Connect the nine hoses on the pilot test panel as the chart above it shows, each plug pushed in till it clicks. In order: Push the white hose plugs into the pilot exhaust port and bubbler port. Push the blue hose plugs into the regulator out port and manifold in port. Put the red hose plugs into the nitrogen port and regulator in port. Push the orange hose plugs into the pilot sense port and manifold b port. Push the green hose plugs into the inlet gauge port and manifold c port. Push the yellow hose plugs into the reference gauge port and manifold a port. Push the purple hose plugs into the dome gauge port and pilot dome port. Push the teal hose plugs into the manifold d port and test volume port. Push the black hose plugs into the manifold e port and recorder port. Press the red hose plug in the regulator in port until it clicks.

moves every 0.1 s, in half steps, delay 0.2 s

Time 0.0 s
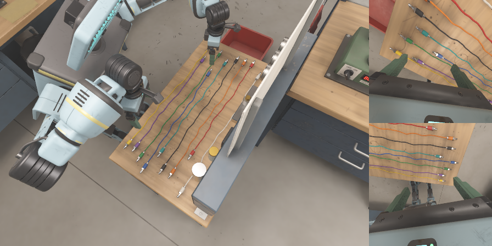C566 R452677341500600501478501402110e401638284 L519714431501600500479500402110e479672497

hold
R500496500e494490502 L500494500e502506499
R498484501e484468508 L500482500e505514496
R498468501e477448513 L500468500499500498500e504508494
R498454501499500498500e476438515 L500454500e503498490
R498444501e477434517 L500444500e501488487
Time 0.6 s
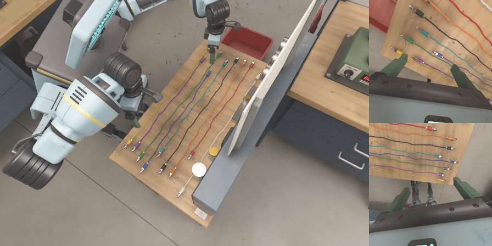C566 R452673341501600501478501402110e399632286 L519710431501600500479500402110e480674496

R498444501e478436517 L500444500e500482487
R500454500e483444513 L500452500e498478490
R500460500e487450511 L500460500e497476491
R500460500e486452509 L500462500499500498500e495476491
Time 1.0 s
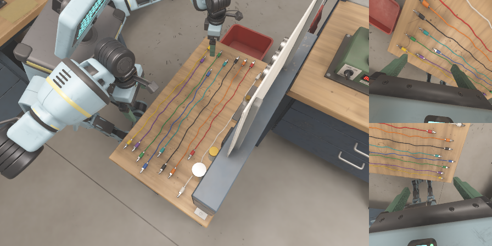C566 R451661341501600501478501402110e394618289 L519697431501600499479500402110e480670493

R500462500499500498500e486450509 L499462498e495474491
R497462499e486450509 L500462500e494472489
R499462498e489450511 L500462500e493474488
R502466499e490448512 L500466500e491478486
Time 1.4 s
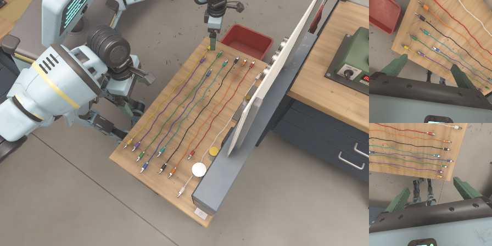C566 R451652341502600500478501402110e391607292 L519689431502600499478500402110e479664492

R503476501501500502500e492448512 L500478500503500501500e488482485
R504488499e497460510 Le490492485
R504500499501500502500e502482506 L502506499501500502500
R502504499
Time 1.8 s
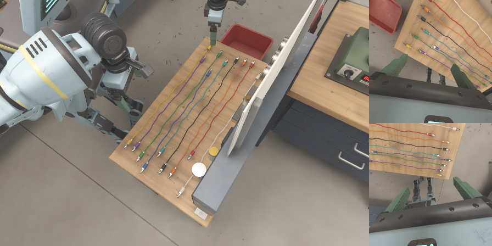C566 R451646341501600501478501402110e389597294 L519683431502600500479500402110e476660488

hold
hold
L498496501
R500498500
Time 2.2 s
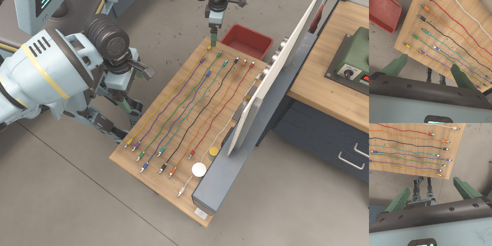C566 R452647341501600501478501402110e390596294 L519684431501600500479500402110e476661488

L502498499
L504498499501500497500
L507500497504500492500
L512500498504500488500
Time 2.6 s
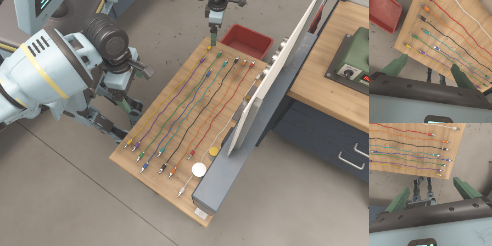C566 R452647341501600501478501402110e390596294 L519684431502600500479501402110e476661488

R500500500 L514500497504500483500
L518500496508500480500
L521498494509500478500
L525498493507502474500e501488504
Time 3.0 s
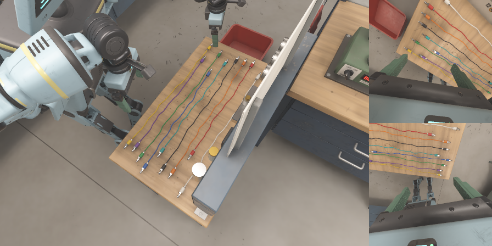C566 R452647341501600501478501402110e390596294 L522685430513599505479507402110e476661488

L526496490508504469500e500486506
L528492490509504467500e500488504
L529486487508506465500e499486503
L530488482509510462500e499488503
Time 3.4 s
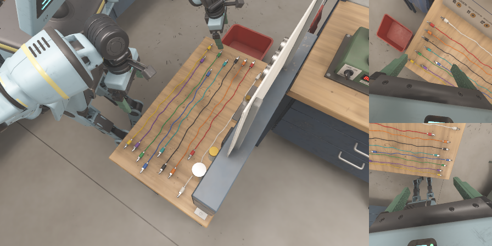C566 R452647341501600501478501402110e390597294 L528683428535593510480518404110e477658488

L530482478510514458500e499486503
L527480475509516456500e498486505
L522474468508520454500e498484505
L516472462508524454500e498482505
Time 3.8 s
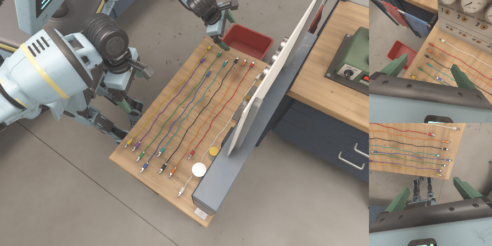C566 R452647341501600501478501403110e390596294 L535680424563577512479532408110e476655489

L509472456508528454500e498484507
L505466451508534454500e498480505
L497464448513538455500e497484510
L494458445515544454500e495484510
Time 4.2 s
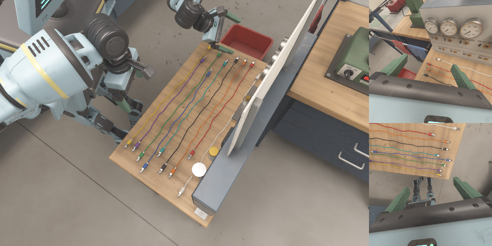C566 R452647341501600501478501402110e390597294 L537674414587549500474547415110e476651490

L492454443521548454500
L489444447529550451500
L486442450537550446500
L483436453544550441500e488490532
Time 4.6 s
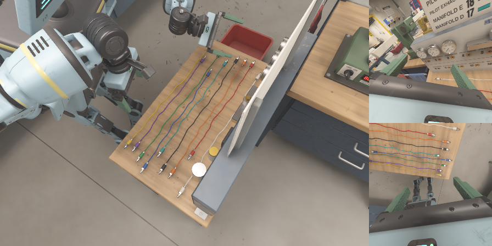C566 R452647341501600501478501402110e390597294 L535663402595518473469570436110e475648493

L475436456551548436500e487492535
L464446462557546430500e487494533
L456460467561542424500e485498535
L446474471562540421500e484498538
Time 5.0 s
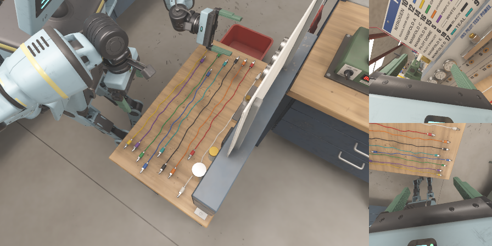C566 R452647341501600501478501402110e390597294 L529650392581491442495597478110e472646500

L440492476565538418500e485496533
L439514484569534417500e484498532
L440530495570532414500
L444548504570532412500
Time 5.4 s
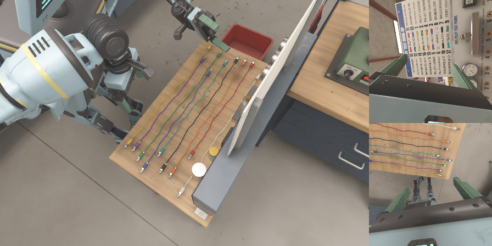C566 R452647341501600501478501402110e390597294 L516648387552487416554582520110e469645507

L451570516570532414500
L457580527571534416500
L462588536571534422500
L464590541568534430500
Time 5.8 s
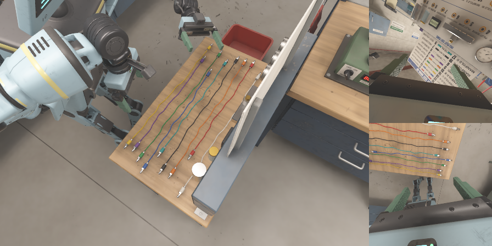C566 R452647341501600501478501402110e390596294 L505662390528511404595514529110e464644514

L463586544565536439500
L460580547560536450500
L457572546557536459500e492498512
L455564547553534465500e495506508
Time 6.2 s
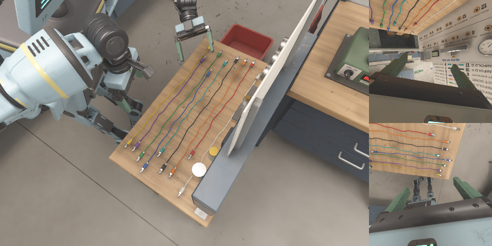C566 R452647341501600501478501402110e390596294 L497681400517546413591460496110e461645519

L459556550551532470500e496504506
L466548553550530473500e497500503
L474538557548528474500e497500503
L480536561546526474500e497504503
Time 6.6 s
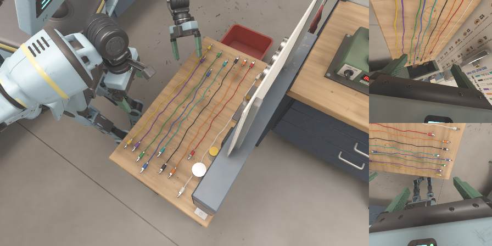C566 R452647341501600501478501402110e390596294 L489694411513573433573448457110e460645521

L488528560544522475500e498504505
L495520560544520475500e500502500
L499512560540518476500e497500503
L503506559538516477500e497500503
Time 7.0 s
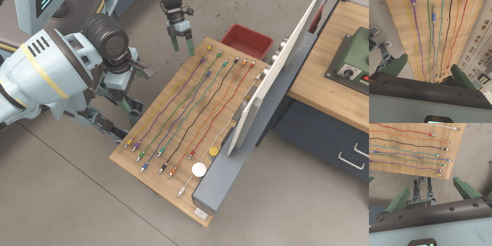C566 R452647341501600501478501402110e390597294 L486701424520589459553455428110e459646522

L506502557537514478500e498500501
L508494555535512479500e498502501
L508492550533510481500e500506504
L509488548530508482500e498500501
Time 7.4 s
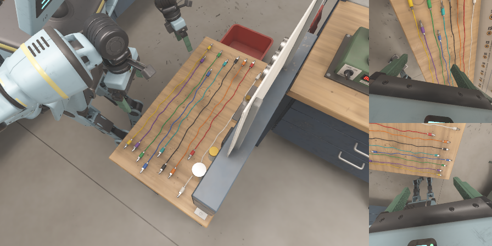C566 R452647341501600501478501402110e390597294 L487701437533593482538470412110e458647523

L508488544528506483500e498498505
L508486540524504485500e498500501
L507484536523504487500e500504500
L506484532521504488500e500502500
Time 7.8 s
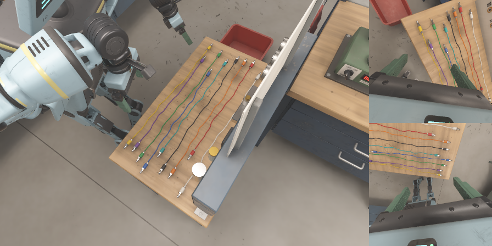C566 R452647341501600501478501402110e390597294 L489698447544590499530485406110e457647524

L504488528517502489500e499500498
L505484524514500491500e498498501
L503488518512500493500
L501492515511500494500
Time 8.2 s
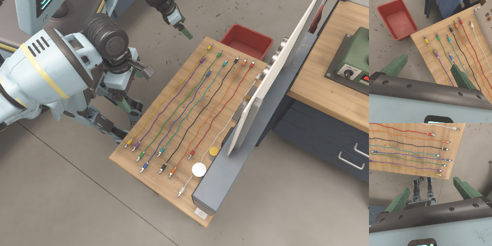C566 R452647341501600501478501402110e390597294 L490695453551585510527495404110e457647525

L502492510507500495500
L501496508504500499500
L501498504502500499500
hold
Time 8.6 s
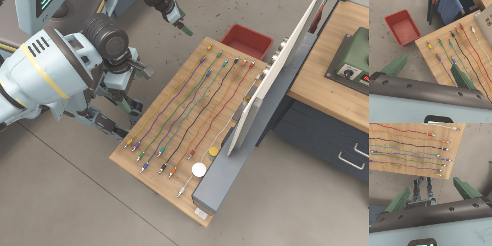C566 R452647341501600501478501402110e390597294 L490693456554583515527500404110e457646525

L500500500
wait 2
B501501498
B503506493
B506512486
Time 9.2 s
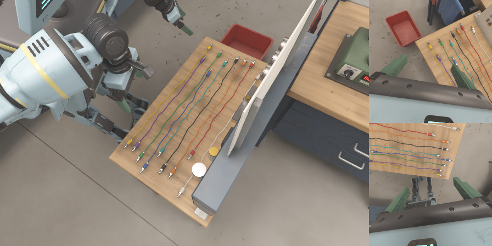C566 R452647341501600501478501403110e390597294 L490693456554583515527500404110e457646525

B510517479
B514522473
B516527468
B518530464
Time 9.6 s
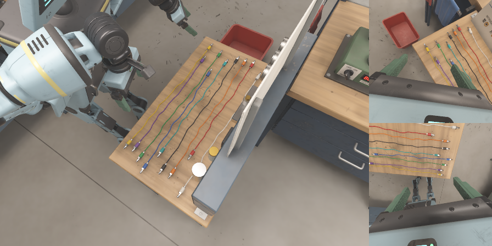C566 R453647342501600501472501404110e388597299 L498693454555583512521500402110e470646525

B520532461
B521534459
B520534458
B520533459
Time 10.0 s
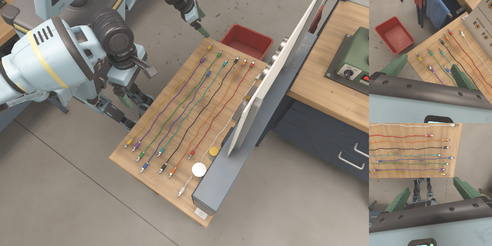C566 R456647344501600501461501408110e387597309 L514693451556583505510500400110e494646524

B519531462
B517528465
B515524470
B512520476
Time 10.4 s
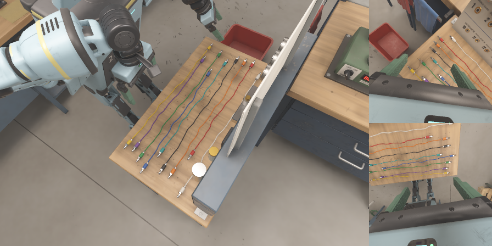C566 R459647346501600500450501413110e386597320 L530693445556583498498500400110e518646520

B508515482
B505509489
hold
hold
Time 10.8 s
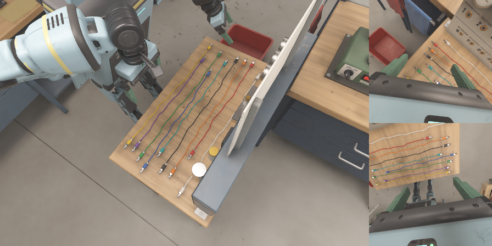C566 R461647347501600500445501416110e386597325 L537694441556583495492500400110e530646517

hold
hold
hold
hold
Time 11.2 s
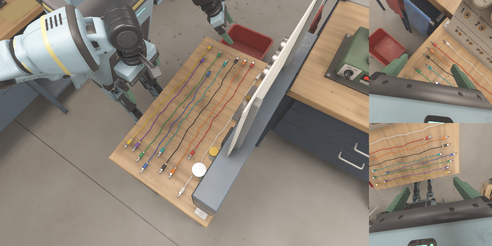C566 R461647347501600501445501416110e386597325 L537693441556583495492500400110e530646517

hold
R496500498500500500460 L500500500500500500460
R481498487499502498460 L502502499500500500460
R461496473497506497460 L505504496500500503460
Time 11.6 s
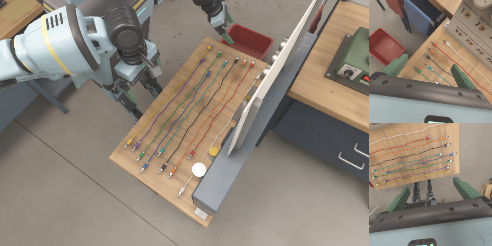C566 R461647347501600500445501416110e386597325 L537693441556583495492500400109e530646517

R438492456495510494460 L509506492501498504460
R420490445493514492460 L512510489501498504460
R413492440493514492465 L517514486500498506470
R414494437495514494500 L521516482501498507500
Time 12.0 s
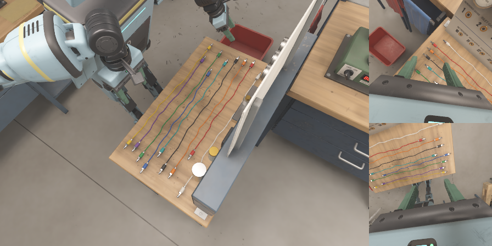C566 R448646338505600497439501421053e371602321 L539695440554584496493500400051e531647516

R414494437493514492500 L525518481501496507500
R416494437492516494500 L524520479501494507500
R415496439490516495500 L524520479500494506500
R418498439490516495500e440580489 L524518479500494503500
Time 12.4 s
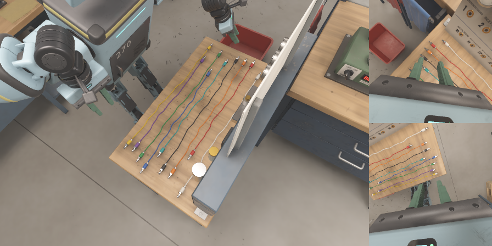C566 R429644324511599491431501428032e352617316 L544699435549587498496500400035e532649512

R434500451493514495500e456562496 L520516483500494503500
R452500463495510497500e470544499 L512512487498494501500
R460500469493508498500e477540498 L511510491500496500500
R461502470493508498500e479534503 L511510491500496500500
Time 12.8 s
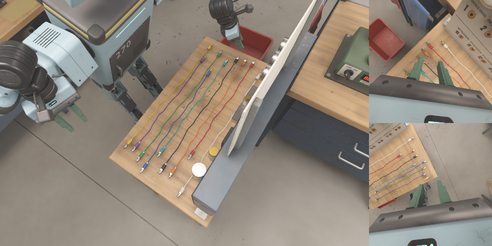C566 R414644313515598485424501435032e342632314 L548702431547588500501500400035e533650508

R464502471495510497500e472522511 L512508489500496500500
R465502472495510497500e471516515 L511508491500494500500
R466504474495508497500e470514518 L508508491500494497500
R468506472496508498500e473512518 L508510491500496497500
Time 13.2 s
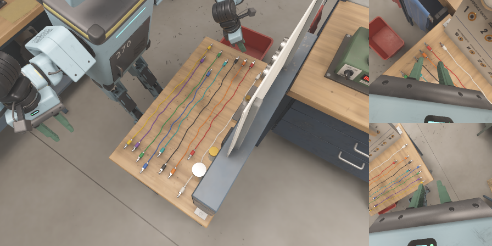C566 R406644306516597479420501440032e336638316 L551704429547588502504500400035e534650505

R468506472493508498500e470512521 L511506491499496498500
R464512468492510497500e458502537 L509508489500494500500
R457518460490516495500e441486560 L509510489500492497500
R452524457489518494500e438476575 L509512489502492496500
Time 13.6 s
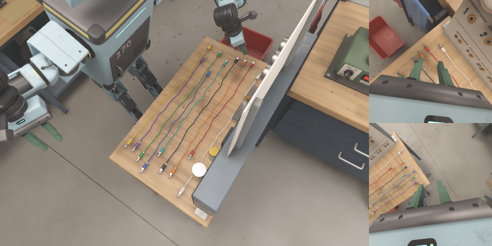C566 R399646300517595474416500446032e329641321 L553706427548588504508500400035e535652501

R465540459486520493500e447484570 L511512488500490494500
R481562460481526493500 L511514485500490494500
R509576468481528493500 L512512484502490493500
R537584478482526494500 L511512485502488493500
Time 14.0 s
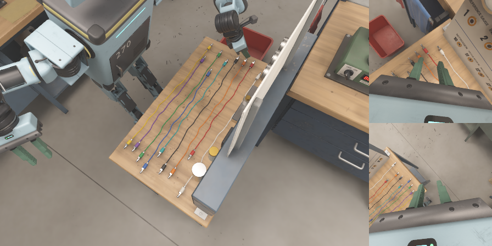C566 R392656290517591461408500461032e317638336 L555709424551586508515500401035e536653496

R558584487482524494500 L509512486501488492500
R570578495485522495500 L509512486501490492500
R578570501486520496500 L508510488503490492500
R582564503487518498500 L509510489503488492500
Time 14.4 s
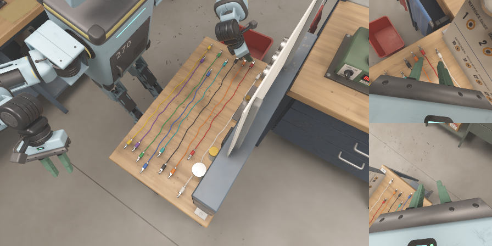C566 R402674287511585448402500479032e322639330 L557711421555583513524500403035e536655490

R585562503490516498500 L511512488502488493500
R587558506490516498500 L511512488502490493500
R589552508492516499500e627612427 L512512489503490492500
R590550509492516499500 L512514489503490492500
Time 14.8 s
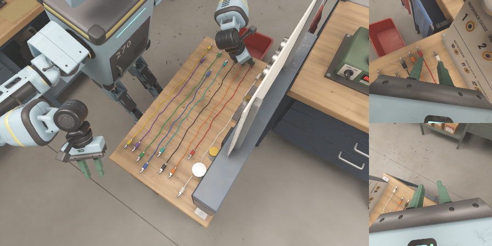C566 R421687288505580440400500492032e343655309 L560714419558579520532500405035e536656483

R586544510492514499500e617574467 L515514490502490493500
R576542511496510501500e599534480 L518516493502490493500
R573534508494508500500e588504485 L516512494502490493500
R580538507494510500500e594498490 L520516493503492495500
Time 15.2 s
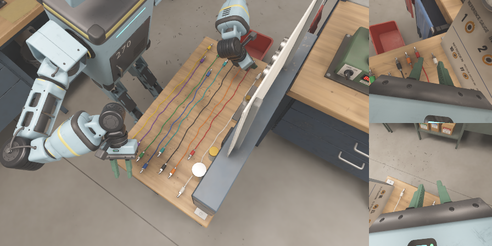C566 R439698289498577436400500503032e369671301 L563717416560575526540500408035e536658477

R587546506494512500500e602500496 L526520493503492495500
R592548502494512500500e605496502 L529520496503492495500
R591550501494512500500e603490509 L527518498502494496500
R590550496494512500500e601484516 L524514500
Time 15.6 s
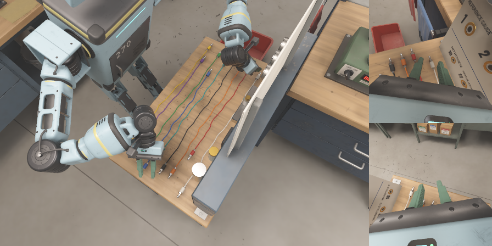C566 R458707290492574434401500512032e391670300 L568721415561572532546501411035e535661472

R586550489494510500500e598480521 L520510501500500497500
R577552478496508501500e586478523 L515510502
R565550468497506500500e572488525 L514508501
R544536465499504498500 L511502501
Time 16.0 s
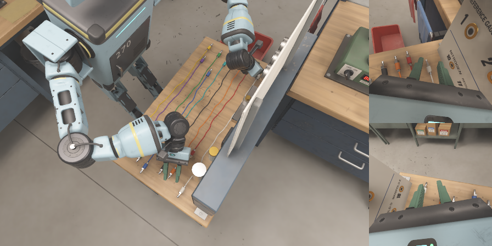C566 R477719288485571431402499521032e413666304 L573724415562571534547500412035e535663471

R520526472 L504504502500498500500
R505514485
R500506494 L500500500
R500502500
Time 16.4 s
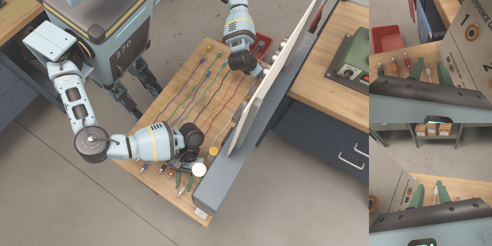C566 R483724282483570431403500523032e419667307 L574724416562571534548500412035e534663470

hold
R498502501500502500497
R497510503500506500497
R494522505500508500500 L499502498
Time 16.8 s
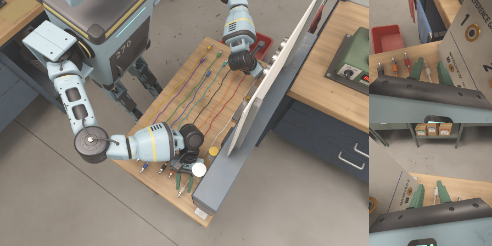C566 R483724282483571431403500524030e419667307 L574724416562571534548500412035e534663470

R492542507500510500500 L495520494500502500500
R494558505500508500500 L491538487
R497558503500504500500 L492556488500502500500
R498544501 L495562494
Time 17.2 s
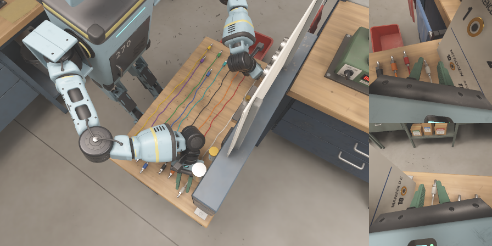C566 R482733283479571433405500530029e421672309 L573729414562571534547500412035e534665469

R498530501 L497550500
R500518500 L500528500
R500508500 L500514500
R499506498
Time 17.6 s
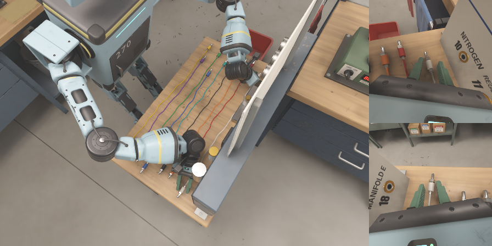C566 R482740283478571433405500531029e422675310 L573739414563571533547500412035e533671466

hold
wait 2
R499506498501500502471 L499504498500500500464
hold
hold
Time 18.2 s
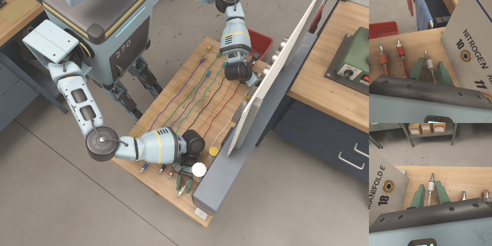C566 R482740283479570432405501531023e422675310 L573739414563570533547499412034e532671466

hold
hold
hold
R494494502 L495492504
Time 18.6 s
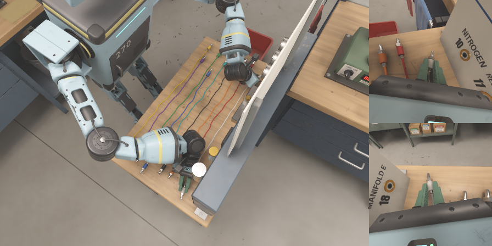C566 R482740283479570432405501531013e422675310 L573739413563570533547499412013e532671466

R489474509501498502500 L487470503501502502500
R488444516500494500500 L475442495498506501500
R487422527500488497500 L458422489497510500500
R486414533500480497500 L446416481499516498500
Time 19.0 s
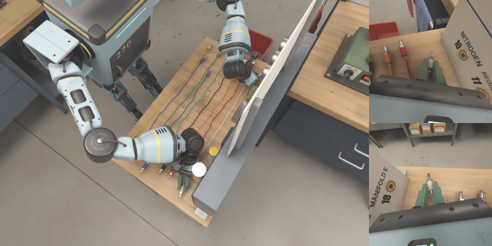C566 R481734285480571432404501528013e419672308 L570733413563571531545499411013e534668468

R489418536499474496500 L438418469496522498500
R492426536499470496500 L433424460496524498500
R495430536500468494500 L432430456496526498500
R496436535500466494500 L433436450494530500500
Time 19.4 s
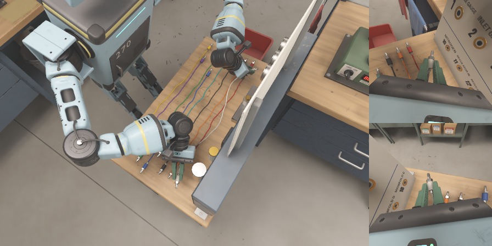C566 R478716293497571429400504509013e410663303 L556715407568571519530496405013e535658470

R499444535500464494500 L434442449492530499500
R502450536502464493500 L436450447492530499500
R505456533503464492500 L437458443492530499500
R508466530503464492500 L441464438490530501500
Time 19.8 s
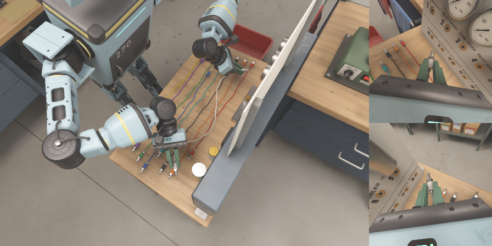C566 R478703301519570432402509482013e401657300 L541702396571570499508491401013e533651466

R509472529503464492500 L445470437490528501500
R514476528505466490500 L447476432489528502500
R518482527506466489500 L448484428489530502500
R521490527506464489500 L453490427487530503500
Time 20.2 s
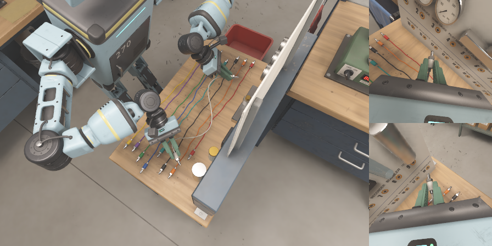C566 R480696308542570442411517457013e392655299 L528695382568570478486483402013e531648459

R522496526508464488500 L456494425485528505500
R525502523509466489500 L457502420485528505500
R528508520511466491500 L462508417485530505500
R537518515511466491500 L474518412487528506500
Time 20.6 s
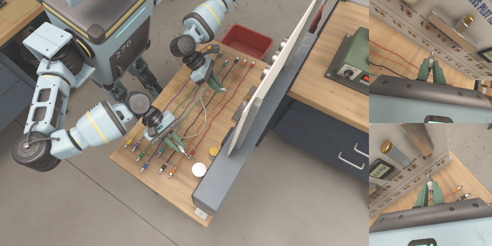C566 R485695313561568459428527436013e384656298 L518694365559568457466473410013e528649452

R549532505511468491500 L489530409488526508500
R553542494509474492500e514512501 L506540418490522506500
R548544485505484496500 L524544439494514502500
R538534483502494499500 L531534462
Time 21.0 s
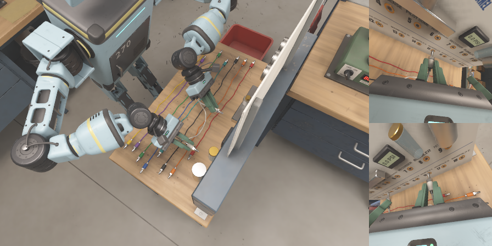C566 R495701315573566480446536424013e383659298 L515700346546566441451464421013e526656446

R528518484 L528516481
R518504487 L519506489498500501500
R509498492 L510502494
L506500498
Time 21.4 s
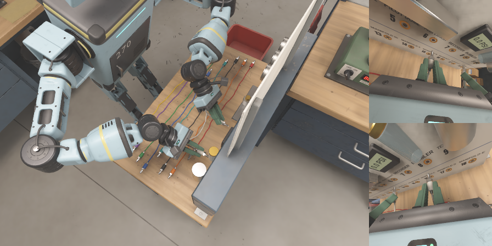C566 R501705311574566483449537423013e388660298 L521704339544566439449463423013e525659444

R502500499
hold
hold
hold
hold
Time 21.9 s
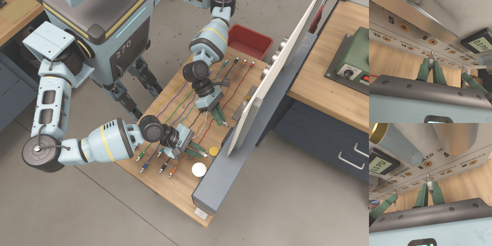C566 R502705311574565482449537423013e388660299 L522704339544566439449463423013e525659444

R505498493 L507500499
R509494486 L513498497
R512494484501500502500 L517498496
R515496484 L518498493
R515500487 L516498491
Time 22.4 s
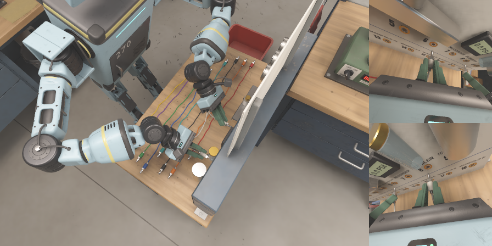C566 R504704308573566483448537423013e389660299 L524704339544566439449463422013e525659445

R516500488 L513500491
R518500487 L518500487
R519500486 L519500486
R516502491 L513500491
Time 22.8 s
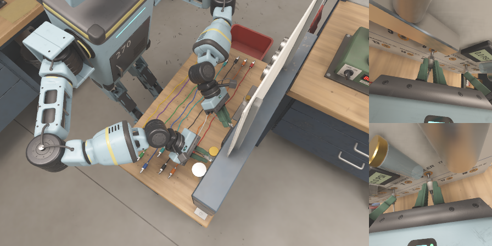C566 R507704306573566483448537423013e392660299 L528704336544566439449463423013e524659444

hold
L507500496499500498500
hold
R507502496 L509502495
R518504490498500494500 L519504486496498495500
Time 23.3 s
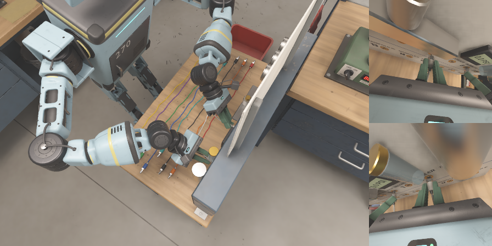C566 R508704305573566482448537423013e394660299 L528704336544566439449463422013e524659443

R530506482495502491500 L530506479493498492500
R533504480499502498500 L528504481497500497500
R530502479503498503500 L528502481503502503500
R527502482501498502500 L528502481
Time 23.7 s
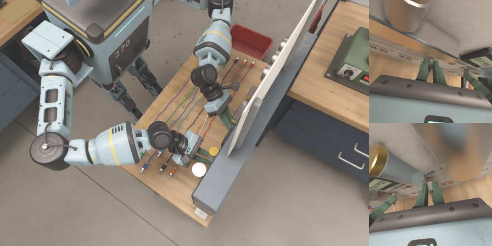C566 R510704304573565482448537423013e396660299 L530704335546565439449463423013e523660442

hold
hold
R509502492 L509502495
R496500501e485496498 L497500503
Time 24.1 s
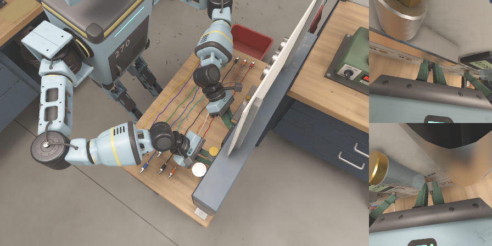C566 R510704304572568484448537423013e396659299 L531704334544567440449464422013e523659441

R494500502 L494500505
L495500504500500500500
R497498503
hold
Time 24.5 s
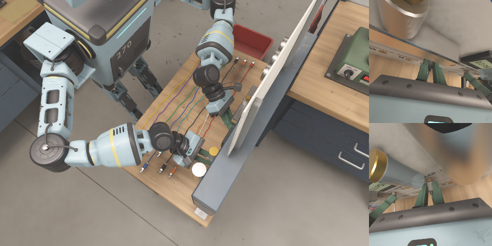C566 R510704304573566483449537423013e395659299 L531704334544565439448463423013e524659443

R494498502500500500514 L495500504500500500514
R494498502
hold
L501500502
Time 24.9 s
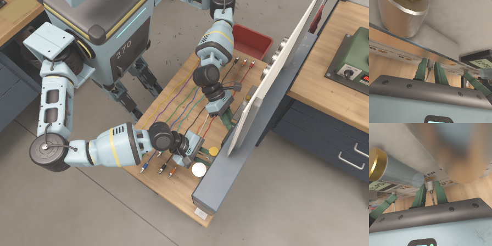C566 R509704304573566483449537423027e394659299 L530704335544565439448463423027e524659443

R498500501 L500498503
R483488504500502500500 L490488516500498500500
R463474509497506500500 L478474532502494499500
R442464513496516501500 L469464556504484499497e509464516
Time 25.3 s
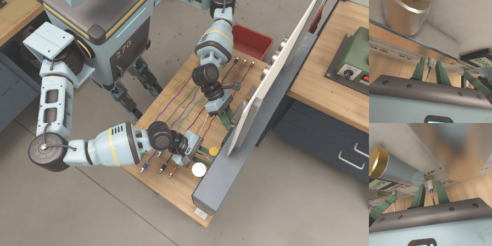C566 R508703305573566483448537423027e392658299 L529703336545565439449463423027e524659444

R430462514494526505500 L465462576507474496500
R431466509492532507500 L472468580509468495500
R440476507494534508500 L479478574510466496500
R450484504494536508500 L486484566511464498500
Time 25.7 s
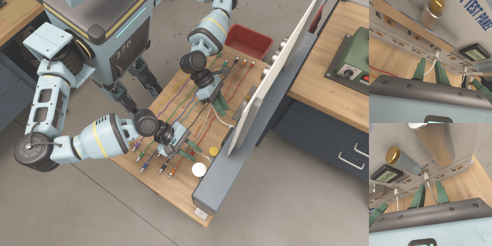C566 R493695307567567468435532431027e385656298 L522695351556566450462467414024e526651447

R457486503494536508500 L489486560511464498500
R459490501494534508500 L490490559511464498500
R460492500494534508500e531482502 L492492558511464498500e484474485
R463494500495536510500 L493494556513464499500e480460480
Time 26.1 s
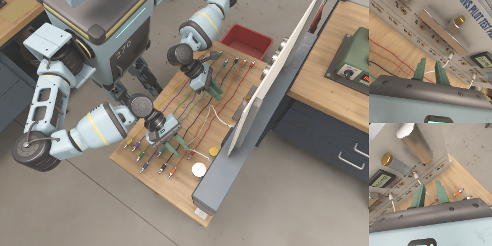C566 R483692308552569449417525450027e388654298 L520692365567568472486475404024e524647445

R464496502496536511500 L493496556513464499500e478448484
R463500503496536511500 L492502555511464501500e478450487
R463502503495536510500 L491502553511464501500e477450488
R461508504498534510500e532490506 L490506556510464502500e478458490
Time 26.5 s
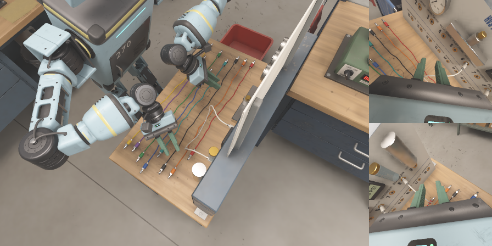C566 R475691308531570435405517473027e395651299 L518691377572570496512483402024e520637442

R461512504499534508500e529482506 L490510556510464502500e478464493
R463514503499536508500e528478508 L489514555508464503500e479464491
R461522504501536510500e528484508 L488522556508464503500e479470491
R461526504499534508500e526488509 L488526556508464503500e481472490
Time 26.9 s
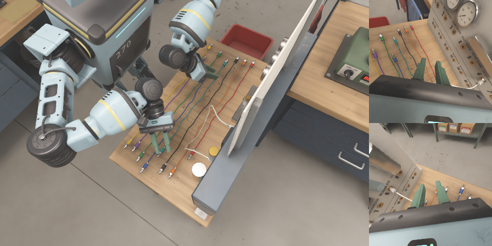C566 R466694309508571430401510500027e402648301 L516694390568570521539490408024e515628440

R460538509501534507500e526492509 L486538554507464505500e485482489
R460548509502536506500e522492507 L483546554504464505500e498504491
R460558509502536506500e523494509 L483558557504464505500e515526495
R457568506501534504500e523492509 L487568561504466505500e524542503
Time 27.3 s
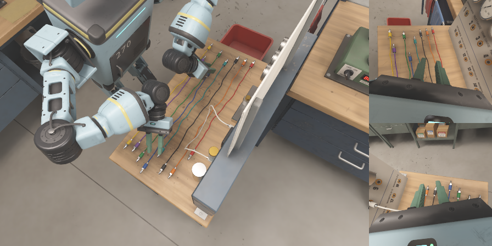C566 R457702311485571431404505526027e407645302 L513702402558571541562495422024e512625438

R452574499501534504500e521490509 L491572566504466505500
R448572487503530503500e504500502 L499570569504472505500
R452564475503522503500e486516493 L508560564501478502500
R462550475503512503500 L512546548501488502500
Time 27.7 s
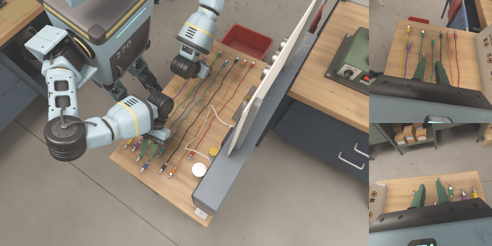C566 R447718310465571438413501550027e410644304 L511717416543571556580499440024e518635441

R476530478501506502500 L512528529501496502500e521526521
R489512488 L507512515e516516518
R497504497
hold
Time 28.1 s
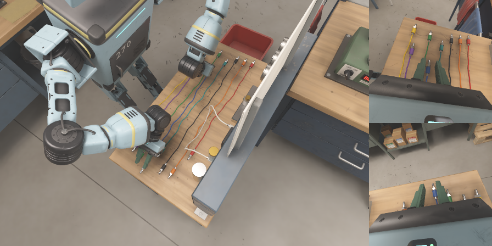C566 R441725306460571441417499556027e407648302 L514724424539571559583500445024e523640445

hold
L500514494500496500500
L501530489500492500500
L501548489500494500500
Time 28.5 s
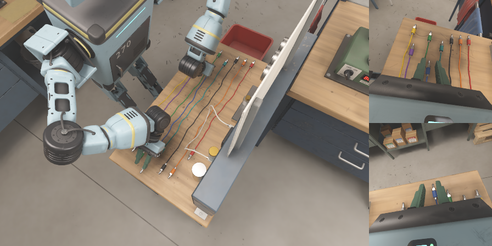C566 R441725306461571441417500555027e407648302 L514725423539571559584500446024e523641445

R500502500 L501558492500496500500
R502520506500498500500 L500548497
R505540512 L502530499
R504556510499498498500 L507516496
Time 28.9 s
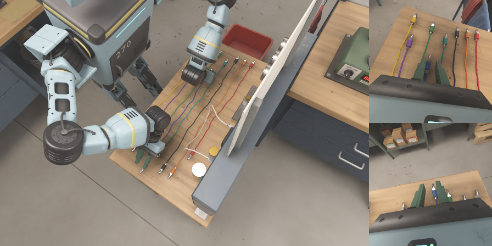C566 R441727306461571441416499555027e408649302 L514736421536570561586500449024e522650441

R501562507 L512508492
R498548501 L510508494
R500530500 L503510497
R500514500 L500508500
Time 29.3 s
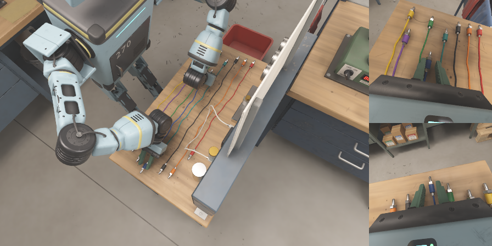C566 R442739308462570440416500554027e412656303 L516739420536571561586500449024e522652441

R500506500
R500504500
hold
hold
L503504503
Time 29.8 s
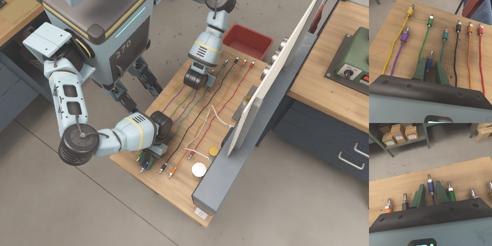C566 R442740308461570440416501554027e413657304 L516740420536571561586500449024e522652440

L504508507
L505508509
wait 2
R500504500503498500473 L504508507500500500476
hold
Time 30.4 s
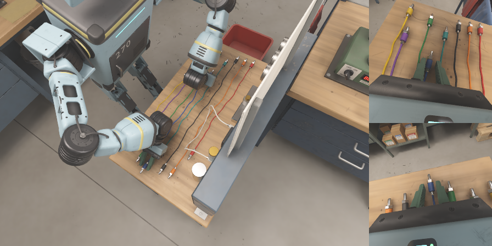C566 R442740308462570440416501554027e413657304 L516740420537571560586500448024e522652441

hold
hold
hold
hold
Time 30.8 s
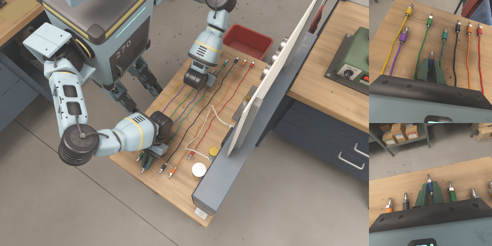C566 R442740307462571440416501554013e413657304 L516740421537571560585499448013e522652441

R498492504 L501496507
R501470507501498502500 L500476506501500502500
R513440515499492498500 L503450500500504500500
R526420527499486498500 L504436499500512500500
R540412537500478500500e519444513 L508436501500518500500
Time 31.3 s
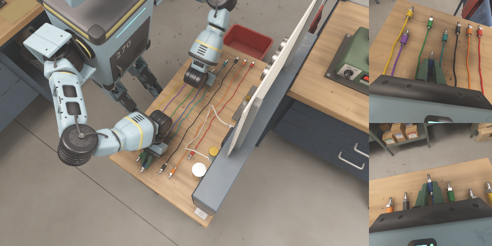C566 R443736309463571440415500552013e412653303 L516736421537571560585500448013e523648442

R551416543500470500500 L515446502500520500500
R558424545499468498500 L520456504502524499500
R562430547499466498500 L522464504500526497500
R562436547499464498500e537442534 L521472503499526498500
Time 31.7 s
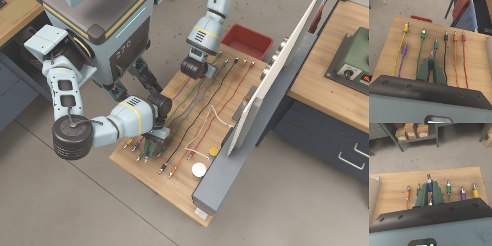C566 R452717317476571434406501535013e417642307 L519723422545571554577499436013e523638447

R562442547499464498500e537434539 L524476503499526498500
R565446550500464497500e532446536 L525480505499528498500e502466527
R565452550502464499500e525464529 L524482506500532500500
R566456549500464497500e523468530 L525480502497534500500
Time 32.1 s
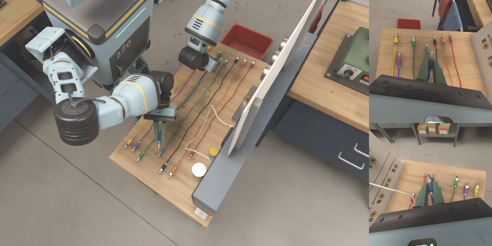C566 R466704328496570429400503508013e425630314 L524717422556571543562498422013e524631452

R565468550500464497500 L525490505497534500500
R567468550502464496500 L525490505497534500500
R567474550502466496500 L522490504497536500500e516498549
R563482548500466497500 L522492504499536498500e523508560
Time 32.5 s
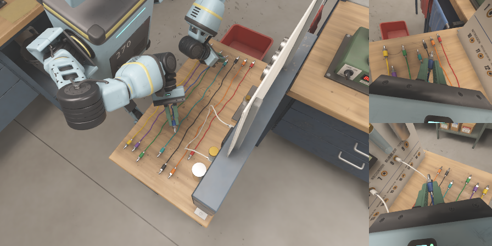C566 R480694339517570431402505480013e430624321 L530714423566571526540496408013e525625461

R560486548500468497500 L524496503499536498500e525516566
R559490547503470497500 L523496502497536500500e527528577
R559494547503470497500 L520498501497536500500
R558496545502472496500 L520500504497538500500
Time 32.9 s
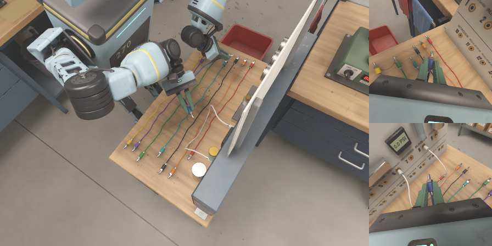C566 R494690350535570438410507457013e435623325 L535712424571570506513495401013e531629475

R557500544502472496500 L521498503497538500500
R557510544503472497500 L521504503497536503500
R560518541503472497500 L521506500497536503500
R563532538503472497500 L526510499498536501500
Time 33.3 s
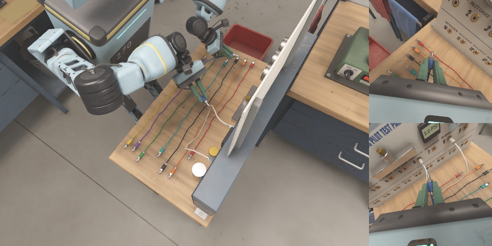C566 R507690360549570449422510438013e440625329 L539712425569570484484493401013e532630491

R566548536503474497500 L529514496497536500500
R565564529503476497500 L530518495496532501500
R561580518503478497500 L530522495498526501500
R555592508502484499500e515538502 L529526491498520501500e501624584
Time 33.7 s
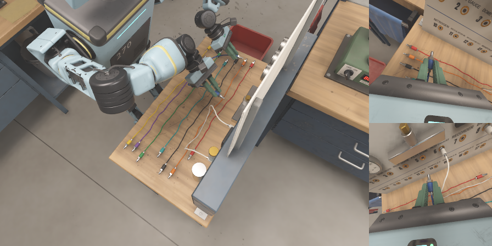C566 R521698368560570461436513424013e447634332 L545714424562570465458491410013e531633506

R545596500502490499500e525568513 L526528488498514501500e502640578
R536592495500494497500 L533532498500508500500
R525586492500496500500 L524532497500504500500
R518552487 L516512488499502498500
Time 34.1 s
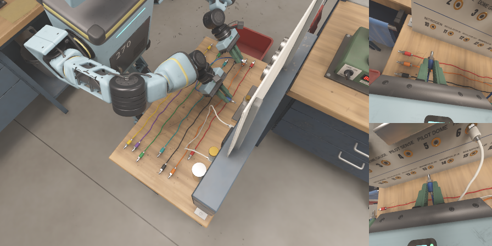C566 R533718369564570469444514418013e452648335 L551720422556571457447490416013e531652516

R517526486 L515506487
R516506488 L515500490
R510500494 L510500494
L505500496
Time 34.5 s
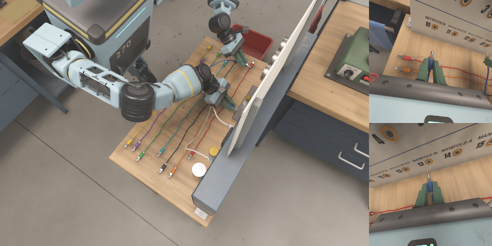C566 R538727367565570470446514417013e453654336 L555722420555570455445490417013e532652514

R500500497 L502500499
hold
hold
hold
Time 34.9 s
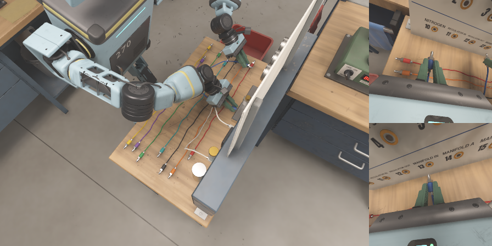C566 R539727366565570470446514417013e453654336 L556722419555570455445490417013e532652514

hold
R503498492
R508498485500502500500
R513498481
R515500484
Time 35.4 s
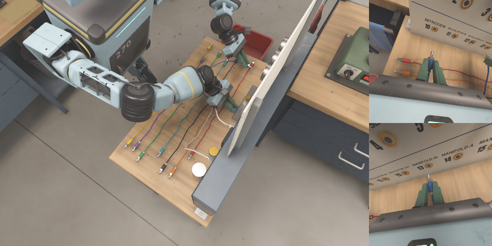C566 R539727364564570469445514418013e453654336 L556722419555570455445490417013e532652514

R515500487
R515500490
R519500489
R521500487
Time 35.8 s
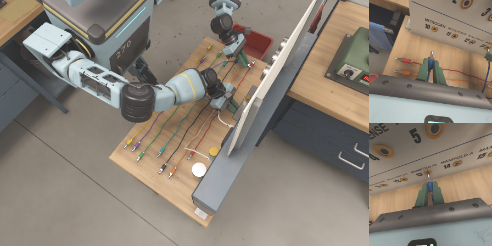C566 R543727361564570469445514418013e453654336 L556722419555570455445490417013e532652514

R513500491
R508500493
hold
hold
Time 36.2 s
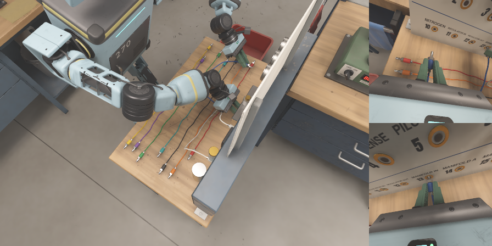C566 R545727360564570469445514418013e454655337 L556722419555570455445490417013e532652514

R515502490496502495500
R527504482495502491500
R527502482499500498500 L502502499
R528502481503498503500
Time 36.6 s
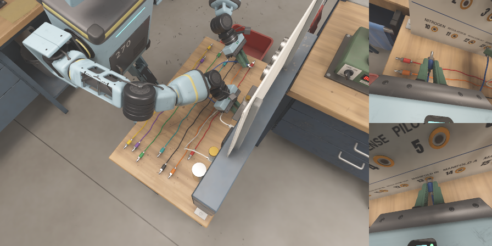C566 R546727359565568468444514418013e454656337 L555722419556570455445490417013e532652514

R527502482501500502500
hold
hold
hold
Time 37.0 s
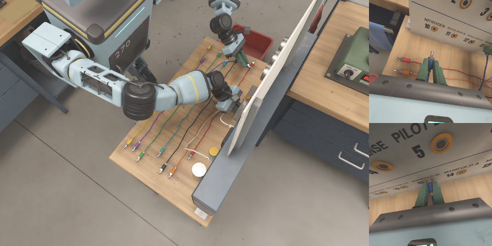C566 R547727359563571469444514418013e455656338 L555722419556570455445490417013e532653514

R508500493
R496498501
R494498502
R495498504
hold
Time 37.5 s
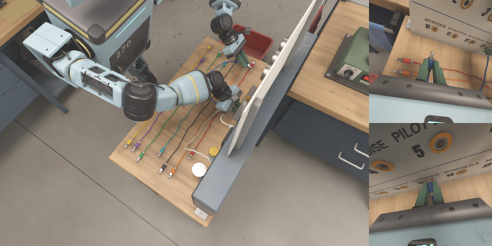C566 R547727359564570469445514418013e454655337 L556722419555570455445490417013e532653514

hold
R495498504500500500514
hold
hold
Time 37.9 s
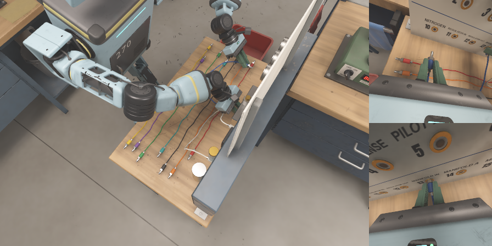C566 R547727359564570469445514418014e454655337 L556722419555570455445490417013e532652514

hold
R497498500
R484486506
R469470513
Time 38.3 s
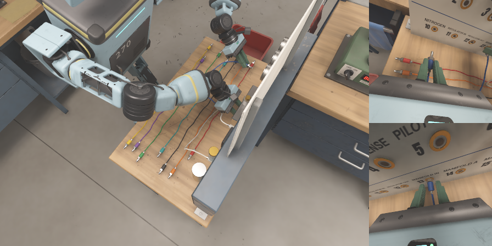C566 R546727359564570469445514418027e454655337 L556722419555570455445490417013e532653514

R449452515500504500500
R434438515500508500500e479440482 L499500498
R427428511498512501500e476436481 L490500485
R425426502497514503500e473438484 L480500467502500499500
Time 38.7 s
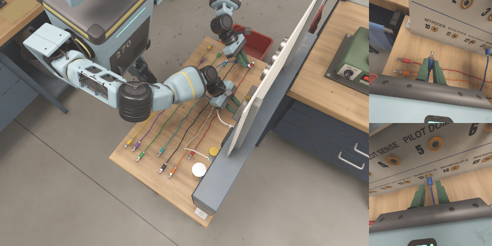C566 R538719362564570468443514419027e450646333 L556722419555570455445490417013e532653514

R424430489497518503500e469444482 L466502445506500498500
R425428481497524503500 L457498423507500496500
R420444466497528505500 L455506415507500496500
R420452453495532507500 L458506412506500495500e507502386
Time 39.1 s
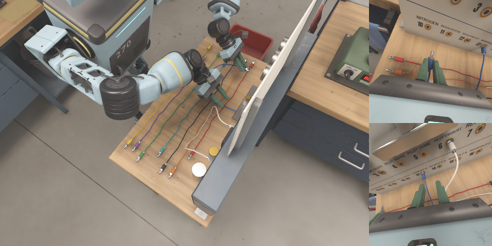C566 R521703362559570459434512426027e443633329 L550722410556570457445493417013e535652499

R422468444495536507500 L468510408505500496500e498504385
R425478438497538505500 L482514409505500496500
R428488435497538505500 L502520429
R432492434495536507500 L518516450502502499500
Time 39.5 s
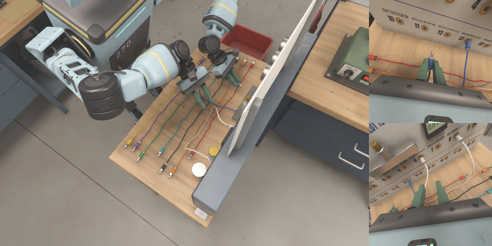C566 R504694351544570445418507444027e435627324 L542724390558571460445498417013e535654474

R439498439497534508500e473492484 L525510471
R446502444498532507500 L522504483500500500500
R458502457498524504500 L515500493
R474502473498516504500 L506498495
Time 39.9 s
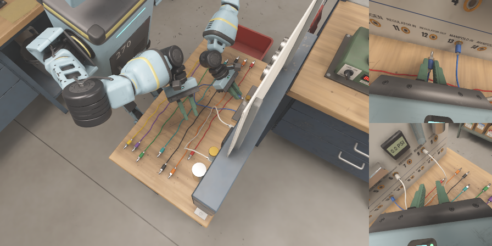C566 R490692338525571434406502467027e429626319 L546727380559571461445500417013e534656468

R488502486
hold
R500500500
hold
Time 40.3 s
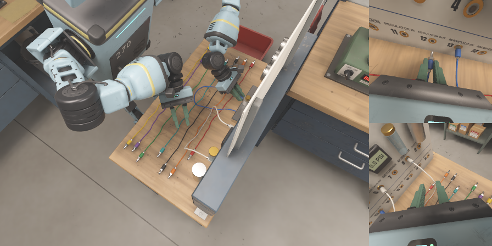C566 R485693332517571431403500476027e427626318 L547727379559571461445500417013e534656467

hold
L509498498
L517496496
L522494494501500502500
L522496492
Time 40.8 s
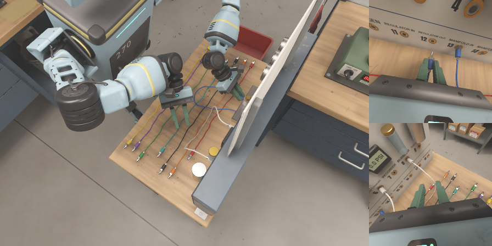C566 R485693332517571431403500476027e427626318 L549727378559571461445500417013e534656467

L518498490
L515500490
L518500487
L519500486
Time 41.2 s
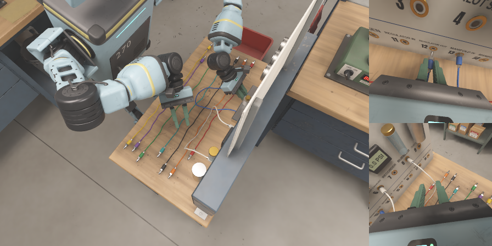C566 R485693332517571431403500476027e427626318 L553726377559571461445500417013e534656467

L513500491
hold
R502500499
hold
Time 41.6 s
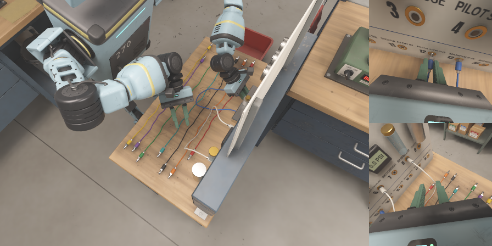C566 R484693333517571431403500476027e427626318 L555726375558572462445500417013e534656465

L509502495499500498500
L519504489496500495500
L527506482495500494500
L527504485499500498500
L530502482503500503500
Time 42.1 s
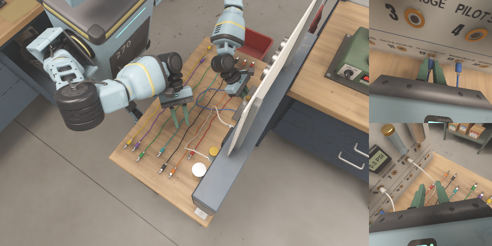C566 R484692333517571431403500476027e427626318 L557726374559570461445500417013e533657465

hold
hold
hold
L507500496
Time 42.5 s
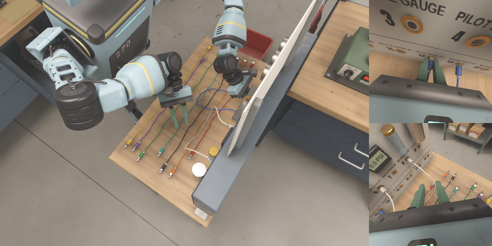C566 R484692333517571431403500476027e427626318 L558726373558573462445500417013e533656464

L497498503
L495498504
L494498502
hold
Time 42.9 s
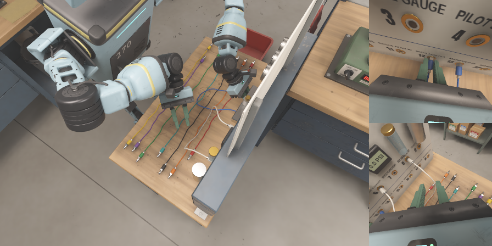C566 R485693332517571431403500476027e427626318 L558726373558572462445500417013e534656465

hold
L494498502500500500514
hold
hold
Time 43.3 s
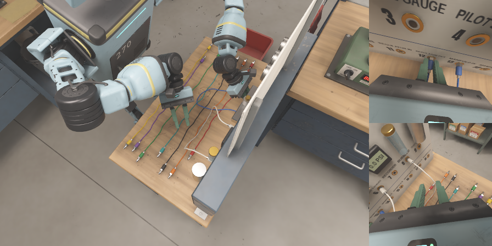C566 R485693332517571431403500476027e427626318 L558727373558571461445500417015e533656465

hold
R500502500500502500500 L500498503
R499502498500504500500 L486486512
R497504497500506500500 L470472523500496500500e503474516
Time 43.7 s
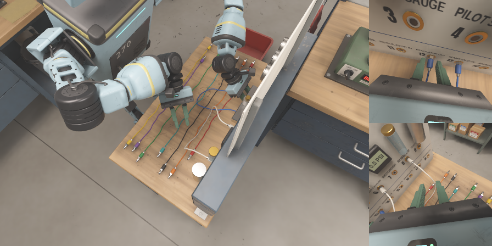C566 R484693332516571431403500477027e427626318 L557726374559571461445500417027e533656465

R493508498500510500500 L453458544500488500500e503464521
R492512497500514500500 L444450557500478500500
R490514495500516500500 L450456562500470500500
R488518495500518500500 L460472561500464500500
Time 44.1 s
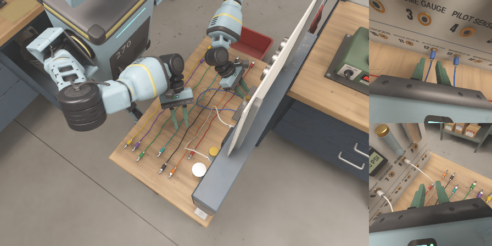C566 R483694332511571430401500484027e428627318 L548717383562571466452500412027e534649469

R486518493500520500500 L472482553502462499500
R486518493500520500500 L480488550503462500500
R486518493500520500500 L486494544501462502500
R488516492499520498500e511498509 L490496540500462500500
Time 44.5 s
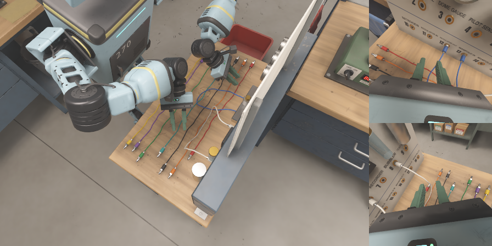C566 R480698330501571429400500499027e431630318 L541713395569571484478500402027e534647469

R488518495500520500500e513488515 L493498541502462499500
R488516495500520500500e509492511 L494500539502462499500
R488518495500520500500 L496500538500462500500e495496486
R489514494500520500500 L498496534500464500500e491474484
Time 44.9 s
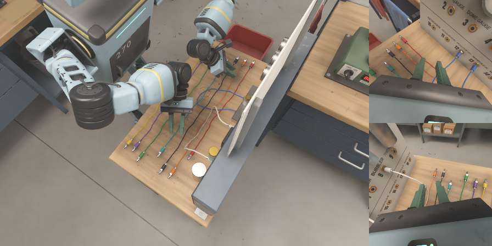C566 R477702329490571430401500514027e433630320 L539713404570571505507500400027e533649466

R486522493500520500500 L497506537503464500500e490470479
R488514495499520498500 L499496535502462499500e487460479
R485520495500520500500 L497502537500462500500e491472487
R488516495500520500500 L499500535500462500500e495486494
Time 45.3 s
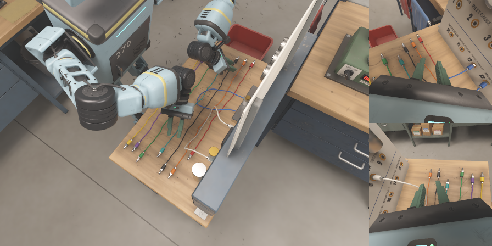C566 R475706328479570432405500530027e435633320 L538712412566571525535500406027e531642463

R489516494500520500500 L500500534500462500500e493484492
R488518495500520500500 L499504535500464500500e495486494
R488516495500518500500 L499502533502464499500
R488514495500516500500 L499500533502462499500
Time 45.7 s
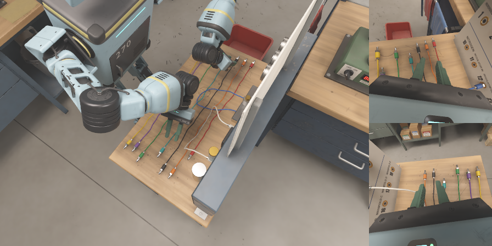C566 R472710327469571436410500544027e435636320 L538713420557571542560500420027e530639461

R490512495500514500500 L499502533501464502500e501498504
R495510497500512500500 L502502530500468500500e497484503
R496506498500508500500 L500502521500476500500e497490500
R497504500500504500500 L499502514500486500500
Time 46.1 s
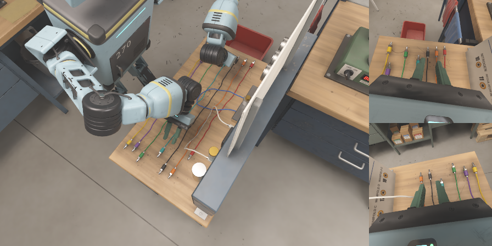C566 R470712326462571440416500554027e435639319 L538713427543571556579500439027e530638462

L501502507500492500500
R500502500
hold
hold
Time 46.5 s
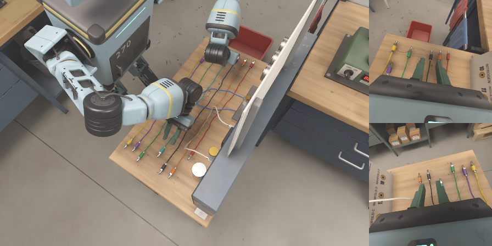C566 R470713326461571441417500555027e436639319 L538713429539571559584500445027e530638463

hold
B499504500
B498512500
L500500503 B497520500
B497526500
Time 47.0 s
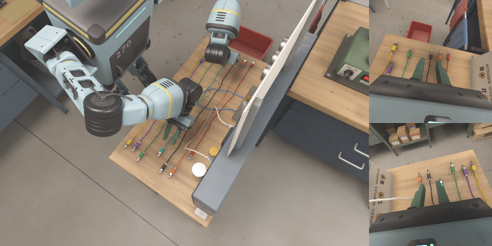C566 R470713327461571441417500555027e436639321 L539713430539570559583500445027e531638465

B496529500
B496529500
B496527501
B497523501
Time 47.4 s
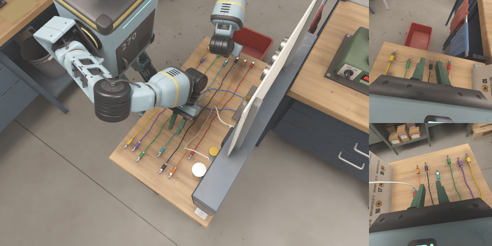C566 R476713339461571441417500555027e442639332 L544713442539571559583500445027e536638476

R499500498 B498517500
B499508500
hold
hold
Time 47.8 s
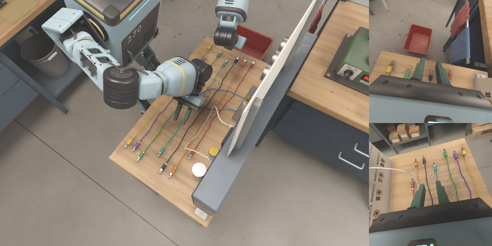C566 R480713346461570441417500555027e445639339 L548713450539571559583500445027e540638483

hold
hold
hold
hold
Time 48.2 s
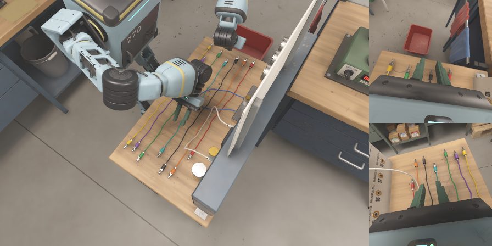C566 R479713345461571441417500555027e445639339 L547713448539571559583500445027e540638482

hold
R516490494500500500497 L511506485500500500497
R536478487 L529512469
R560466477 L547520451
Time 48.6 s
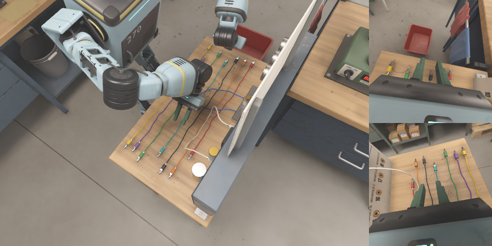C566 R480712345461571441417500555024e445639339 L548714447539571559584500445024e539639482

R573458468 L561528439
R574460460 L568536447
R563470456500500500500 L565538462
R535486461 L548532485
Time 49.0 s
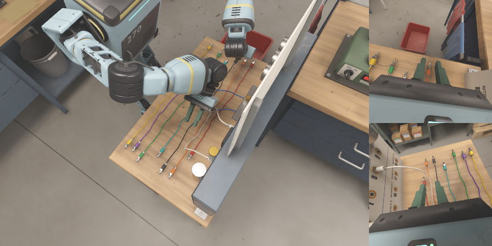C566 R495704338461571441417500555024e450637344 L561719436538571559584500445024e537646472

R511502470 L528520502
R498506483 L512510505
R498502494
hold
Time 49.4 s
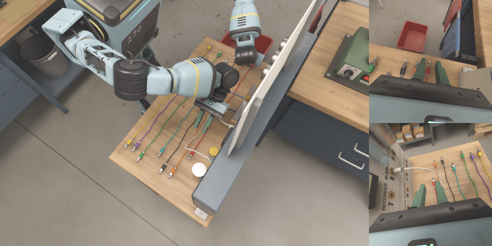C566 R500703332461571441417500555024e452638345 L568724435539571559584500445024e537651470

hold
R487498482500494500506
R473496460500488500500
R458498436500480500500
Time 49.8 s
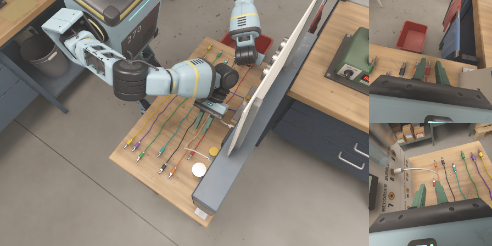C566 R499703330462571440416500554030e450638344 L568725435539571559583500445024e537651470

R448502421500474500500
R444514417500472500500
R449532425500474500500
R472564461501482502500
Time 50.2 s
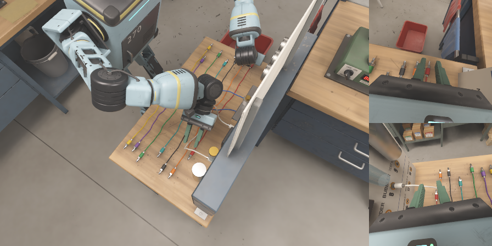C566 R488704314474571434407500538030e434635332 L568724435539571559583500445024e537651470

R499588498e508554491
R519596525500498500500e536566505
R531590542
R533582548
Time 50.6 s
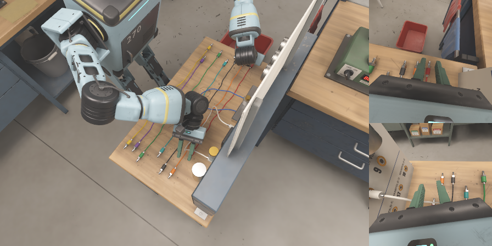C566 R486721311478571433405500530030e433645329 L568724435539571559583500445024e537651470

R529572546 L499502498
R519556531 L498518491
R509540513 L494538484500498500500
R504522502 L494556487
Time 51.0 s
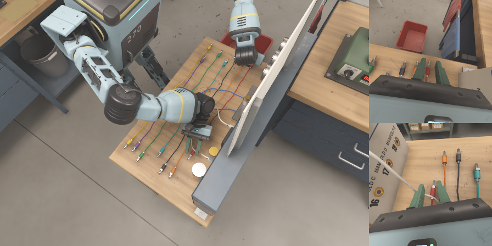C566 R492736320478571433405500530030e444656335 L568726434539571559584500445024e536652469

R504510502 L496564493
R503508500 L500550500
R503510500500498500500 L500530500500500500500
R500508500 L500514500
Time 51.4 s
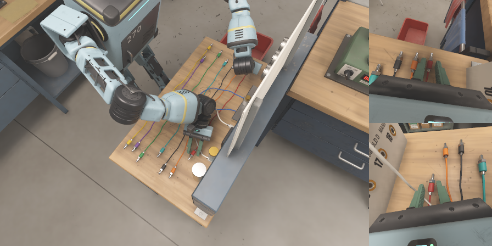C566 R493740321479571433405500530030e445658336 L567738432538571560584500446024e534661465

L500506500
hold
hold
hold
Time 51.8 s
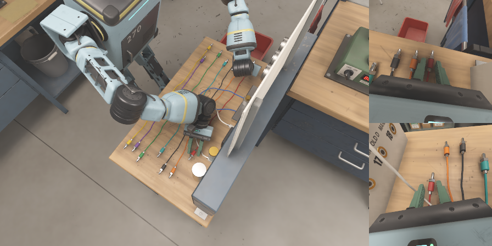C566 R493740321480570432404501529030e445658336 L567740432538570560584500446024e534662464

hold
R499506498501500502470 L502504499500500500476
hold
hold
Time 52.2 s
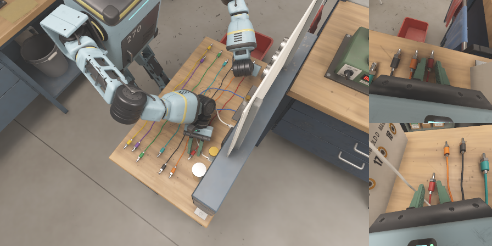C566 R493740321480570432404501529027e445658336 L567740432539570560584499446019e534662464

hold
hold
hold
R491494505 L491492505
R482472513 L481470509
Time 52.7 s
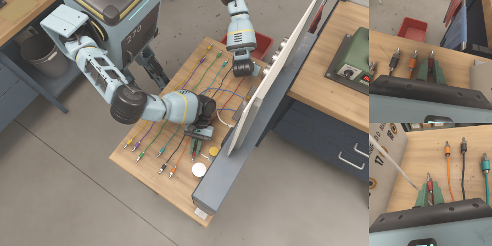C566 R494740321480570432404501529013e445658336 L568740432539570560584499446013e533662464

R470444523 L466444516
R453430541 L443432529
R437434552500502500500 L426436540e514436538
R426446559 L416446546e510444533
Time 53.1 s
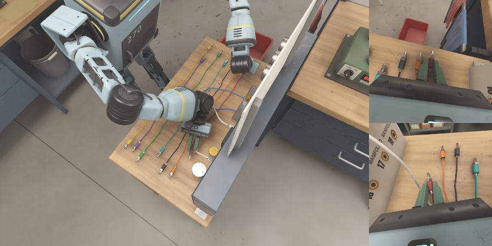C566 R489732325480571432404500529013e440651333 L562732434539571559584499446013e537653470

R422458562 L410458549
R419468565e479476491 L410468552
R424468568500498500500 L411472553501500502500
R434464576500492500500e504466510 L414474556501502502500e502474517
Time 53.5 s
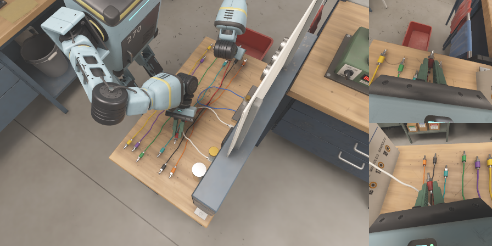C566 R472721338480571433404501529013e434644330 L543721444539571559584499445013e539643477

R459456581499484498500e529444530 L430472550500506500500e492456509
R494446582499476498500e547424554 L456474544500512500500e491448511
R530442577500470497500e548430562 L485478532500516500500
R560444567500466494500e540434561 L514482519500516500500
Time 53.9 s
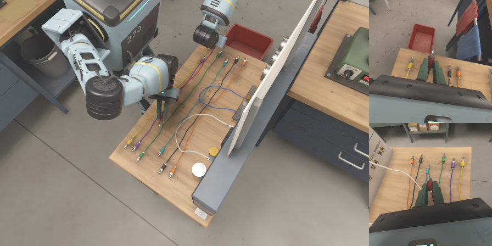C566 R461712355487571430402502520013e439633336 L526715456542571557581499442013e538634480

R580450555500462494500e528436560 L532486507500518500500
R589454547500462494500e519448550 L543488500499522498500
R592462545500462494500 L547492499499528498500
R595460545501462492500 L550488496497532497500
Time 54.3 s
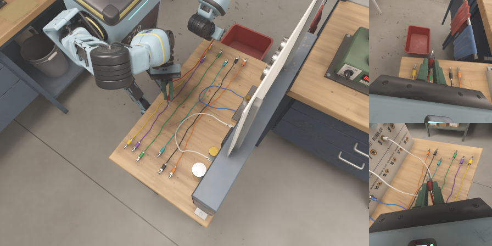C566 R474701369509571430400505493013e445620348 L530711459549571551573499431013e538630486

R590474546502466493500 L546498498499536498500e508500543
R585478543503468492500 L543498497497538500500e509500550
R578484538503470492500 L540500497497538500500e508496552
R571486536502472493500 L537500497497538500500
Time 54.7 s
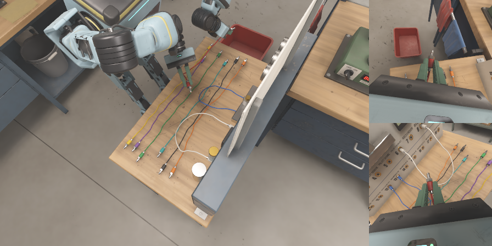C566 R495693379531570436406511467013e449617354 L540709459561571535553497415013e540628496

R567492535503474495500e515516505 L534500497497538500500e506506559
R563496533505478493500 L531504497497538500500e512526572
R560498530505478493500 L530504498497538500500e511542583
R559498528503478495500 L530504498497538500500
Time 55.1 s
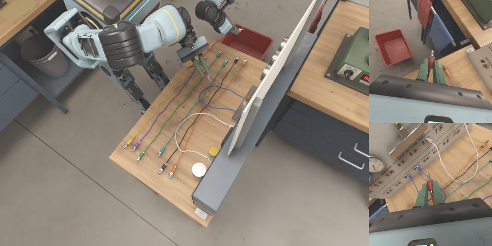C566 R510690387546570445416516449013e452620356 L548709458569571515526495404013e541630510

R557500530503480495500e508508501 L530504498497538500500e499552594
R556502528505482493500e515510511 L529502496497538500500e493564596
R559514528506482495500 L530510498497538500500e485560590
R560520527505480496500 L531512497497538500500e479548582
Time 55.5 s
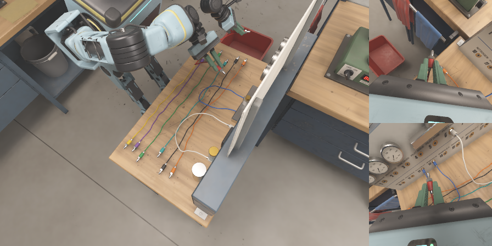C566 R523690393557569456425522437013e455622358 L555710458570571494497494400013e541641529

R562530523505480496500 L533514495497538500500e475536575
R565542520506480495500 L535516491496538501500e474530568
R567558516506480495500 L536520490497536503500e476532552
R564576510505482496500 L538526489498532501500e485520532
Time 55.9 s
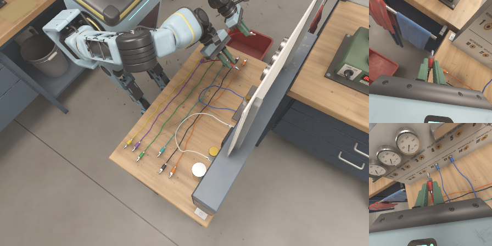C566 R537695399565568467436526428013e460629360 L562712456566570472469492405013e536649545

R559588504503486497500 L536528487498526501500e493510514
R548600498503490497500 L532530485498520501500e498520507
R537594491 L526526488498512501500
R526582491502498499500 L519524491
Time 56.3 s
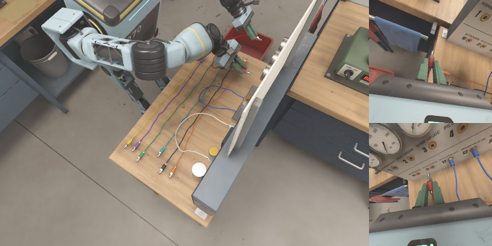C566 R551712401570568477446530422013e466645363 L570718454557571458448491415013e534654550

R519558489 L515518490500502500500
R518526487 L518506487
R516506488 L516500488
R509500492 L510500494
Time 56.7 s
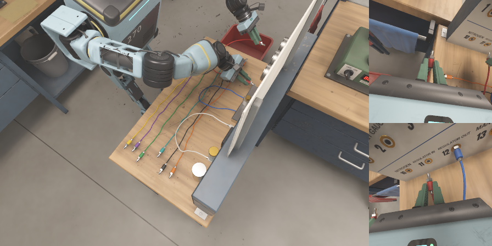C566 R557727398571567479447531421013e468654365 L575722451555571455445490417013e536655547

R505500496 L505500496
hold
hold
hold
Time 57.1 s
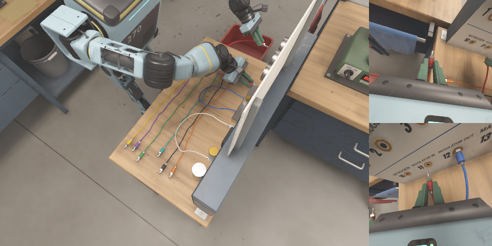C566 R559728397571567479447531421013e468655365 L577722450555571455445490417013e536655545

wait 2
R503498492
R507498486
R511498485501498502500
R512498487
R514498488
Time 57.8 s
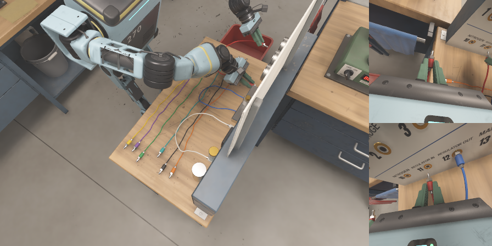C566 R560727395571567479447532421013e468655364 L577722450555571455445490417013e536655545

R515500490
R518500490
R519500486
R513500491
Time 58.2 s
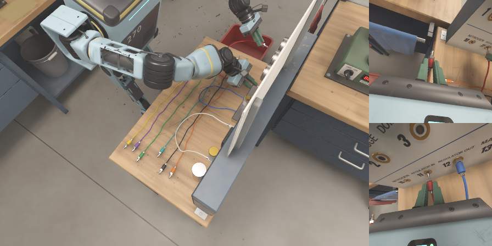C566 R564727392571568480448532421013e468655365 L577722450555571455445490417013e536655545

R508498493
hold
hold
R516502488496502495500
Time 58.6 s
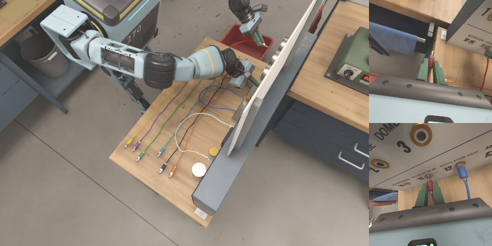C566 R565727391571568480448532421013e468656365 L577722450555571455445490417013e536655545

R527504482493504492500
R528502481497502497500
R531500478501500502500
R530500477501500502500
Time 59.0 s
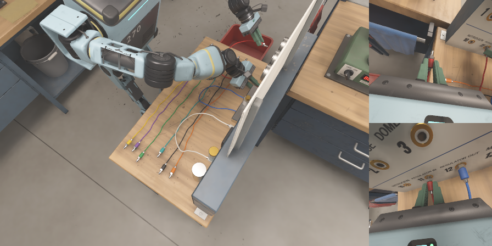C566 R566727391571567479447531421013e469657367 L576722450555570455445490417013e536655545

hold
hold
hold
R511498491
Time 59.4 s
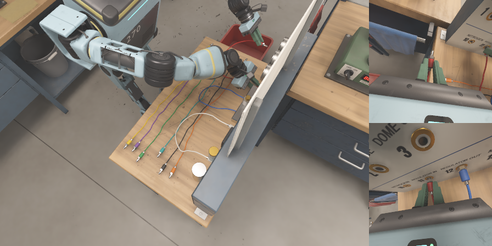C566 R567727391569570481447531421013e469657367 L576722450555570455445490417013e536655545

R496498498
R493498501
R494498502
R494498502499500498500
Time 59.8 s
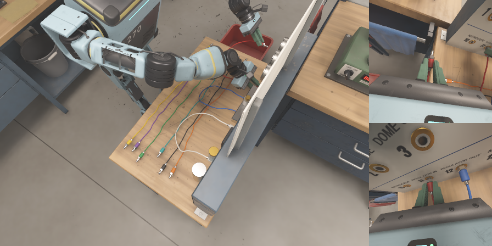C566 R567727391570568480447531421013e469656366 L577722450555571455445490417013e536655545

hold
R496498501
R497498500
R506500495499502498500
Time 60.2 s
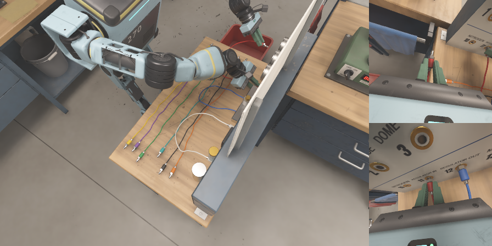C566 R567727391571568480448532421013e469656366 L577722450555571455445490417013e536655545

R513500491497502497500
R509500492
R505498493500500500500
R503498495
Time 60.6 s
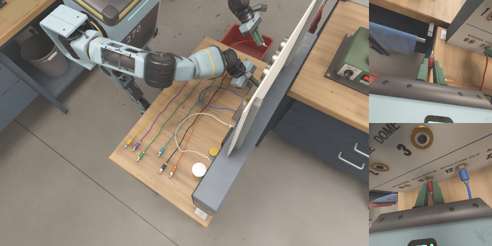C566 R567727391571568480447532421013e469657366 L576722450555570455445490417013e536655545

hold
hold
R505498496499500498514
hold
hold
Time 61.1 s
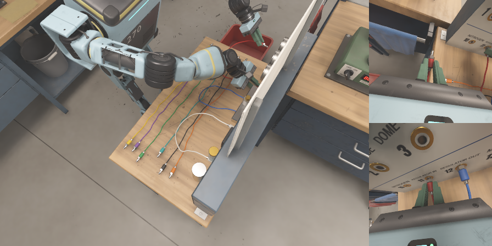C566 R567727391570568480447532421013e469657366 L577722450555571455445490417013e536655545

hold
R490492504
R472478508500502500500
R451458508498504501500
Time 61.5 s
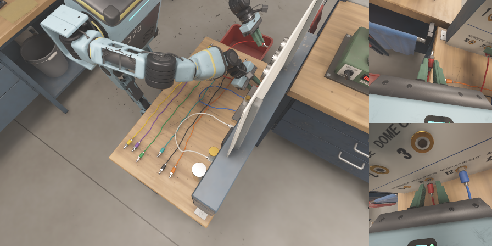C566 R567727390571568480447531421027e468656365 L577722450555571455445490417013e536655545

R430442508498506501500e478436469
R420430503497510503500 L493500492
R418428494495514504500 L484500479502500499500
R419426483494518505500 L472500455503500497500
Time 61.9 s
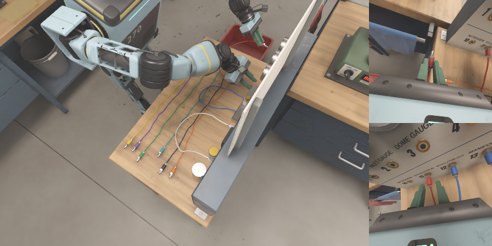C566 R555717392570568477445530422027e464643359 L577722450555571455445490417013e537655545

R418428473492522507500 L461502433505500496500
R416438459492526507500 L456502419506500495500e532496409
R412450444492530509500 L457504413507500496500e529496393
R411462431491534511500 L465508411507500496500e522502391
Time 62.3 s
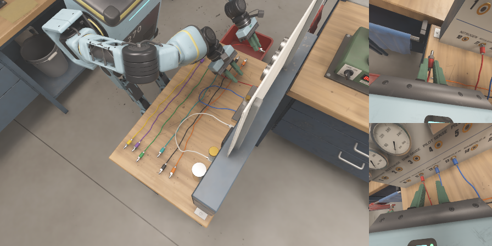C566 R537701388563569464433525430027e456629354 L570723438556570457444494417013e542656531

R415474423491536514500 L474514409505500496500e515510392
R418484420491536514500 L490516418503500497500
R419492419492536515500e463476479 L510518438502500499500
R422496419492536515500 L521514460502500499500
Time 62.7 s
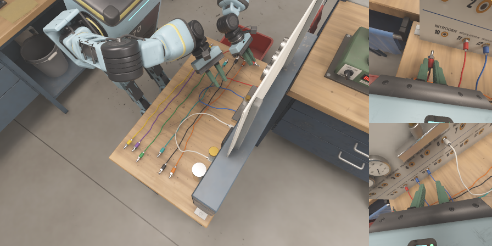C566 R518693373546570446416515447027e447622348 L563725418558571460444499417013e546657508

R428498423493536514500 L523508478
R441502435495530512500 L518502487
R459502453497520508500 L512498492
R476502473500512506500
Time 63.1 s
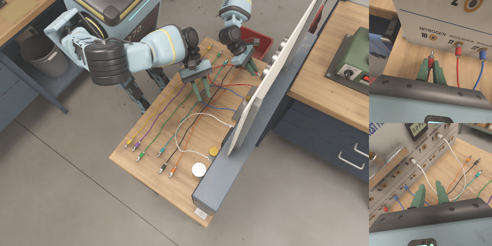C566 R502693356524571433405504470027e440620343 L567727410559571461445500417013e546658502

L503500500
hold
R500500500
hold
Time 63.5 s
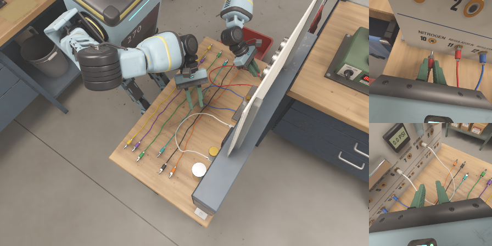C566 R497693351516571432403500477027e438620342 L568727410559571461445500417013e545658501

hold
L509496498
L517494496
L522494492
L523496490
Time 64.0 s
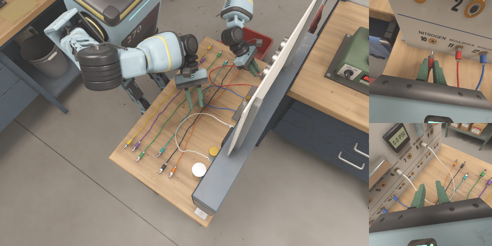C566 R497693351516571432403500477027e438620342 L570727409559571461445500417013e545658501

L521498490
L516500491
L518500487
L521500487
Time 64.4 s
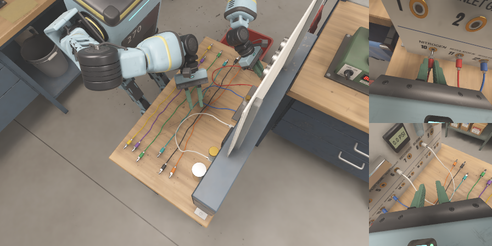C566 R497693351516571432403500477027e438620342 L574726407559571461445500417013e545658500

L516502491
L509502495500500500500
L507502496
L507502496500500500500
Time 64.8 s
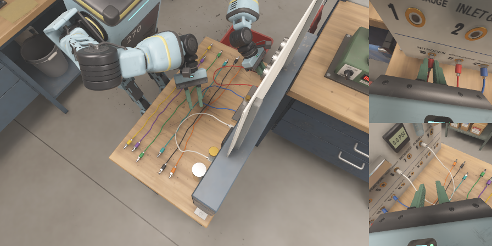C566 R497693351516571432403500477027e438620342 L577726406559571461445500417013e545658498

hold
L509502495
L519504489496500495500
L531506481495500491500
L534504478499500496500
L530500482503500503500
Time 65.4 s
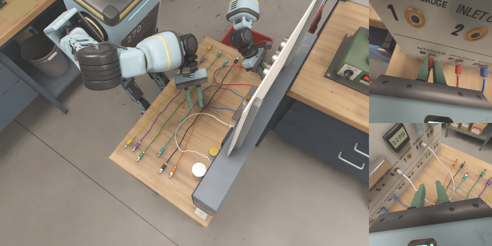C566 R497693351516571431403500477027e438620342 L577726405559570460445500417013e545659497

hold
L527500485497500497500
hold
hold
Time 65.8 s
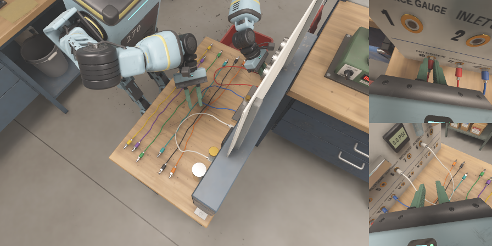C566 R497693352516571431403500477027e438620342 L579726404557573462445500417013e545658496

L510498494
L497496503
L494496505
hold
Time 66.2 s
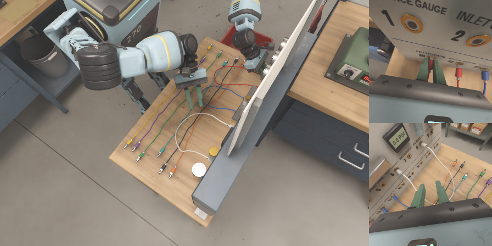C566 R497693351516571432403500477027e438620342 L579726404558572462445500417013e545658497

hold
hold
L494496502500500500514
hold
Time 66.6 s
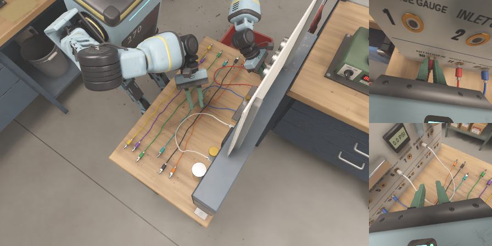C566 R497693351516571432403500477027e438620342 L579726404558571461444500417013e545658497

hold
hold
L500500503
R496500493500504500500 L486488512500498500500
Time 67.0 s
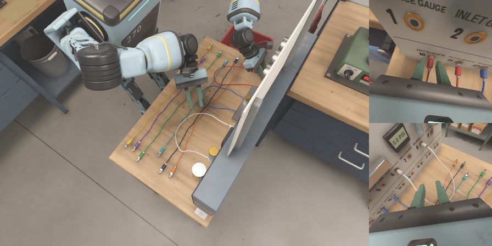C566 R497693351516571432403500477027e438620342 L578726405558571461444500417027e545658498

R491498484499508498500 L469472522500494500500e502476514
R484496472499516498500 L457460532500482500497
R479496460500522500500 L452458539500470500500
R478494453500524500500 L458466537502464499500
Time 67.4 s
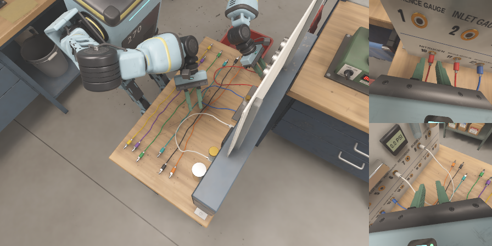C566 R495693348512571430401500483027e437620341 L572721410561571465450500413025e545654501

R477496452498524501500 L468478530502462499500
R475498453498524501500e484498490 L477484525500462500500
R474498451500526500500 L480490523500462500500
R475498453500526500500 L483492520502462499500
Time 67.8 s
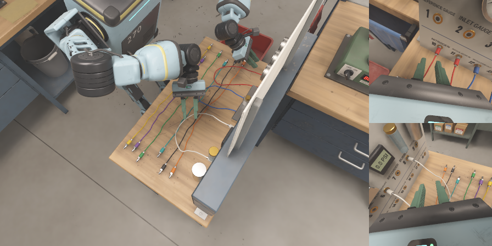C566 R490692337499571429400500502027e433621338 L564715417568571482475500403024e545652497

R477500452500526500500 L484494519502462499500
R477502452500526500500 L486496517500462500500
R476504454500526500500 L486498517500462500500
R478508456499524498500 L486496517500462500500
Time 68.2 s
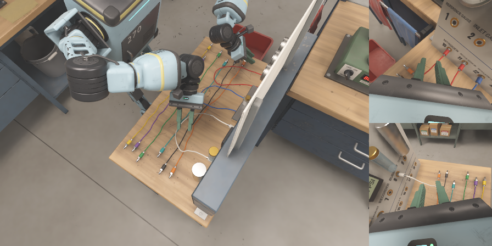C566 R485692326484571431402500522027e429623335 L561714421571571503504500400024e544653490

R478512456497524500500 L485498516503462500500e491492465
R478522456498526501500 L486500515503464500500e487476461
R479532457500524500500 L488500513500464500500e484468461
R480546459500520500500 L488502513500464500500e483468462
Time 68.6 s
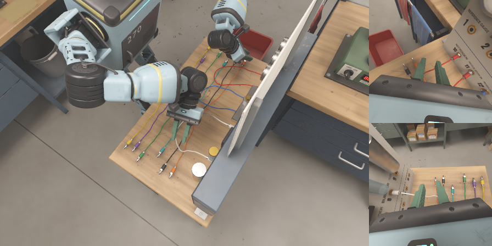C566 R480695316471570435409500541027e428626332 L558713425567571523532500405024e542651482

R480556462500516500500 L488506513500462500500e482472460
R481560466500512500500 L491508511500462500500e483482465
R482564468500508500500e497544484 L491510508500464500500e484490466
R484564472500506500500e491552481 L492514509500464500500e486496472
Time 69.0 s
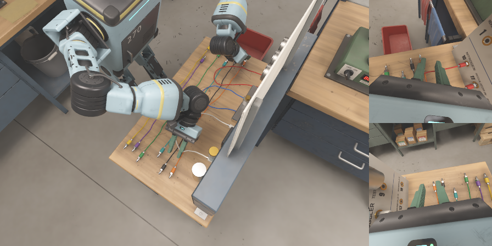C566 R475707308462571440415500553027e428633330 L555714427557571541558500419024e538645474

R483564475e493548485 L496520514500464500500e493512480
R486554478e492542488 L505528527502466499500
R490546485499500498500e490542488 L514540538500470500500
R494532490 L519534537500482500500
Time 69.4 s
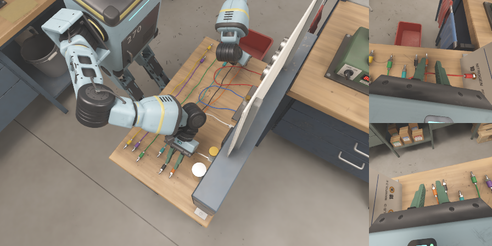C566 R472720302461570441417499555027e427644326 L554719431545571555578500437024e536647470

R495520494 L516524528500492500500
R497508497 L507512515
L502504506
hold
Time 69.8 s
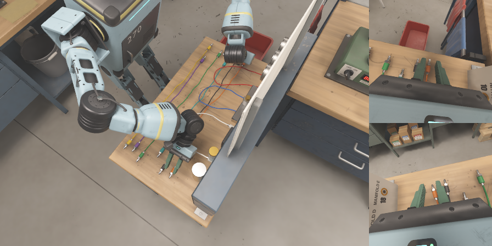C566 R471725300461570441417500555027e426648325 L558725437539571559583500445024e538651474

hold
R500518500
R500532500
R500526500
hold
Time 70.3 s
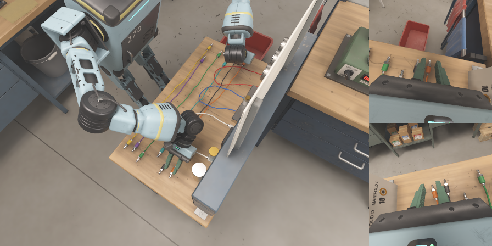C566 R471728300461570441417500555027e427650326 L558725437539571559583500445024e538651474

R500502500
hold
R500502500
hold
hold
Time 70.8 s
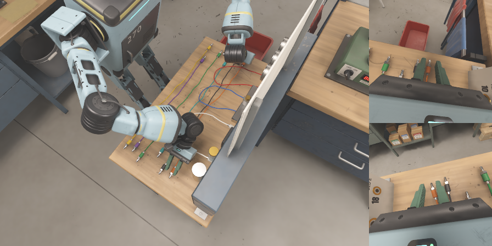C566 R471730300461570441417500555027e427651326 L558725437539571559583500445024e538651474

hold
R502504506501494502500 L500520494500498500500
R505510512501486502500e490512495 L501542492500496500500
R505532512500486500500e490530495 L500558494
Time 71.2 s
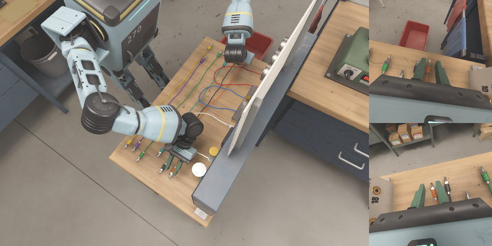C566 R471731301462571440416500554027e427651326 L558726437539571559584500445024e538652473

R504550507502490499500 L500562497500498500500
R503546503500494500500 L499550498
R501530502 L500530500
R500512500 L500512500
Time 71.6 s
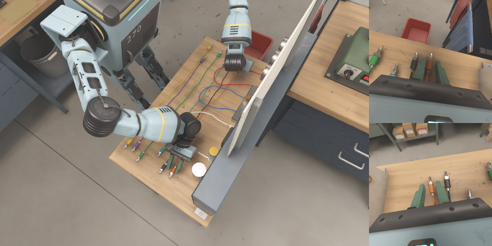C566 R472739302467571438412499547027e427658325 L558738436537571560585500447024e536661469

R500504500 L498506501
R500504500502500499497 L500504500
hold
hold
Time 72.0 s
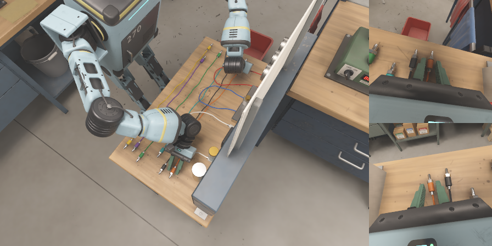C566 R472740302467571437412500547025e428658326 L558740436538571560585499447024e536662469

hold
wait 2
R498504501501500502475 L500504500501500502476
hold
hold
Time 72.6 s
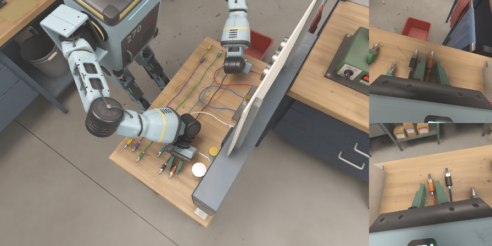C566 R472740302467571437412501547015e428658326 L558740436538570560585499447017e536662469

hold
R494492502 L494492502
R491470508 L490468504
R482442519 L475442508498500501500
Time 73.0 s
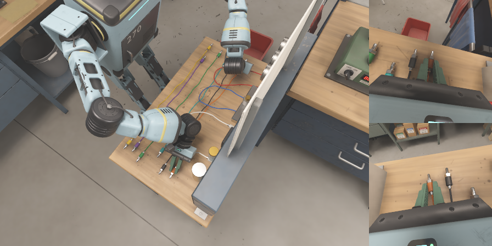C566 R472740303467571437411500546013e427658325 L558739436538570560585500447013e536661469

R463426537 L453428519
R445430550 L437430531
R431442557 L425442539e504442520
R423456561 L418458542e498442510
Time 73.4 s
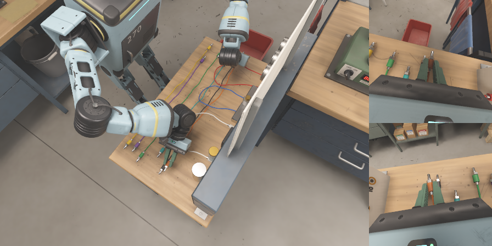C566 R464726310468571437411500546013e419650323 L549725440538571559584499446013e539651475

R420464564e451480492 L413466543503500500500e497450508
R430462566500498500500 L415464534500508500500e485444495
R449452566500494500500 L424456516500520500500e477440483
R475448556499490498500 L439456494500528500500e475450477
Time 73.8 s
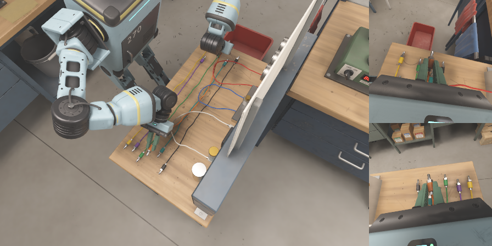C566 R448717324469571437411501545013e407645320 L530717448540571558582499443013e537638476

R503450540499488498500 L462458472499534498500e468450469
R528454526499488498500e522466510 L485460455497536497500e463444469
R540460516499488498500e530452516 L496466450499536498500e470460478
R549456511499484496500e527450519 L505462445496538498500
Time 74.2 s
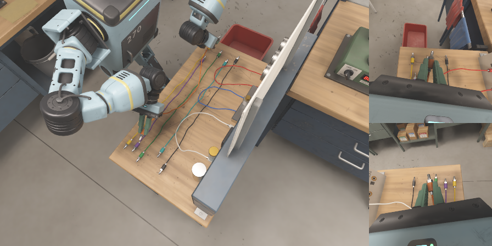C566 R447706334475571434407502537013e408639321 L521708444554571546566498425013e531627470

R549466508500484497500 L508474445497538500500
R552468505500480497500 L507474441496538498500
R553470507500476497500 L509476440496536498500
R555474508499474496500 L509478440496536498500
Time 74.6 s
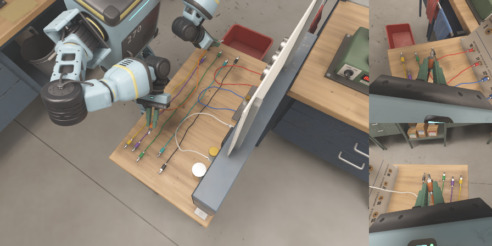C566 R458697336486571431403505525013e413631325 L522700431565571526542495409013e527621468

R556476507498470494500 L510480438496538498500
R555482508499466496500 L510484438494538500500
R555486508500464494500 L507488438494536500500
R553488507500464494500 L507490441494532500500
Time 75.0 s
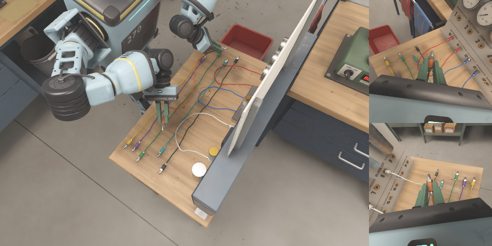C566 R470692337504570429400508502013e415628327 L524696417571571505514492401013e525619468

R551492506502462496500 L507494444494532500500e507506505
R546496508502462496500 L508496448493530501500e511514506
R545498506502462493500 L508498451494528502500
R545500506503462495500 L506500452496526501500
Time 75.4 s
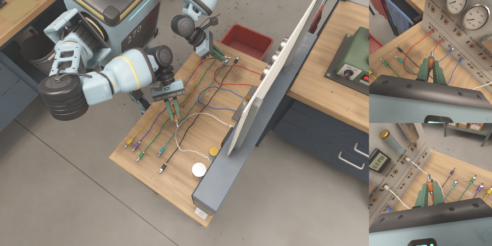C566 R481690339526570434404512474013e413628326 L526694405570570485490488401013e527620469

R542504506502464496500 L506500452494526500500
R544510505502464496500 L508504451494526502500
R546518505503462497500 L511506451494524502500
R551530504505462496500 L514508449496524501500
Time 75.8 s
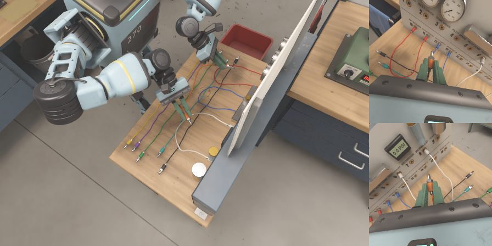C566 R491691340546570445416516448013e409631324 L527694394564570469471484406013e528622470

R552542499505464496500 L517512446496526501500
R553560497505464496500 L521518445494524502500
R554580495503468497500 L526522448494522502500
R550594491503476497500 L529526454497518503500
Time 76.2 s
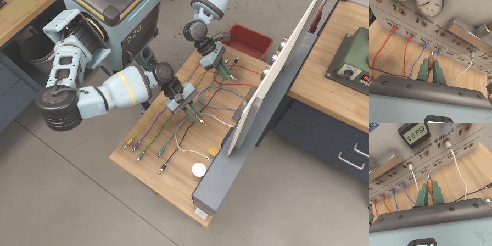C566 R503700340561570463434519427013e408638322 L531697382556569455454481413013e531627470

R543600489503482497500 L528528462498512501500
R534594487502488499500e534548502 L525526471498508501500
R524582488 L520522480
R521556490 L519514486
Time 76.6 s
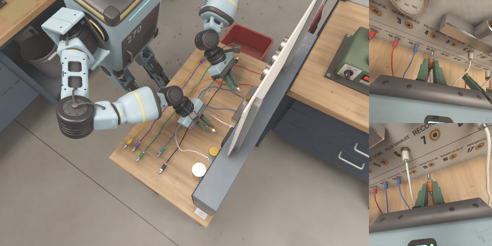C566 R513720338567569473445521419013e414649321 L537703373551569449446479418013e532634468

R519526489 L519508486
R516506488 L516500488
R509500492 L509500495
R503500497 L503500497
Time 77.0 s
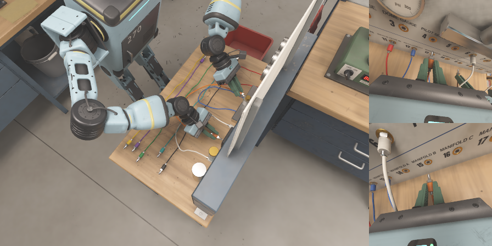C566 R517728335567569473446521419013e418654322 L541705370550569448446479419013e532636467

hold
hold
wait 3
R506496492 L510496499e497492500
R511494485 L519494497
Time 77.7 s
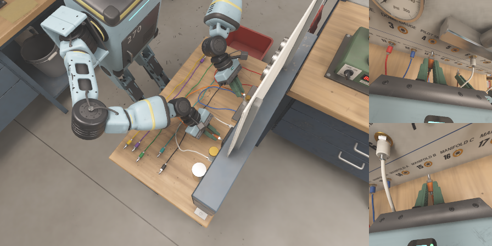C566 R518728335567569473445521419013e419654322 L542705370550569448446479419013e532636467

R514494483501498502500 L522496492
R514498485 L522500492
R515498487500500500500 L519498491
R516500488 L516500491
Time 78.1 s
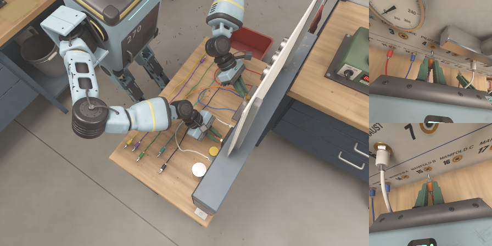C566 R521727331567570474446521419013e420652323 L546704369550569448446479419013e532636467

R519500489 L518500487
R521500487 L519500486
R513502491 L515500490
hold
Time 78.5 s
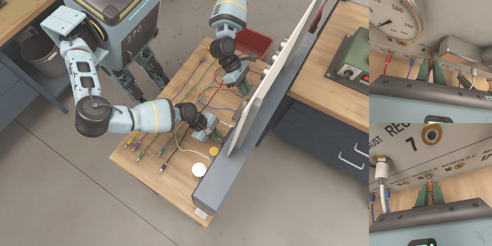C566 R524726329567570474446521419013e423652324 L549703367550570449446479419013e532637466

hold
hold
hold
R515504490497502497500 L518502487496498495500
R527506482496502493500 L528504481493498492500
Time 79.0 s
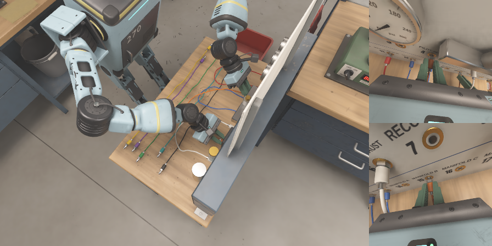C566 R525726329567569473446521419013e423652324 L550703366550570449446479419013e532638465

R528504481499500498500 L533504480497500497500
R530502479501498504500 L534502478503502503500
R524504485503500503500
L527502482
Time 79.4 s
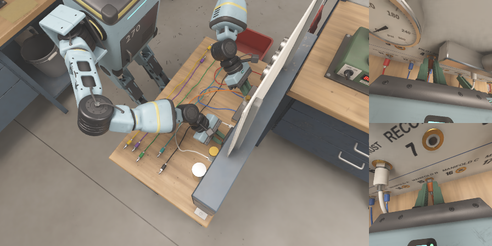C566 R526727328567569473446521419013e425652325 L552704365551569449446479418013e531639464

hold
hold
R509500492 L510500494
R496500501 L497498503
R494498502 L495498504
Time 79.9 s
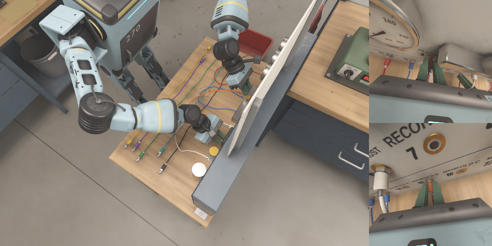C566 R526727328566570474445521419013e425652325 L552704365550571449446479418013e531639464

hold
R497498503
L497498503500500500500
hold
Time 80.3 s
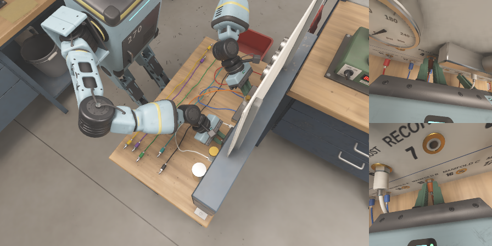C566 R526727328567570474446522419013e424653324 L552704365550569448446479419013e532638465

R495498504500500500514 L495498504500500500514
hold
hold
R497500500
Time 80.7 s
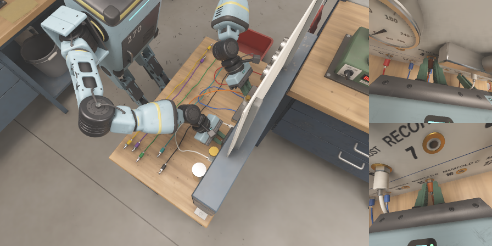C566 R526726328567570474445522419027e424652324 L551704365550569448446479419027e532638465

R499500498 L500498503
R485488505 L491488514500498500500
R465472512498504501500 L477474528500494500500
R441454511496514501500 L462464551502484499500
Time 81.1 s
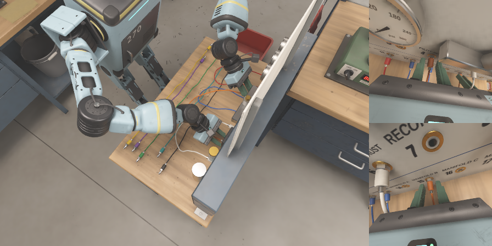C566 R524725328567570474445522419027e422652324 L550703367551569449446479418027e532637466

R424442510496524501500 L458460571504476499500e490444519
R423444506497530503500 L466466574506470498500e485448510
R426448500495534504500 L474476570507464496500e487464503
R434454497495536504500 L480484565507464499500e487474498
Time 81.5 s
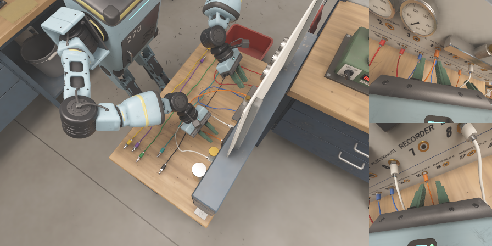C566 R509714331561570462433519428027e412647321 L542695381559569459460481410027e531626471

R438458493497538505500 L484488561507464499500
R442462492497538505500 L486492560507464499500
R442468492497538505500 L486496557507464499500
R445466489497536505500 L488494556507464499500
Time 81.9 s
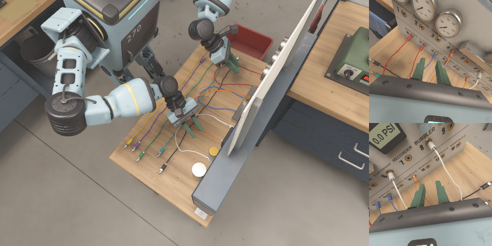C566 R495705330546570445416514448027e409641321 L538692395568570480486486402027e528622470

R447470491498536507500 L489496555507464499500
R445476492498538507500 L489500555507464499500
R445480492497538505500 L488504556506464500500
R445484492497536505500e503486503 L486510557506464500500
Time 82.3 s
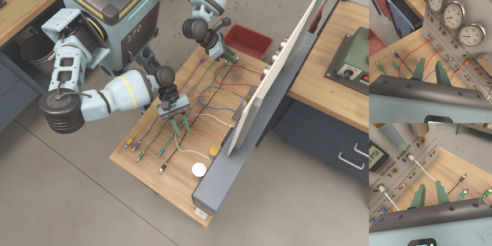C566 R483699328526571434404510473027e408638322 L536691407571570502513490401027e526620469

R445490495500536506500e503488503 L485512556507464502500
R445500495500538506500 L485516556507464502500e502508496
R445506495500536506500 L486520554504464502500e500508494
R445518497500536506500 L483532554504464502500
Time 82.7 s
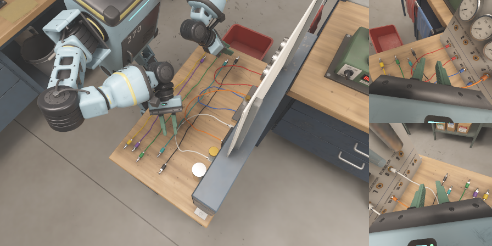C566 R471696326504571429400506500027e408637322 L532694419567571524539494408027e527622468

R443528499501536504500 L482540555504464502500
R442544500501536504500 L480550557504464502500
R439556500500536503500 L479558558503466503500
R438568496500536503500 L481566561503466503500
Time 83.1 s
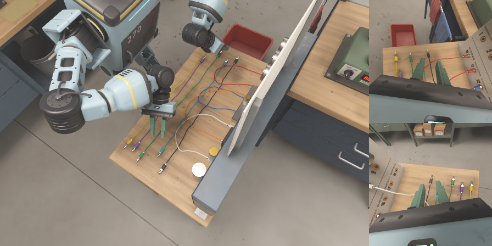C566 R458703326482571432404502527027e408640321 L529703432556571543563497422027e529627468

R436574490501534502500 L487572564501466502500
R438572480501528502500e471534491 L497570566501472502500
R444564472501520502500 L505562564501480502500
R459544472501512502500 L511544549501488502500e516522521
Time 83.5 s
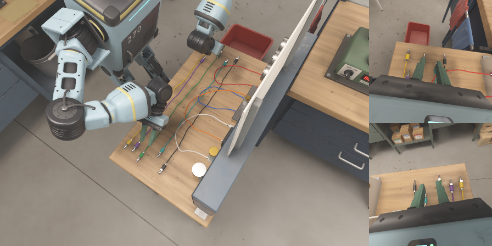C566 R444718323465571439414501551027e404649319 L526718446543571556580499440027e534637471

R475528477 L511526531
R490512488 L508510512
R497504497 L503504503
hold
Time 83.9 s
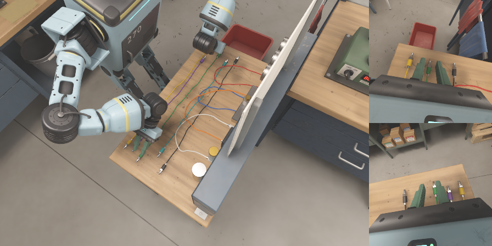C566 R438725319461571441417500555027e399652318 L528725453539571559583500444027e537640474

hold
R497520503500502500500 L499518490500496500500
R494542505500504500500 L498540483500492500500
R495558504 L498558486500494500500
R498562501500502500500 L499562493
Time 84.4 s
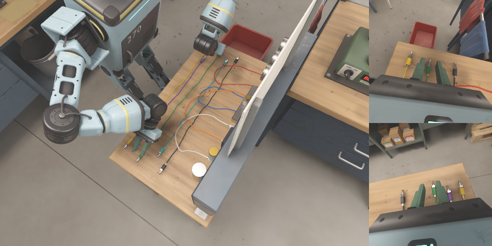C566 R437730319460571442418500557027e400655318 L528729452537571560585500447027e537643472

R498550501 L499550498
R500528500 L500530500
R500514500 L500514500
hold
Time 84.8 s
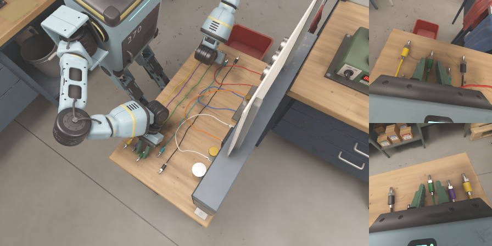C566 R437740319459571442418500558027e404660319 L528740450537571560585500448027e536651469

L500504500
L500504500500500500497
hold
hold
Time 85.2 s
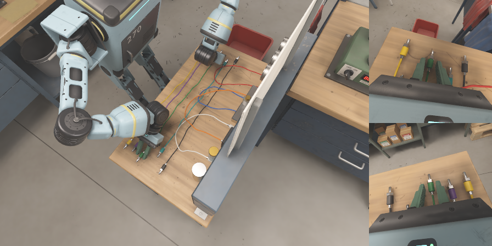C566 R437740319459570442418500558027e404660319 L528740450538571560585499448025e536652469

hold
hold
R500506500503500500473 L498504501500500503475
hold
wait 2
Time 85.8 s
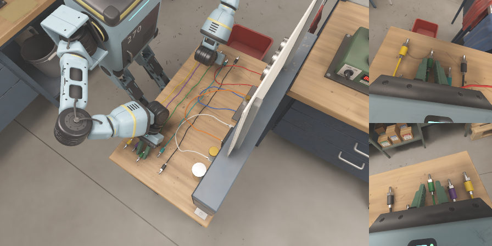C566 R438740319459571442418500558014e404660319 L528740450538571560585499448013e536652469

R497494503501498502500 L496492501
R498472507501496502500 L494470500501502502500
R508438506500492500500e489464499 L501440492500508500500
R521414509500484500500 L504418483500518500500
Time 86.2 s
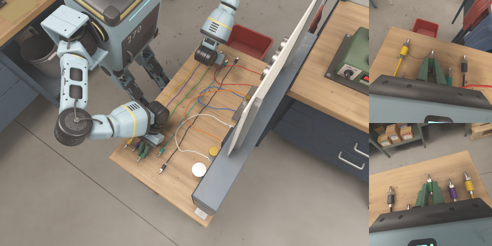C566 R437739320460571442418500557013e403659319 L528739450537571560585500447013e536650469

R531406508500474500500 L509414477500526500500
R538414507500468500500 L513420473500532500500e485436505
R541424504498466501500 L515430471500536500500
R541432504500464503500 L516440473500538500500
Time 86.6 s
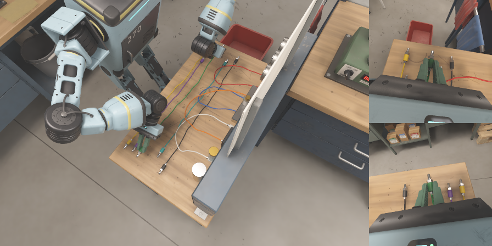C566 R442721321470571436410500543013e400649319 L529722446546571553576500435013e535636471

R541438504501464502500 L519448473500536500500
R542444503500464500500 L518452471500536500500
R542450503500466500500e491472505 L519458470500536500500
R544456505500466500500e491470505 L519462470500536500500
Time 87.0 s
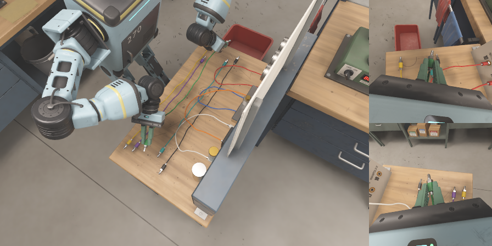C566 R451706322488571430401500517013e397642320 L533708440559571538554500416013e533626475

R544460505500464500500 L519466470500536500500
R545464503500464500500 L518470469500536500500
R544472505500464500500 L518476469500536500500
R546476505500464500500 L518478469500536500500
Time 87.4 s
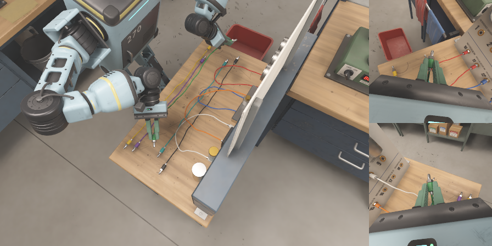C566 R461696323507571430401500489013e395637321 L537700434568571520529500404013e532620480

R546480505500464500500 L518482469500536500500
R548484506500464500500 L519486467500536500500
R548490506502464499500 L519492467498536501500
R549494505502464499500 L519496467498536501500
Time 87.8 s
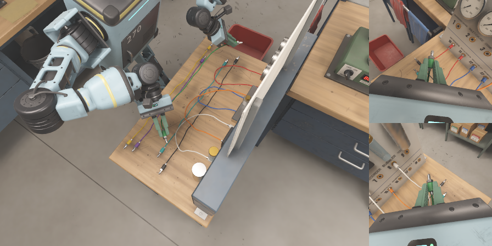C566 R471691325526571434407499462013e393636321 L541695426571571501501500400013e533618486

R549504505500464500500 L521500466500536500500e505498524
R551514504500464500500 L524504463499536498500
R555532500500464500500e509508498 L527508461499536498500
R561552497500466500500 L533514458498534501500
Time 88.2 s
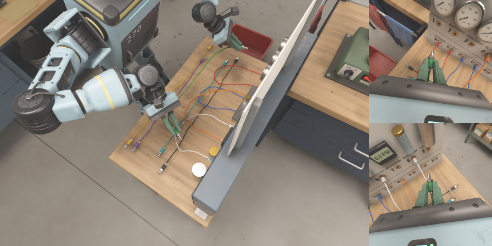C566 R482691326543571444421500438013e392638321 L545695419568571482474500403013e534618491

R560570496501470502500 L536520459498530501500
R553586491501476502500 L534524463500524500500
R544596486502482499500 L533526468500518500500
R535600485502488499500 L530528474500512500500
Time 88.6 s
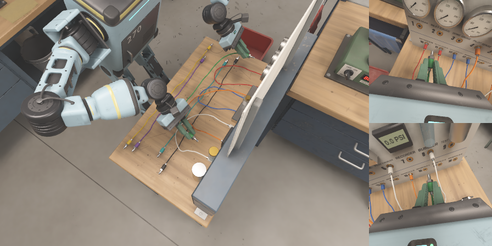C566 R496703325555571456438499421013e399643320 L552698410562570465451500413013e537623494

R529592488e543538500 L526524478500506500500
R523578490500498500500e539536503 L520520483
R519552489e521538500 L518514487e507526499
R518524487e511528501 L521506487e510526502
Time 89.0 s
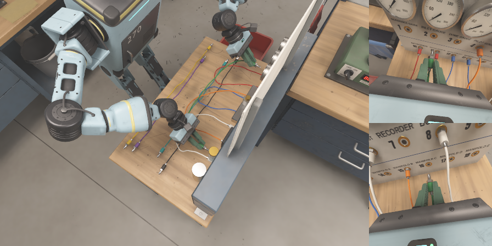C566 R503723322558571461444500417013e407652320 L559704404559571461445500417013e539628491

R515506490 L518502490e506516500
R510498494 L510498494
R503502497 L503502497
R502502499
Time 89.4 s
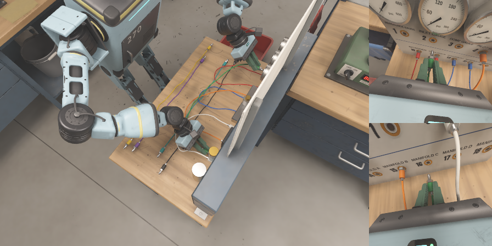C566 R507728319559571461444500417013e409655320 L563704402559571461445500417013e540632491

hold
hold
hold
hold
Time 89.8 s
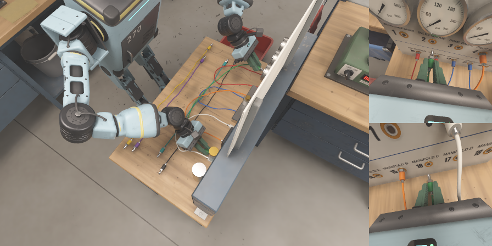C566 R508728319558571461444500417013e410655320 L563705401559571461445500417013e540632491

R503496492 L509498498
R508492485 L517494496
R512492484 L519494494
R515494484 L520496493
R515496487 L518500490
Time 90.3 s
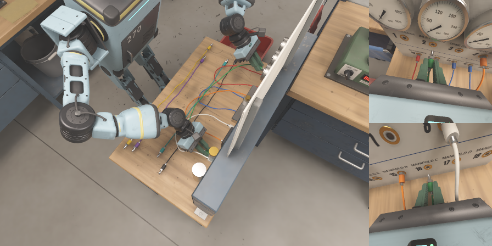C566 R509727317558571461444500417013e410654320 L566704401559571461445500417013e540632491

R516498488 L516500488
R519500489 L518500487
R519502486 L521500487
R512500490 L513500491
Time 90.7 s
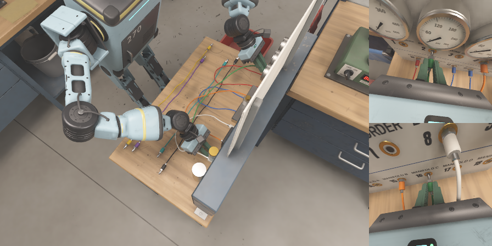C566 R513726314559571461444500417013e413654321 L570704398559571461445500417013e540633490

R509500492 L510500494500500500500
hold
hold
hold
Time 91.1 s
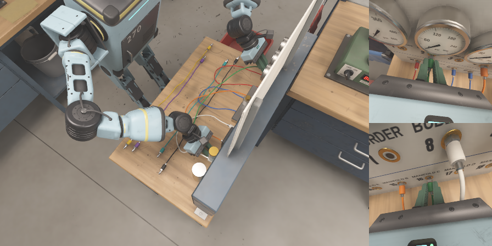C566 R514726313558571461445500417013e415654321 L571704397559571461445500417013e540633489

R514502488496500495500 L518504490496500495500
R527506482493500492500 L528506481495500491500
R528504481497500497500 L533504480497500497500
R529502478503500503500 L533502480501502504500
R522502483503500503500 L527502482503502503500
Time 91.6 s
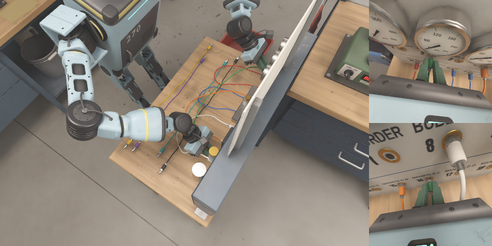C566 R516727312560569459444500417013e416655322 L572704397561569461445500416013e540635488

L527502482499500498500
hold
hold
R509502492 L510500494
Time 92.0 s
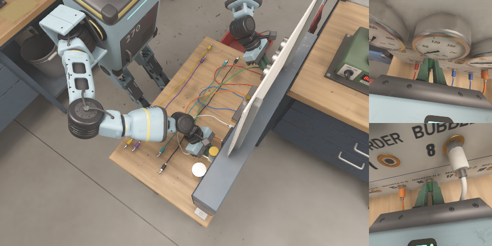C566 R516727312558572461444500417013e417654322 L572704396557573462445500417013e540634487

R496500501 L497500503
R494500502 L495498504
L495498504
hold
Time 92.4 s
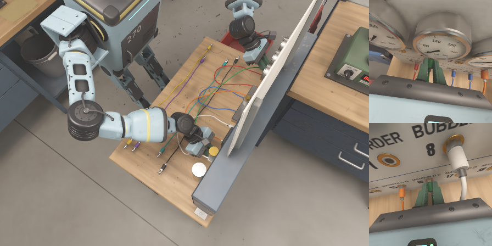C566 R516727312559571461444500417013e415654321 L572704396558571461445500417013e540634489

hold
R496498501500500500514 L495498504502500499514
hold
hold
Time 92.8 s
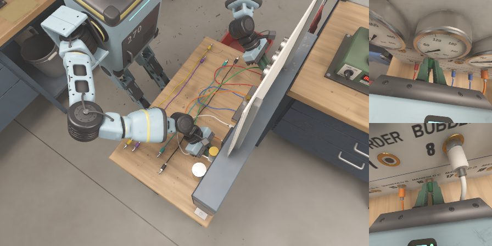C566 R516727312559571461445500417013e415654321 L572704397558571461444500417013e540634489

hold
R494496505 L493496504500498500500
R478482514500502500500 L481482514e495478510
R456462522500510500500 L462468530500490500500
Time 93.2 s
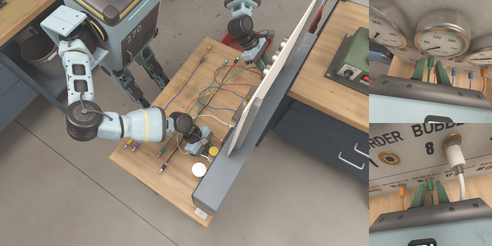C566 R515726312559571461444500417027e414654321 L571704397559571461445500417027e540633489

R437446528500518500500 L444458548500480500500
R426444530500526500500e455472494 L438462557500472500500
R423446527500532500500e466472498 L445470556500466500500
R427452523500536500500 L451480550500464500500
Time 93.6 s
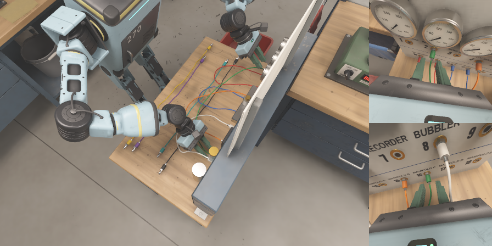C566 R504717318555571455437500422027e405650319 L562696405562571467453500412027e538625493

R432456519500538500500 L457486548500464500500
R437458515500538500500 L461488544502464499500e486478481
R438462514500536500500 L463492543503464500500e485480476
R441466514500536500500 L463494543500464500500
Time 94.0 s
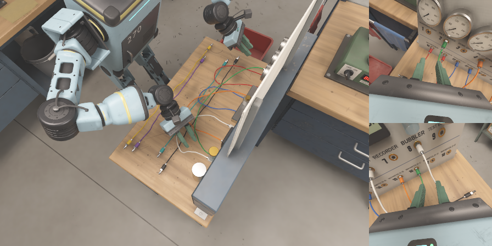C566 R488707323541571443419500442027e401646319 L551692416569571484478499402027e535621491

R441470514500538500500 L463498543500462500500
R442472513498538501500 L466498540502464499500
R442476513498538501500 L464502541503464500500
R441482514500536500500e507486505 L463506543501464502500
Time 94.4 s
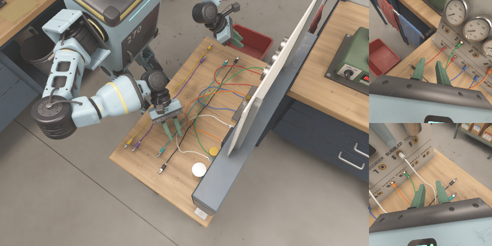C566 R475700326524571434406501466027e400643320 L543691426571571504506499400027e533619486

R441488517500536500500e505484503 L462510541500464500500
R439494518500538500500e511476506 L462514541500464500500
R439504518500536500500e514472509 L462522541500464500500
R439512518498536501500e511478506 L459526541502466499500e492502475
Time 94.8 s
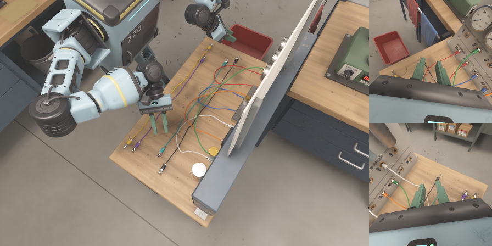C566 R462696329505571430400501493027e401639321 L535693435567571523533500405027e532619482

R438522520500536500500e514482507 L457532542502466499500e482494468
R435536522500538500500e514494504 L454542542500464500500e489506469
R434550525500536500500e517516498 L454552542500464500500e501526470
R435564522501536502500e509536492 L456564546501464502500e510542472
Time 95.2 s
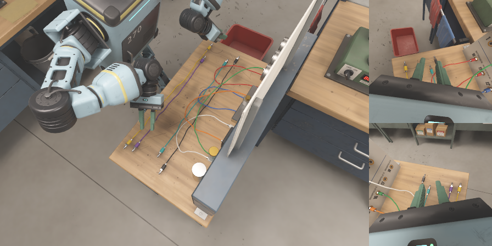C566 R448700334486571431402501520027e404636322 L526699444559570540557499418027e530620476

R429572516501536502500e499546490 L458572549501466502500e514550480
R430572505500532500500 L468572554500470500500e520556493
R435568493500524500500 L483568560500474500500e529558515
R449554484500516500500e457538493 L498554552498482501500e525546523
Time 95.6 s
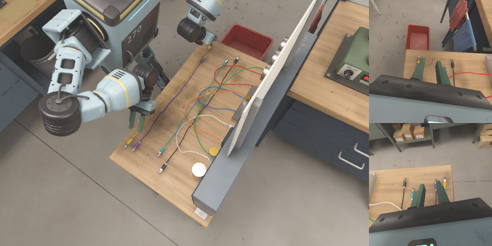C566 R433715338467571437411500546027e404645320 L516714455546570554576500435027e533631471

R469536479500508500500e454532492 L506536537498492501500
R481524484e472518495 L506524522
R493506492e485504497 L505506506
Re496500498
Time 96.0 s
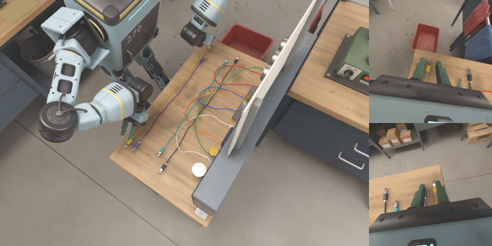C566 R423725334460570441417500556027e396652318 L516725465539571559583500444027e537638475

hold
hold
R498520501500506500500 L499518493500504500500
R495542504500510500500 L497540487500508500500
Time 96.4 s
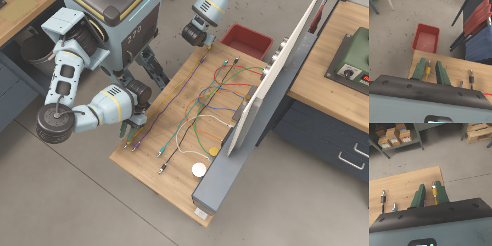C566 R423726334461571441417500555027e395652318 L517725465539571558583500444027e537638476

R496558501500508500500 L498556489500508500500
R498562501 L500562494
R498548501 L500550500500502500500
R498528501 L498530501
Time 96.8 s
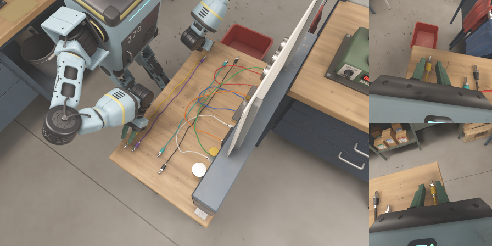C566 R422735334457570443420500560027e400658318 L516735463542571557580500441027e536647470

R500514500 L500514500
hold
L500504500
L500504500500500500497
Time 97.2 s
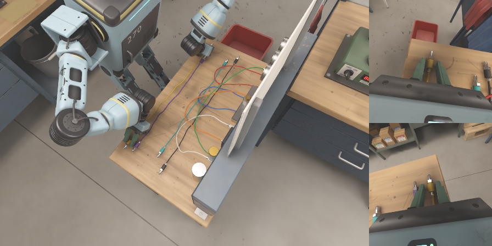C566 R422740334457570443420500560027e401660319 L516740463543571557580500440027e536650469

hold
hold
hold
hold
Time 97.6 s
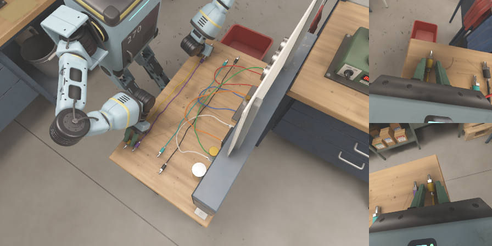C566 R422740334457570443420500560027e402660319 L516740463543570557580499440024e536650469

R500504500502500499473 L498504501500500503475
hold
hold
hold
R503492500 L498492501
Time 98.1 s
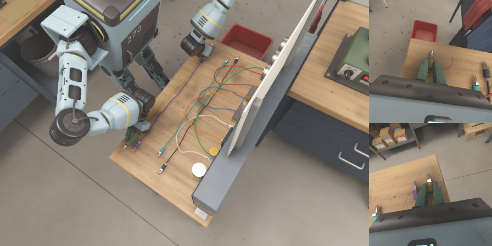C566 R422740334458570443420500560013e401660319 L516740463543570556580499440013e536650469

R505470503 L497470500501502502500
R515442508500496500500e497468500 L503442492500508500500
R530418514500492500500e511454504 L511422485500516500500
R547410518500490500500e526448506 L518416481501524502500
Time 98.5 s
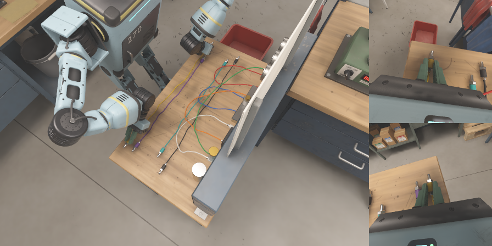C566 R423734335459571443419501559013e400656318 L516734462544571555578500438013e536645470

R558414518501488502500 L524422476501530502500
R565422517500486503500e549444513 L532430472500534500500
R570428516498486501500e561428524 L536436471500534500500
R570434516500484500500e557418532 L535444473500536500500
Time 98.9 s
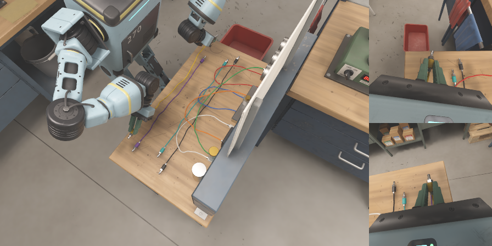C566 R435715339464571439414500551013e408645320 L522716457555571544563500422013e534630476

R570442516500482500500e549432532 L535450473500536500500
R573446517500478500500e546440537 L536454471499536498500
R574452515500474500500e543442540 L538460470500536500500
R575458517500472500500e536452535 L538464470500536500500
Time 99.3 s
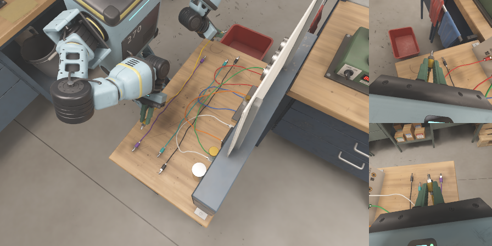C566 R451702343473571435407500538013e420629328 L529704451565571528539500408013e533620484

R574464518500468500500 L538470470500536500500
R573472517500464500500 L536476471500534500500
R568478515500464500500 L533480474499532498500
R566482515500464500500 L530486474499530498500e513510542
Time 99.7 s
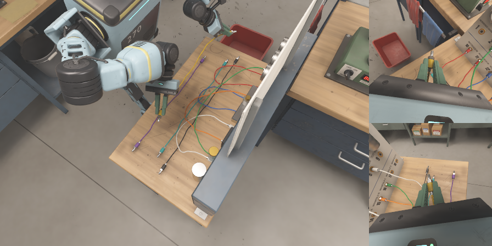C566 R467693347489571430401500514013e426621334 L538697444570571509513501401013e533616493

R563486514502462499500 L529490475500528500500e518518545
R559492513502462499500 L529492478498526501500
R556494512500464500500 L526494478498524501500
R553498512500464500500 L524498479500522500500
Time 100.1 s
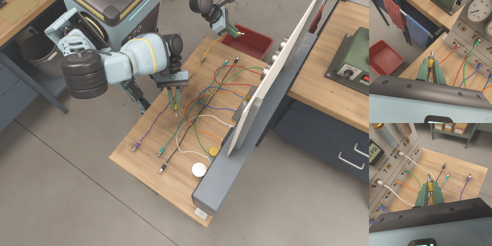C566 R481690350510571430401500486013e429619336 L544695439570571494491500400013e536618502

R551500514500464500500e500512494 L524500479500522500500e514526528
R550504512500464500500 L524502479500522500500e516534531
R552508511500464500500 L527504479500520500500
R555514511500462500500 L529504478498520501500
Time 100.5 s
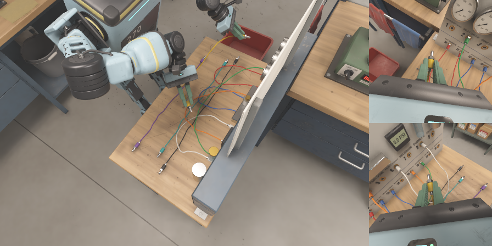C566 R493690353528571435409500459013e430621336 L550695434568571482474501403013e538622509

R555522508500462500500 L529506478498522501500
R559532507502464499500 L532508475499522498500
R561546506502464499500 L535512473500522500500
R562562502500464500500 L539518472500520500500
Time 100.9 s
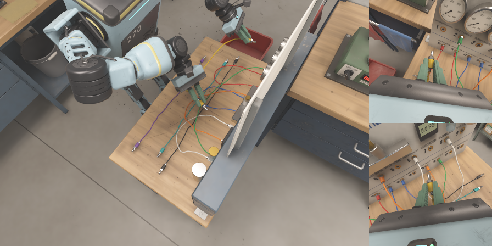C566 R506695355545571446424500436013e431625335 L556696429565571471459500409013e539625513

R561578497500468500500 L540522470500518500500e514536507
R554588495500476500500 L539526472500514500500
R546596492500484500500 L536526474500510500500
R536588490502490499500e528554505 L529522478
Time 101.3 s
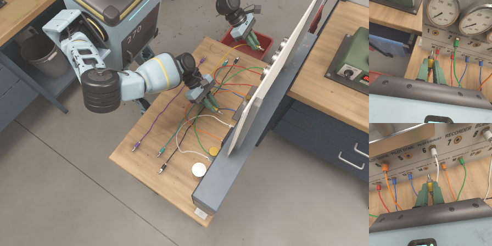C566 R519711354556571458440499420013e436636333 L565701423560571463447501415013e541632514

R524578488502494499500 L521522484498502501500
R519554489 L518514487
R518526487 L519506489
R515504490 L518500490
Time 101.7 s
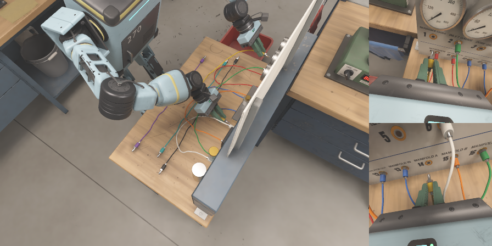C566 R526727352559571461445500417013e442647334 L571705419559571461445500417013e543635511

R510500494 L510500494
hold
L502500499
R500498500
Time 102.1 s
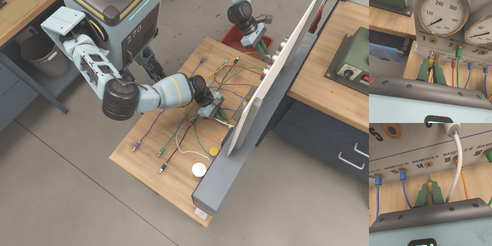C566 R528728350559571461445500417013e442648335 L573705417559571461445500417013e543635509

hold
hold
hold
R503498492 L509496498
R508494485 L517492496
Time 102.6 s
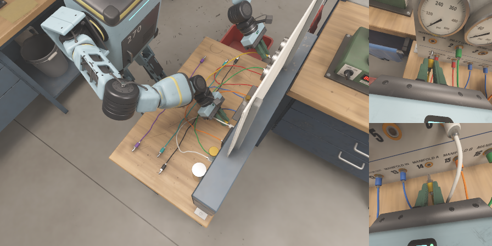C566 R528728350559571461445500417013e442648335 L573705417559571461445500417013e543635509

R514494483 L520492493
R517496483 L521496490
R515500487 L518498490
R515500490 L516500488
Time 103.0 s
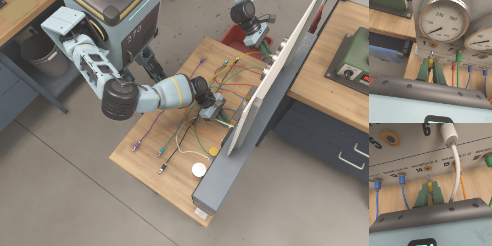C566 R530727347559571461445500417013e442647335 L577704416559571461445500417013e543635508

R519500489 L518500487
R521500487 L521500487
R514500488 L515500490499502498500
R509500492
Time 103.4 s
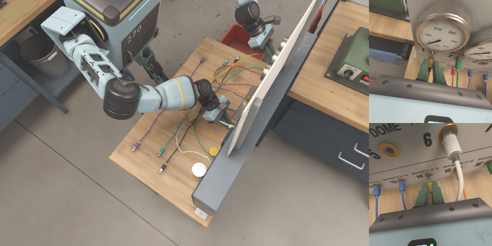C566 R534727345559571461445500417013e444648336 L580703414558571461445500417013e543636506

hold
hold
R516502488496500495500 L516502488498500494500
R527504482493500492500 L528504481495500491500
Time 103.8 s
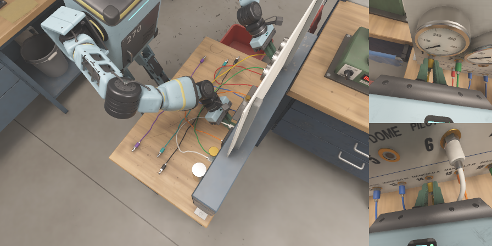C566 R535727344559571461445500417013e444648336 L581703413558571461444500417013e543636506

R530504479499500498500 L531504481497500497500
R530502479503500503500 L530502479501500504500
R525502481503500503500 L527502482
L527502482499502498500
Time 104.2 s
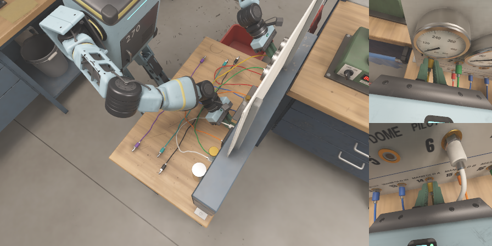C566 R537727343559570461444500417013e445649337 L583704412559571461445500417013e543637503

hold
hold
R509500492 L510500494
R496500501 L497500503
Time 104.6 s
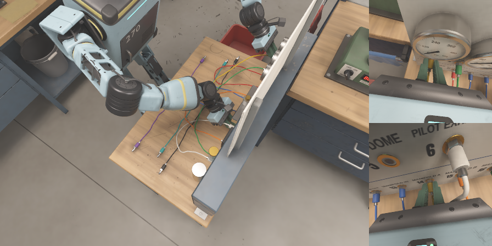C566 R537727343558572461444500417013e446649337 L583704412557573462445500417013e543636503

R494498502499500498500 L494498502
L494498502
R496498501
hold
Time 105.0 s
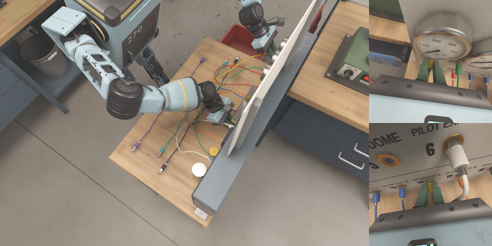C566 R537727343559571461444500417013e445648336 L583704412558571461444500417013e543636505

R496498501500500500514 L494498502500500500514
hold
hold
hold
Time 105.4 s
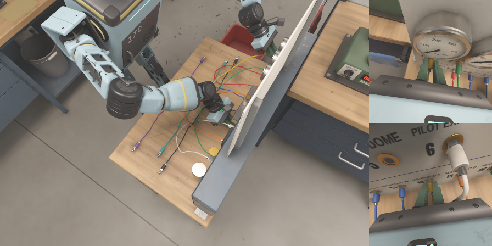C566 R536727343559571461444500417025e444648336 L582704412558571461444500417024e543636505

R498500501e503492503 L501500502
R484488509500502500500 L487488509500498500500
R466472516500504500500 L469474519500494500500
R442454516500512500500 L445464529499486498500e491468514
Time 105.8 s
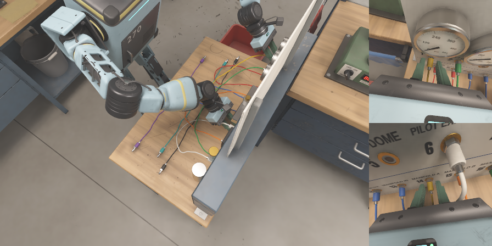C566 R535726344559571461444500417027e444647336 L582703413558571461444500417027e543636506

R424444513500522500500 L430460532500476500500
R415444505500530500500 L428466530500470500500
R414450498500536500500 L432476525500466500500
R418452494500538500500 L439482521502464499500
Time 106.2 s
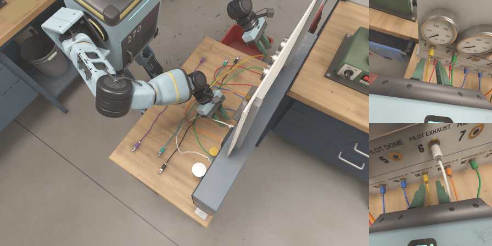C566 R522716347554571454435500424027e437639333 L569695419563571469456499410027e541629508

R423456490500538500500e477464498 L443486517503464500500
R427462486500538500500e480472499 L445492516501464502500
R429464485498538501500e482480497 L446492515500464500500
R429468485498538501497e480480499 L449496515502464499500e483484443
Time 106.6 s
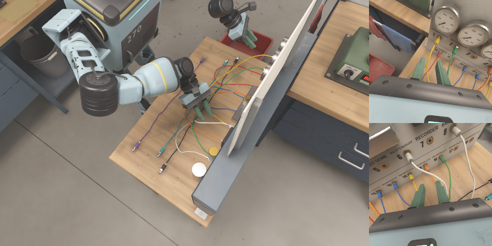C566 R504706346540571441417501445027e431632332 L556692424569571486481500402027e539625498

R430470487500538500497 L451496514502464499500
R433472487500538500497 L450498512500464500500
R430482486501536502500 L448508513501464502500
R431486488500536500500 L450508512502466499500e478490447
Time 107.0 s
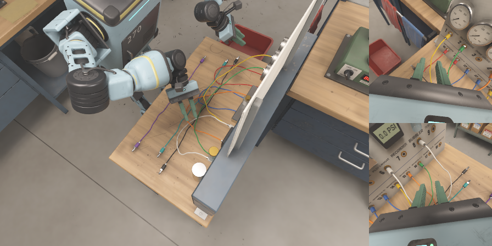C566 R488699343521571432404501470024e426628331 L544691427571570506508499400027e535622487

R430492489500538500500 L447512512500466500500e470484444
R428500491498536501500 L445516513500464500500e470486447
R428508491498536501500 L444522514500464500500e467488447
R430520492500536500500 L444528514500464500500e471498448
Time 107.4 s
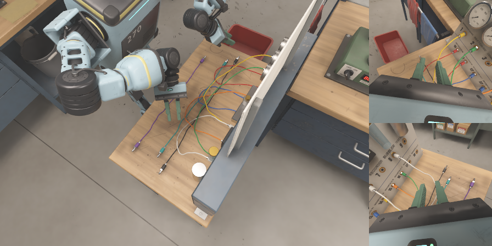C566 R473696340502571429400501498024e421628329 L533693430567571524535499406027e530620475

R428530493500538500500 L442536513501466502500
R427546495500536500500 L441546514501466502500
R425562496500536500500 L441558517500464500500
R424568492500534500500e480540483 L442566519500464500500
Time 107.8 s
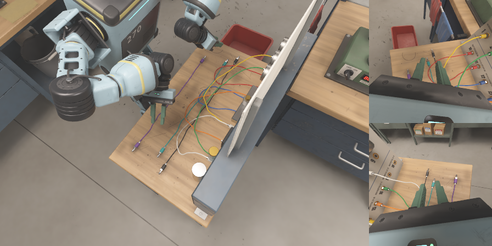C566 R457702339482571432403500526024e417633325 L520700433557571541559500419027e525624464

R424570486500532500500 L444572524500466500500
R429568477500526500500 L459572535500472500500
R438560469500520500500 L479566542500476500500e508538493
R457544471501512502500 L496550538500486500500e511526504
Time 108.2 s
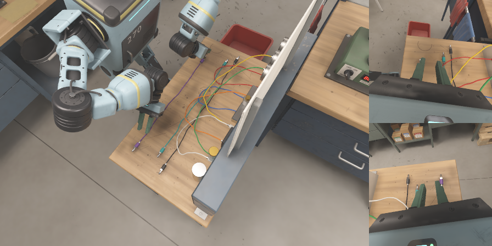C566 R440717336466571438413500549024e410643321 L508716438545570555578500437027e525635456

R476526478 L507530526498494501500
R490512488500500500500 L506514513
hold
L500500500
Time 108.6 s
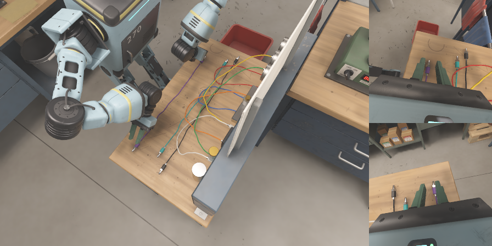C566 R432725330461571441417500556024e404647320 L507725445539571559583500445027e527639458

hold
R500502500 L500504500
R498520504 L499520493
R497540505 L497538487500502500500
R497556503 L496556490
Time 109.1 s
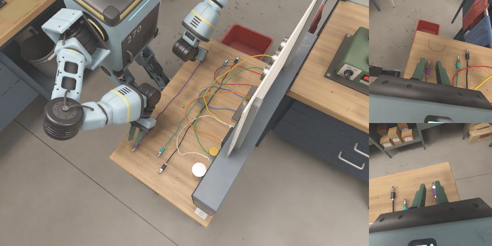C566 R432726330461571441417500555024e404648319 L507726445539571559583500445027e527641457

R498562501 L498562494
R498550501 L500550497
R500530500 L500530500
R500514500 L498514501
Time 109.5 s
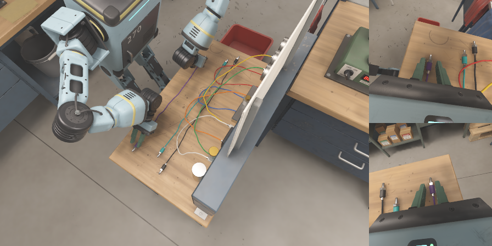C566 R431738331460570441417500556024e409655320 L507738443540571559583500444027e525650453

hold
L500506500501500502497
hold
hold
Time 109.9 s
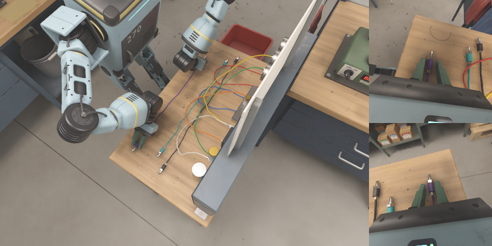C566 R431740331461570441417500556024e410655320 L507740443540570559583499444027e525651452

hold
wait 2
R498506501503500500476 L497506503500500503475
hold
hold
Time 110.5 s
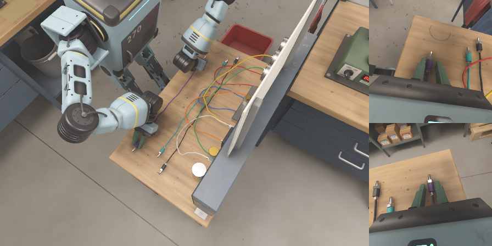C566 R431740331461570441417500555022e410655320 L507740443541570559583499444022e525651452

L497506503
R498492501 L496494501500500503500
R501472504 L496472498500502503500
R515442511499496498500e498462501 L502440490498508501500
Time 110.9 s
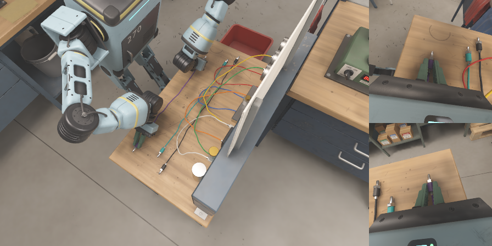C566 R431740331461571441417500555013e410655320 L506740443540570559583500444013e525651452

R530418519497488497500e508448506 L506418482499516498500
R544410523497482497500 L513412475497524497500
R555414524497480497500 L519416470497530497500
R562422523497478497500 L522424465497534497500e488436513
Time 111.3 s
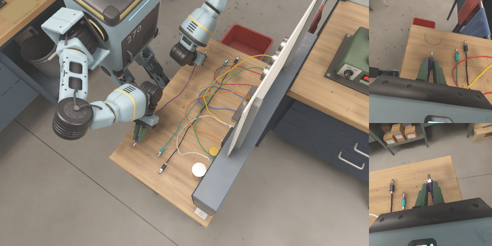C566 R437724335467571437412502548013e410645321 L508724439547571552575498434013e524638455

R563430524497476497500 L525432465496536495500e486440515
R563438524499474496500 L525438465496536495500e492448518
R565444523498474494500 L525444465496536495500e494452524
R565450523498472494500 L525450465495536497500
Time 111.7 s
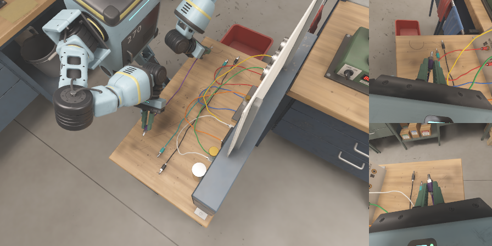C566 R451708340482571432405506531013e417636325 L513708431561571535555494417013e522625459

R569454525499470493500 L528454462493536498500
R569460525499468493500 L527460464493534498500
R569464525499468493500 L527466464493534498500
R569468525501466492500 L528470462493536498500
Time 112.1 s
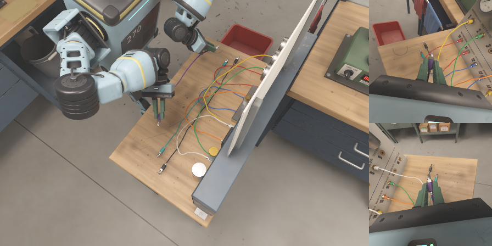C566 R466698345501570429401511509013e422629329 L519698424570570514530489405013e522617465

R569476525501464492500e508478512 L527476464492534499500
R566482525502464490500 L524480463489532499500
R563484524503466492500 L524486466490532501500
R563486524502464490500 L524488466492530499500
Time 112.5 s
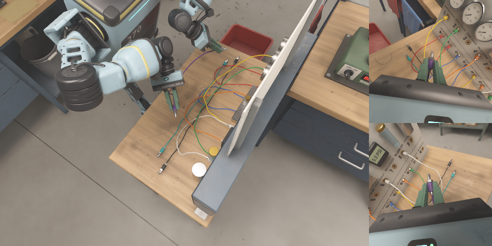C566 R481692351524570432403517483013e424625331 L524692415571570491505483402013e525615473

R562494523503464492500 L524494466492528499500e516502531
R561498521503464492500 L524498466490528501500e518504532
R561500521503464492500 L522500468490528504500e520510535
R561506521506464492500 L523504469490528504500e523518536
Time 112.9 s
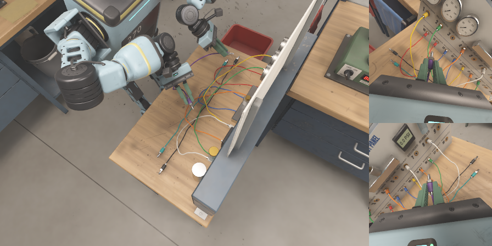C566 R495689356546569443413524458013e424625331 L530690408567568471483477404013e529615481

R561510521506466492500 L526508466491528502500e523522533
R565512517506466492500 L530510464491528502500e522526529
R570520516508464493500 L533518461491526505500e524530527
R576528511508464493500 L541528456491526505500e524536522
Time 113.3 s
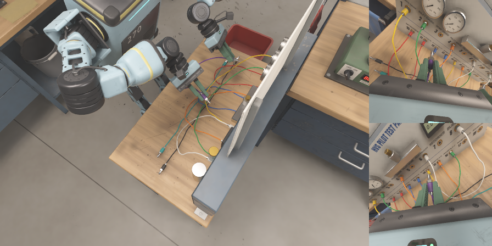C566 R509691361563567461428530438013e425629330 L535691400558567453463470412013e534619488

R579548503506468495500 L547544454491524505500e525548507
R574554494505474496500 L549548455493518504500
R555556487504484499500 L544552465497512503500
R538540483 L534536476
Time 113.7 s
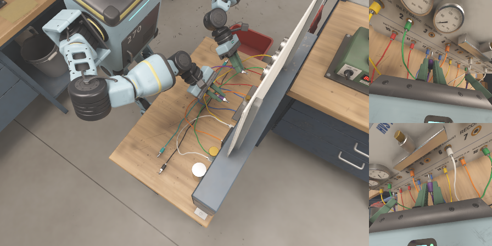C566 R526700362572566480446536424013e429637329 L545700390546566441450464421013e539629489

R525520483 L524516482
R516504488 L516504488
R508500493 L510500494
R505500496
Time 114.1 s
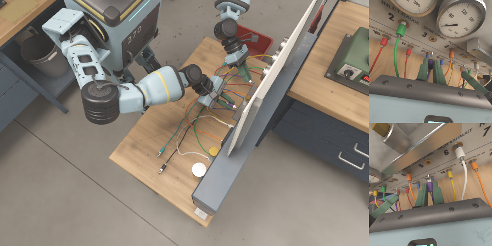C566 R532705358573566482448537423013e432641329 L551704386544566439448463423013e540633487

hold
hold
L500500500
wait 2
R505498493 L509498498
R508496485 L519496497
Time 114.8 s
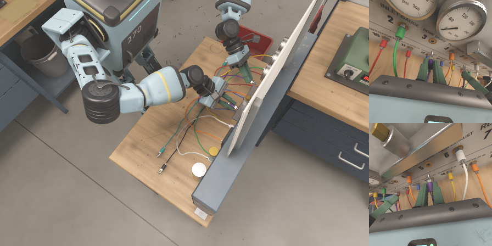C566 R533705358573566482448537423013e432641329 L552704386544566439448463423013e540633487

R512498484 L523496493
R515498484 L522498492
R514500488 L519500491
R514500488e508494506 L518500490
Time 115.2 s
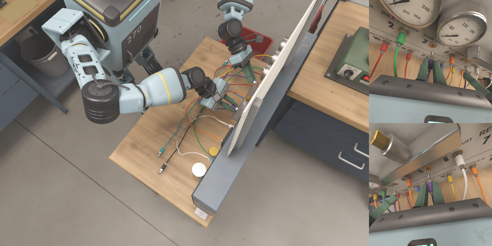C566 R535704355573566482448537423013e432641330 L556704384544566439448463423013e539633486

R518500487 L518500487
R521498487 L519500486
R513502491 L513500491
hold
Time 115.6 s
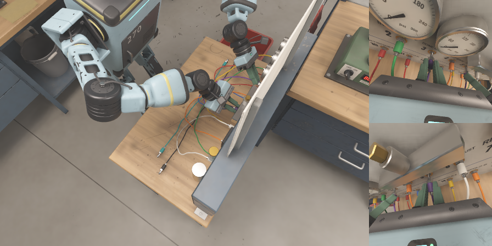C566 R539704352573566482448537423013e434640331 L560703382544566439448463423013e539634484

hold
hold
R519504489496502495500 L516504488496498495500
R528504484496502493500 L525506481496496493500
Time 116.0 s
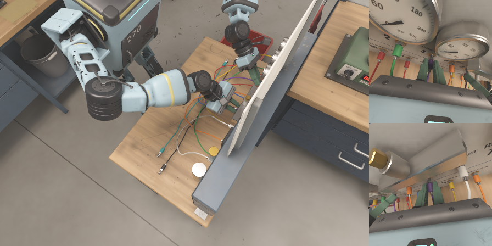C566 R540704352573566482448537423013e435640331 L561703382544566439448463423013e539634484

R528504484499500498500 L530506479499498498500
R530502482503498503500 L531504478501502504500
R530502482501498502500 L530504479
hold
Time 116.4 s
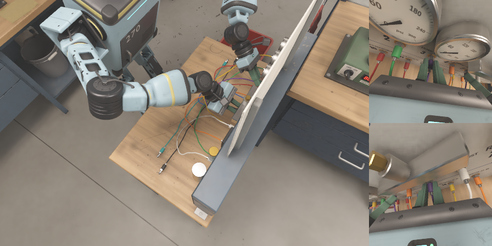C566 R541704351573566481448537423013e436641332 L562704381545565439449463422013e538635482

L524502485497500497500
hold
hold
R509500495 L510500494
R497500503 L497500503
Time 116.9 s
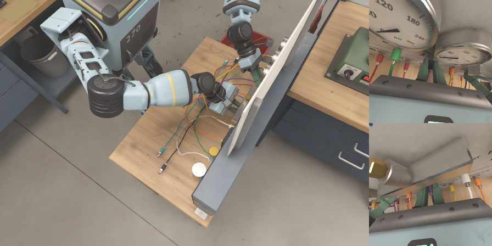C566 R542704351572567483448536423013e437640332 L562704380543567440449463423013e539635482

R494498505 L495498504
hold
R495498504 L497498503
hold
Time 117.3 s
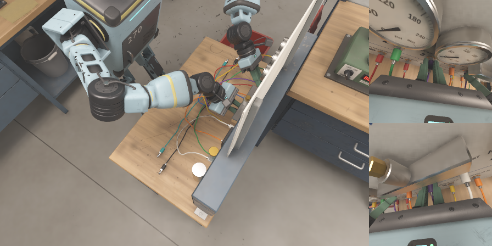C566 R542704351573566482448537423013e436641331 L562704380544566439448463423013e539635484

R495498504500500500514 L495498504500500500514
hold
hold
hold
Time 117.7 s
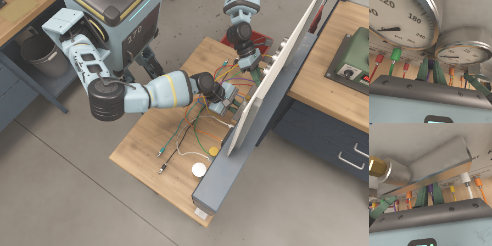C566 R541704351573566482448537423024e435641331 L562704381544566439448463423027e539635484

R497500500 L500500500
R480488504 L489488515502498499500
R459472511500504500500e470474489 L475472535502496499500
R432458516498514501500e462462490 L463458561502488499500
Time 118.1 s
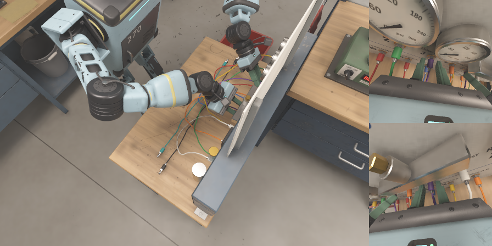C566 R540704351573566482448537423027e434640331 L561703381544566439448463423027e539634485

R416454520495522504500 L459456581503478497500
R420460514493530504500 L466462585507470496500
R431476509493536504500 L476476582510466496500
R443488504494538505500 L486490576509462498500
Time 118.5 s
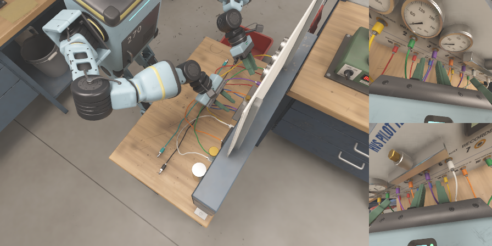C566 R525695355570566472439534429027e427632329 L553695396552566446457465416027e538626495

R450498501494538508500 L494500569509462498500
R455508500494538508500e534484524 L495510565511462498500e490482485
R456514498494538508500e538490525 L497514564511462498500e489486478
R458518497494538508500e539500524 L500518561510460499500
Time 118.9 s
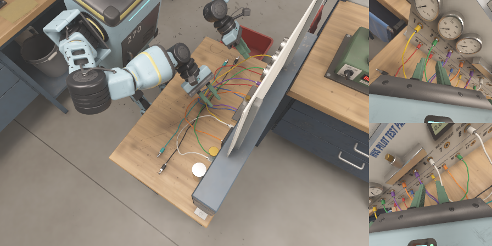C566 R512693356556567451420528447027e431628333 L551693412566568467481472406027e536621495

R459522496495538507500e538506523 L501526562508462501500
R462522496497538508500 L503524561508462501500
R462526496498538510500 L501526560511462501500
R462528496497538508500 L503526558511462501500
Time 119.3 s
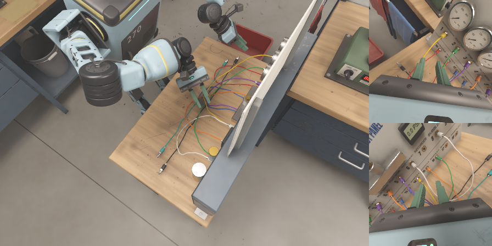C566 R503697355535568435407522472027e439629338 L550697426572569491509478403027e536621492

R461528494497538508500 L503528558510462502500
R461528494498536510500 L503530558508462503500
R464528495499536508500e523506517 L503530558508464503500
R464530495499538508500e524498522 L503532558510464505500
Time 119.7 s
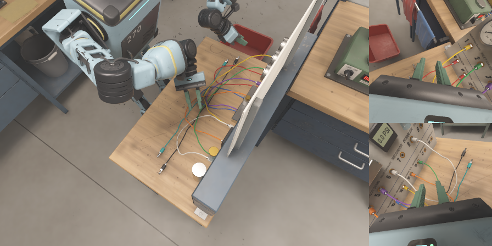C566 R494703354510568427401515499027e445634340 L551703439570570517537485408027e537625490

R464530495501538510500e519510513 L503530558508462506500
R464532495502536509500 L504532557507462505500
R464532495502536509500 L503532556507464505500
R464530495502536509500 L503530553508466506500
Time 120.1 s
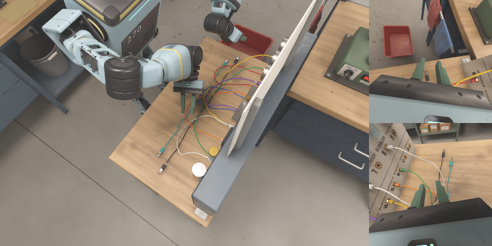C566 R486710353485568428404507527027e449636343 L552710452558571540562492422027e540631492

R468530496502532509500e507516502 L504528550505468506500e508518512
R476524497502524506500e507500508 L502524538504476505500
R486512499501516502500e504498505 L503514524503484503500
R493506498501508502500e501500502 L502506511
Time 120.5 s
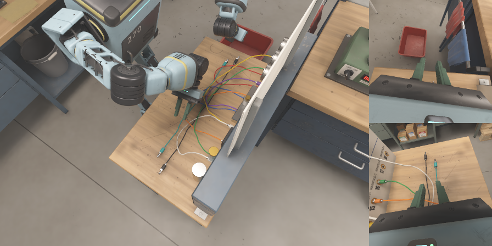C566 R479717352463567436414501551027e450640343 L553717463543571556580499440027e542635495

R496504498 L500504503
L499498498500500500500
hold
hold
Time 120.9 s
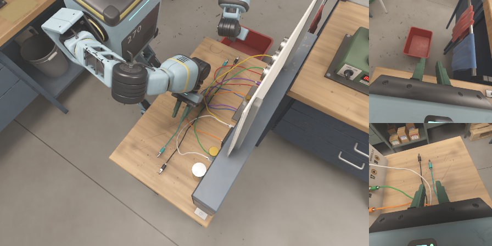C566 R477718351459568439417500555027e450640343 L553718465540571559583500444027e542636495

B500497500
B500493500
B500489500
B500484500
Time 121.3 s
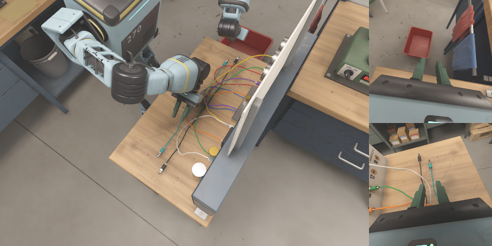C566 R477718351459567439417500555027e449640342 L553718465539571559583500444027e541636494

B500480500
B500476500
B500473500
B500469500
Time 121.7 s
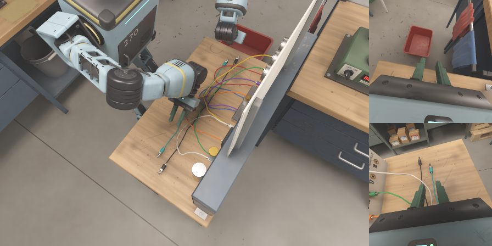C566 R473718344459567439417500555027e445640335 L548718458539571559583500444027e536636487

B500467500
B500465500
B500464500
B500464500
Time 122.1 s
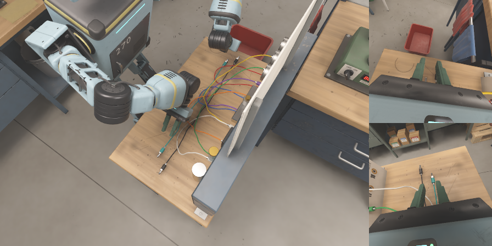C566 R465718333459568439417500555027e437640323 L541718447539571559583500444027e529636475

B500464500
B500464500
B500465500
B500467500
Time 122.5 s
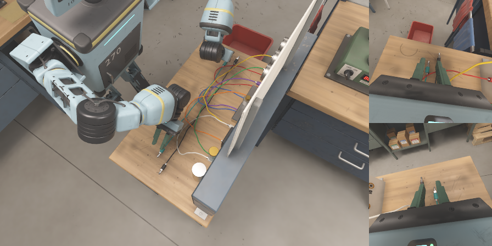C566 R456718319459568439417500555027e428640309 L532718433539571559583500444027e520636461

R501500502 L501500502 B500469500
B500472500
B500475500
B500479500
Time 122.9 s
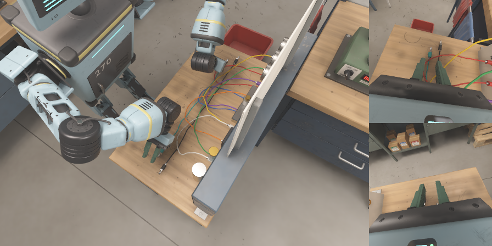C566 R448718307459568439417500555027e421640298 L524718421539571559583500444027e512635450

B500483500
B500487500
B500491500
hold
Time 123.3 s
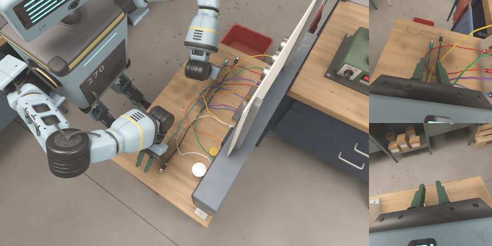C566 R443718300459568439417500555027e416640291 L519718414539570559583500444027e508635443

hold
hold
R510502515500500500497 L509502513500500500497
R519504528 L517502525
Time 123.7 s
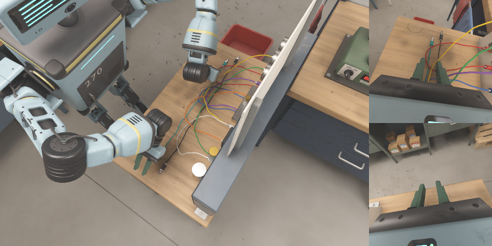C566 R443718298459568439417500555027e416640290 L518718413539571559583500444027e507635442

R533506551 L529506546
R543508568 L539510564e508516567
R548510577e554518565 L546514571e507524581
R548512577e554504578 L545518570e503530582
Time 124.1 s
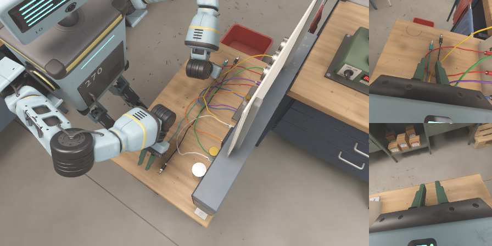C566 R448719307459568439417500555024e423643298 L523719420539570559583500444024e509637452

R545516567e547506576 L538518562e500532574
R537520555 L532518552500500500500e498536562
R519520531 L523514536e497526545
R504520507499500498500 L514510519e498520525
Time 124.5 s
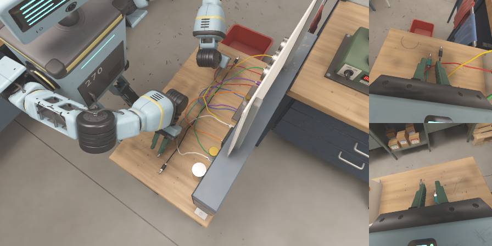C566 R458722323459567439417499555024e433646313 L532723435539571559583500444024e509644469

R499514496 L507506508e499510511
hold
hold
hold
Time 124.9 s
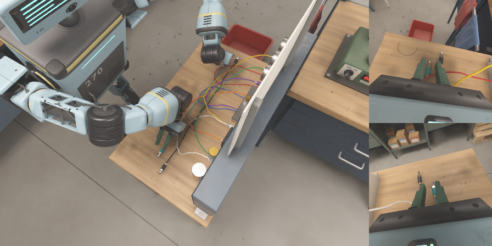C566 R460725325459567438417500556024e434648315 L535725439539571559583500444024e508646472

R499500498 L510506515
R499502498 L518516527e495518528
R497520500500502500500 L517546522e500540516
R494540502501504502500 L511572509
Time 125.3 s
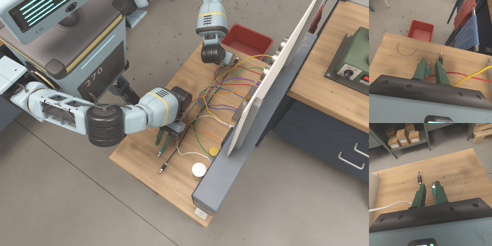C566 R460725324459567438417500555024e434648315 L537726441539571559583500444024e508648475

R496558501 L495562485
R502560499 L484534466
R499550498 L482520470
R498530501 L488514484
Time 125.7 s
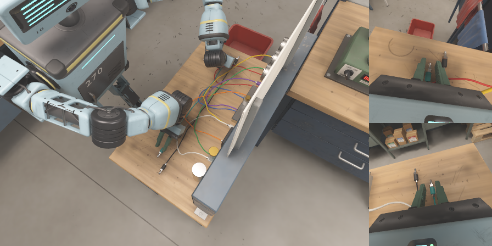C566 R459735325457567439418499557024e436656316 L538738440539571559583500444024e510656470

R501514502 L495508494
hold
R500506500502500499500
hold
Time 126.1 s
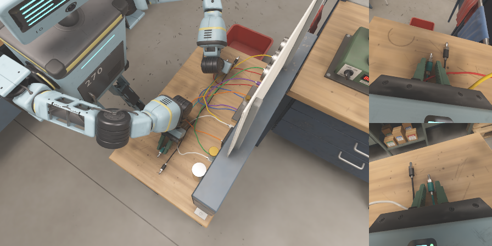C566 R459740325457567439418500557024e436659317 L536740438540570559583499445024e510657467

hold
R500506500502500499476 L496508495498502504476
hold
L493508498498500504500
hold
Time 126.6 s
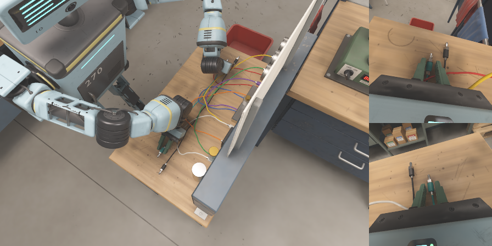C566 R459740325458567439418500557013e436659317 L536740437541570559583499444014e510657467

R500494500 L496494501
R498472504 L492472499
R493440514 L484442503
R483416526 L465420509
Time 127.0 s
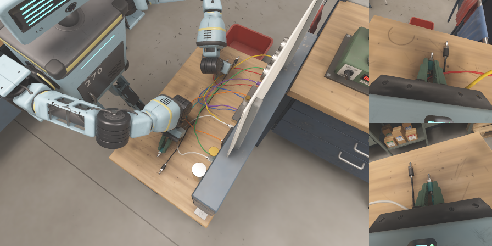C566 R459739325458567439418500557013e436657316 L535739437540570559583500445013e510656468

R466414537 L448416516
R454426545e494430511 L433428521500502500500
R451436535500496503500e491424514 L430438505500508500500
R459440511498492501500e483434499 L434442473502520499500e500466484
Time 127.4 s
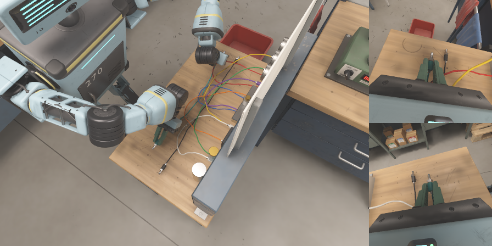C566 R453722332459568439418500557013e434643316 L526722439540571558583499444013e507648478

R470446487500490500500e476448481 L443446441500528497500e506464449
R480450467500488500500e471438485 L456450416497532497500e507452428
R487456458500488500500e467436489 L467456407497534497500e502444414
R493458456500486500500e465446480 L471458406496536498500e492438412
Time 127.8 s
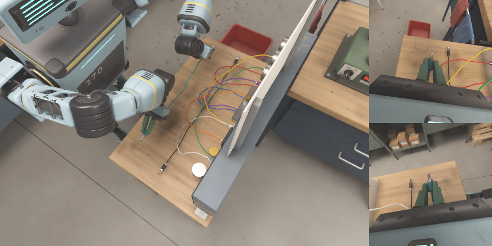C566 R445709333463568436414501551013e429629314 L512710431550571550572497431013e508640469

R495460451500484500500 L476462405496536498500e487440418
R497464447499482498500 L477464401495536497500e485456425
R500466448499480498500 L478466398493536498500e482468433
R498470449499478498500 L478472398494536500500
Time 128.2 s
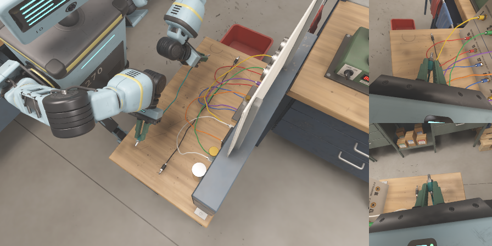C566 R444700322471568432409501541013e420618308 L506700410563570532551494414013e505627451

R498474449499474498500 L478476398493536498500
R498478446500468500500 L478478395493536498500
R498480446502466499500e439494445 L476480396492534499500
R498484449500466497500e436500444 L476484399492534499500e485490452
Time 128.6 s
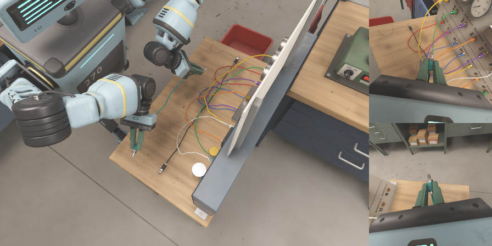C566 R443694311485568428403503522013e410612300 L501694387570570511525489404013e502623438

R499488450500464497500 L478488405492532499500
R500488455502464499500 L480488409492528499500
R499494459502464499500e428510451 L479494415490528501500
R499498459502464499500e424534439 L482498418490526501500
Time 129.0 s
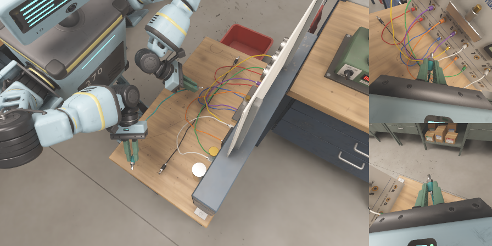C566 R443690299507568427400505495013e395612289 L496690365571570489501484401013e499622428

R500500460502464499500e414552431 L482498421493524501500
R500500460502464499500e411560440 L481500424493524501500
R498502462502464499500e406562449 L483506425493524501500
R500502463502464499500e402558460 L485506425491522502500
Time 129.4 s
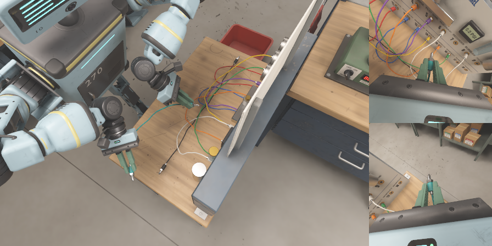C566 R443690290527569433406506468013e376622275 L491690347567569472482478404013e496624420

R501506462503464500500e403560470 L485514425493522504500
R503508461503464500500e405564479 L487522424493524504500
R506510458503464500500e410558488 L492532420493522504500
R509514458503464500500e419546496 L494546420494522502500
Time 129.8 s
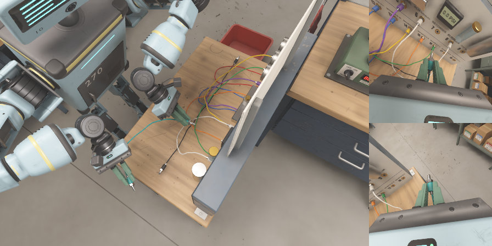C566 R443691282545570444418507443013e355635268 L488692331559568457467473410013e495629414

R510518460503468500500e436538500 L500560423494522502500
R513522463502472499500e454538502 L505574429494518502500e497532484
R515526468502478499500e473532499 L513588441494514502500e494568468
R518524471502484499500 L516590452496510501500
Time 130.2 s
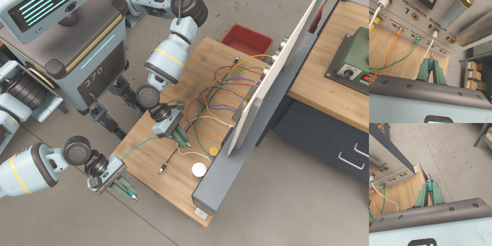C566 R445694272558571459435509424013e341645268 L487703313550567445453468418013e493639405

R516526478501490502500 L519592467498506501500
R514520485500494500500 L520574477
R515516490 L517554486
R516506488 L519524489
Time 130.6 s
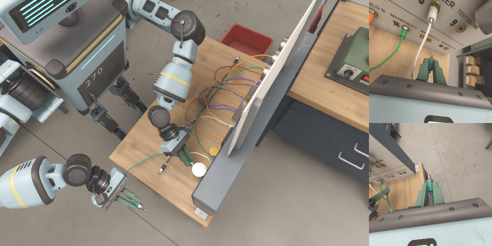C566 R449699267562571466444510418013e341647268 L491722303546566441448466422013e491654400

R518500490 L519506491
R510500494 L512502495
R505500496
hold
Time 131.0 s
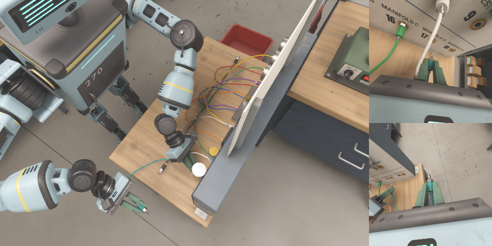C566 R452700264563570466445510417013e344647267 L495727300546566441448466422013e491657399

L499500498
hold
L500500500
hold
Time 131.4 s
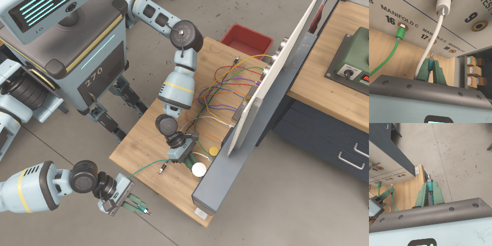C566 R453700264563570466444510417013e344647267 L495727300546566441448466422013e490657399

hold
L511498498
L523496496
L528498492
L525498489
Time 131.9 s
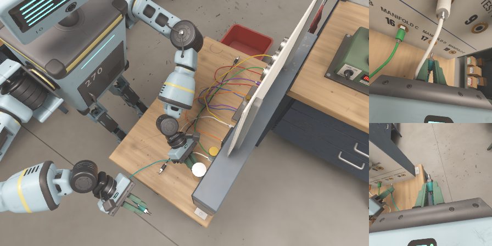C566 R453700264563570466444510417013e344647267 L498726300546566441448466422013e491657400

L519500489
L518500490
L518500487
L521500487
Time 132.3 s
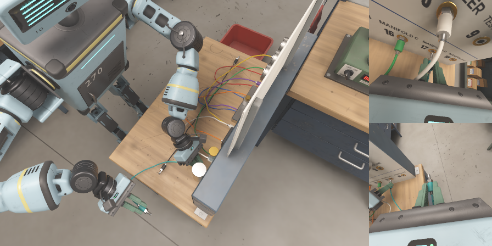C566 R453700264563570466444510417013e344647267 L502726297546566441448466422013e490658399

L513502491
R502502499 L510502494
hold
hold
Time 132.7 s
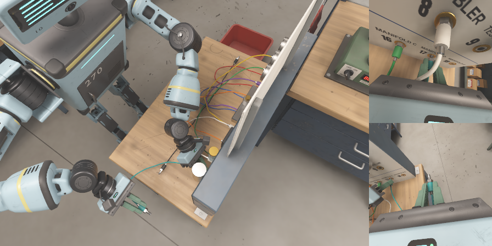C566 R453700264563570466444510417013e344647267 L505726296546566441448466422013e489659398

L516504488497500497500
L527504482495498494500
L531504481499500498500
L531504481504502505500
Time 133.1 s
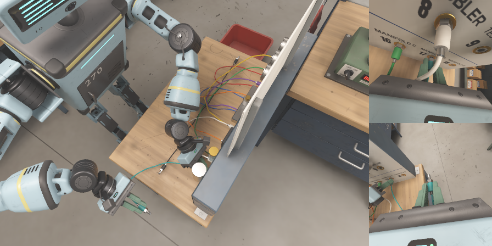C566 R452700265563570466444510417013e344647267 L505726295548564440448465422013e489660398

L525502483
hold
hold
L510502494
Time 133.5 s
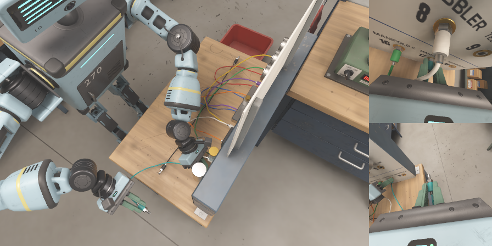C566 R452700265563570466444510417013e344647267 L506726295546566441448466421013e488660397

L498500504
L495500504
L495500504
hold
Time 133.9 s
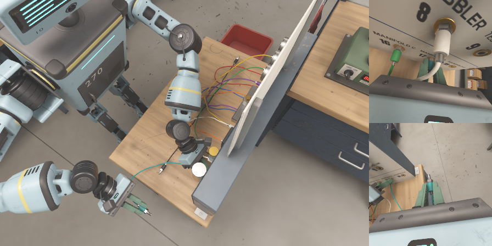C566 R453700263563570466444510417013e344647267 L506726295547566441448466422013e489659398

hold
L495500504501502502514
hold
hold
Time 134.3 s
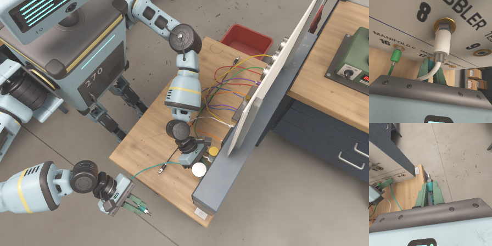C566 R453700264563570466444510417013e344647267 L506726295546565440448466422023e489659398

L500502500500500503500
L498498501
L491488514
L483474526502498499500
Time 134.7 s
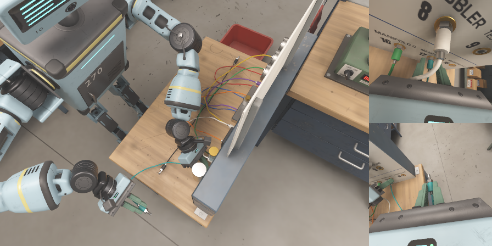C566 R453700264563570466444510417013e344647267 L505726296546566440448465422027e490659399

L473458545502496499500e518450524
R501500504 L466444561503494500500
R510500515498500501500 L471436570504492499500
R521500530 L476434573506488498500
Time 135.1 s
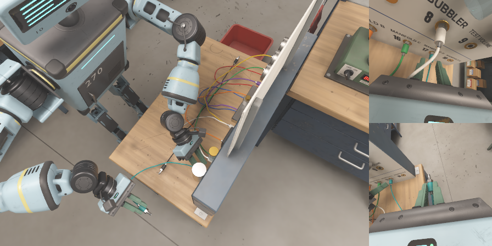C566 R453700264563570466444510417013e345647267 L500717305548566442450467420027e494649404

R536500551497500503500 L483436578507484496500
R548500567495500504500e587476499 L490436580507482496500
R556500573494500502500e595474503 L502444585510478496500
R559502574496500501500e603478512 L512452593512474495500
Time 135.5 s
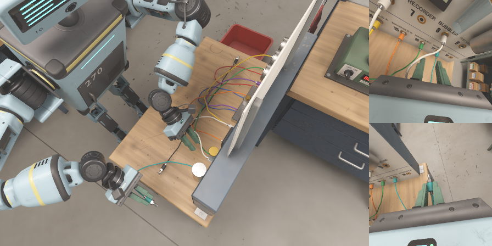C566 R460701275561571465444507417013e357643266 L495703322555567450458471414027e497636413

R560504572497500503500 L521462598515472495500
R565506568495498504500 L530472599516470497500
R569512562495498504500 L537484600516468497500
R573514551496500501500 L540488601516466497500
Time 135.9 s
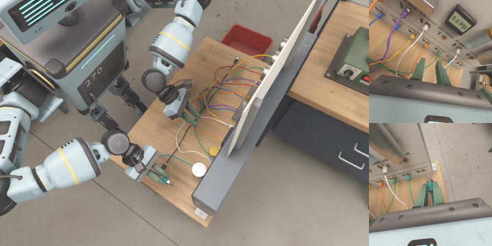C566 R474702290560571462444503417013e380640270 L500694343565569469476481405027e498627422

R563516527 L541494599516466500500e506480540
R549516505498500501500e548506522 L544496597516468500500
R535510491e529500515 L542498591516470500500
R524502488 L538502581514472501500
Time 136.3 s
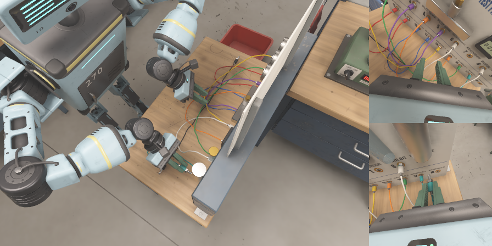C566 R487705297558571461444500417013e397641276 L509692365570571493499492400027e500623432

R513500491 L530502559511480501500
R506498495 L519500537507486499500
L507502518
R502500499 L502502506
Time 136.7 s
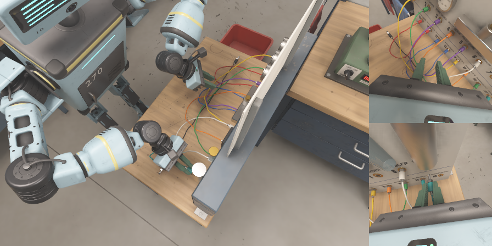C566 R491705295558571461444500417013e398641277 L515693378570571510515499401027e502622438

hold
R500500500
hold
hold
hold
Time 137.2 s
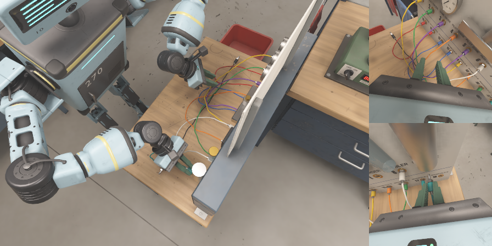C566 R491705295558571461444500417013e398641277 L516693379570571511516500401027e502623439

R503496495497500497500
R508492488495500494500
R511494485496500493500
R512496487
R515498490499500498500
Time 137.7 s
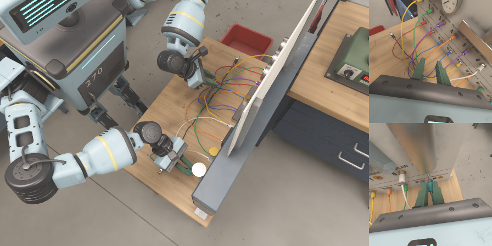C566 R492704293560568459444500417013e398641277 L516693379570571511516500401027e502623438

R516500491
R519500489 L500500500
R519500486
R511500491
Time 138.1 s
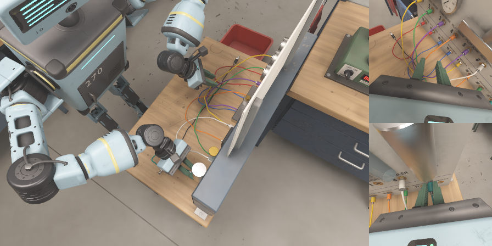C566 R496704291561567459444500417013e399642278 L516693379570571511516500401027e502623438

hold
R505500496
hold
hold
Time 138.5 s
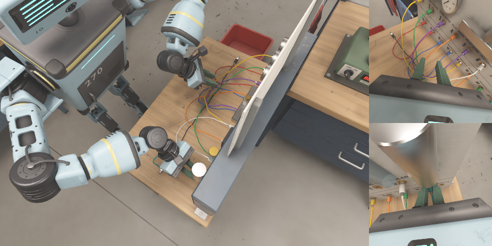C566 R497704290561568459444500417013e400642278 L515693379570571511516500401027e502623438

R516502488495500494500
R528506481495500491500
R527504482499500498500
R527502482503500503500
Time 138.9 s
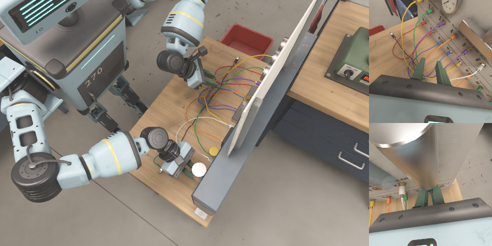C566 R499704289563565458444500417013e401643278 L515693379570570511516500401027e502623438

R521502484501500502500
hold
hold
hold
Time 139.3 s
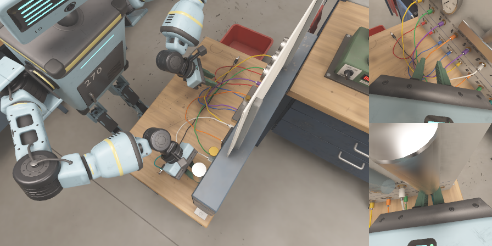C566 R500704288561568459444500417013e402643279 L515693379570570511516500401027e502623438

R506500495
R497498503
R494498505
hold
hold
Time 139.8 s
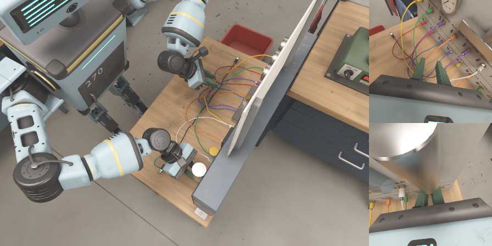C566 R500704288561567459444500417013e401643278 L516693378570571511516500401027e502623438

hold
R495498504500500500514
hold
hold
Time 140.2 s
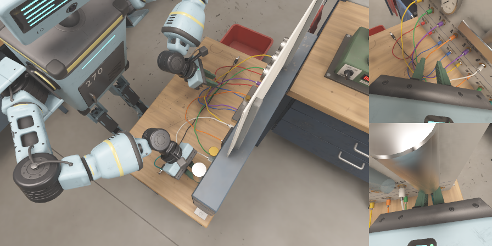C566 R500704288562567459444500417017e401643278 L516693379570571511516500401027e502623438

hold
R498498501 L503500500500500500497
R485486510500502500500 L505500509500496500500
R469472522500506500500 L509498519500492500500
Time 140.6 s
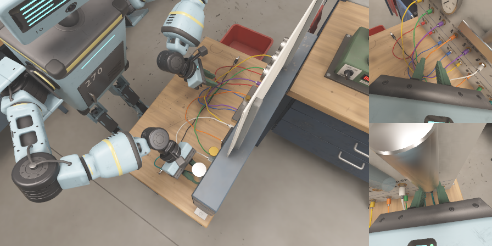C566 R499704289562567459444500417027e400643278 L516693379570571511516500401024e502623439

R457460532501518502500e499468508 L516496534500486500500
R452458539501530502500e513462518 L525496547500480500500
R461464537500536500500 L529496555500478500500
R471478531501538502500 L530498559501476502500
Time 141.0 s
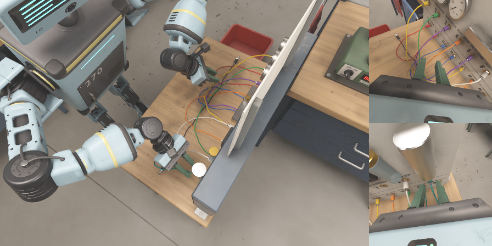C566 R490696295556567452434500425027e400636279 L519692386569571518526500403024e503622443

R478482524501538502500 L530496556500476500500
R481488521500538500500 L530498556500476500500
R483492520500538500500 L530498559500476500500
R486494520501538502500 L530500556500476500500
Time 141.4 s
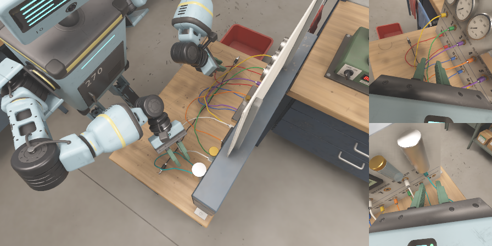C566 R485692301539568438416500446027e408633286 L526692398564571530543500410024e504624452

R486494520501538502500 L530502556502476499500e499500530
R487496519500536500500 L529504557502474499500
R487498519500536500500e531480542 L527506556500476500500
R486502520501536502500e530466550 L527510556500476500500
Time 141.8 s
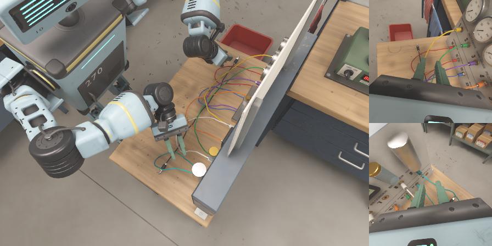C566 R481691305520569430404500473027e416634293 L533692411557571542559500420024e504625460

R487498522502536499500e526464551 L527514556500476500500
R486504520502538499500e526472551 L526522554501476502500
R486504520500538500500e523470554 L525528550502478499500
R484512522501536502500e525496544 L523544551502480499500
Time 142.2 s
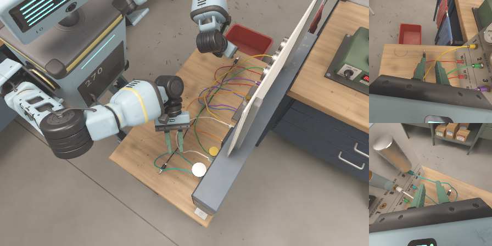C566 R478691310500570428400501501027e422626304 L539695423548571551573500432024e505628466

R488508523502536499500e522506531 L525544544499484498500
R485520526502536499500e523512533 L523552541500488500500
R484524524500538500500e520510533 L521552537500492500500
R482524519500536500500e518514524 L520548535500494500500e506542522
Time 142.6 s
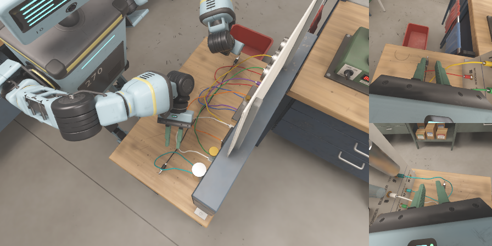C566 R475695315480570432404500529027e428627313 L544706434541571558581500442024e506634470

R471542504500534500500e510528499 L515548529e506542522
R467546489502530499500e503528482 L514538522e502526514
R470538478502518499500 L509526511e502520506
R478526477500506500500 L504516507e501516507
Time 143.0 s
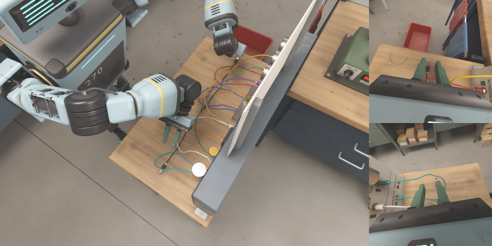C566 R469702317463571440415500553027e430631314 L548715440539571559583500444024e507642474

R488512486500502500500 L502506506e499510508
hold
L500502500
hold
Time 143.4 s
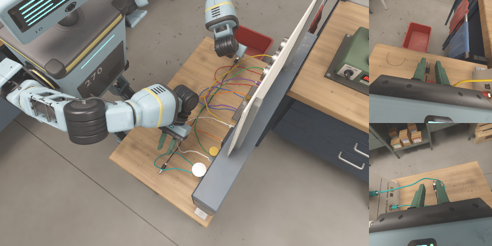C566 R466706313461571441417500556027e429633311 L549718442539571559583500444024e507644475

hold
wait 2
L499500498
hold
hold
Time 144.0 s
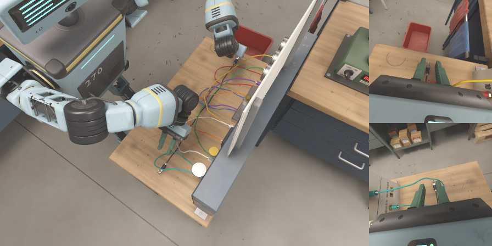C566 R466706313461571441417500556027e429633311 L549718441539571559583500444024e507644475

L500500500500498500500
hold
R495502491
R482502476
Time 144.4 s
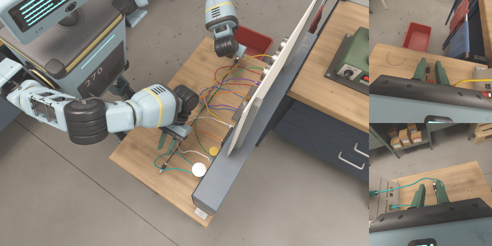C566 R466706313461571441417500556027e429632311 L548718441539571559583500445024e507644475

R466506455
R454514434
R452534433
R464560452
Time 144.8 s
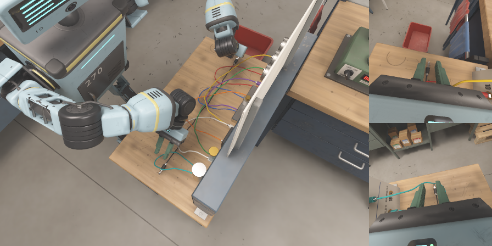C566 R461707306461571441417500556027e423631303 L548718441539571559583500445024e507644475

R479584473 L502510499
R494596490 L504526499
R503598503 L506548498500498500500e506528489
R508594512500498500497e522578510 L503570497e510550484
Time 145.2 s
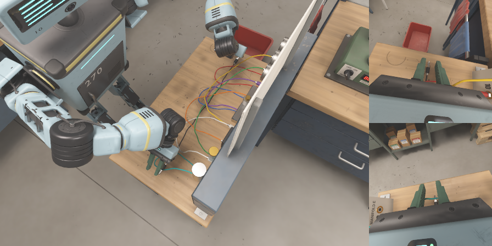C566 R454722297461571441417500556027e423641298 L549719441539571559583500445024e508646474

R517572525500498500497e522572516 L502578499
R527536543e525544532 L500570500
R528510545e523518536 L500550500e502536490
R519508531 L500532500e500534500
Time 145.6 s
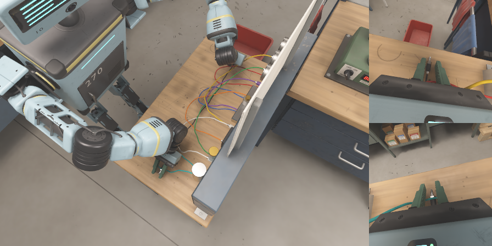C566 R457739301460570441417500556024e428655302 L549734440538571560584500446024e510655470

R509512513 L498520501e500522503
R503506503
R503506503
hold
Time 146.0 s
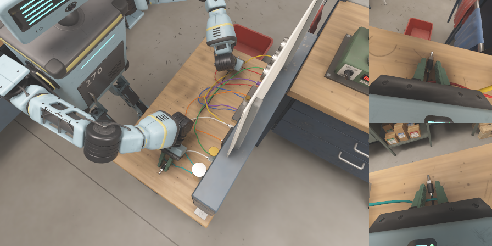C566 R461740306460570441417500556024e430656306 L549740440539571560584500446024e510660470

hold
hold
R503506503503500500476 L500506500498500501476
hold
hold
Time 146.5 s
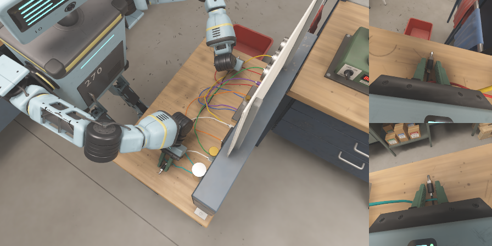C566 R461740306460570440417500556024e431657306 L549740440539570560584500446024e510660470

hold
R497494505 L494492502
R495470510 L490470504
R486440517502500499500 L480440507
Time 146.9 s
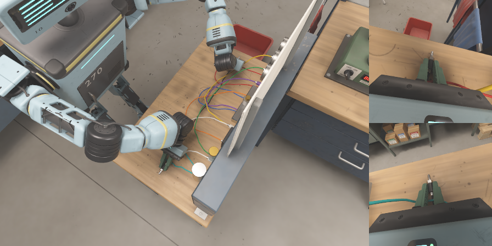C566 R461740306460570441417500556013e431656306 L549740440539571559584499446013e510659470

R469422532 L459424514
R451426545 L440426525
R437438555 L427438534
R431448557498498501500 L418450534503500500500
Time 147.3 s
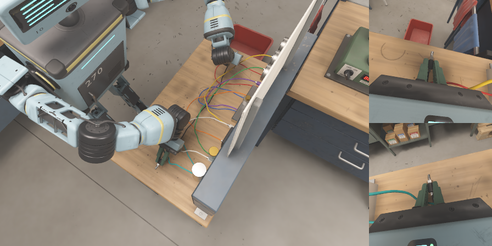C566 R456727312461571441417500555013e427645303 L543727443539571559584499445013e507653480

R434450555500492500500e491454505 L414452519502506499500
R449450542500482500500e491450508 L420450493500512500500
R471446522499472498500e489436518 L433448460500518500500e507474481
R494448502499466498500e484430519 L450450433499524498500e516456442
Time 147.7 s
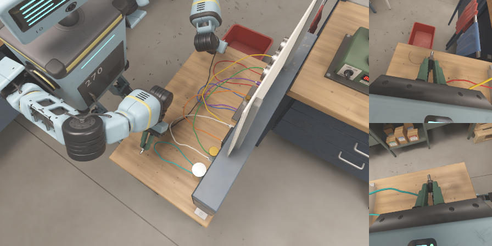C566 R442715324465571439414501551013e425635303 L525715448542571557582499442013e503650489

R511452488499464498500e478442508 L466454418499526498500e517442422
R520458480499464498500e472458492 L477458412499526498500e512432416
R526462475499464498500e470466487 L482460409499526498500e505438417
R530462474500464497500 L485462407496528498500e497440418
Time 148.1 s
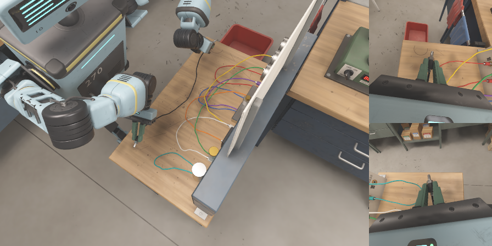C566 R441704324483571431404503526013e420622305 L514705433552571548570497428013e506638474

R532466475500464497500 L485468407496528498500e493450424
R533468474499464496500 L486468404496532498500e492460433
R530478474500464497500 L486478404497534500500e494480439
R532474472500462494500e455494460 L487476400493534498500e491480444
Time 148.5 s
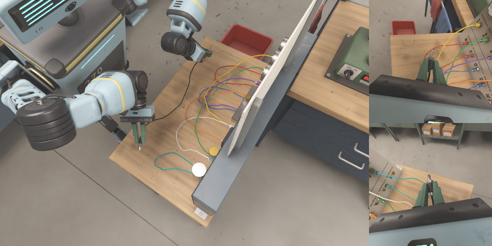C566 R448697318504571430400505499013e413616301 L511696412562571534553495415013e505627457

R529482472502464496500e454506453 L484484402494536500500
R532484472500466494500e454504456 L486482404496538498500
R532488475500468494500e457504463 L487486405495538497500
R529494475502468496500e456508464 L487492408493538498500
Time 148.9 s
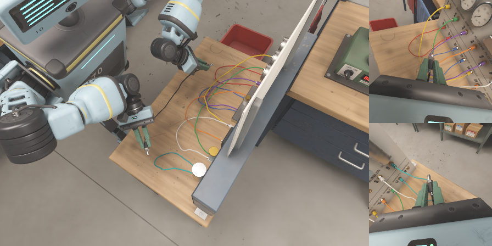C566 R455692312526571434405509471013e403615292 L507692391569571514528491404013e503623444

R527496476503470495500e453504467 L486496411493536501500
R527498476503470495500e454508468 L485500412494536502500
R527500476503472497500e456514467 L486500414493538501500e505518475
R529508475503472497500 L489502414493538501500e506524479
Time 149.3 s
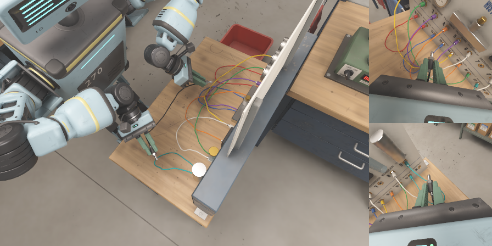C566 R461690307544570444415513450013e393617284 L504690371571570491501487401013e502623436

R532516475505472496500 L491508413494538502500
R533528474505472496500 L494512410494538502500
R536544471505472496500e477552467 L498518409493536501500
R539562469505474496500e483574462 L503526412494534502500
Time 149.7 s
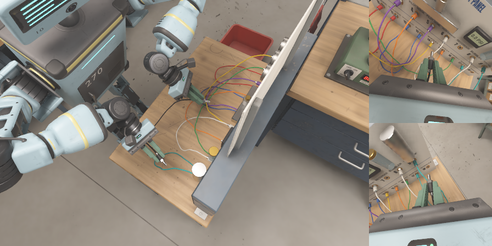C566 R468692301557570456428517433013e385623278 L502691351564570469472483405013e502628431

R541582467503478497500e494588468 L510532420496530501500e505520488
R539596472503482497500e510580481 L516538433496522501500e503532479
R536596477503488497500e516578488 L522538449497514500500
R527600482502494499500e515586490 L522544468500508503500
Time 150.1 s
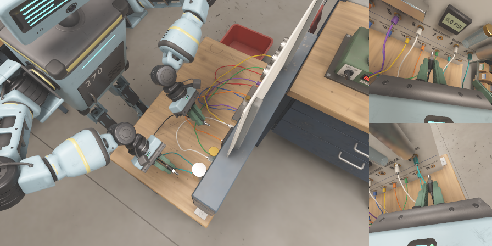C566 R477707294565569469442520421013e384639271 L503696332554569452451480415013e502634425

R524578485 L523530478498504501500
R519552489500498500500 L520520483
R519526489 L519514489
R518506490 L516502491
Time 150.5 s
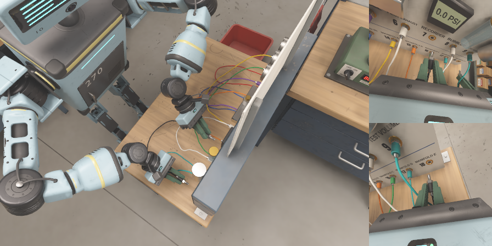C566 R483726290567569473445521419013e388653271 L508704325551569448446479418013e503640422

R510500494 L509502495
L506500498
hold
L500500500
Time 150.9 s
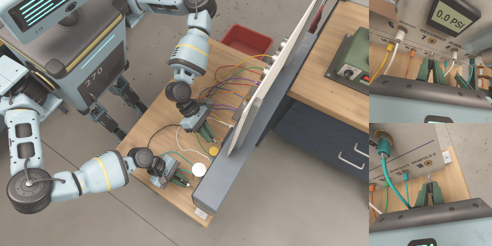C566 R486728288567569473446521419013e390653271 L510704323551569448446479418013e503641421

hold
hold
hold
R508498491 L510498499
R514494483 L517496498
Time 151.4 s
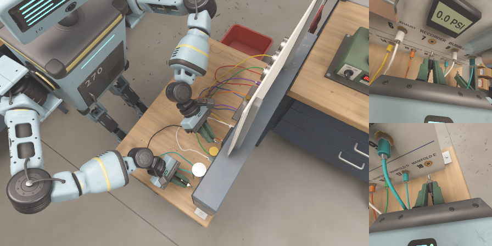C566 R486728288567569473446521419013e390653271 L511704323551569448446479418013e503641421

R517494480 L523496496
R518496481 L522498492500502500500
R517498486 L519500491
R516500488499502498500 L515500490
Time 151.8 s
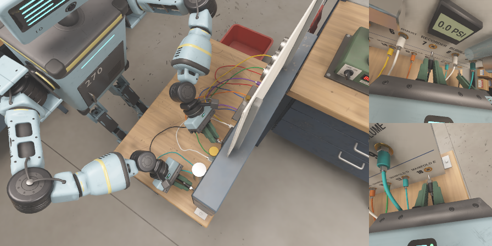C566 R490727284567569473446521419013e391652272 L515704322550569448446479419013e503641422

R519500489 L518500487
R521500487500500500500 L519500486
R515500490 L513500491
L510500494
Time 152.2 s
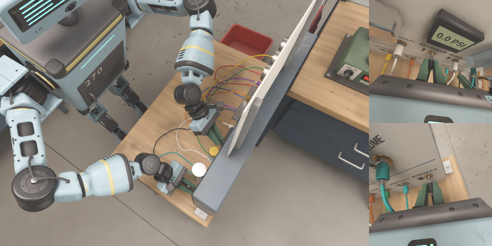C566 R493726282567569473445521419013e393653273 L518704320550569448446479419013e502642420

hold
hold
hold
R515504490496502495500 L515502490496498495500
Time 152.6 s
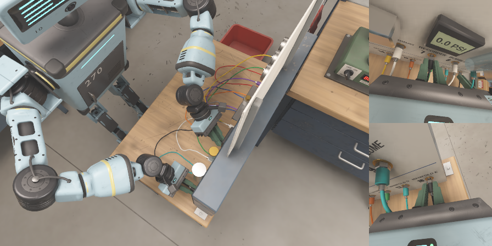C566 R494726281567569473445521419013e394653273 L519704319550569448446479419013e502642420

R527506482495502491500 L527504482495498494500
R530504479499500498500 L530504479499500498500
R530502479504498505500 L530502479503500503500
R525502483 L524502485
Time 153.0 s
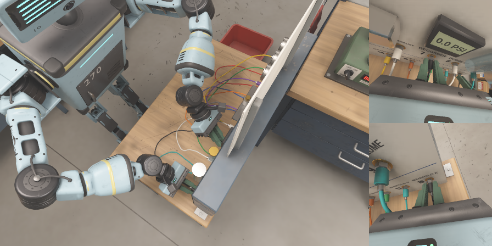C566 R495727281568568472445521419013e395654274 L521704318551568448446479419013e502644419

hold
hold
R510500494e500496500 L510500494
R496500501 L497500503
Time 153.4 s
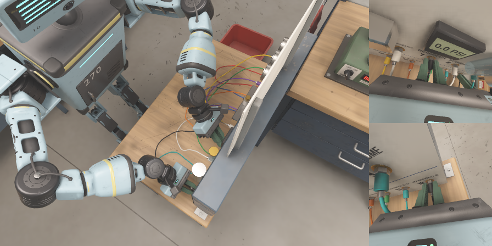C566 R496727281566570473445521419013e396653274 L521704318550571449446479418013e502643418

R494498502 L495498504
R495498504 L495498504499500498500
hold
hold
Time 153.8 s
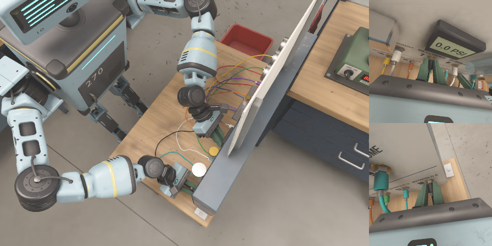C566 R496727281567569473446521419013e395652273 L521704318550569448446478419013e502643420

R495498504500500500514 L497498503500500500514
hold
hold
hold
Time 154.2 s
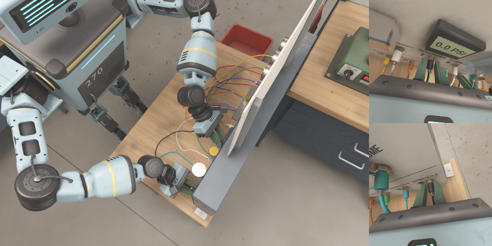C566 R495726281567569473446521419027e394652273 L520704319550569448446478419027e502643420

R496498501 L497494508
R487488506 L488482523
R476470515498500501500 L487466549503500500500
R466452524498500504500 L489458576506500500500
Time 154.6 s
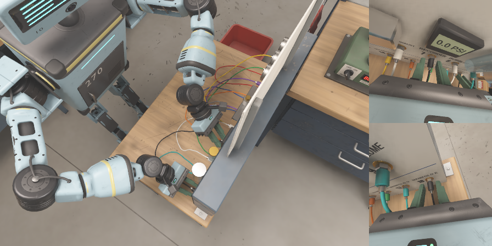C566 R493725282567569473446521419027e393651273 L519702321550569448446478419027e503641422

R464442531497500505500 L498454592508500501500e513452582
R466438534498500507500 L506458598508502501500e507452584
R469434535497500508500 L511462599508502501540e505462591
R472432535497500508500 L517464599510500499540
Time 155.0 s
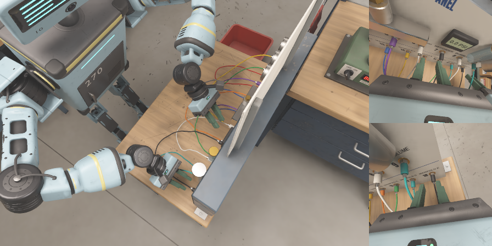C566 R486713288565571472445518418027e388643272 L518692340550571451445482418027e506631439

R473432536497498508500e491440514 L520464599511500501533
R475432535496498511500e495442515 L521466601511500501500
R476430537496500511500 L524466601510500499500
R477432538496500511500 L526470600511500501500
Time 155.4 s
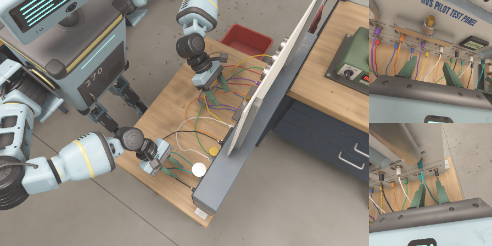C566 R480698296560574470445512417027e385630274 L522684362550575456445489417070e505626460

R480430538496500511540 L525470600511500501500
R482428537496500511540e498442528 L525468600510500499500
R483434536495500510539 L526470597508500501500
R485442532497500508500 L526472591510500502500
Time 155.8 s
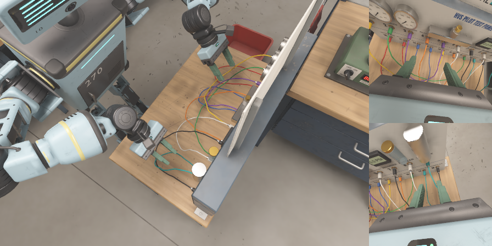C566 R475683304554578469445505417045e384619279 L528677384550577462445495417070e501627482

R490456522498500507500 L522478574508500501500e481532561
R493470514 L518484551507500499500e487524540
R497484508500500503500 L511494528
L504496510
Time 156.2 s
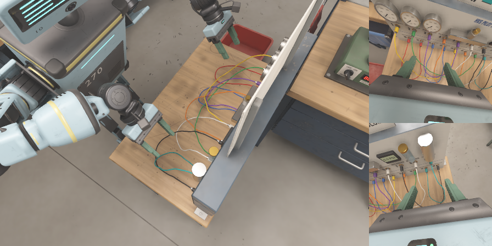C566 R472673310551579467444501417070e384612283 L532672400550580466444499417070e496633495

hold
hold
hold
L522508494497500497460
L545518488496500493460
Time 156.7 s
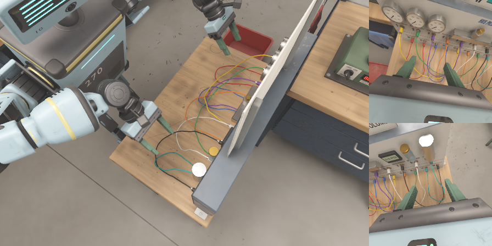C566 R472672310550580467445500417070e384612283 L533672402550580466444500417070e496633496

L568532481495500491460
L581544477492500488472
L578564480492500488500
L562578483494500490500e517524480
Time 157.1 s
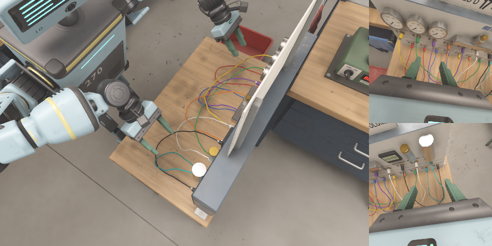C566 R472672310550580467445500417070e384612283 L544677398554576464444500417033e499637493

L537592491495500494500e514530483
L516600500e512536490
L504604505e510540494
L498600507499500498500e509538492
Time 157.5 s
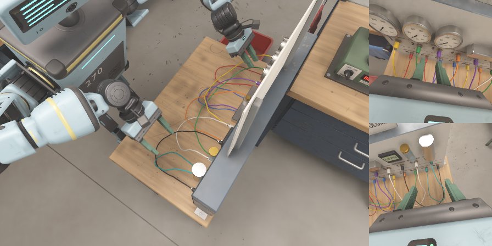C566 R472672310550580467445500417070e384612283 L556695395558571461444500417026e502643489

L497580508e506530495
L500550506
L507528499
L515508490
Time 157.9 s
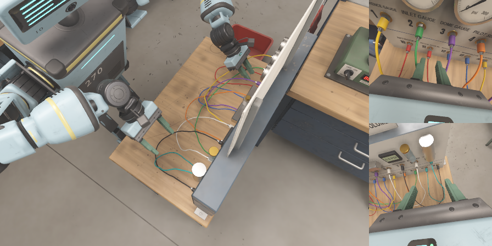C566 R472672310550580467445500417070e384612283 L556714396559571461444500417026e504650488

L513500491
L507500496
hold
L502500499
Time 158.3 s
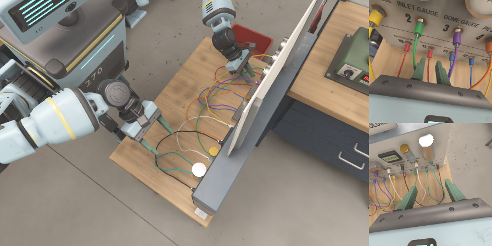C566 R472672310550580467445500417070e384612283 L558716395559571461444500417026e505650486

hold
hold
hold
L510512494
L522526486
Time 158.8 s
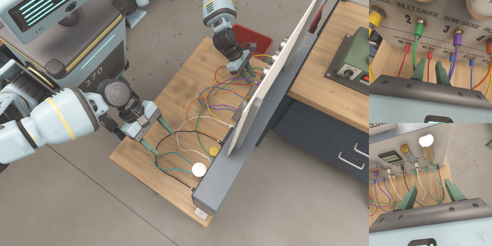C566 R472672310550580467445500417070e384612283 L559716395559571461444500417026e505650485

L533536480
L534540478
L525532483
L515518490
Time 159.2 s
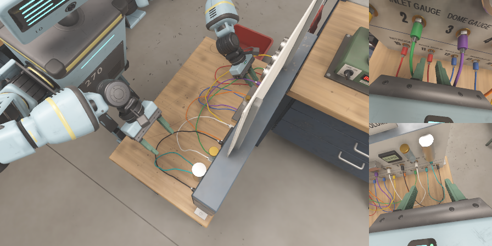C566 R472672310550580467445500417070e384612283 L564722391559571461444500417026e507653478

L509508495
hold
hold
L500500500500500500473
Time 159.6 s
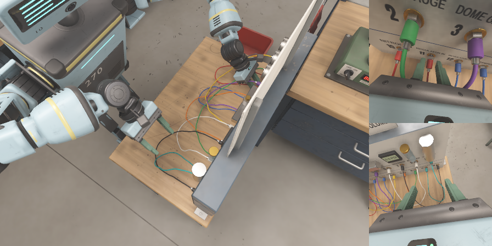C566 R472672310550580467445500417070e384612283 L567726390559571461444500417026e508655476

hold
hold
hold
hold
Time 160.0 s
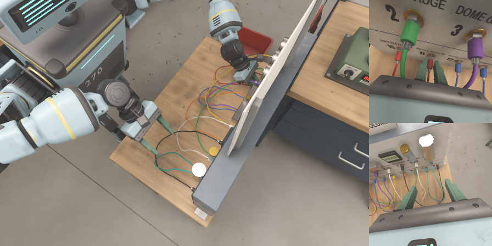C566 R472672310550580467445500417070e384612283 L567726390559570460444500417013e508655476

hold
L513504491500500500500
L525504483497500497500
L530506479492498488500
L531508478490496482500
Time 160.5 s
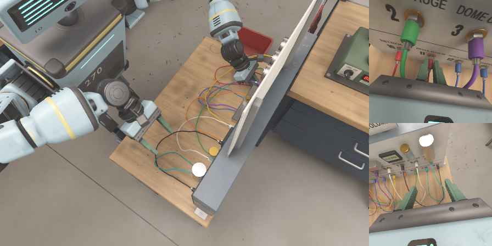C566 R471672311550580467445501417070e384612283 L567726389559570460445500417013e508655475

L528506481496498493500
L527504485504504507500e508480469
L527502485509506513500e507468468
L525500486509506513500e506480471
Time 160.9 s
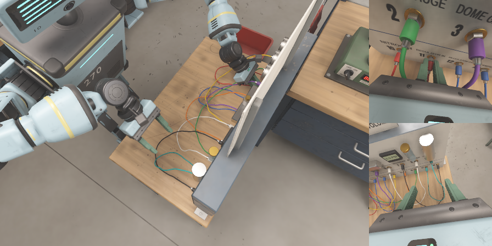C566 R471672311550580467445500417070e384612283 L568726389561569460445500417013e509655474

L519500489506504510500e504490478
hold
hold
hold
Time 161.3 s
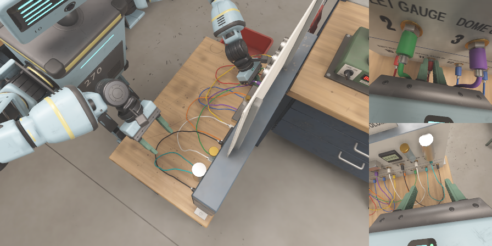C566 R471671311550580467445500417070e384612283 L569726388556573461443500418013e509653472

L506500495500498497500
L496500501496496493500
L494500502
L496500501500498500500
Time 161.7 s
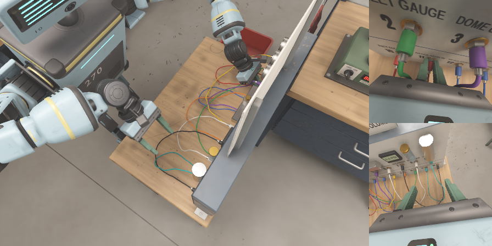C566 R472672310550580467445500417070e384612283 L569726388559571461444500417013e509654474

hold
L496500501
L496500501500500503513
L494500502
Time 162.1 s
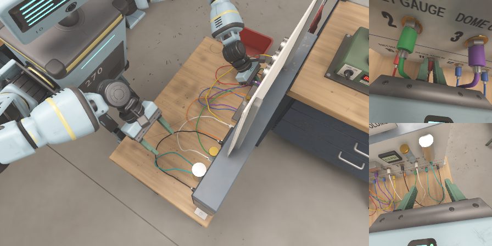C566 R472672310550580467445500417070e384612283 L569726388559570461445500417013e509655474

L496498501500500500500
L500500500
L498500501
L487488509
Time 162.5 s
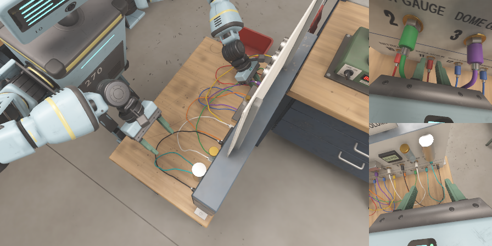C566 R472672310550580467445500417070e384612283 L568726389559570461445500417026e508655475

L472468516501500502500
L457444521503500503500
L446428526503500503500
L442418524504500505500
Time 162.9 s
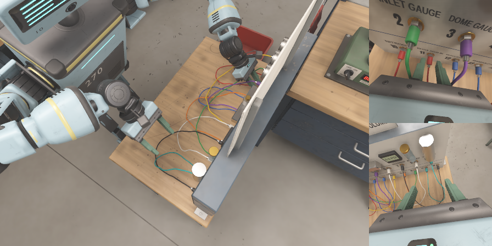C566 R472672310550580467445500417070e384612283 L562719392558571461445500417026e507651481

L443414520502500506500e477460541
L443412517504500507500
L446412517505500506540
L446412515505500506540
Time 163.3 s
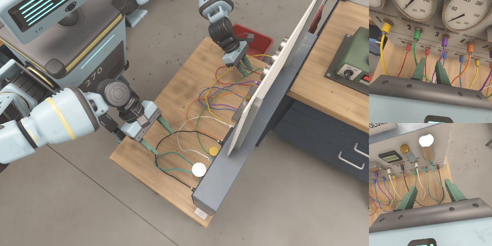C566 R472672310550580467445501417070e384612283 L550700397556574463445500417026e501643491

L448410513504500507537
L451414514504500507500
L455422510504500507500e485466507
L467442508505500506500
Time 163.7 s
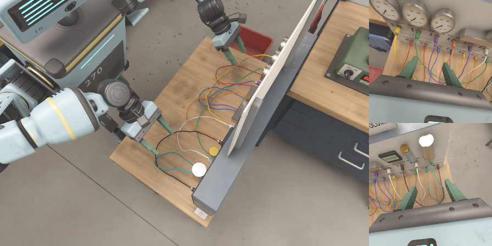C566 R472672310550580467445500417070e384612283 L538681400552578465445500417070e497638496

L480462504
L490482501
hold
hold
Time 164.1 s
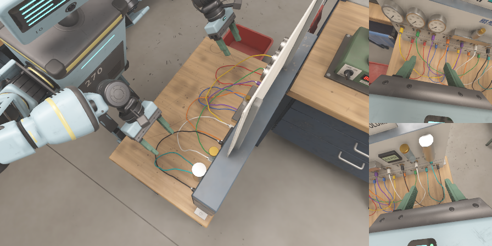C566 R472672310550580467445500417070e384612283 L533672401550580467445500417070e496634496

hold
hold
hold
hold
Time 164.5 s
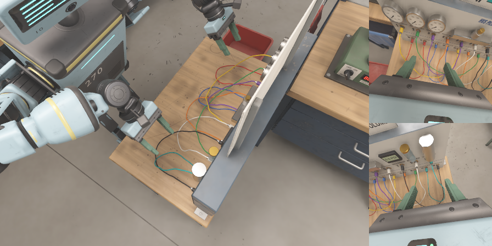C566 R472672310550580467445500417070e384612283 L533672401550580467445500417070e496634496

hold
hold
hold
hold
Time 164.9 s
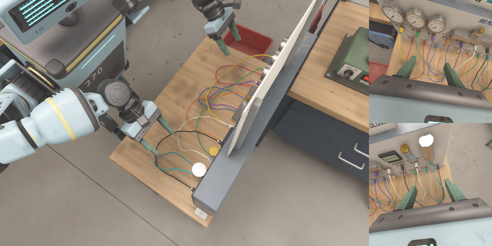C566 R472672310550580467445500417070e384612283 L533672401550580467445500417070e496634496

done
